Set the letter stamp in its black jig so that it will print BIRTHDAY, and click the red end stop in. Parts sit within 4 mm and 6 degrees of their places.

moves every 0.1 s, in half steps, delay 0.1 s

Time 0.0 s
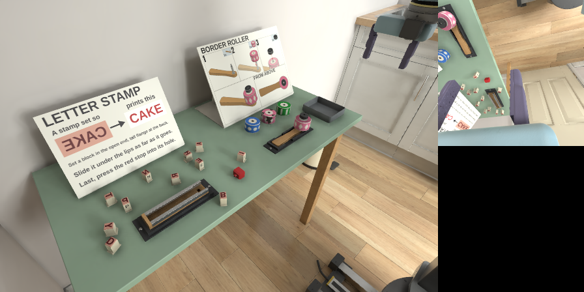C540 R603556390500600500564500424072e650539332

hold
B500496500
B500487500
B500474500
B500461500
B500451500
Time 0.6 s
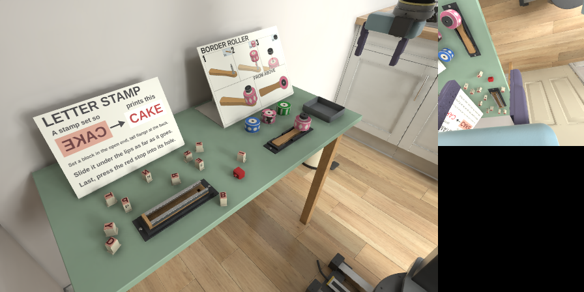C540 R598556395499600500564501424072e647539337

B500445500
B500441500
B499440500
B499443500
B500447500
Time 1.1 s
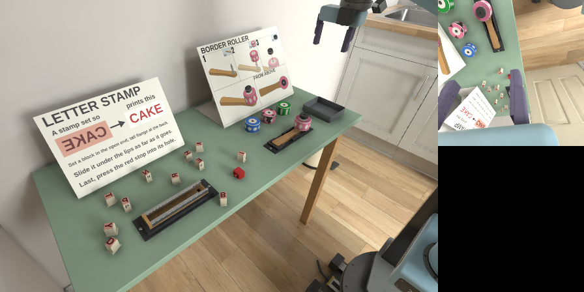C540 R579556420500600500564500424072e628539360

B500456499
B500471499
hold
hold
hold
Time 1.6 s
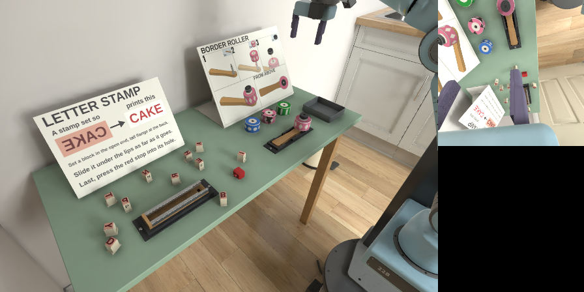C540 R568556432500600500564500423072e615539375

hold
hold
hold
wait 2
R500502500e503490496
Re505480493
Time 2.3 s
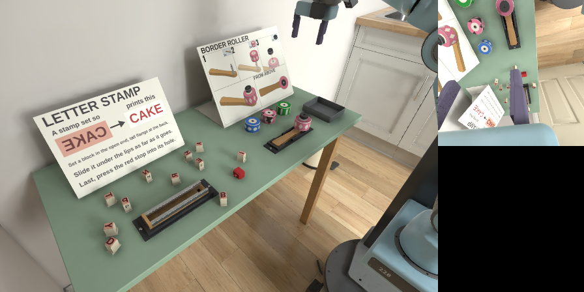C540 R569556432500600500564500423072e616539374

Re507472491
Re507468491
Re510464489
Re510460489
Re508456489
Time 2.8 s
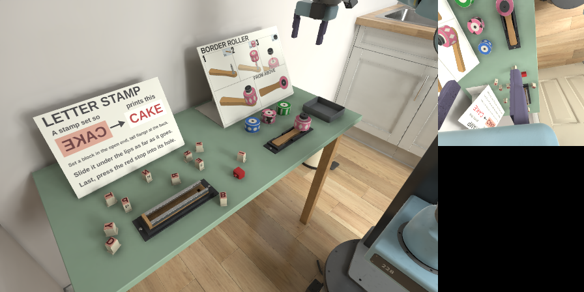C540 R569556432500600500564500423072e617531372

Re508454489
Re507454491
Re507454493
Re505454493
Re505454495
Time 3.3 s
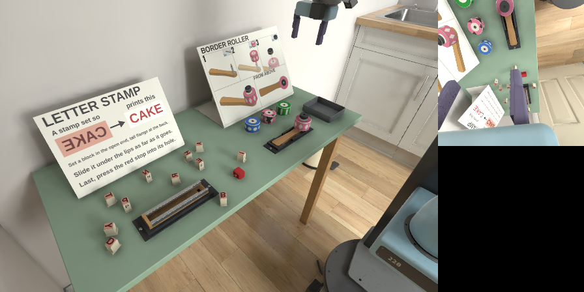C540 R569556432500600500564500423072e619519370

Re505456495
Re503460496
Re501464496
Re500468498
R502498500e502472498
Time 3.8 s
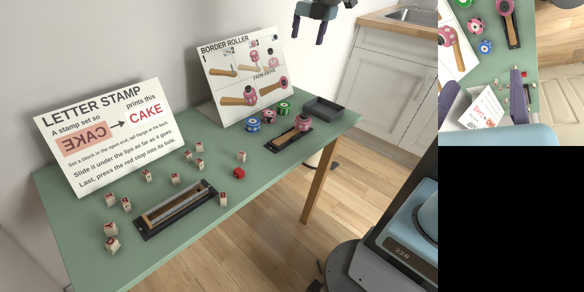C540 R569556432500600500564500424072e620507369

Re502476500
hold
Re500488500
hold
hold
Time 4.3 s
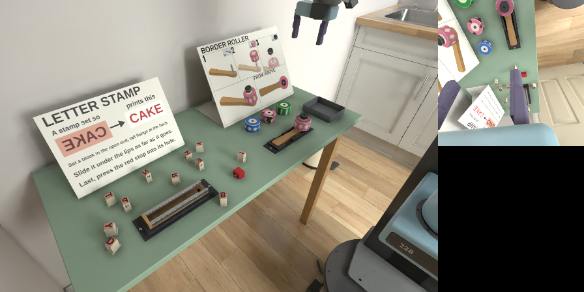C540 R569556432500600500564500423072e620502369

hold
hold
R490498486500508500460
R478498471502518498500
R457500448503534496500
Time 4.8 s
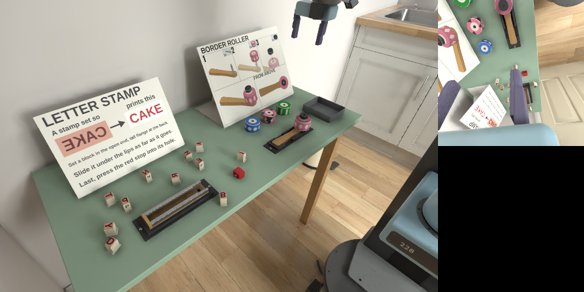C540 R567556430500600500561500421069e620501368

R437500427503548496500
R420500404503554494500
R414500393501556494500
R410500393501558494500
R408500391501560494500
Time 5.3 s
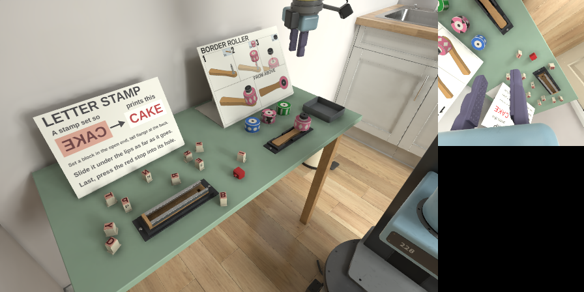C540 R548556407505600501519500402032e614502361

R408502391501560494500
R410506393499558496500
R411516395499558496500
R413526397497558495500
R418534406497556495500
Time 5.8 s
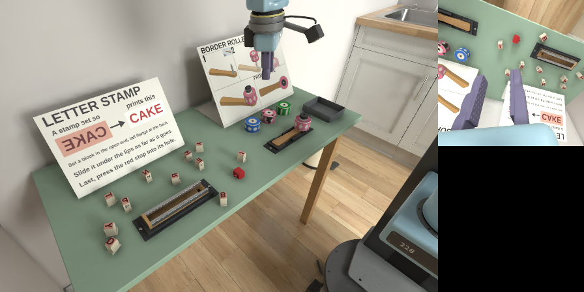C540 R524558377510600497464501407032e597508352

R430536420497552495500
R453528445498538498500
R470520468498524500500
R488508486498512500500
R496502497
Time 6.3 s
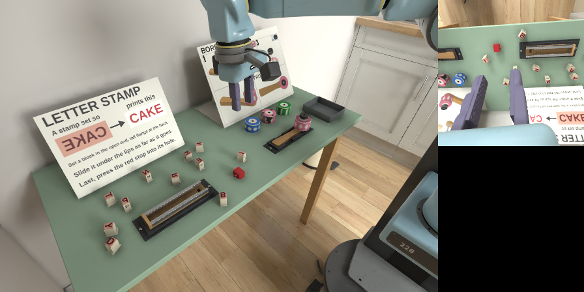C540 R510566361510599491433500426032e584517345

hold
hold
R500500498
B500501499
R501500496 B500501498
R499500492500498500500 B500500496
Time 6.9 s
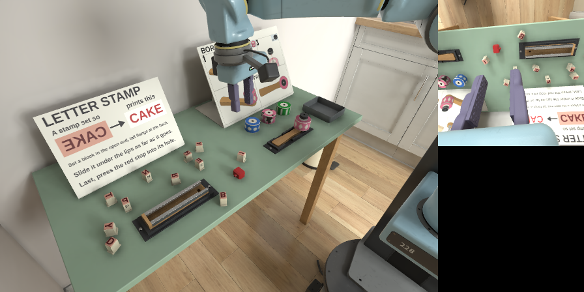C540 R510566360510599491432500426032e583518345

R499500490 B500500495
R500500488500498500500 B500500494
R500500484500496500500 B500500493
R498500484500496500500 B500500492
R498500482500496500500 B500500491
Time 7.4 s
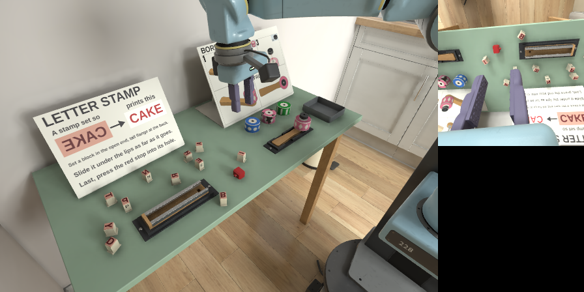C540 R510566360510599491433500426032e583517345

R499498478500496500500 B500500490
R497500475500496500500 B500500489
R498500473500496500500 B500500488
R498500471500494500500 B500500487
R498500469500494500500 B500500485
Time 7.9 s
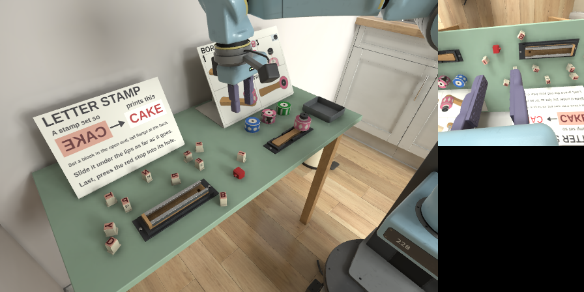C540 R510566360510599491433500426032e583517346

R498500467500494500500 B500500484
R499500466500494500500 B500500484
R499500464500492500500 B500500483
R499500462500492500500 B500500482
R497500461500492500500 B500500481
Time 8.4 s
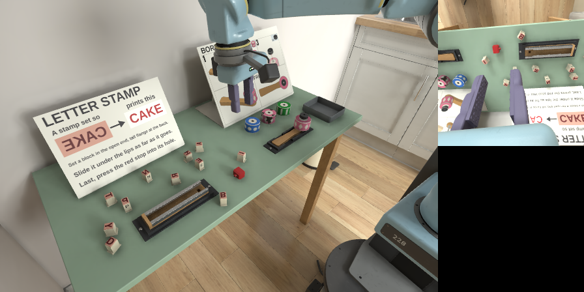C540 R510566360510599491433500426032e584516346

R497500459500492500500 B500500480
R498500455500492500500 B500500480
R498500455500492500500 B500500479
R496500453500492500500 B500500478
R498500453500492500500 B500500478
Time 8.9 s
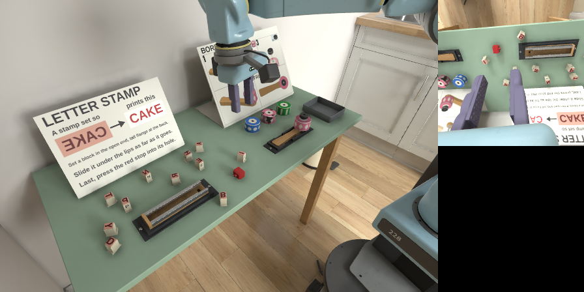C540 R510566360510599491433500426032e584516347

R499500451500490500500 B500500477
R499500451500490500500 B500500477
R497500451500490500500 B500500476
R497498449500490500500 B500500476
R497500447498490500500 B500500476
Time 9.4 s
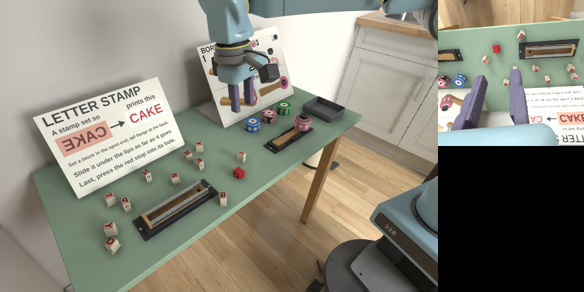C540 R510566360510599491433501426032e584515349

R499500447498490500500 B500500476
R499500449500490500500 B500500475
R497500447500490500500 B500500475
R497500447500490500500 B500500475
R497500447500490500500 B500500475
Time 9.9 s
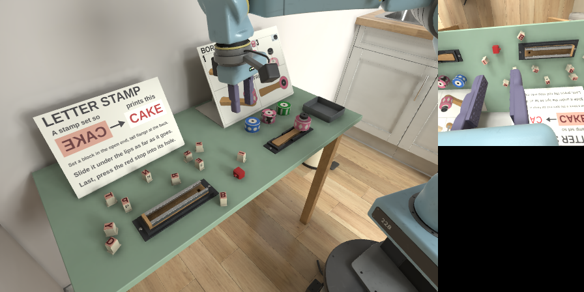C540 R510566360511599491433500426032e584515350

R497500447500490500500 B500500475
R497500447500490500500 B500500475
R499500449500490500500 B500500475
R499500449500490500500 B500500476
R497500449500492500500 B500500476
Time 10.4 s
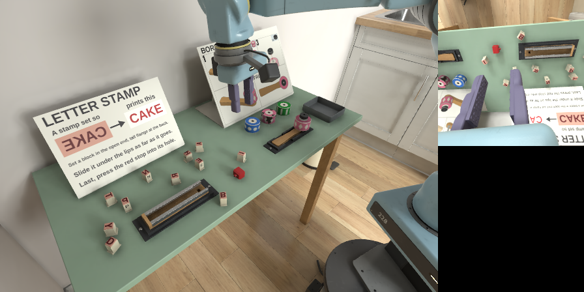C540 R510566360510599491433500426032e585514352

R497500449500492500500 B500500476
R499500451500490500500 B500500476
R499500451500490500500 B500500477
R497500451500490500500 B500500478
R496500453500492500500 B500500478
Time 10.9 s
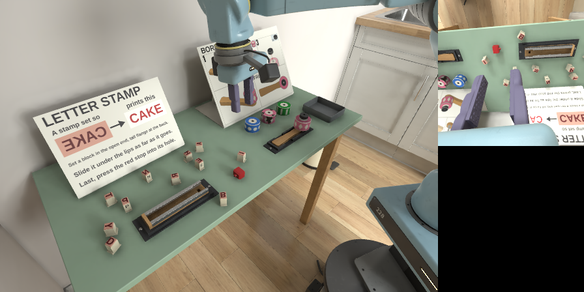C540 R510566360510599491433500426032e585514353

R498500455500492500500 B500500479
R500500456500492500500 B500500479
R498500457500492500500 B500500479
R497500459500492500500 B500500480
R497500461500492500500 B500500481
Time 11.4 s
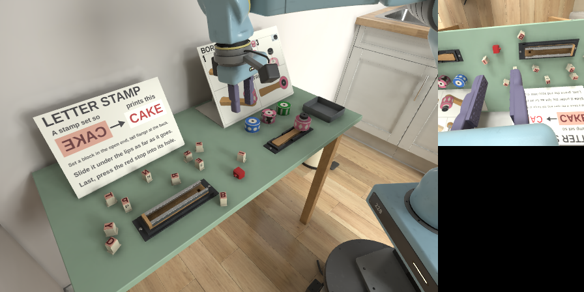C540 R510566360510599491433500426032e585513354

R499500462500492500500 B500500482
R499500466500494500500 B500500483
R499500466500494500500 B500500484
R496500467500494500500 B500500485
R498500469500494500500 B500500486
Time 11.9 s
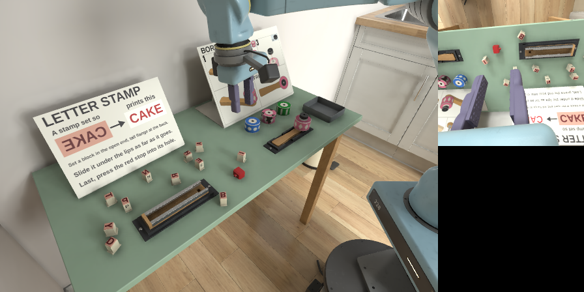C540 R510566360510599491433501426032e585513355

R498500471500494500500 B500500487
R499500476 B500500487
R499500476500496500500 B500500488
R499500480498494500500 B500500490
R499500480 B500500491
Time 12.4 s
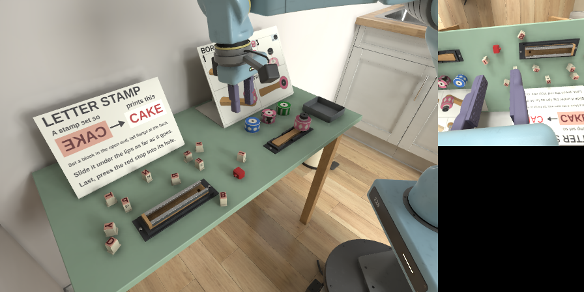C540 R510566360510599491432501426032e585513356

R498500484500498500500 B500500492
R500500486500498500500 B500500493
R500500488500496500500 B500500494
R499500490 B500500495
R499500492 B500500497
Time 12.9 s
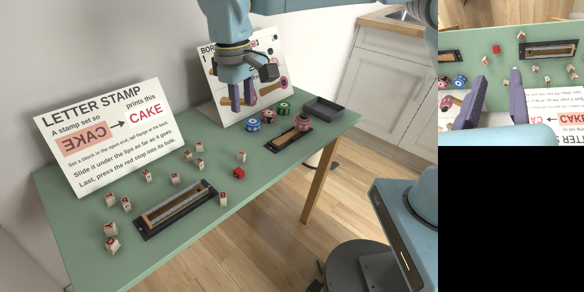C540 R510566360511599491433500426032e585513357

B500500498
R500500498
hold
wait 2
R495500495498488498500
R487500490497472495500
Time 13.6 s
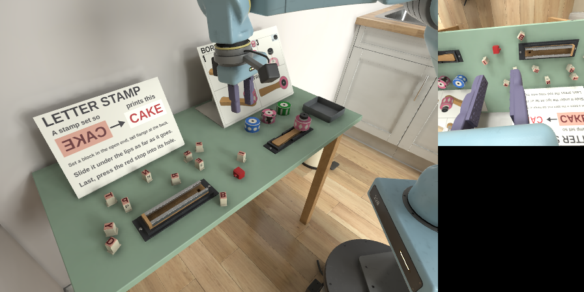C540 R510566360511599491434500425032e585513357

R480502481495448493500
R479502473495428491500
R480502469496422487500
R482502469498422488500
R482510469500420488500
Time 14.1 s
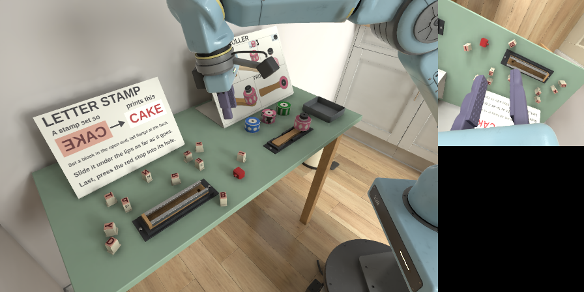C540 R505566354522597496478501402032e575522356

R484522466500414486500
R480540467502412484500
R478554471506410487500
R468566469508410489500
R460570470510410489500
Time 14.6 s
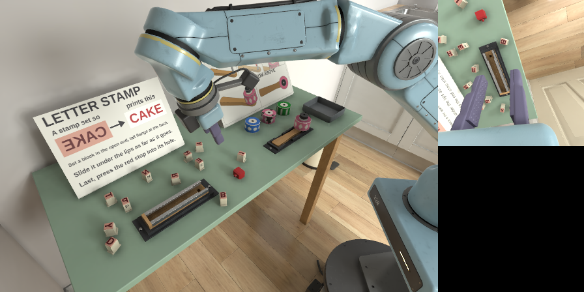C540 R499575345528593522562500421032e566532348

R445570472511412491500
R431570471513410494500
R417570471514410498500e472554472
R409568472514410500500
R401568472514410502500
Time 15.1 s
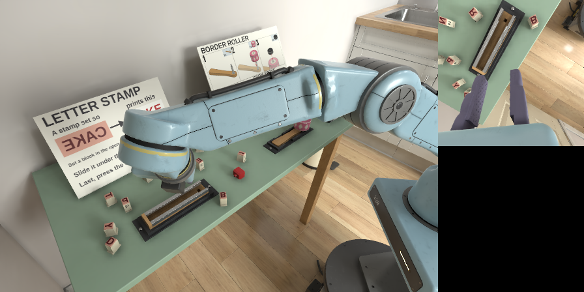C540 R482594337503587548600500494032e558545337

R395570470512412504500
R395572472511410508500
R397572474511410510500
R410566476509416511500
R428564480507422511500
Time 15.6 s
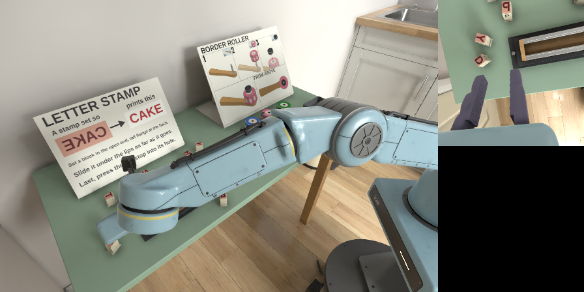C540 R454613329459580543572499570032e551561335

R455550486503442508500
R477534491499466506500
R490518497497484504500
R496506501
R498502500500498502500
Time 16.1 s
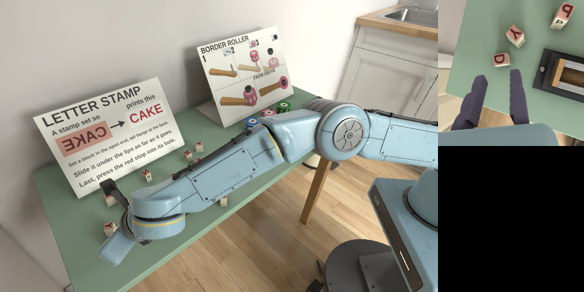C540 R446623327442577527541500591032e549564341

hold
hold
R498500500501502504500
R496504497503502508500e500500500
R490514499505502511500
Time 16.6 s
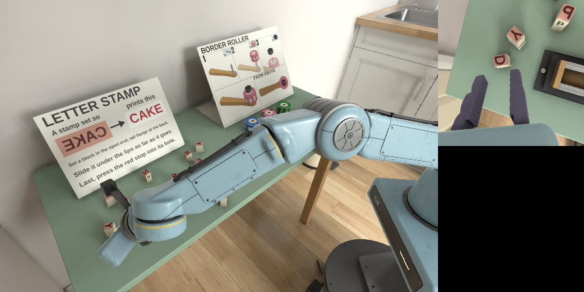C540 R445623327440575528541500591032e549564341

R483524504505502511500
R477534507
R474534511
R480530511
R489518505
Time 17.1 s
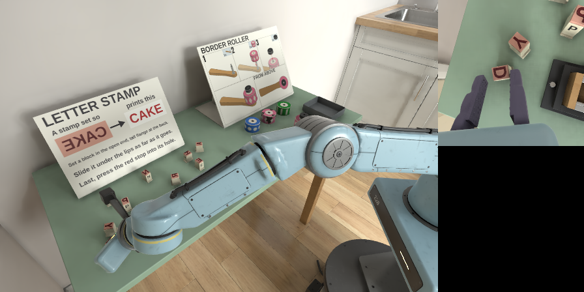C540 R440631328436571530542500591032e547573340

R494506501
hold
R500500500
hold
R500500500500500500468
hold
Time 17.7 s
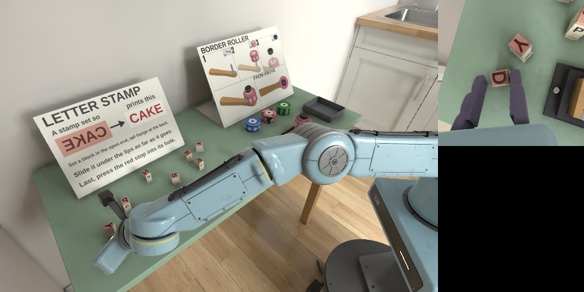C540 R439632328436571530542500591032e546576339

hold
hold
hold
hold
R500498500
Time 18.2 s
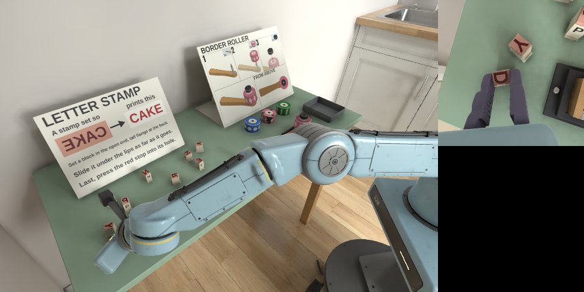C540 R439632328436571530542500591021e546576339

R502488500
R506472503500502500500
R523452511500514500500
R546440520500526500500
R576450533500540500500
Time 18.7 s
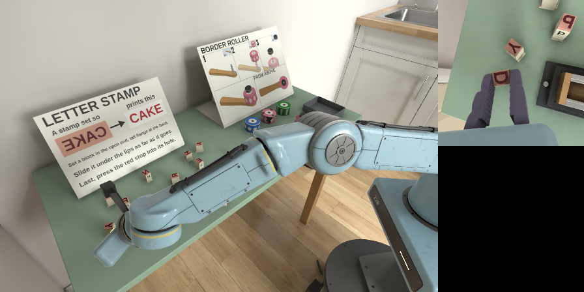C540 R442625330438571534548500588020e548570340

R603470544500552500500
R622488553502558498500e538416501
R634500556502560498500
R635514559500562498500
R630528554500562498500
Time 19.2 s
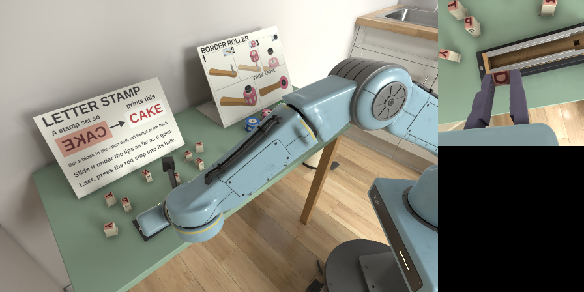C540 R473620343461571559584501555020e557546340

R607540545502554498500
R580544533500544498500
R548536521500530498500
R523524509500514500500
R508514501500504500500
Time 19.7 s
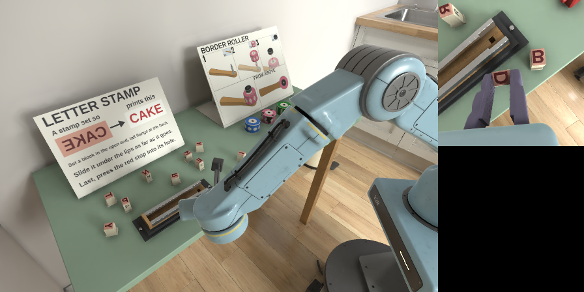C540 R495629353487571569598500518020e560542340

hold
hold
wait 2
R498504500
R498508500
R500510500
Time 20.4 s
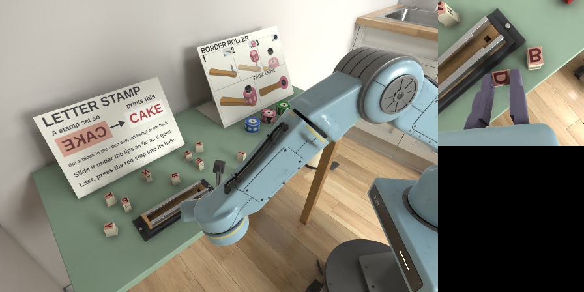C540 R495631353488571569598500517020e559543340

R500510500
R500510500
R498508500
R500500500
hold
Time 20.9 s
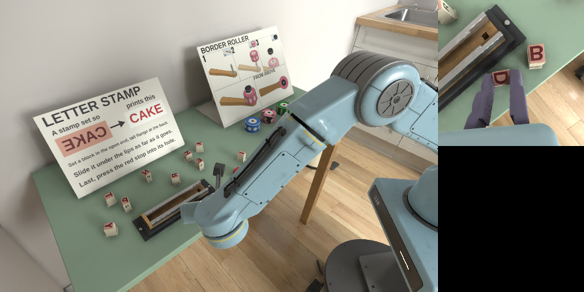C540 R495633353488571570598500517020e558544340

hold
hold
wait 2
R500500500500500500510
R500500500500500500507
hold
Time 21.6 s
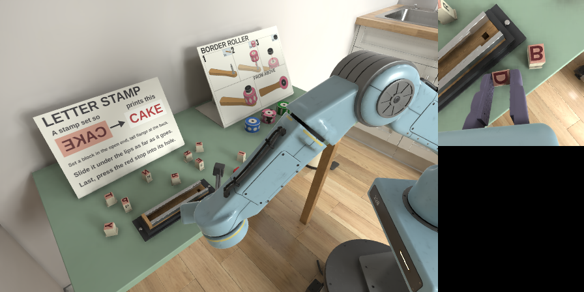C540 R495633353488571569598500518026e559544340

hold
R500496500
R502486500
R504476501500504500500
R502468500500512500500
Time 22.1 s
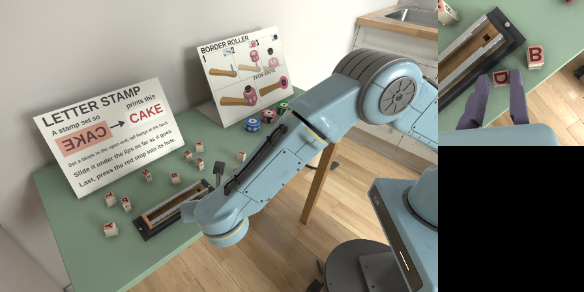C540 R495631353488571570599500517028e559543340

R500468498500526500500
R501480496500556500500
R505496493500580500500
R511502491500590500500
R517500492498594500500
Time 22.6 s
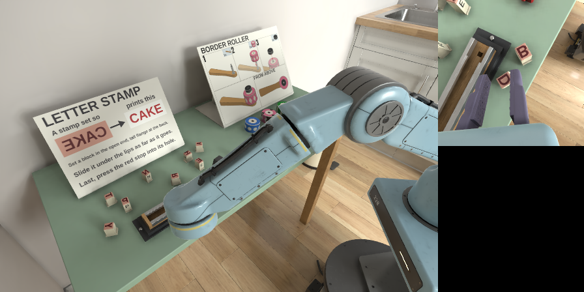C540 R496625352521571567595500469028e556549337

R521500495498598502500
R527502498500604502500
R528502500500604500500e482546556
R528502500500600500500
R524500503500594502500
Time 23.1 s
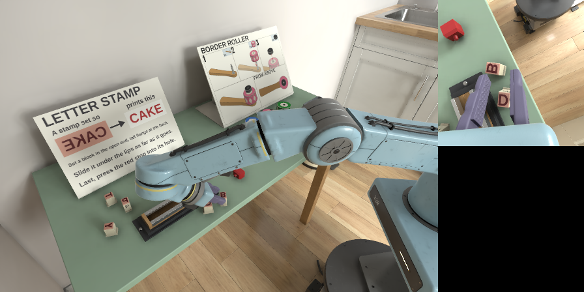C540 R502625350563573528540500408028e548567343

R518498502500586502500
R510500501500584500500
R502502500500582500500
R494500499500584502500
R490498501502584502500
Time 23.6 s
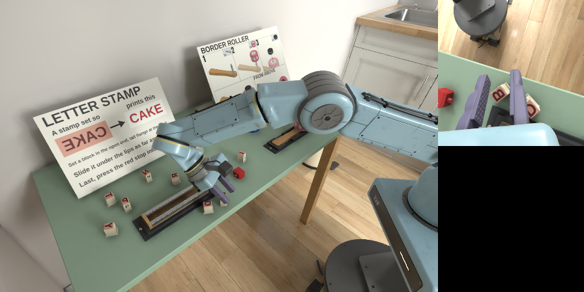C540 R505626350560573468453500412028e550561358

R484500500502586502500
R478500499502586502500
R473500502502588500500e524450487
R470500500502592500500
R464500499504594501500
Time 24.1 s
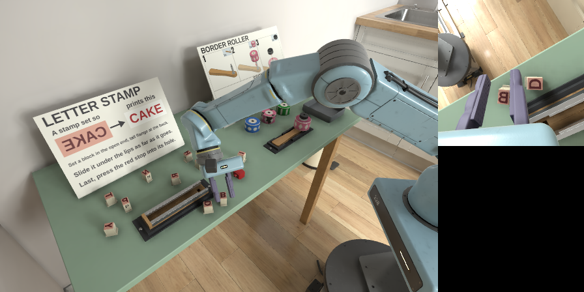C540 R499625350518574435404500473028e556548361

R458500500504594501500
R454500500504594501500
R450500497504596501500
R444500494504598501500
R438502494504594501500e513500403
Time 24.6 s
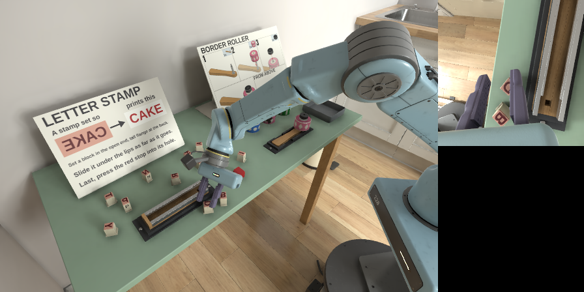C540 R487625349462576447419501559028e562537347

R435500491502586500500e507518402
R435500489502574500500
R427500488502556500500
R415500486502532500500
R407502485502514500500
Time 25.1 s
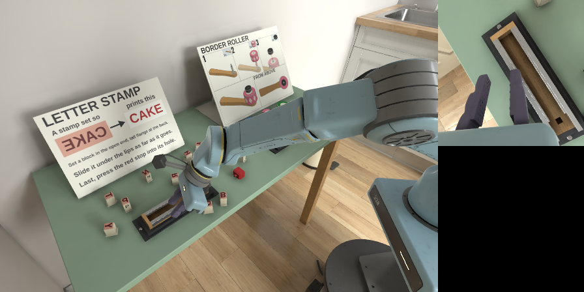C540 R468625346438576482473501596028e562543326

R407502483
R415500485
R419502485502500500500
R433502487
R449502489
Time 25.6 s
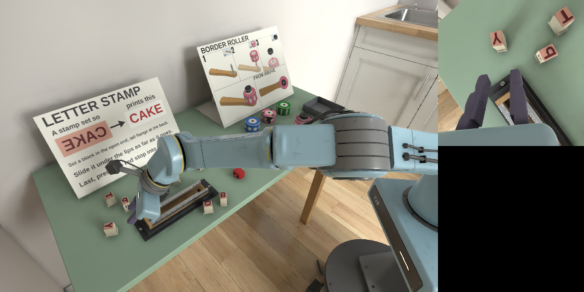C540 R444625342438577485477501597028e552563327

R467502493
R482504496
hold
R498500500
hold
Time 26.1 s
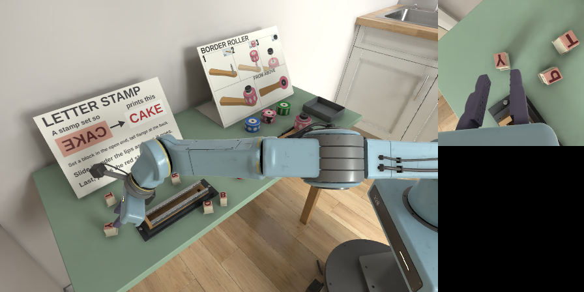C540 R438626340438577485477500597028e549573331

hold
R500498500500500502500
R500500498499500506500
R499504496499500510500
R491512495499500510500
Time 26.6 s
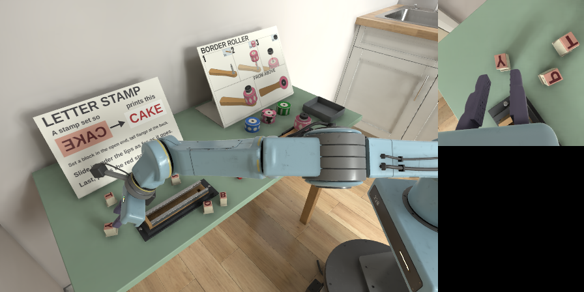C540 R438626340435575485477500597028e549572331

R483520492497500510500
R477526493
R475526493
R480522495
R486516496
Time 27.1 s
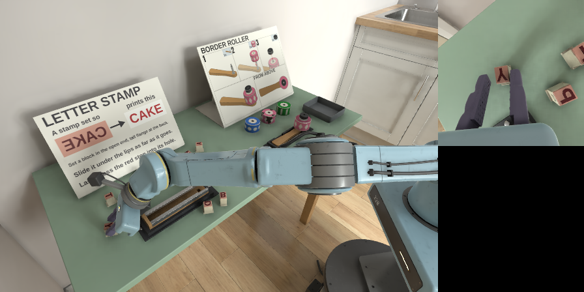C540 R433631338432571483477500597028e547579333

hold
hold
R500500500
hold
hold
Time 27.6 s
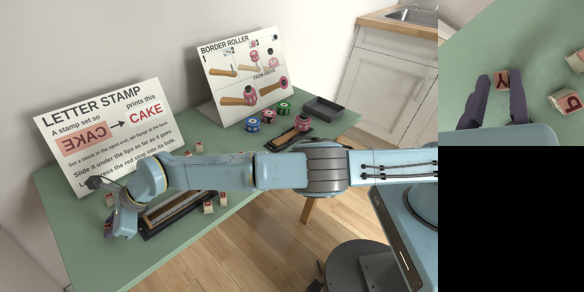C540 R432633338431571483477500597028e546583335

hold
R500500500500500500472
hold
hold
hold
hold
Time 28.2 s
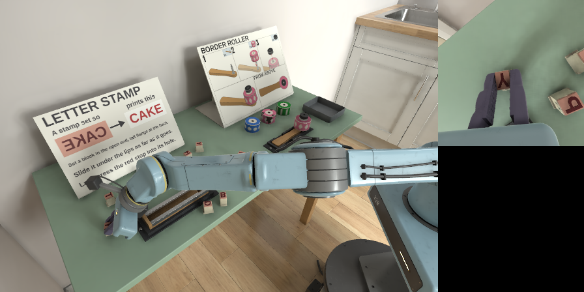C540 R432633338431571483477500597017e546583335

hold
R500492502
R500480502500498500500
R509462507500492500500
R526444518500480500500
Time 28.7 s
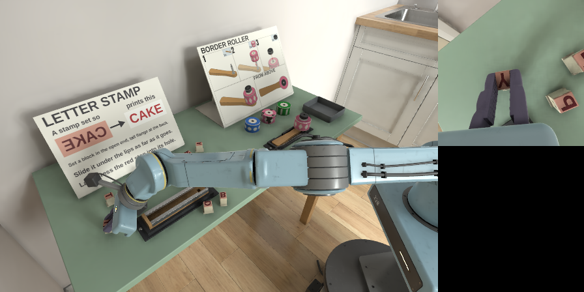C540 R432630338432571482475500597016e546582335

R542442532500468500500
R557464542500458498500
R566484547500452498500e514426573
R582490553498446498500e518432589
R593494561498442498500
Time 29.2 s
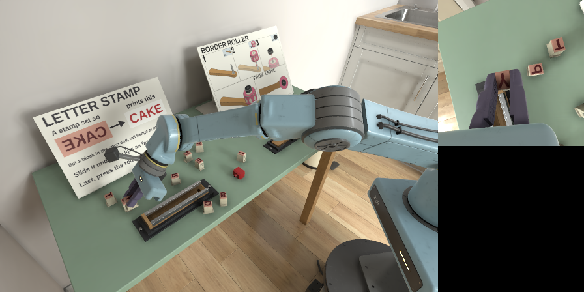C540 R446620348441571460443499582016e550561344

R602500566498436498500
R606500569498434498500
R607502571498434498500
R608506569498434498500
R606516567498436498500
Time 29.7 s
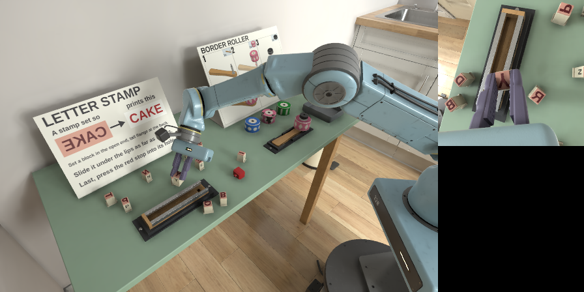C540 R473619366473571434407499537016e555552367

R602528564500436498500
R588540554500442498500
R565544541500452498500
R541540524500468498500
R519526511500484498500
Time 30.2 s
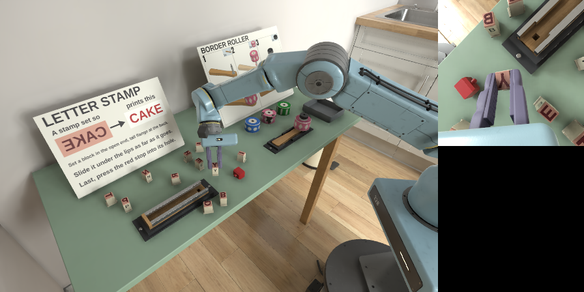C540 R496628381509571430401500488016e557556383

R508514503
R502506502500498500500
hold
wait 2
R500502500
R500506500
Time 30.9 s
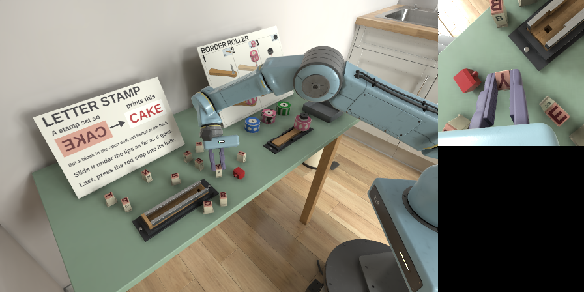C540 R497631381512571430401500483016e556558385

R500508500
R500510500
R502510500
R502510500
R500508500
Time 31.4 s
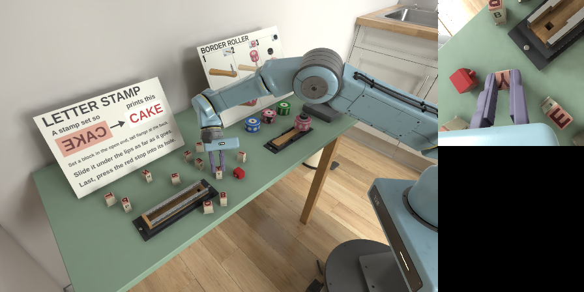C540 R497633381512571430401500483016e556560385

R500500500
hold
hold
hold
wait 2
R500500500500500500515
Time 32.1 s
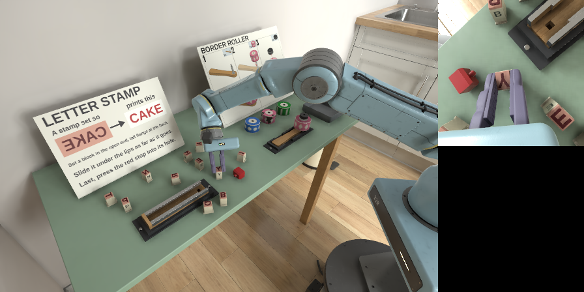C540 R497633382512571430401500483016e556560385

hold
hold
hold
R500498500
R498488500
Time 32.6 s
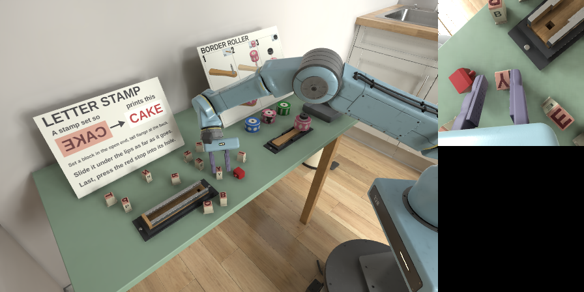C540 R497633382512571430401500483031e556560385

R496478499502498500500
R496470497504494501500
R498470498508486503500
R501480496519468507500
R501494496529450510500
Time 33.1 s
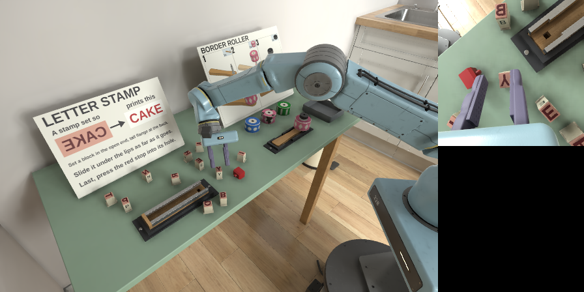C540 R497626381516574435403499475031e556557384

R499500494534438515500
R501500494536434521500
R503498494533432527500
R505498497530432528500
R504498499526432534500
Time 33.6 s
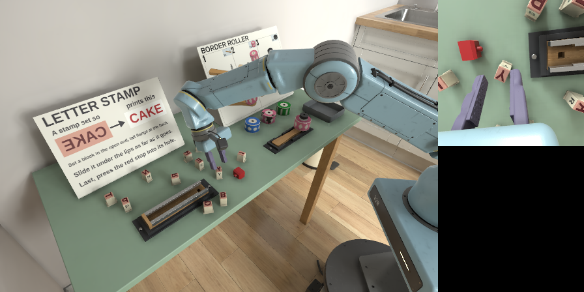C540 R497626380527592471430499429031e556551371

R505498497521430537500
R506498501517432539500
R506500499513434540500
R508500501507438539500
R506498501501446534500
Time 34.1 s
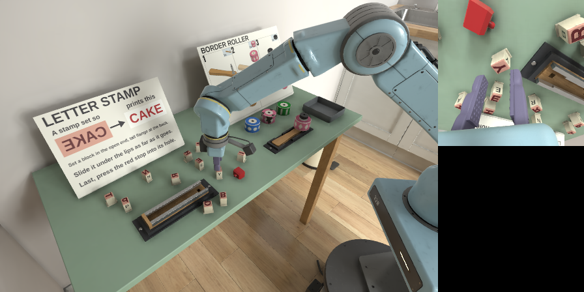C540 R499626379498600500493500400031e566533365

R504498503499464524500
R502500500498482512500
R502500500499492504500
R500500500500498502500
hold
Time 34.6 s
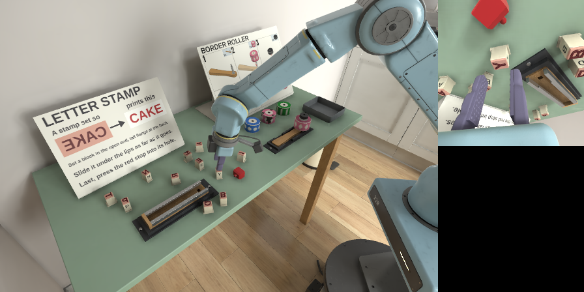C540 R499626380483598497518500402031e572527370

hold
R502508500
R504516501
R502528500
R500534500
R500530500
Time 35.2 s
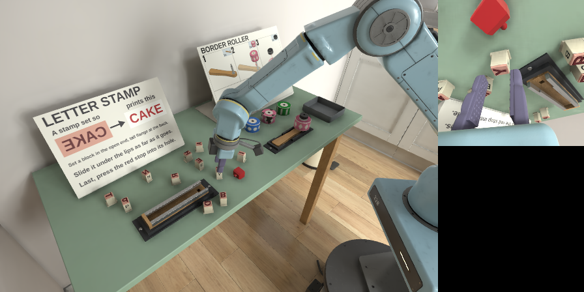C540 R500629380483598497517500401031e571528371

R500518500
R500510500
hold
hold
hold
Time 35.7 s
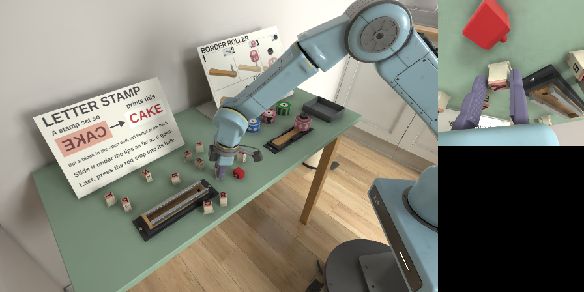C540 R500634380483598497517500401031e569531372

R500500500500500500468
hold
hold
hold
hold
hold
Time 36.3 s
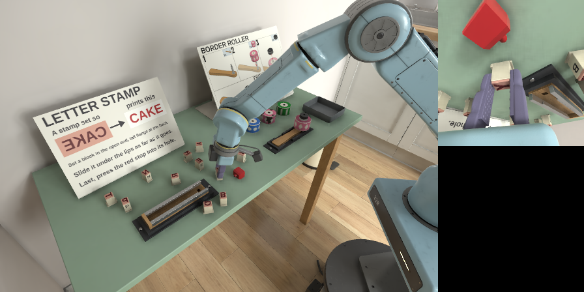C540 R500634380483598497517500401021e569531372

R500492500
R498480498
R488466484504486501500
R473456464508464501500
R459462444512446504500
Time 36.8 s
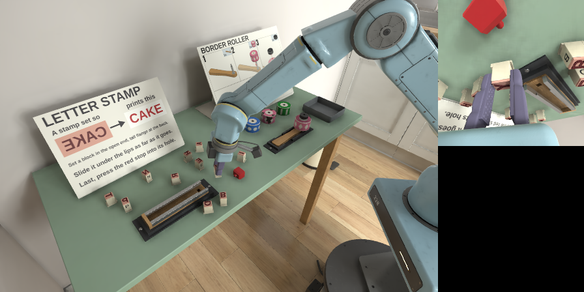C540 R498629377482598498525502403020e570529370

R451478433513436508500
R455492441511444508500
R474498466506468503500
R491500489502488502500
hold
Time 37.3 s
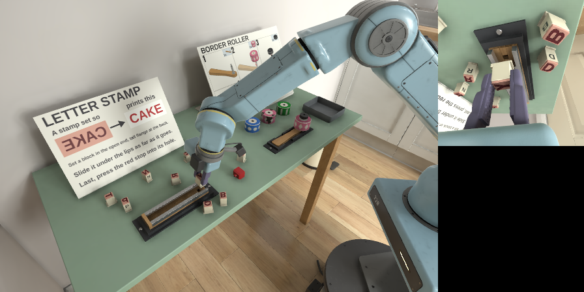C540 R489624364479598498562512423020e568531366

hold
hold
R498510502
R496518501
R496518501
R500510500
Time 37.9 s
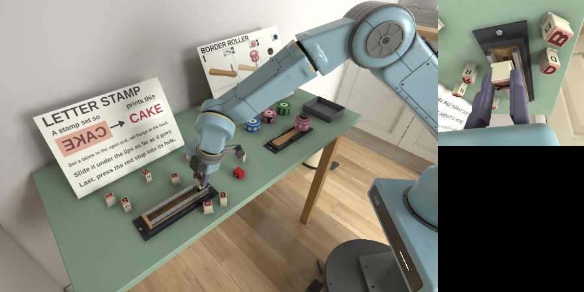C540 R488626364479598498563512423020e567532366

R502504498
R503502496
R503504496498498498500
R500506500495498495500
R498508502489500490500
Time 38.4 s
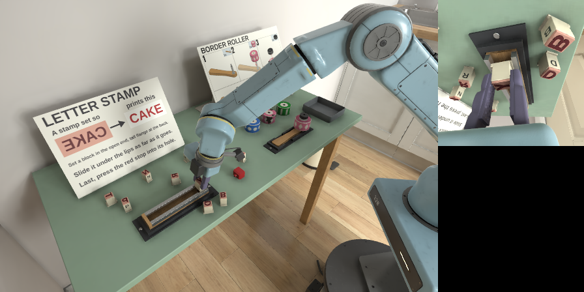C540 R488628364479598498564512424020e566533366

R498508502485500490500
R498510502489500492500
R498508502495500495500
R493506495
R484504488
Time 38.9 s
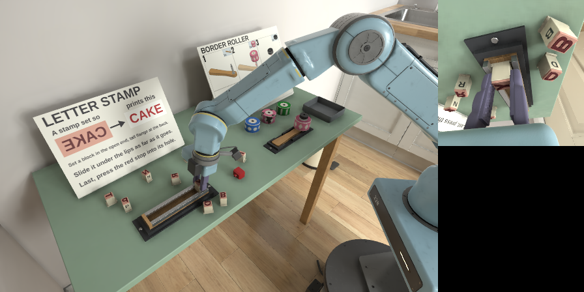C540 R488630364486598489564501423020e564537371

R467504473
R453504461
R442504452
R435504447
R431504444
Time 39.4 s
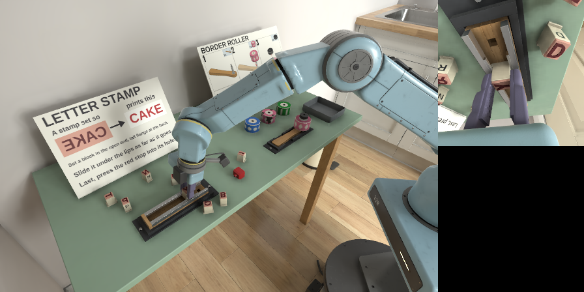C540 R478630356487598489564500423021e558545366

R435504445
R440504452
R447504459
R462504471
R477504479
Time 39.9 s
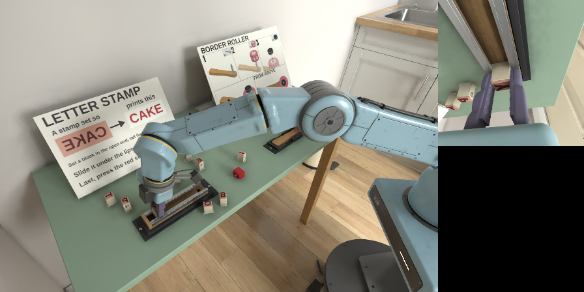C540 R461630343487598489564500423020e548566354

R489504490
hold
hold
R498502500500500500500
hold
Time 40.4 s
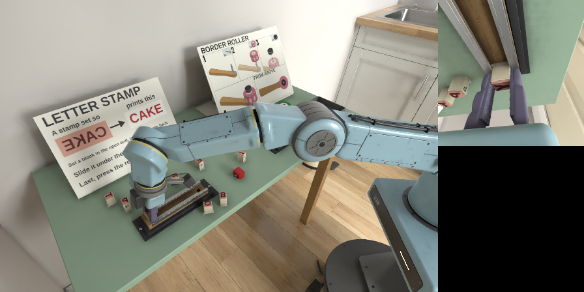C540 R459630340487599489564500423020e546573351

hold
hold
R500500500500500500500
hold
hold
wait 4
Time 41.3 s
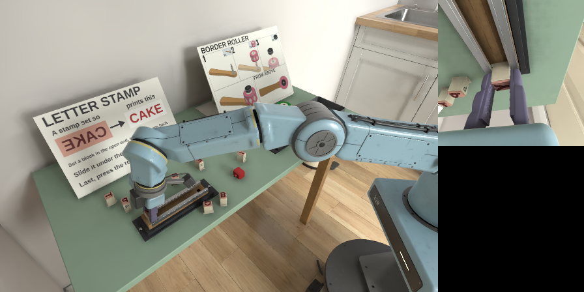C540 R459630340487599489564500423020e546573351

hold
hold
R500500500500500500511
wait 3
R500496500
R499486496500500502500
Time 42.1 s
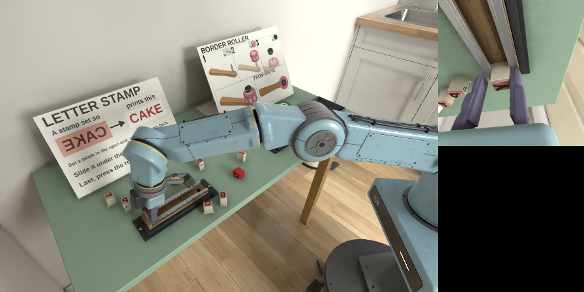C540 R459630340487599489564500423032e546573351

R498472498
R503458506500496500500
R511456524500488500500
R520468549500476498500
R530486577501468496500
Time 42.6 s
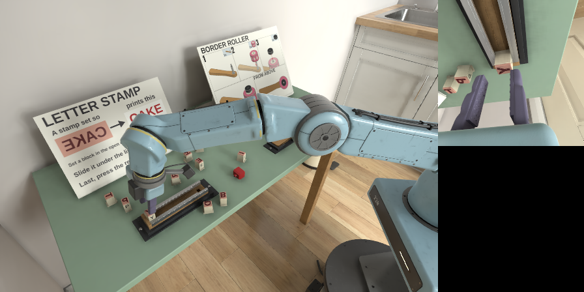C540 R459622342487598489567501426032e547568353

R539500600503462496500
R549498616502458498500
R550498620502458498500
R548500622504458499500
R546502621504458499500
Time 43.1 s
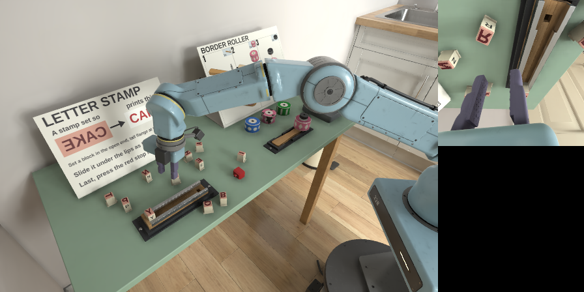C540 R470620369493599487589500454032e553556371

R546504619502458498500
R546512619502458498500
R544518611504458499500
R537524596504460499500
R529522571502468500500
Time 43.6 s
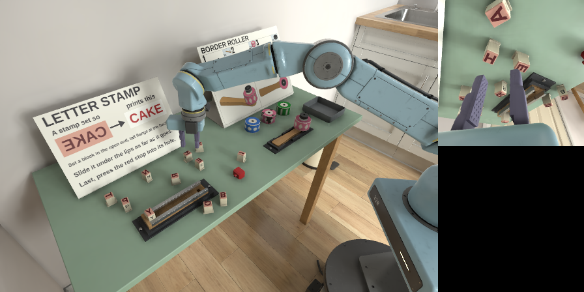C540 R482623402499599490600500493032e560554390

R516518545502480500500
R507510521502490500500
hold
hold
hold
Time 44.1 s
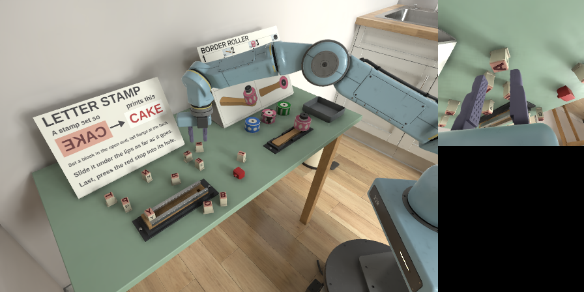C540 R487626413501600491599500510032e562556396

R498506502500498500500
R495514505500494500500
R495526503
R500532500
R500526500
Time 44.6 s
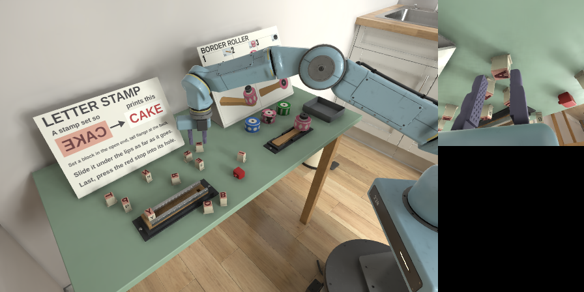C540 R486630413501600491599500513032e561558396

R500520500
R500510500
hold
hold
R500500500500500500468
hold
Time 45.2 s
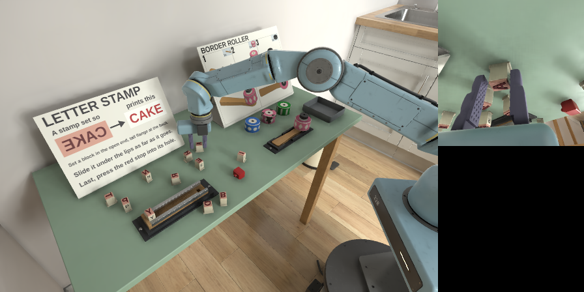C540 R486634413501600491599500513032e561560397

hold
hold
hold
hold
R500496500
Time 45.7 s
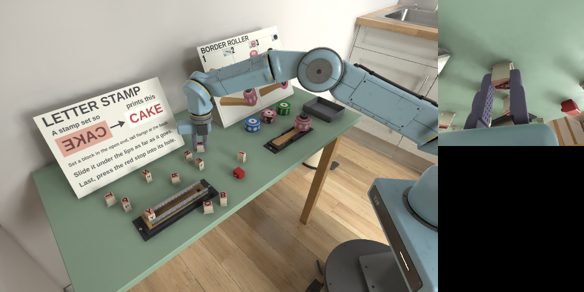C540 R486634413501600491599500513021e561560397

R500486500
R501474494500504500500
R502460472500518502500
R502452444499536504500
R502462407501554506500e515416433
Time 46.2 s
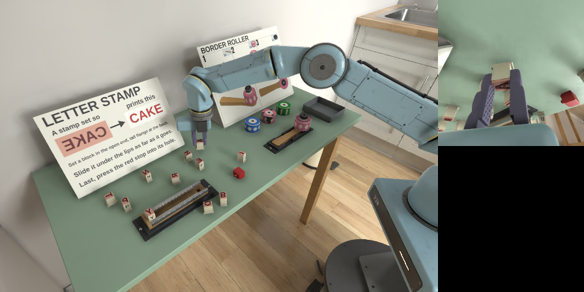C540 R486630412501600491600500510020e562556395

R504484379503568508500e508414394
R506496370505570509500e506428384
R505502374505570509500e505448388
R503508387503566506500e502468397
R502512399503560505500
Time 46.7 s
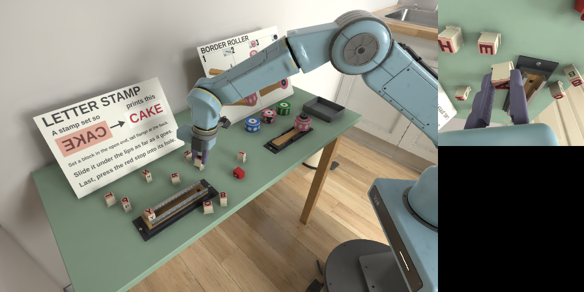C540 R487624384489599496589508456020e565536370

R499510429503544505500
R499508466504524503500
R500504488502510500500
hold
hold
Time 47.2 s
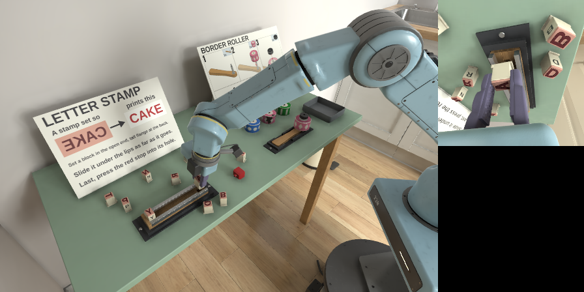C540 R488626364485599504564513424020e564534354

hold
R500506500
R500510500
R500508498
R503504496
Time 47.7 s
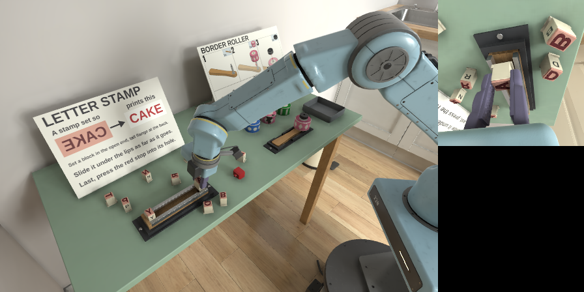C540 R488628364485599504564512424020e564535354

R503504496496500499500
R500506500494500497500
R498508502489500490500
R498508502485500488500
R497508504489500490500
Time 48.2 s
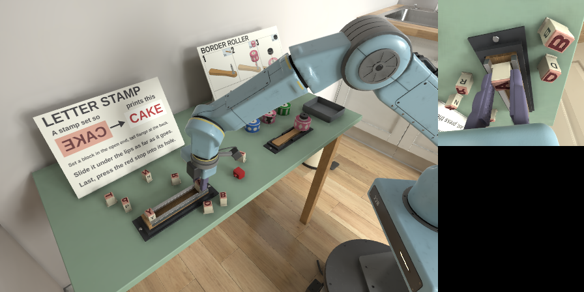C540 R488629364489599499564507423020e563537356

R498508502495500495500
R493504495
R485504488
R471504476
R458504468
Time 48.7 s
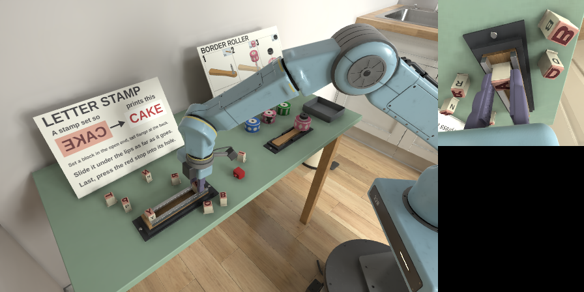C540 R485630363493600494564500423020e560540359

R449506459
R444506452
R440504450
R440504452
R445504456
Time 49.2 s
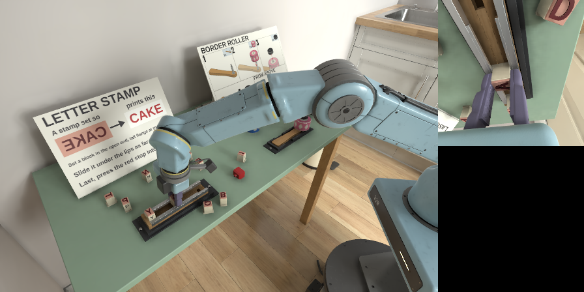C540 R471630351493600494564500423020e553553352

R453504461
R465504473
R480504483
R491504493
hold
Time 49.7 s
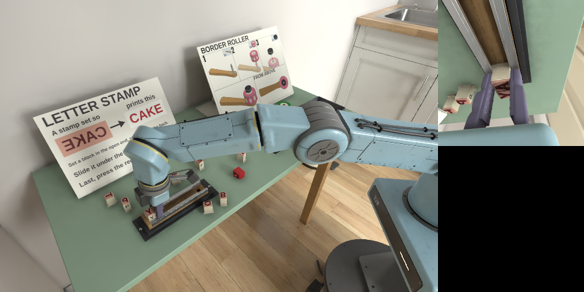C540 R462630343494600495564500423020e546572348

hold
R498502500500500500500
hold
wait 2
R500500500500500500500
hold
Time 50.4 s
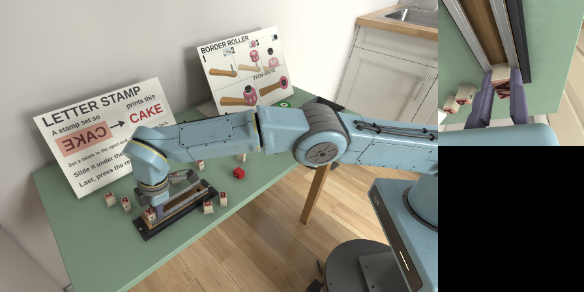C540 R462630343494600495564500423020e546573348

hold
hold
R500500500500500500511
hold
hold
hold
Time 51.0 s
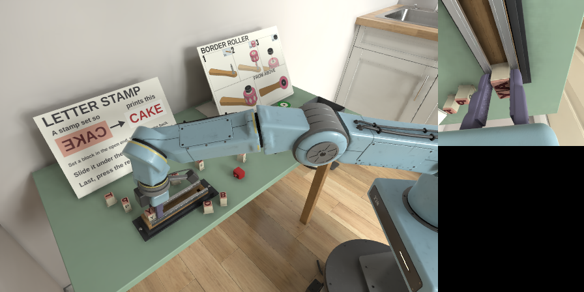C540 R462630343494600495564500423029e546573348

hold
R498496498
R499488496498500502500
R503484496498494502500
R512478502500488502500
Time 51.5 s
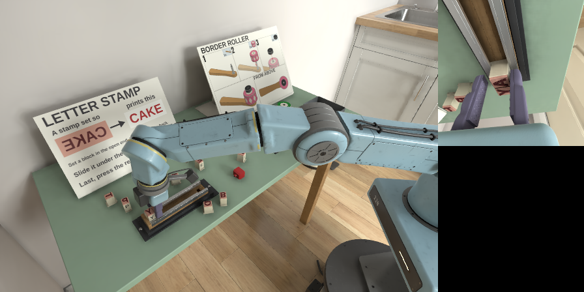C540 R462629343493600494564500423032e546572348

R525486507500476500500
R543492512500462500500
R550498515500452500500
R563498515500446500500
R576500520500440500500
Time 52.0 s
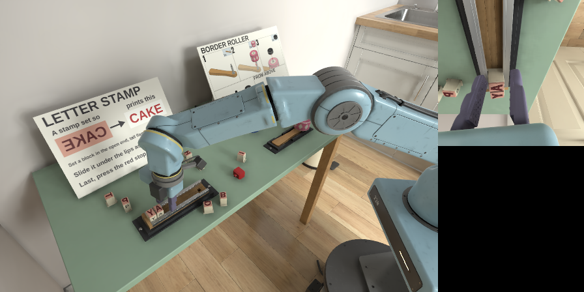C540 R472626345495600492586500448032e552556351

R584498521500436500500
R582498523500432498500
R578500523500428498500
R556500518500444500500
R531500510500470500500
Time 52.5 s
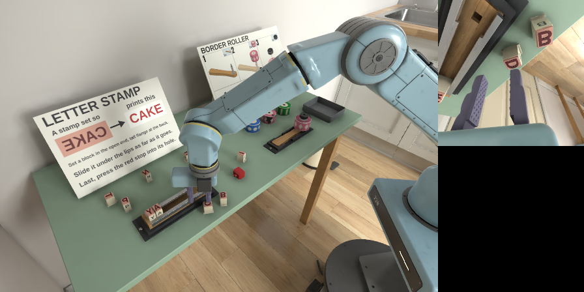C540 R493626351500600491600500508032e563537360

R512500504500488498500
R504500503
hold
hold
R500508500500500500500
R498516500
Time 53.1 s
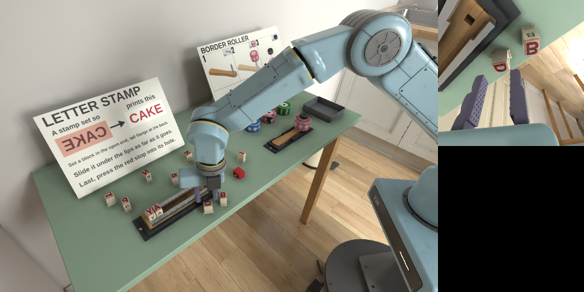C540 R496626352501600492599500517032e565534363

R498528500
R500534500
R502530500
R500520500
R500510500
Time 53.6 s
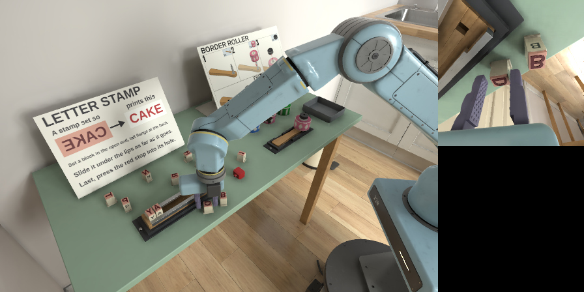C540 R496633352501600492598500517032e562538363

hold
hold
R500498500500498500468
hold
hold
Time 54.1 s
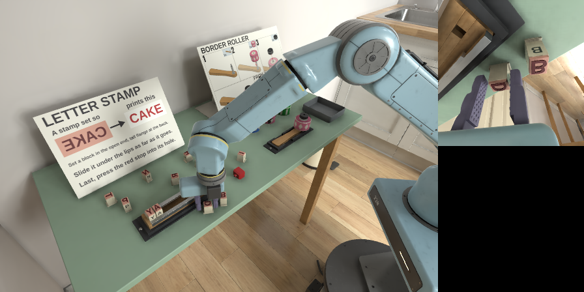C540 R496634352502600492598500518030e562538363

hold
hold
hold
hold
R500490500500502500500
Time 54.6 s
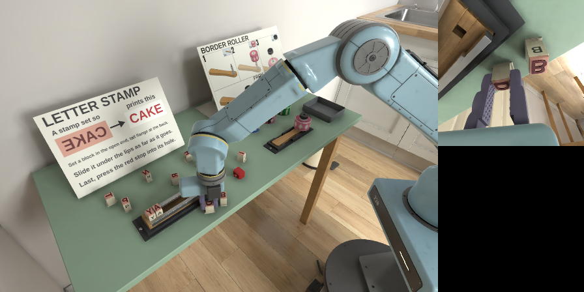C540 R496634352502600492598500518020e562538363

R498476502500506500500
R495466505500518502500
R492466513499536504500
R487478522501558508500
R482492530501576508500
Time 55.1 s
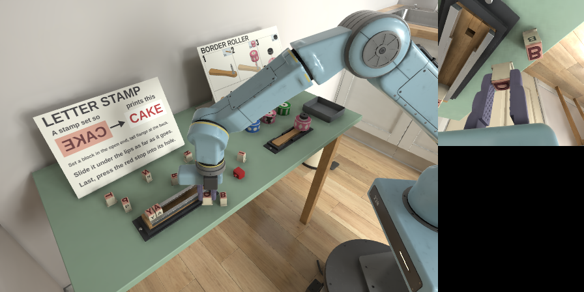C540 R495628354499600491600502503020e564535363

R479500536503584508500
R477500537505582509500
R480500532507574509500
R483500522505558507500
R490500513503536505500
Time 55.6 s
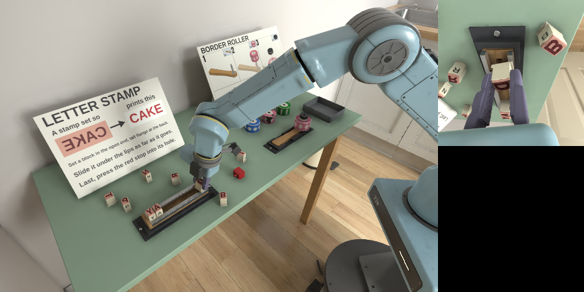C540 R489627363486599501572511432020e565534357

R495500505502516500500
hold
hold
hold
R502504502
R502508502
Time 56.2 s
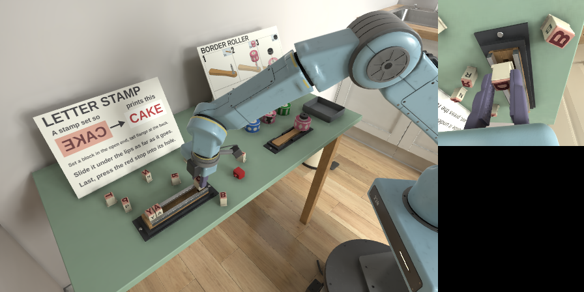C540 R488627364486599504564512424020e564534354

R504508501
R505504497
R503502496498500500500
R500506498494500497500
R498510502489500492500e488516513
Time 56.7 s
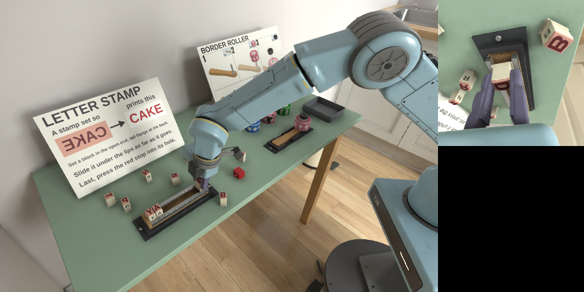C540 R488628364486599503564512424020e564535354

R497508504485500488500e485522518
R497508504489500490500e487518518
R497508504e492512511
R491504495
R482504485
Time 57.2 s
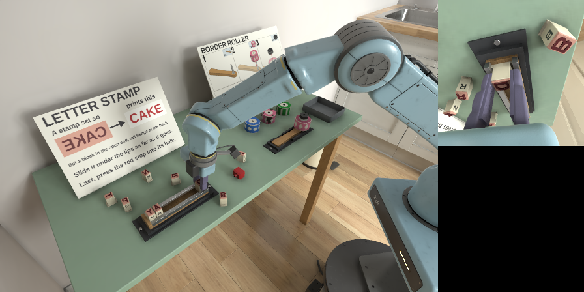C540 R488630365493600494564500423020e561539358

R468504471500500500500
R453504461
R440504452
R435504447
R440504450
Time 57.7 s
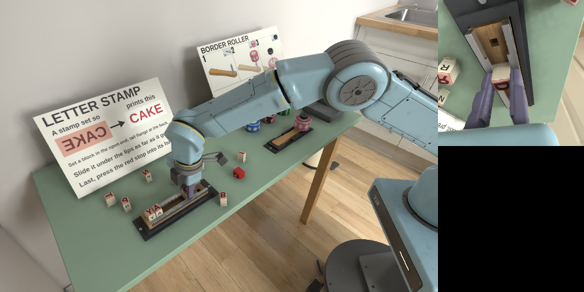C540 R478630357493600494564500423021e556547354

R448506455
R462504469
R476504481
R489504490
hold
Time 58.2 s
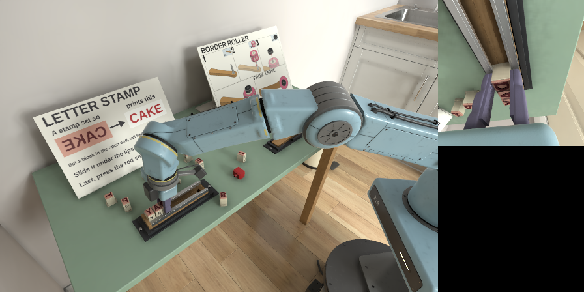C540 R466630347493600495564501423020e549563349

hold
R500500500500500500500
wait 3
R498500500500500500511
hold
hold
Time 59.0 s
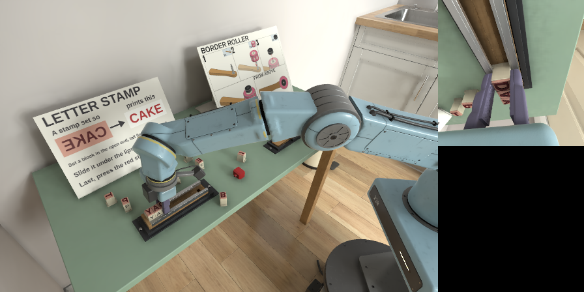C540 R466630346493600495564500423021e549563348

hold
hold
R500492498
R502480498
R501464504500506500500
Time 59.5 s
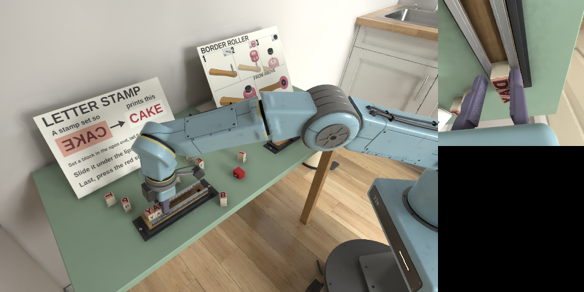C540 R465629346493600495564501423032e549563348

R502454514500514500500
R505462541500538498500
R509480570501564496500
R513498599501582494500
R518500621501592494500
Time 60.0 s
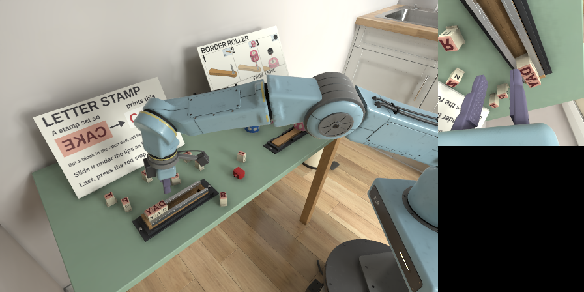C540 R467621357494600498532500405032e551559351

R520506638501596494500
R520516638501596494500
R516524623499590494500
R512524603499584496500
R509522570498560498500
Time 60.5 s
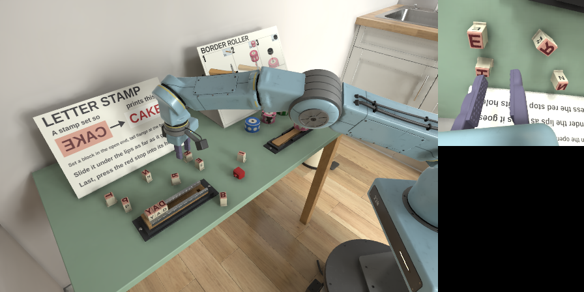C540 R471624392499600501448500415032e550564366

R505514537498534498500
R502506514500514498500
hold
hold
hold
R498508500500504500500
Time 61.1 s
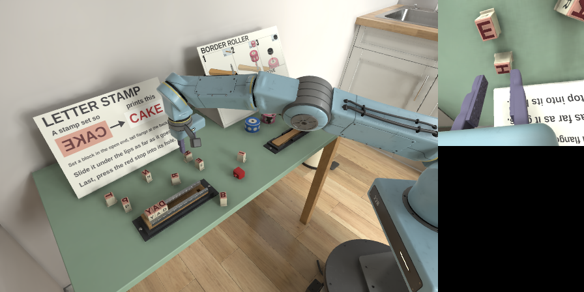C540 R472627399500600500429501429032e549570372

R496514497500508502500
R496526497500506500500
R498532498500502500500
R500530502
R500518500
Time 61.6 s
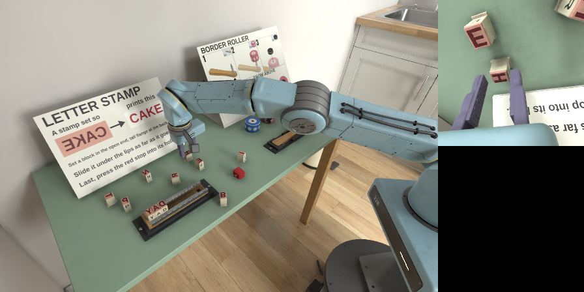C540 R472632399500600500427500432032e548573372

R500508500
hold
hold
hold
R500500500500500500468
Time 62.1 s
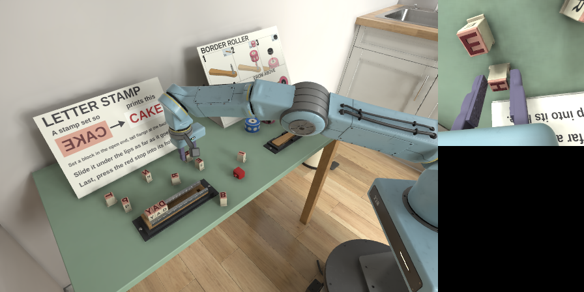C540 R472634399500600500427500432032e548573372

hold
hold
hold
hold
hold
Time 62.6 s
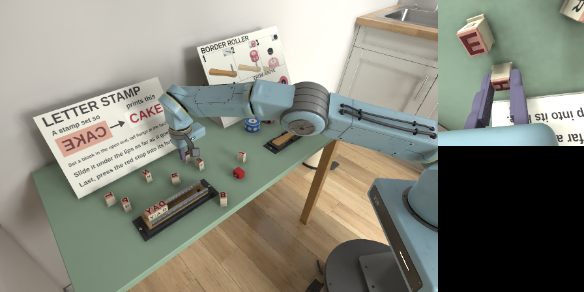C540 R472634399500600500427500432021e548573372

R500498500
R500488500
R501474496500496500500
R506458485500480498500
R512450469502458498500
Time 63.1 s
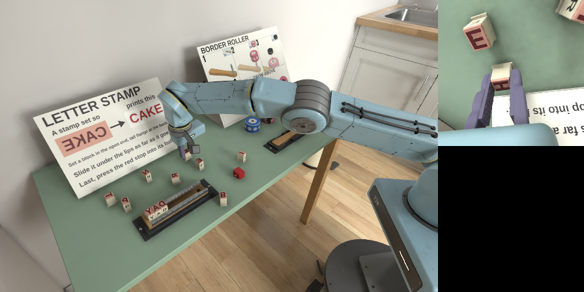C540 R472630398500600500429500430020e548572372

R523462449505434497500
R530480429506416497500
R535494420508408497500
R538500416508408497500
R537504418508406499500
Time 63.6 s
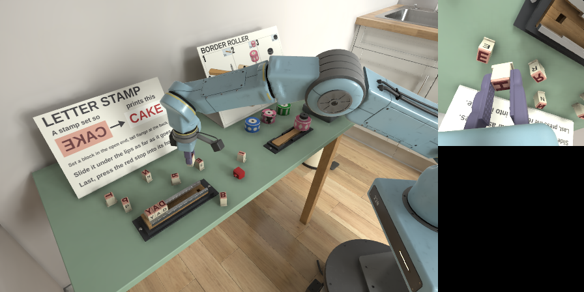C540 R478624384500600505483505402020e554552360

R534508426506410501500
R530510440506420503500e528454473
R522512455504434503500
R514508474502458500500
R505504493502482500500
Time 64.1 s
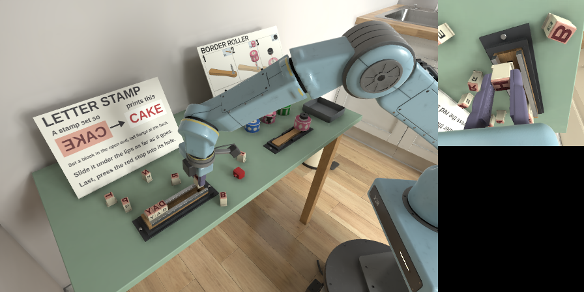C540 R487626365493599509561512421020e562538352

hold
R500502498
hold
hold
R500506502
R498510500
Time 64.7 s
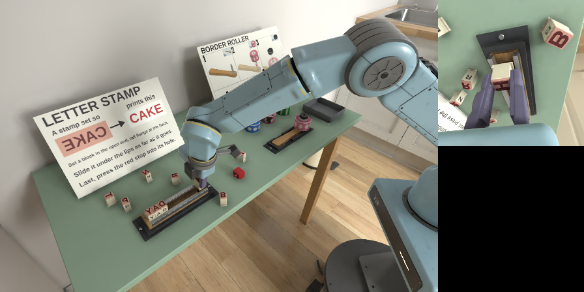C540 R488627364492599510564512424020e562537351

R500508498
R503502496
R503504496498500500500
R500506500494500497500
R499508504489500490500
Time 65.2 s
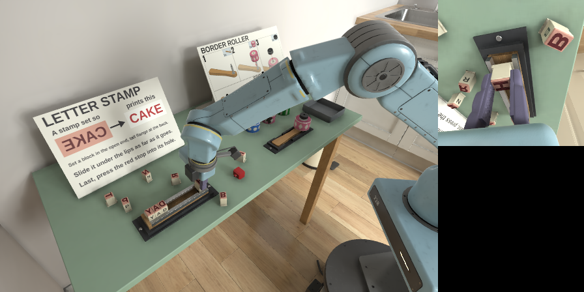C540 R488629364492599509564512424020e562538351

R497508504485500488500
R498508502489500490500
R498508502495500495500
R493506495
R485506488
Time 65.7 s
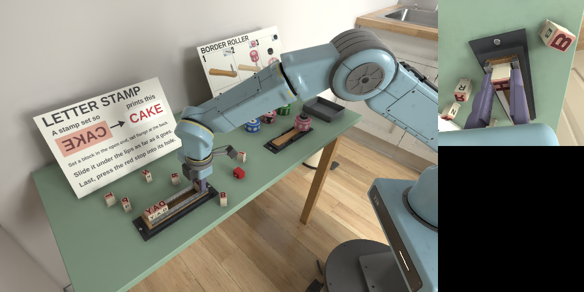C540 R487630364500600500564501423020e559542356

R473506476
R460506466
R449506457
R444506454
R447506457
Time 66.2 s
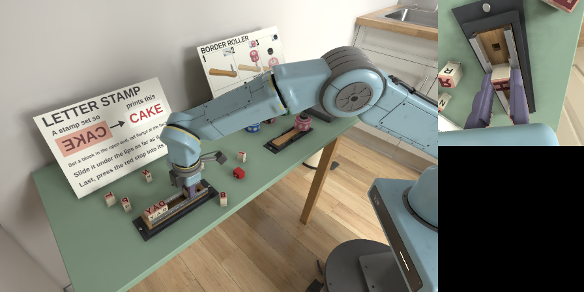C540 R481630359500600500564500423021e555550353

R453506461
R467506473
R480504485
R491504491
hold
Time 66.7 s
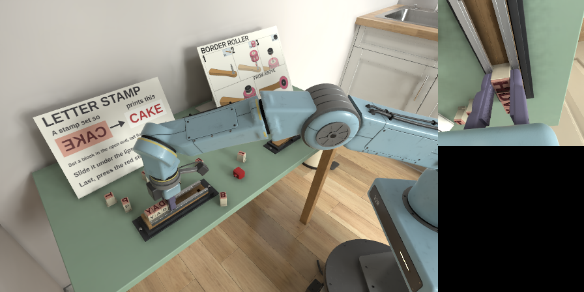C540 R469630349500600500564500423020e549564349

hold
R500500500500500500500
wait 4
R500500500
hold
hold
R500500500500500500516
hold
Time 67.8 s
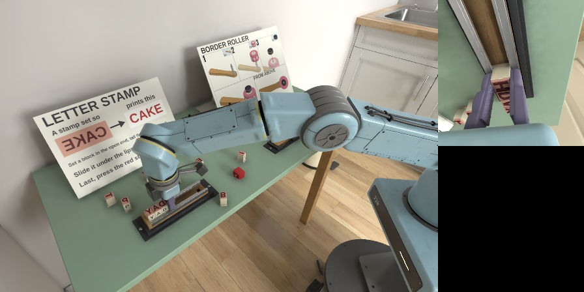C540 R469630349500600501564500423020e549564349

hold
hold
R500498500
R498490498
R499478496
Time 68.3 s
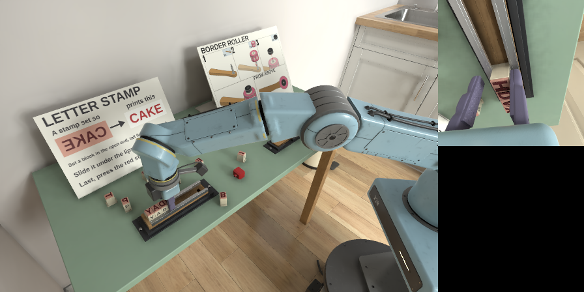C540 R469630349500600501564500423037e549564349

R499464496
R500456498
R504470501
R510488499500502500500
R514498498503516496500
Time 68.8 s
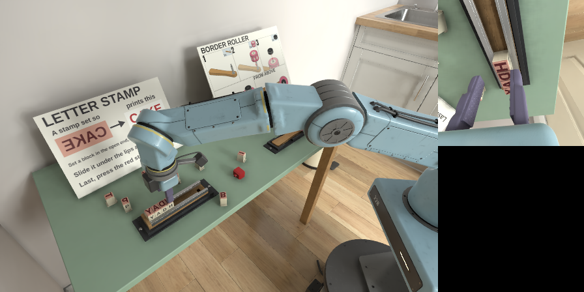C540 R469622348500600501564501423037e550561348

R520498499505538493500
R523502497506566485500
R527500498507592479500
R529502498504606472500
R532500500500610472500
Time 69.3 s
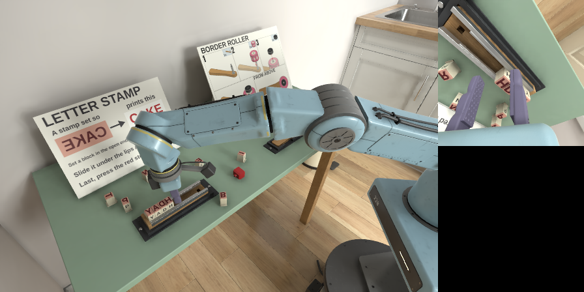C540 R475622348514599501511500401037e550562346

R532502504494610473500
R531502506487610474500
R525500511481612475500
R514500514476612481500
R502500518474612486500
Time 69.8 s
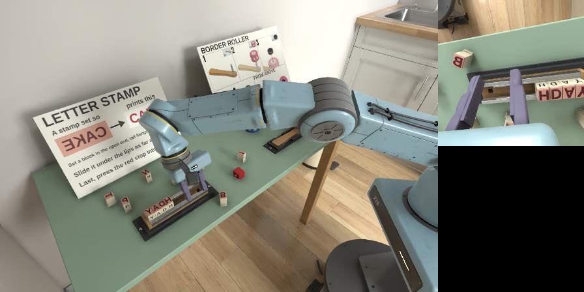C540 R483622349523592468420500441037e549562352

R493500523473612492500e525442511
R485500522474606498500
R479498519475600505500
R477498519477592509500
R475500519480586511500
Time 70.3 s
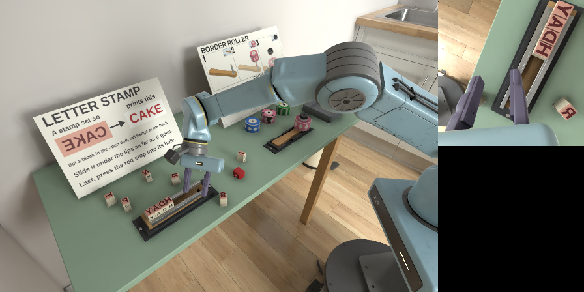C540 R479622354479579443406500534037e556547354

R474500517484582512500
R472500512488574513500
R472500510492566515500
R472500510494562515500
R470502510494562513500
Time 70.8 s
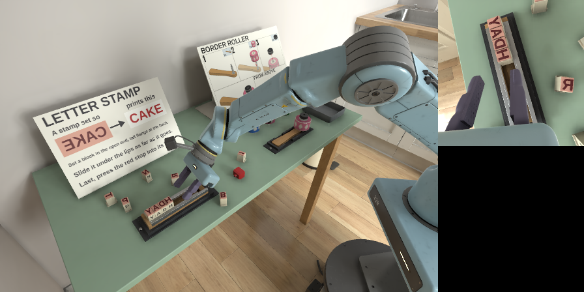C540 R472622358436567463450500587037e561539347

R458502510496562514500e496526423
R448502509498560516500e490544410
R435500505500542514500
R424500512501522506500
R418502513
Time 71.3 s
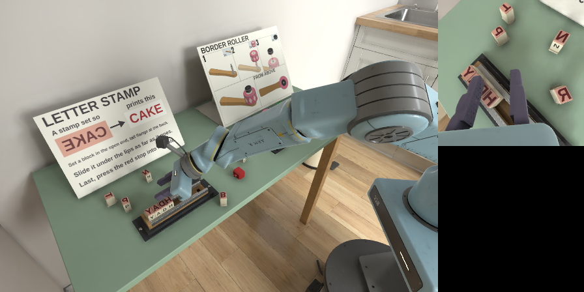C540 R458622360419558496495501600037e560545331

R418502511502502502500
R424500510
R432500511e471554538
R446502509
R459508503
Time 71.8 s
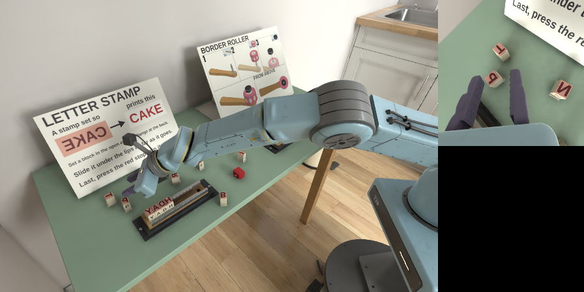C540 R438622363418558498498500600037e551558342

R473510502
R484512500
R492508499
R496504499
R500502500
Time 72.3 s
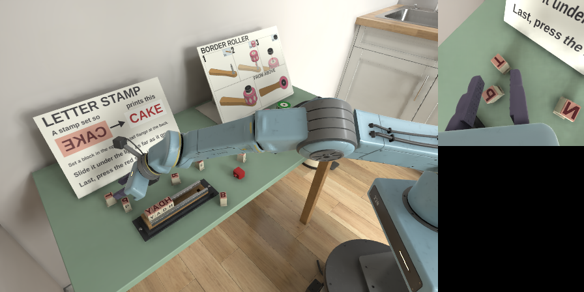C540 R433625363418558498497500600037e548567344

hold
hold
hold
R496502499500498500500
R492504497500494500500
R484512496500492500500
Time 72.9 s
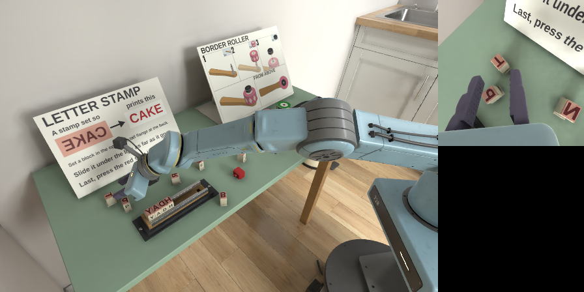C540 R433625363418557497497500600037e548567344

R476518497500492500500
R468524498
R468528498
R475522495
R484514498
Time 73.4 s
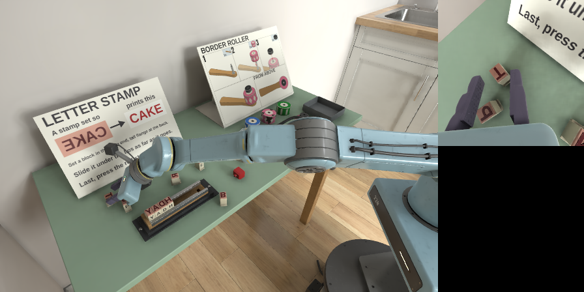C540 R426630362419558494492500600037e545581348

R492506499
hold
hold
hold
R500500500500500500463
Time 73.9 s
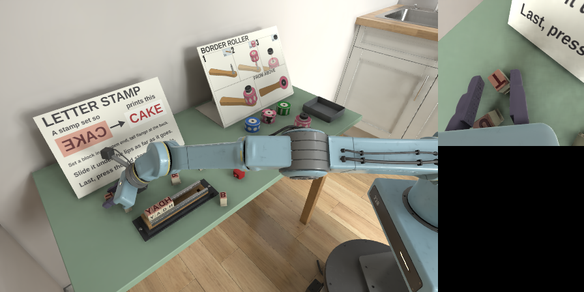C540 R424632362419558494492500600037e544587350

hold
hold
hold
hold
hold
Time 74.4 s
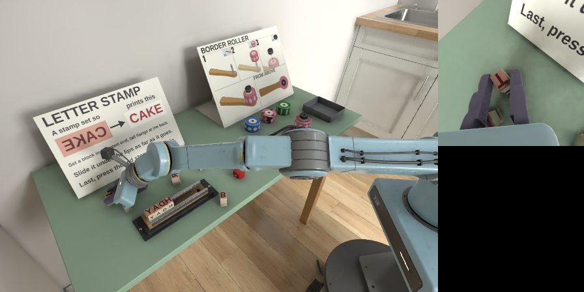C540 R424632362419558493492500600024e544587350

R500494502
R502480502
R511460508500494500500
R526446518500484500500
R542446532500476500500
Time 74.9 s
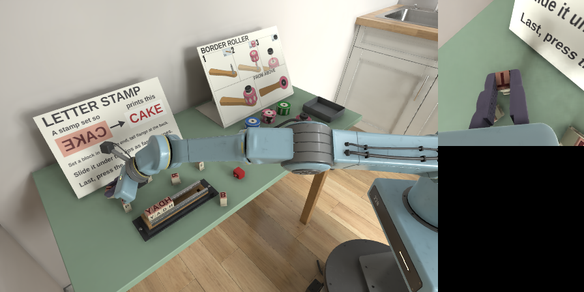C540 R426627363419557491489500599016e544582349

R555466538498472498500
R563484541498470498500
R574492548500464500500
R594496563500456500500
R609498573498452498500e531454581
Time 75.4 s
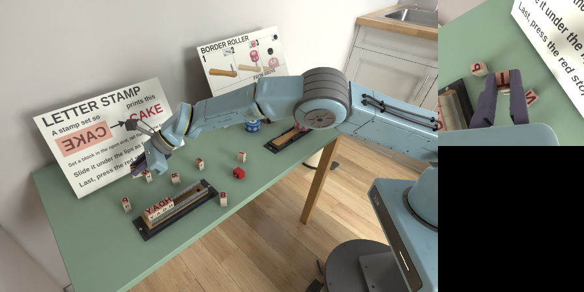C540 R443619375424557468460499592016e550561361

R611500572498452498500
R613504572498452498500
R613504574498452498500
R611514572498450498500
R609526571500450500500
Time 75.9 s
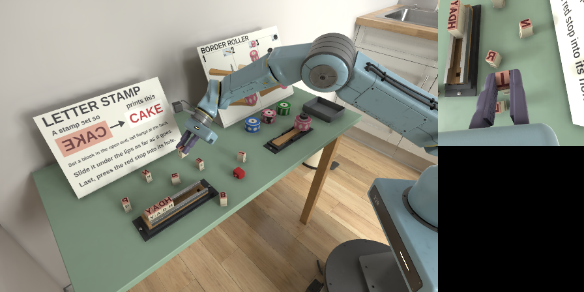C540 R473619394445557439425499566016e559552384

R596538563500454500500
R574544546498460498500
R550542531498472498500
R526530518500484498500
R511518508
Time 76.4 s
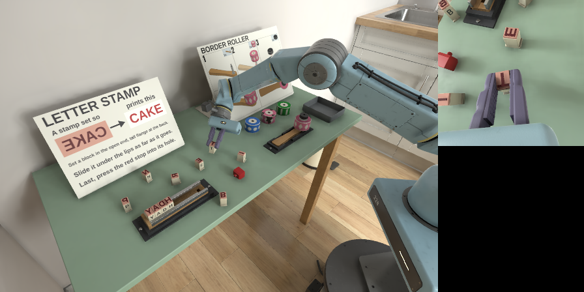C540 R493629408469557424407500537016e564559402

hold
hold
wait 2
R500502500
R500504500
R500508500
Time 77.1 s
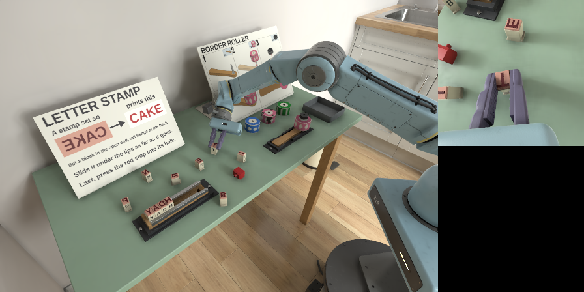C540 R493631408471558424407500536016e563561403

R500510500
R500512500
R500510500
R500500500
hold
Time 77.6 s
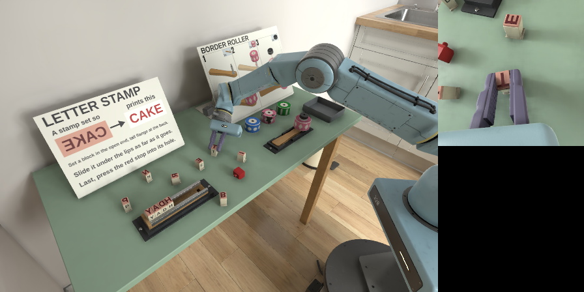C540 R493632408471557423407500536016e563563403

hold
hold
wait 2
R500500500500500500515
hold
hold
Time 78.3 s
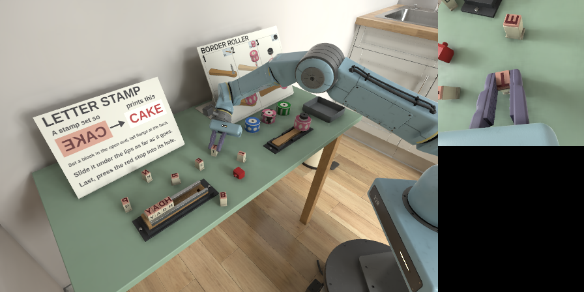C540 R493632408471558424407500536018e563563403

hold
hold
R500492500
R498482500
R498476500502496500500
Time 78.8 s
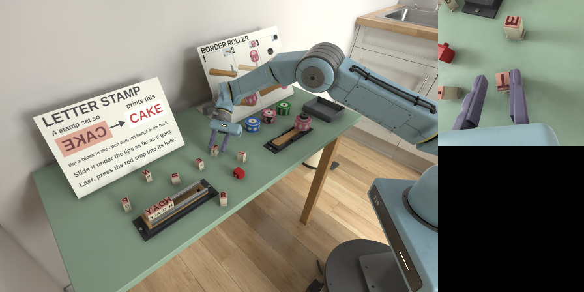C540 R493631408471558424407500536032e563562403

R498476502506490499500
R498482500515474496500
R497492495525456493500
R497498494533442494500
R497500494541434497500
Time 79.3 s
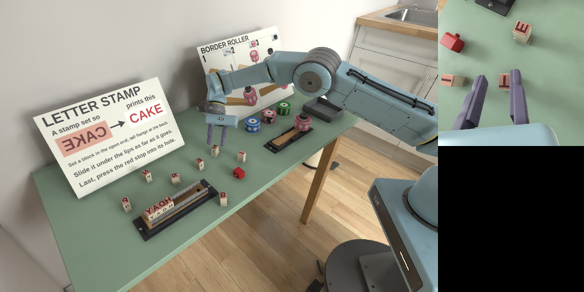C540 R493627408491569428401500512032e561564401

R499500496542432504500
R501500494541430508500
R503500496539432513500
R503500494538432519500
R505498497535430525500
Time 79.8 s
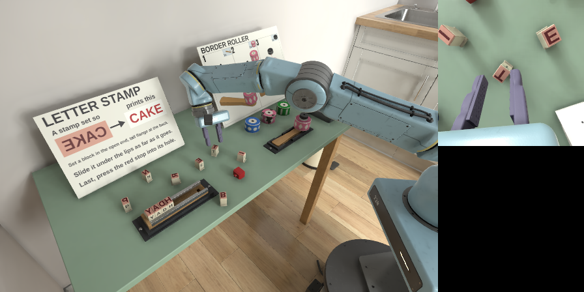C540 R493627407519590460410499456032e555569391

R506496497532430529500
R506498497528434530500
R506498497522440529500
R504500499515456524500
R502498498508476515500
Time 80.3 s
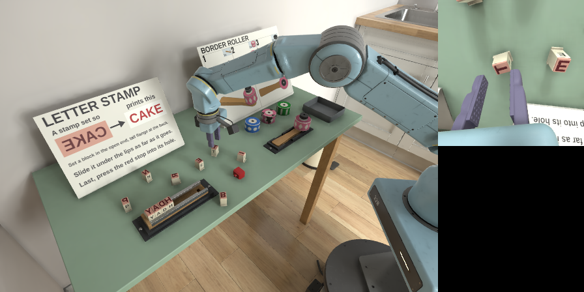C540 R494626406505600498457500410032e560546378

R502500500503490506500
hold
R500500500
R498500500500500500500
R500500500
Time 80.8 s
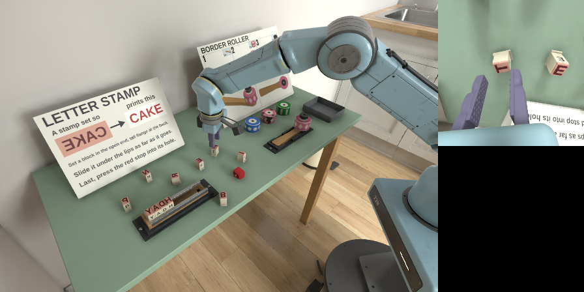C540 R494626406500600500464500407032e563542378

R502506498
R503510496
R503522496
R502532498
R500532500
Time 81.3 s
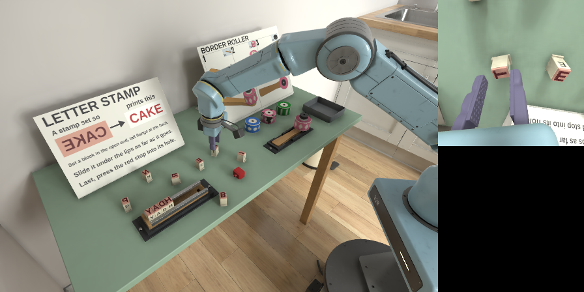C540 R495630405500600500464500407032e562542378

R500522500
R500512500
hold
hold
R500500500500500500468
hold
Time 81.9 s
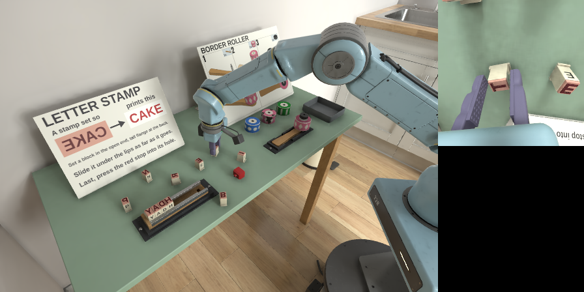C540 R495634405500600500464500407032e561545378

hold
hold
hold
hold
hold
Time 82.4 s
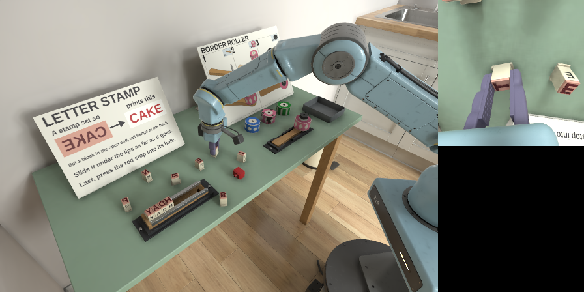C540 R495634405500600500464500407021e561545378

R500490500
R500478498500498500500
R496462481502486500500
R493450461504468499500
R487458430506446499500
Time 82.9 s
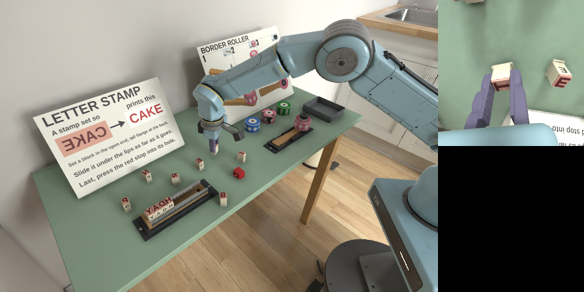C540 R495630404500600500468500405020e562542377

R481478401508428499500
R478498380510418499500
R479506374510414501500
R482510393508422503500
R485512417506436503500
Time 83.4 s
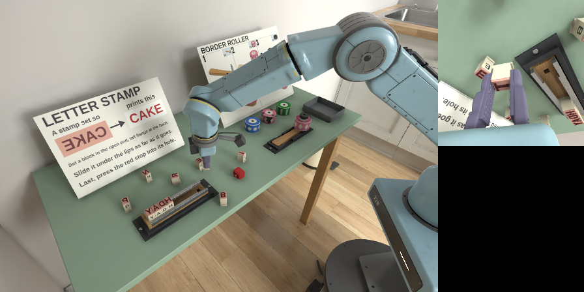C540 R490625377497600508534508406020e563537364

R491510450504458503500
R495508475502478502500
R499504494
hold
hold
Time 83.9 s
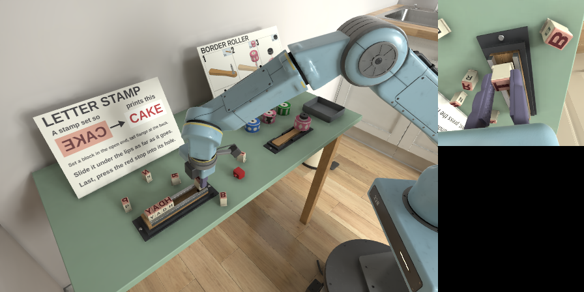C540 R488627364492599510564512424020e563537359

R500500500
hold
R500502500
R500506502
R500506502
R502504498
R503504496498500500500
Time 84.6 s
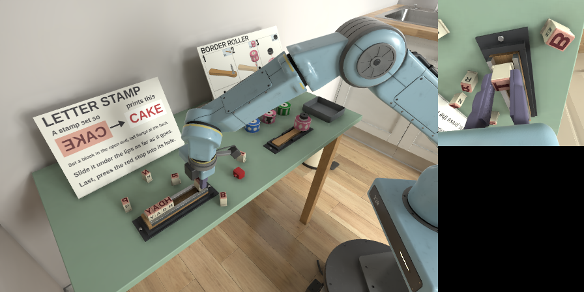C540 R488628364492599510563512424020e562537359

R502506498496500497500
R500508502491500493500
R497508504485500488500
R497508504487500490500
R498508502493500495500
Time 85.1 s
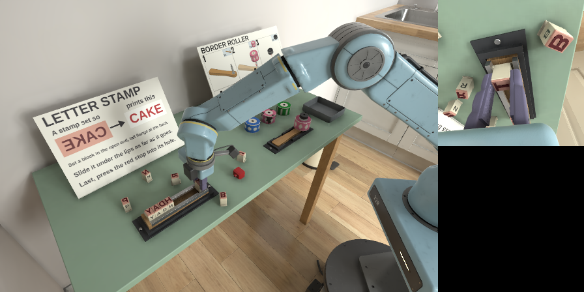C540 R488630365499600502564502423020e561540363

R493504495
R485504490
R471504476
R456504464
R447504457
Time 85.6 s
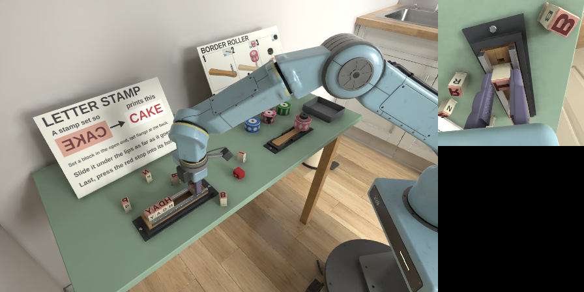C540 R483630361500600500564500423020e558544363

R445504456
R456504464
R471504476
R485504488
hold
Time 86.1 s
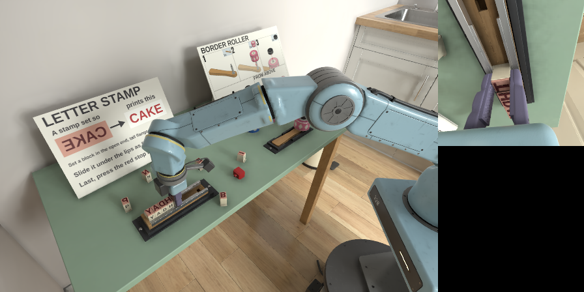C540 R472630352500600500564500423020e551557356

hold
R500500500500500500500
hold
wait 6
R500500500500500500511
hold
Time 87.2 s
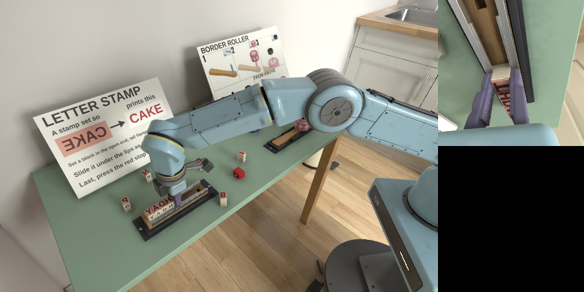C540 R472630352500600500564500423020e551558355

hold
hold
hold
R500492498
R499480496500498500500
R500464502500492500500
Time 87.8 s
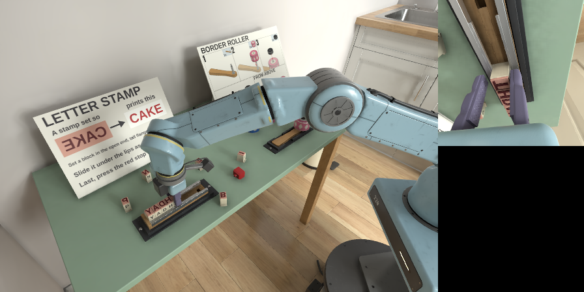C540 R472629352500600500564500423032e551558355

R501454510500484500500
R500462528500462500500
R500482546500436500500
R497500566500418500500
R498510574498414500500
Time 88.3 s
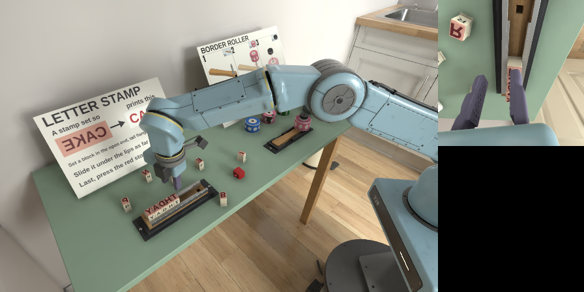C540 R472621357500600500583500445032e552555359

R496520574498414500500
R495524568500416500500
R495522550500432500500
R498516532500456500500
R500510516500478500500
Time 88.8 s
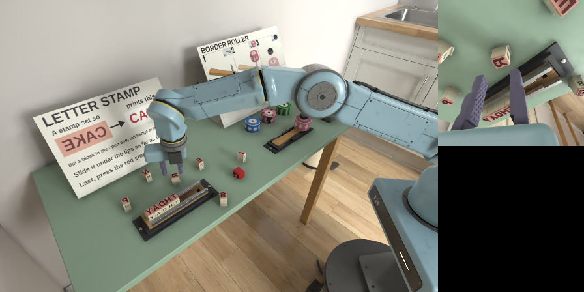C540 R471626376500600500598500521032e551561371

hold
hold
hold
R498506500500498500500
R498514502500494500500
R500526502
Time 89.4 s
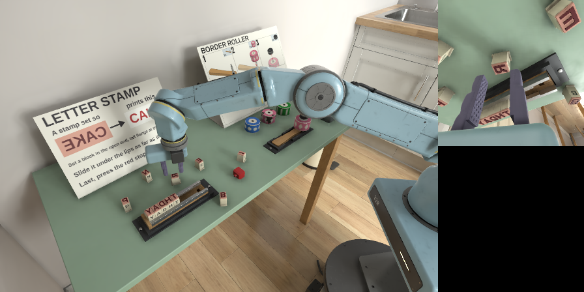C540 R471627377500600500596500527032e551563372

R502532502
R500528500
R500518500
R500510500
hold
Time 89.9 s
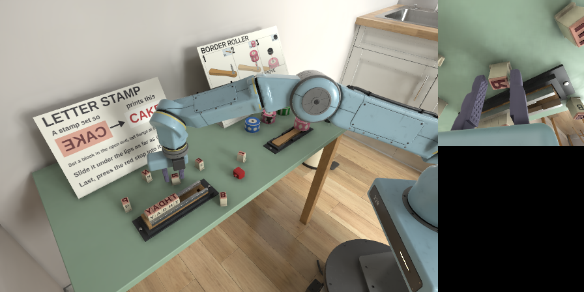C540 R471634378500600500596500529032e550565373

hold
hold
R500498500500500500468
hold
R500500500
hold
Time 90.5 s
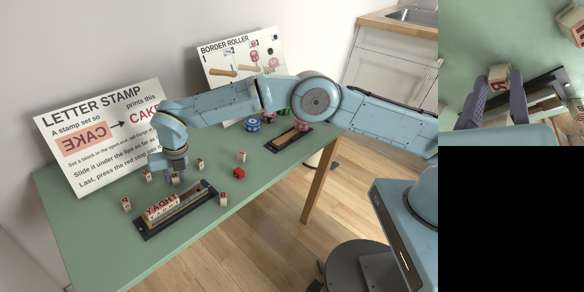C540 R471634378500600500596500529025e550566373

hold
hold
R500496500
R500484500500502500500
R507470495500512502500
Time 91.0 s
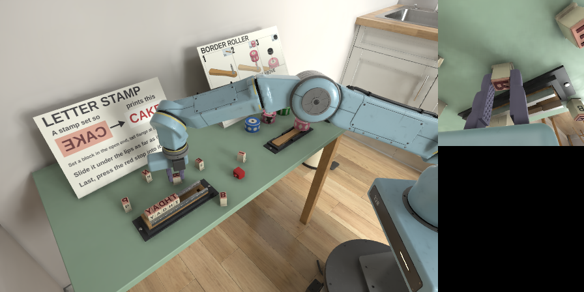C540 R471634378500600500596500529020e550566373

R516464488499530504500
R525468479499552506500
R536484471501570506500e527422461
R543494465501580506500e527422433
R545498466503582508500e529432433
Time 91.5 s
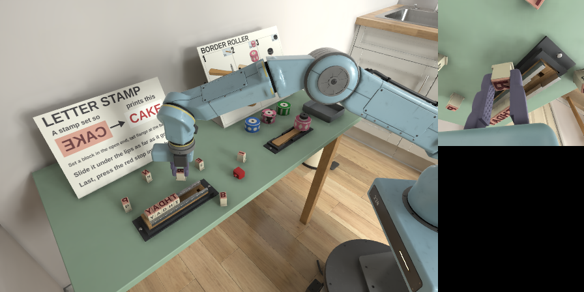C540 R476627373496600500600504492020e555551370

R544500470505582509500
R536500471505576507500
R526498475505564505500
R516500486504540503500
R507500493502518500500
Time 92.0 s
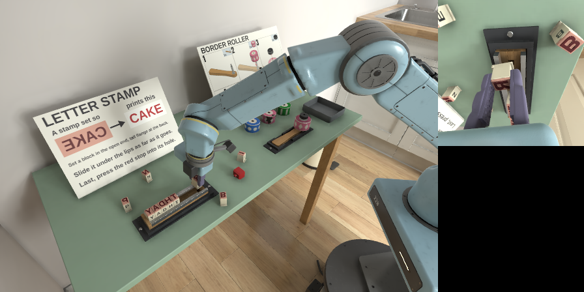C540 R487627365492599508570512429020e562538354

hold
hold
hold
R500504502
R502508500
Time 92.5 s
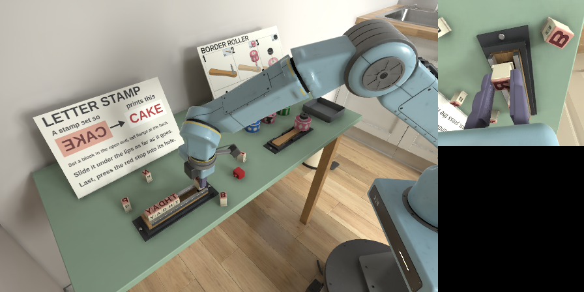C540 R488627364492599510564512424020e562537352

R502506498
R503502496
R503504496498500500500
R500508500494500497500
R500510502489500490500
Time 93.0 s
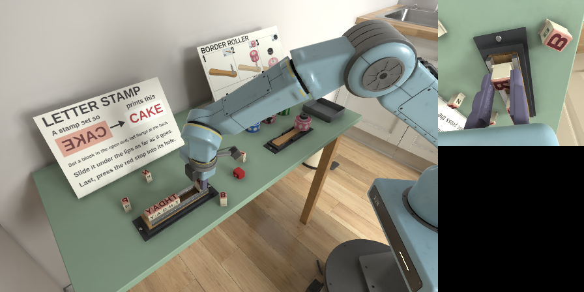C540 R488628364492599509564512424020e562537352

R497508504485500488500
R497506504489500492500
R498508502495500495500
R493504495
R485504488
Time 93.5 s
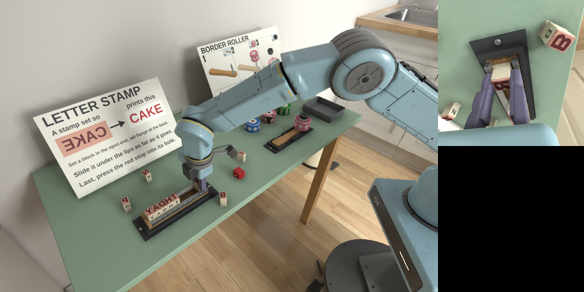C540 R487630365500600500564500423020e559542357

R475504478
R464504469
R456504464
R458504466
R469504476
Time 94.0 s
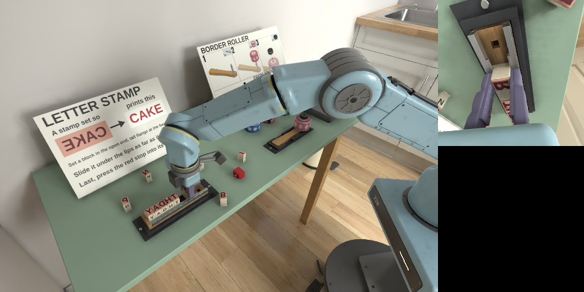C540 R479630357500600501564500423020e555549353

R482504483
hold
R496504497
hold
hold
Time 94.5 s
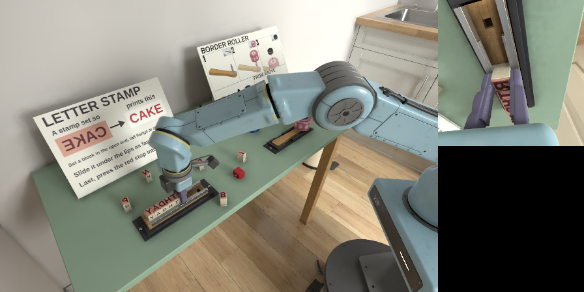C540 R476630355500600501564500423020e553554351

R500500500500500500500
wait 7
R500500500500500500511
hold
hold
hold
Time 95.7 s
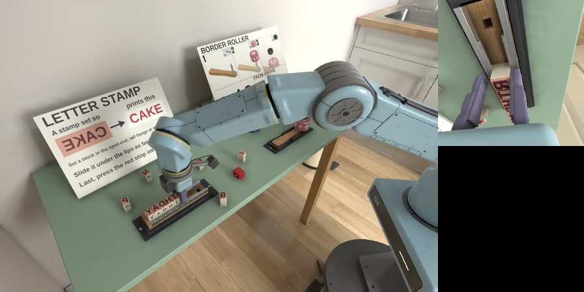C540 R476630355500600501564500423032e553554351

hold
R500496500
R500490498
R502484498500498502500
R507484505
R525488524498494500500
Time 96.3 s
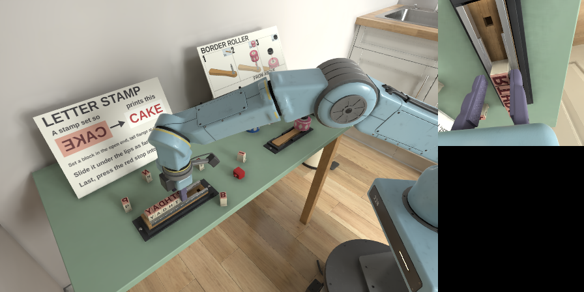C540 R476628354500600501564501423032e553552351

R544494544498488500500
R564498563500484500500
R580498577500482500500
R589498585500480500500
R591498589500480500500
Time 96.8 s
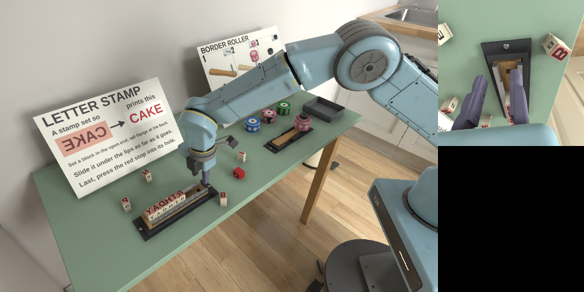C540 R490627368500600500573500432032e562538360

R591500589500482498500
R591500589500482498500
R584500580500482500500
R568500566500482500500
R548500547500486500500
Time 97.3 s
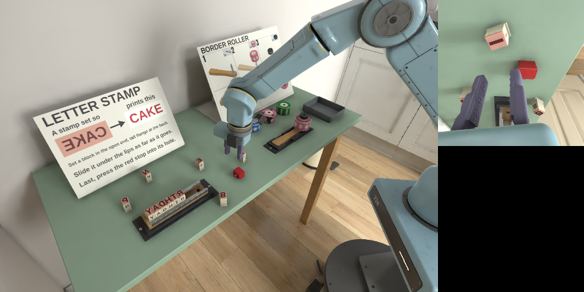C540 R516627393500600500585500447032e575525375

R527500528
R511498510500498498500
R504500503
hold
R500500500500500500500
hold
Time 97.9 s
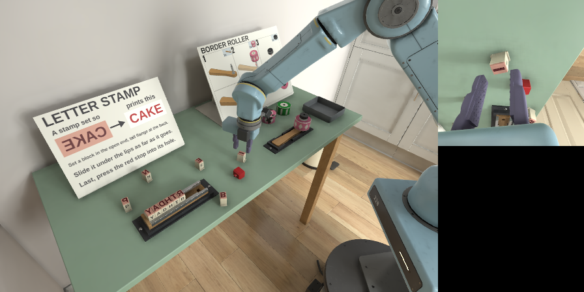C540 R521627399500600500588500452032e579523379

R498504502500496500500
R497512504500492500500
R497522504500494500500
R500532502
R500532500
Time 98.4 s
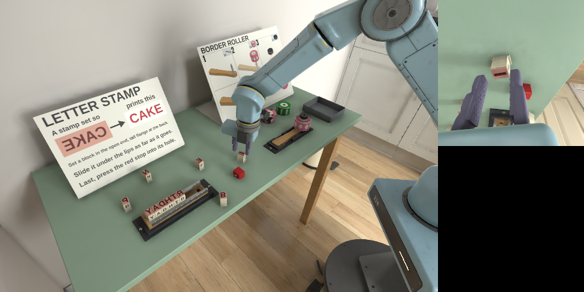C540 R520630399500600500589500455032e578524380

R500524500
R500512500
hold
hold
R500500500500498500468
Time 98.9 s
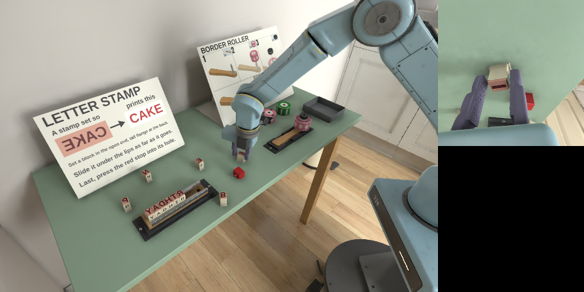C540 R520634399500600500589500455032e576527381

hold
hold
hold
hold
hold
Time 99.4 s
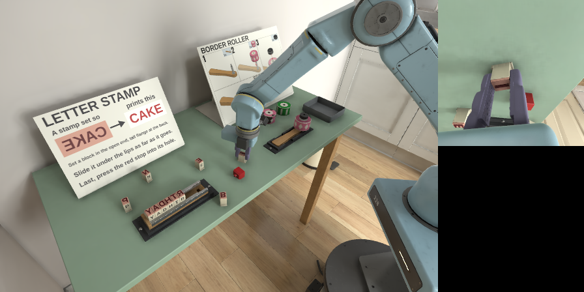C540 R520634399500600500590500456021e576527382

hold
R500494500
R500482500500502500500
R487468488500506502500
R472460470501512504500
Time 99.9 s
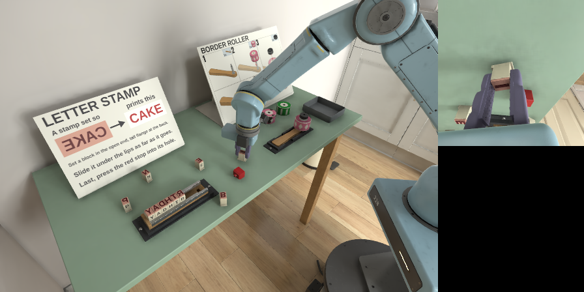C540 R520632399500600500589500455020e577526381

R445468442503520505500
R422486419505528507500
R405498400507530507500
R399500394507532507500
R410502405507530507500
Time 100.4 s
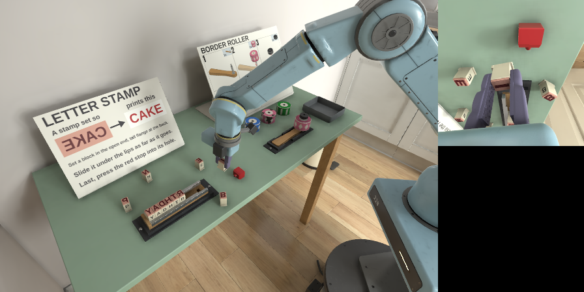C540 R504626382496600504578506438020e571528367

R429502426505526507500e463540430
R454500451503518505500
R477500477502508502500
R493500495502504502500
hold
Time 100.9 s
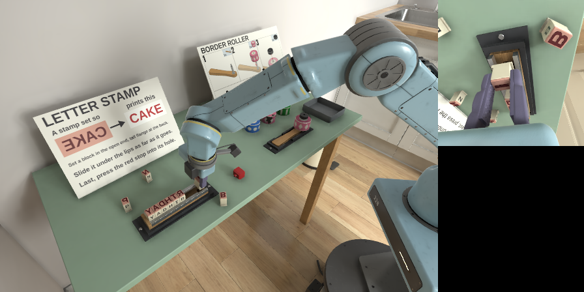C540 R488627364492599509564512424020e562537352

hold
hold
R500504500
R500510500
R502508498
R503504496
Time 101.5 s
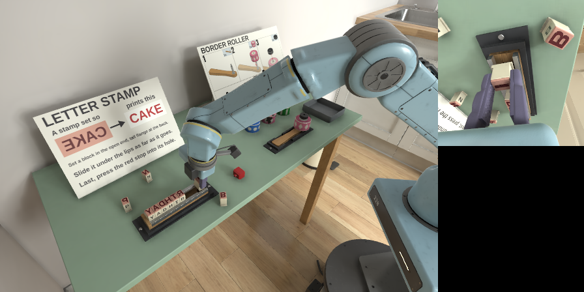C540 R488628364492599510563513424020e562537351

R503504496496500497500
R500508500495500495500
R500508502489500490500
R498506502485500490500
R497508504489500492500
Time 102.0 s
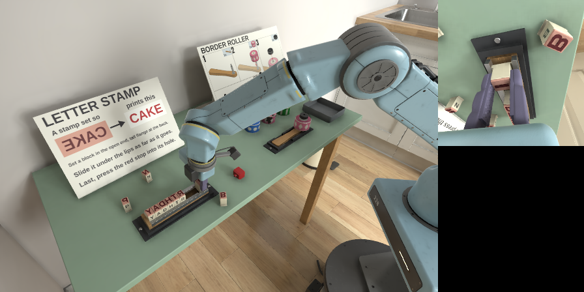C540 R488629364495600507564509423020e561539354

R498510502495500495500
R494504497
R489504492
R480504485
R473504478
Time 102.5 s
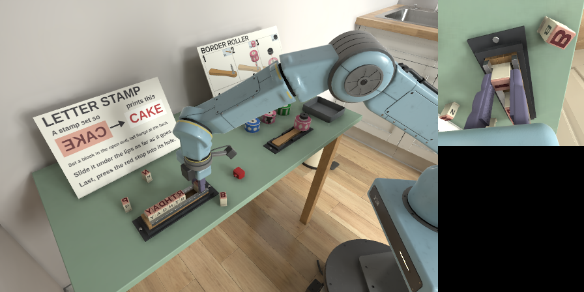C540 R487630364500600500564500423020e559543356

R469504474
R471504474
R476504481
R485504490
R493504495
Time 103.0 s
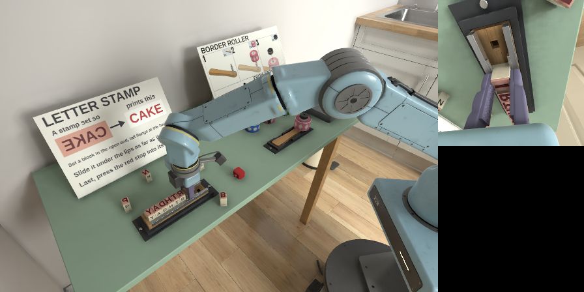C540 R480630358500600500564500423020e555549353

hold
hold
R500500500500500500500
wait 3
R498500500500500500511
hold
hold
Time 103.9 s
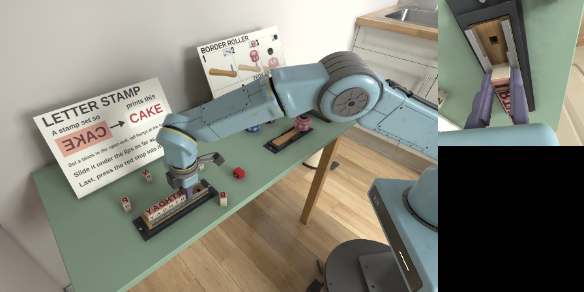C540 R479630357500600500564500423020e554550353

hold
R500498500
R500490498
R505484495500502502500
R513480496500508502500
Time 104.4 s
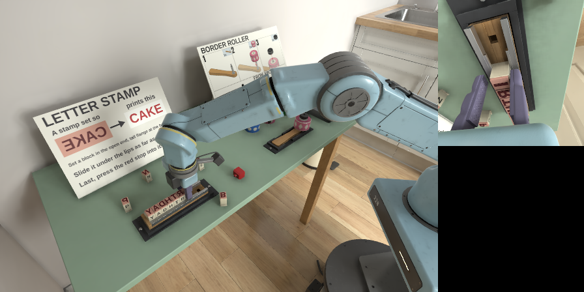C540 R479629357500600500564500423032e555550353

R529482498500520500500
R555490495500540500500
R580498493500556500500
R590500492500562498500
R577500496500556498500
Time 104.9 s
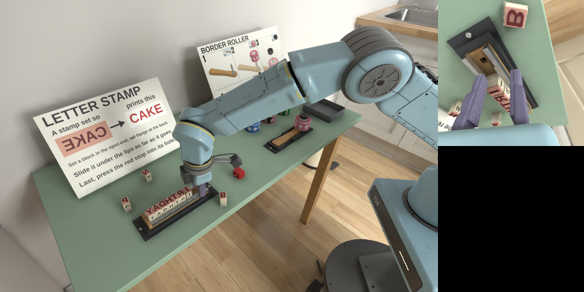C540 R491626356499600500540500408032e562537349

R551498499500538500500
R524500499500518500500
R508500499500506498500
hold
R500500500500500500500
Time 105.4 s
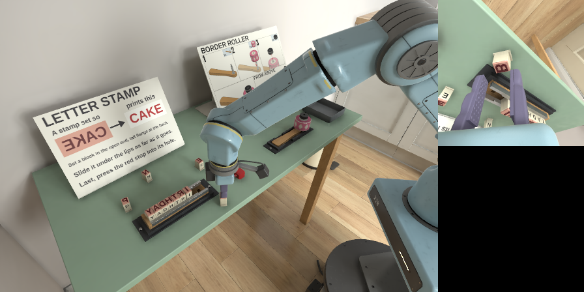C540 R503626355500600500510500401032e569529346

hold
hold
R502508498
R502516498
R502528498
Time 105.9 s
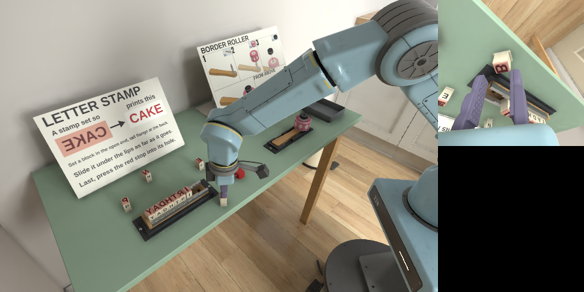C540 R503627355500600500510500401032e569529346

R500534500500502500500
R500530500
R500520500
hold
hold
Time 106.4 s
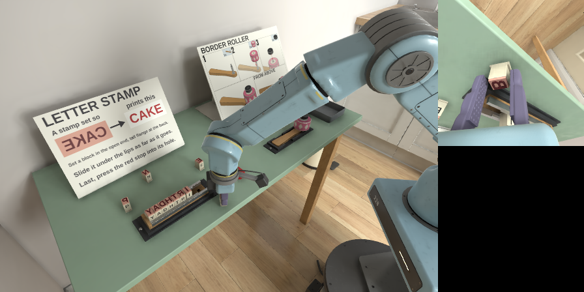C540 R503634355500600500509500400032e566533346

hold
R500500500500500500468
hold
hold
hold
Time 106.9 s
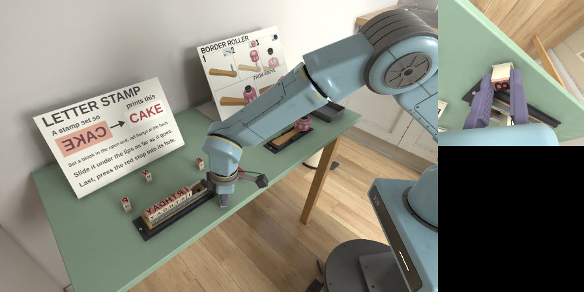C540 R503634355500600500509500400021e566533346

hold
hold
R500498500
R500488500
R500478500500504500500
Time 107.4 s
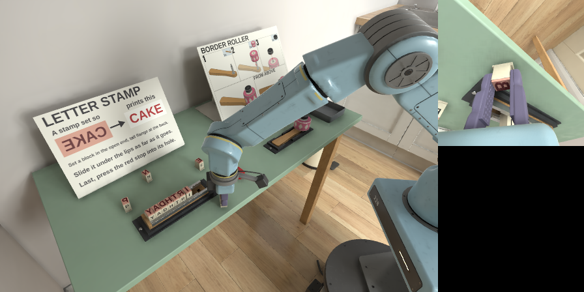C540 R503634355500600500509500400020e566533346

R494466501500520500500
R487464504498540500500
R481474509498564502500
R476490513496582501500
R472498512496588501500
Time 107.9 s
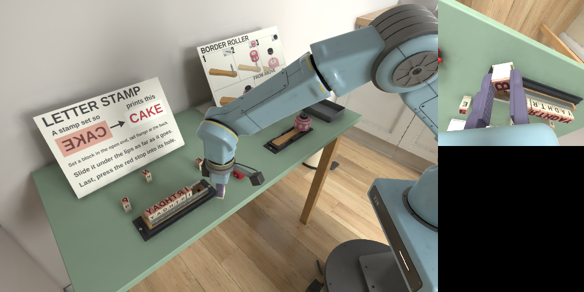C540 R500626356499600499472498404020e567531344

R472500516496590501500
R472500516497590504500
R471500520497592504500e484528472
R473500521499592506500e486528470
R475500519499590506500e485528474
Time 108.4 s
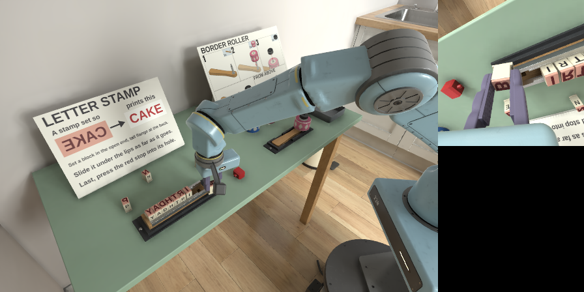C540 R492626361495600497409494460020e563538338

R477500521499592506500
R479500519499592504500
R481500520501590504500
R481500518503590505500
R486500514503580505500
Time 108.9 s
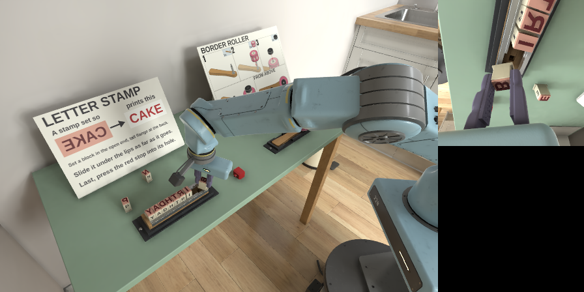C540 R486626366491600504411490544020e559546331

R492500511501564504500
R497498508502540502500
R498500502502518500500
hold
hold
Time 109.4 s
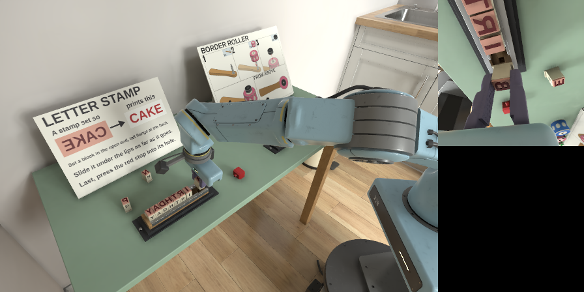C540 R484626368492599510436488576020e557553326

hold
R502504500
R502510500
R503508496
R503504496
R503504496498500500500
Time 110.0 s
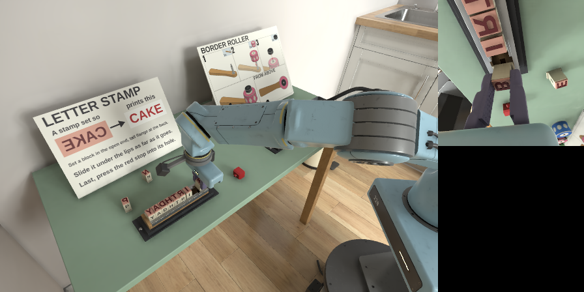C540 R485627368492599510436488576020e557553326

R500508500495500495500
R500512500489500490500
R498514502485500488500
R498510502487500490500
R498508502
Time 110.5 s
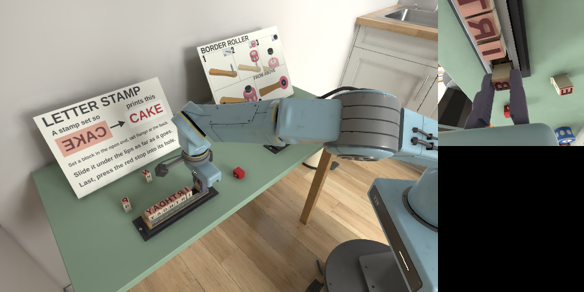C540 R485629368498600503436496577020e555555330

R496504497
R489504490
R480504485
R476504483
R480504483
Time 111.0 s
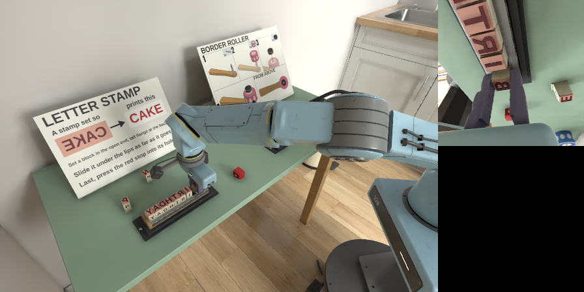C540 R482630366500600500436500576020e553558333

R485504488
hold
hold
hold
R496504497
hold
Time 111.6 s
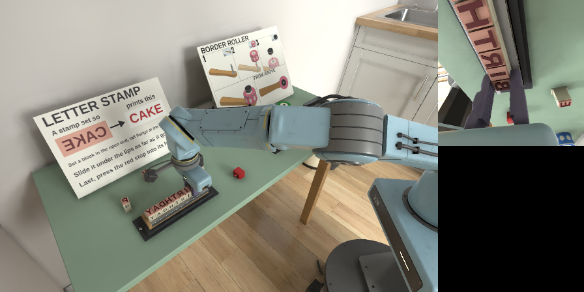C540 R479630364500600500436500577020e552560333

R496504497
hold
hold
R500500500500500500500
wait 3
R498500500500500500517
hold
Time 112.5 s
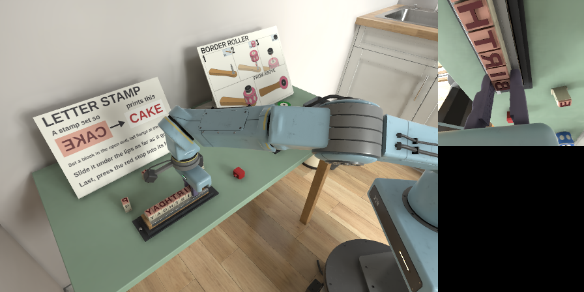C540 R479630364501600500436500576020e552560333

hold
hold
hold
hold
R498498500
R496488499
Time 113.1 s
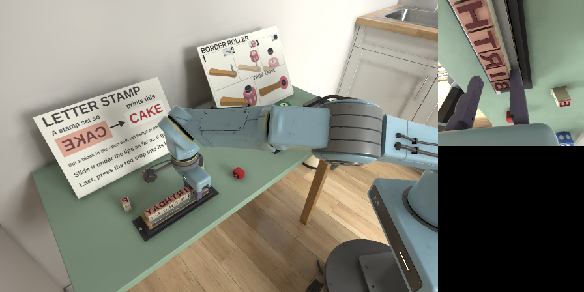C540 R479630364501600500436500576038e552561333

R496474499500498502500
R498462500500492500500
R506466503502476498500
R513480508505452497500
R521492509507430495500
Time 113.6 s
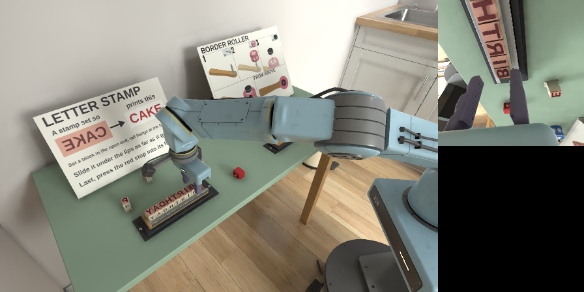C540 R479624364501600501432500573038e553557334

R529498512509418493500
R535498513511410495500
R539498513512408498500
R541500514512408500500
R543500514512410500500
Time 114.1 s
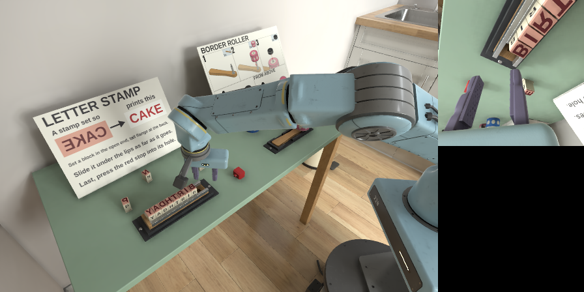C540 R487622367499599511400499501038e559546334

R545500514512410502500
R544498516509410505500
R546498516507408507500
R548500519507408507500
R548500519507412509500
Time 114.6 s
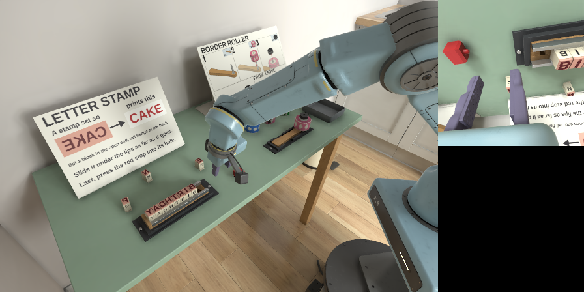C540 R499623371484598513435499424038e571528341

R544500518503420510500
R540502518501426508500
R536506517501432508500
R532508516499438508500
R532510516497440508500
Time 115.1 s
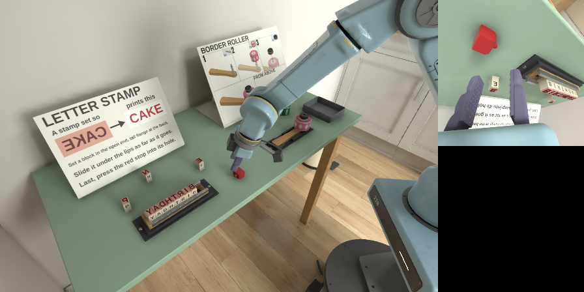C540 R510623376470596501498500400038e582517365

R530516516497438508500
R528520516497438508500
R524520515495444505500
R515516510495462503500
R507510505498480502500
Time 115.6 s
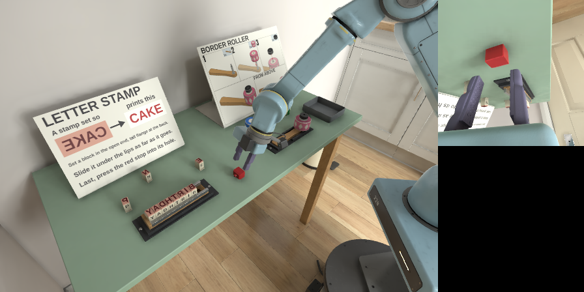C540 R518627381469593479557501418038e589520391

R504506503
hold
hold
hold
R498508500
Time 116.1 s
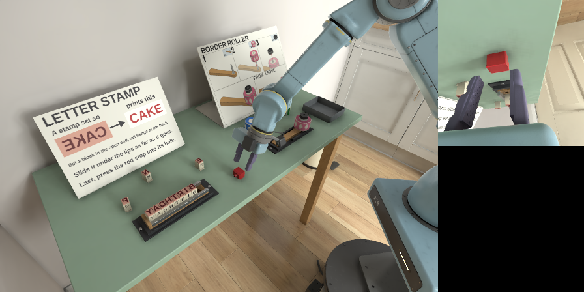C540 R519629381471592476564501423038e590522395

R496516499
R496528501
R498534502
R500530500
R500518500
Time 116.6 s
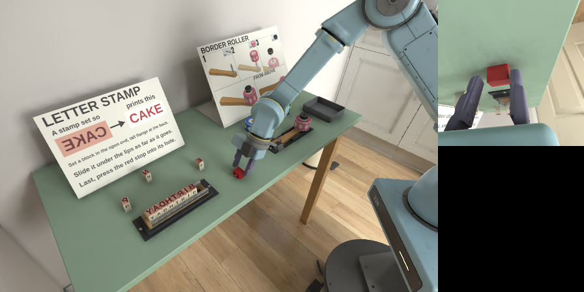C540 R519635382471593476564500423038e586525397

R500510500
R500504500
hold
hold
R500500500500500500462
hold
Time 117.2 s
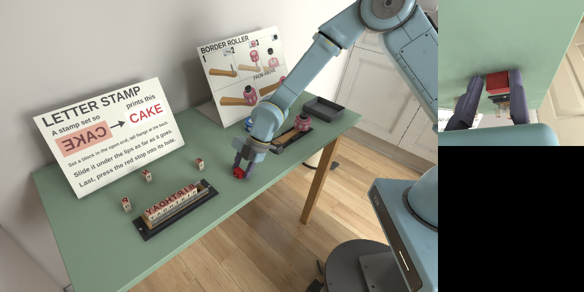C540 R519637381471592476564500423038e585527398

hold
hold
hold
hold
R500496500
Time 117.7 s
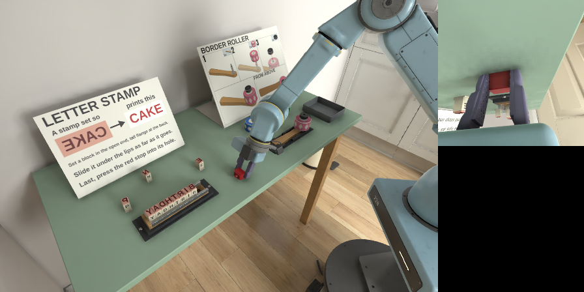C540 R519637381471592476564500423027e585527398

R500486500
R498474500500504498500
R492456497505518493500e502464438
R487446492510534485500e493454400
R480456485511546479500e482468397
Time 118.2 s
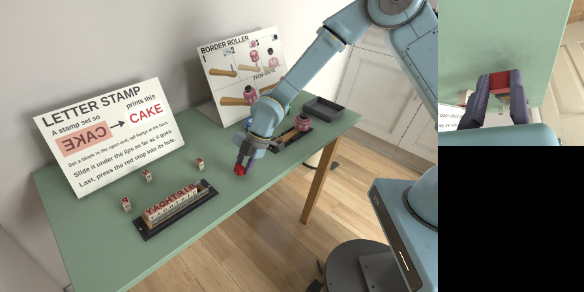C540 R518633382471593477562500421026e586523392

R475478489511552475500e469492413
R472490486512558471500e459510418
R468494484509570465500
R462498483503578460500
R458502484498580457500
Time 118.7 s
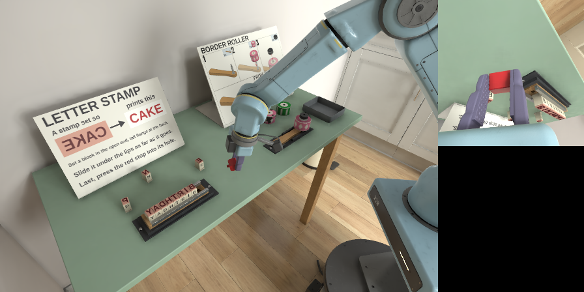C540 R512625378490599498511499401026e578521368

R459502486493580461500
R461502487485580462500
R461502487479580465500
R463504491474580468500
R465504491469580474500
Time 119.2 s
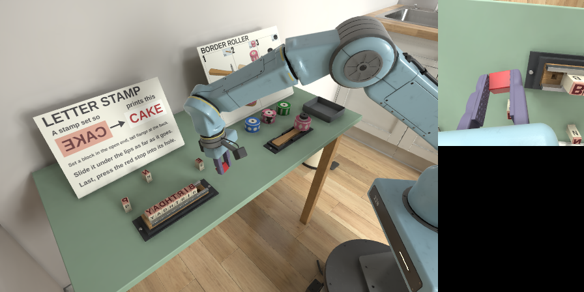C540 R502624374520597486445500417026e560541363

R465504491464580479500
R467502493460582484500
R469502494459582490500e503510537
R471502494460580497500e511490526
R473502492461578503500e518476519
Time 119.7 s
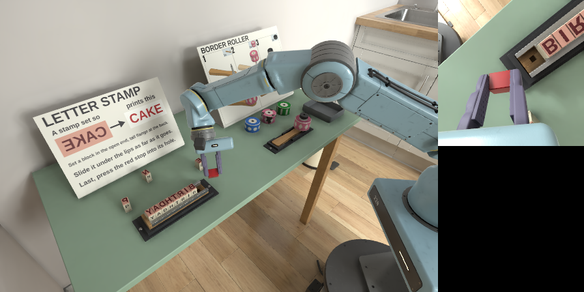C540 R492625371513581443403500477026e556552374

R476500497462576509500e524466517
R478502495466572514500e530462530
R482502496470568516500e538462550
R486502496474564517500e542470560
R490502497478556515500e538482562
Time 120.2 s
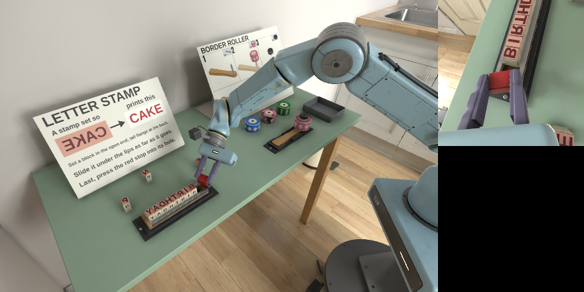C540 R485625369456553427414499551026e562544382

R496502497484544514500e531492555
R500502500493528509500
R502502500497512504500
R500500498
hold
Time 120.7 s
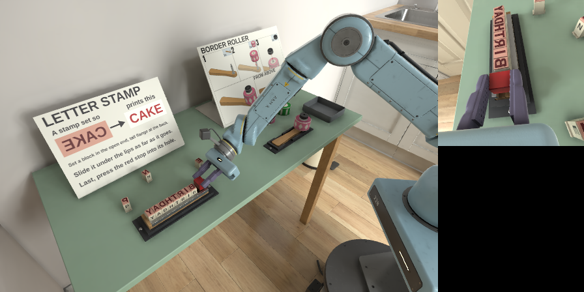C540 R483625368429538441436500577026e569542392

hold
R496500497
R495500495
R495504495
R496508497
R498512500
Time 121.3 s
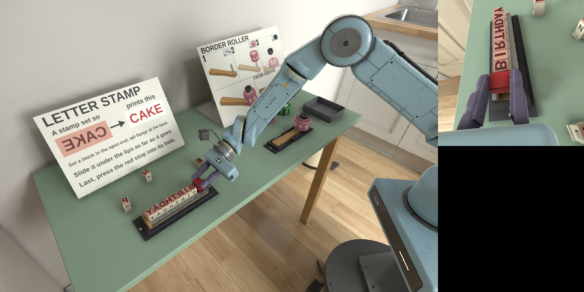C540 R482626367429538441436500577026e568542392

R500512500
R500510500
R500508500
hold
R500502500
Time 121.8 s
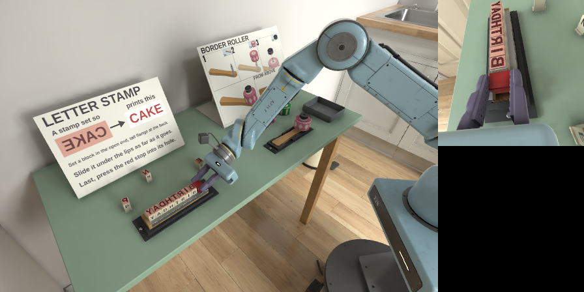C540 R482628367429538441436500577026e567544392

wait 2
R500508500
R500512500
R500518500
R500522498
hold
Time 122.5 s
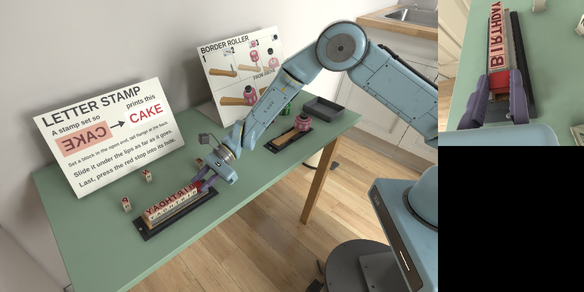C540 R482629367429537440436500577026e567545393

hold
R500512498
R500504498
R500502498
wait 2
R500502500500498498523
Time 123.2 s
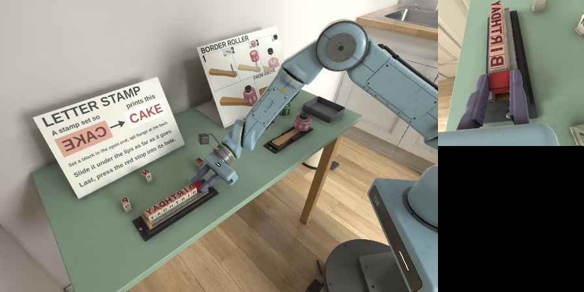C540 R482629367429537441436499577026e567545392

hold
R500500500500500498500
hold
hold
hold
R500494500
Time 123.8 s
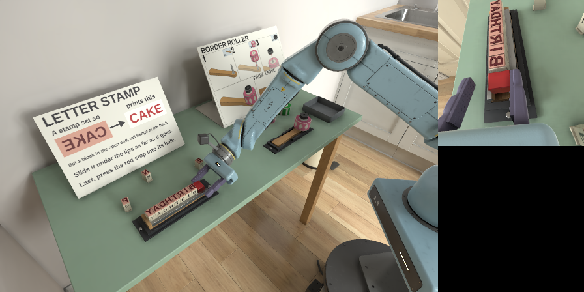C540 R482629367429538441436500577050e567545392

R498480502
R503458505
R513434508
R534420515
R561416524
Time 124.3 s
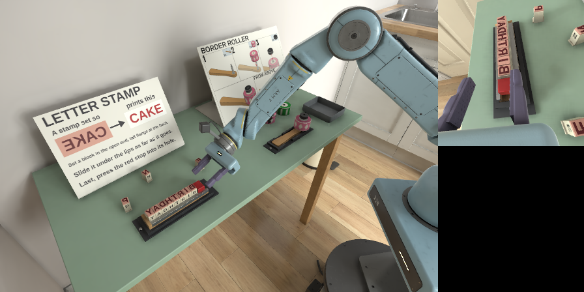C540 R483620368429538441436500577050e571538391

R571428530
R560450522e555452508
R535474513
hold
hold
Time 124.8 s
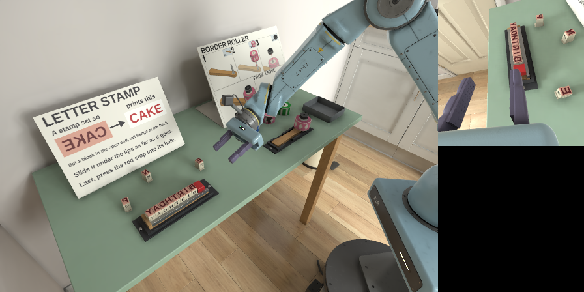C540 R498604374429538441436500577050e585523391

hold
hold
hold
hold
hold
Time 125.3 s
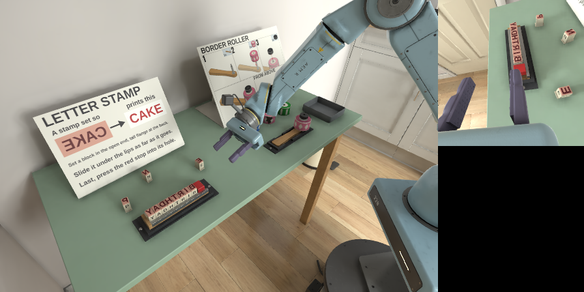C540 R498604374429538441436500576050e585523391

hold
hold
hold
hold
hold
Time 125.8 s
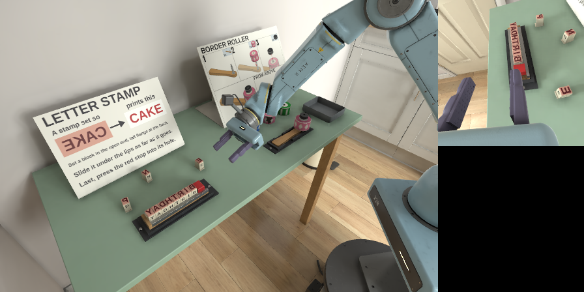C540 R498604374429538441436500576050e585523391

done
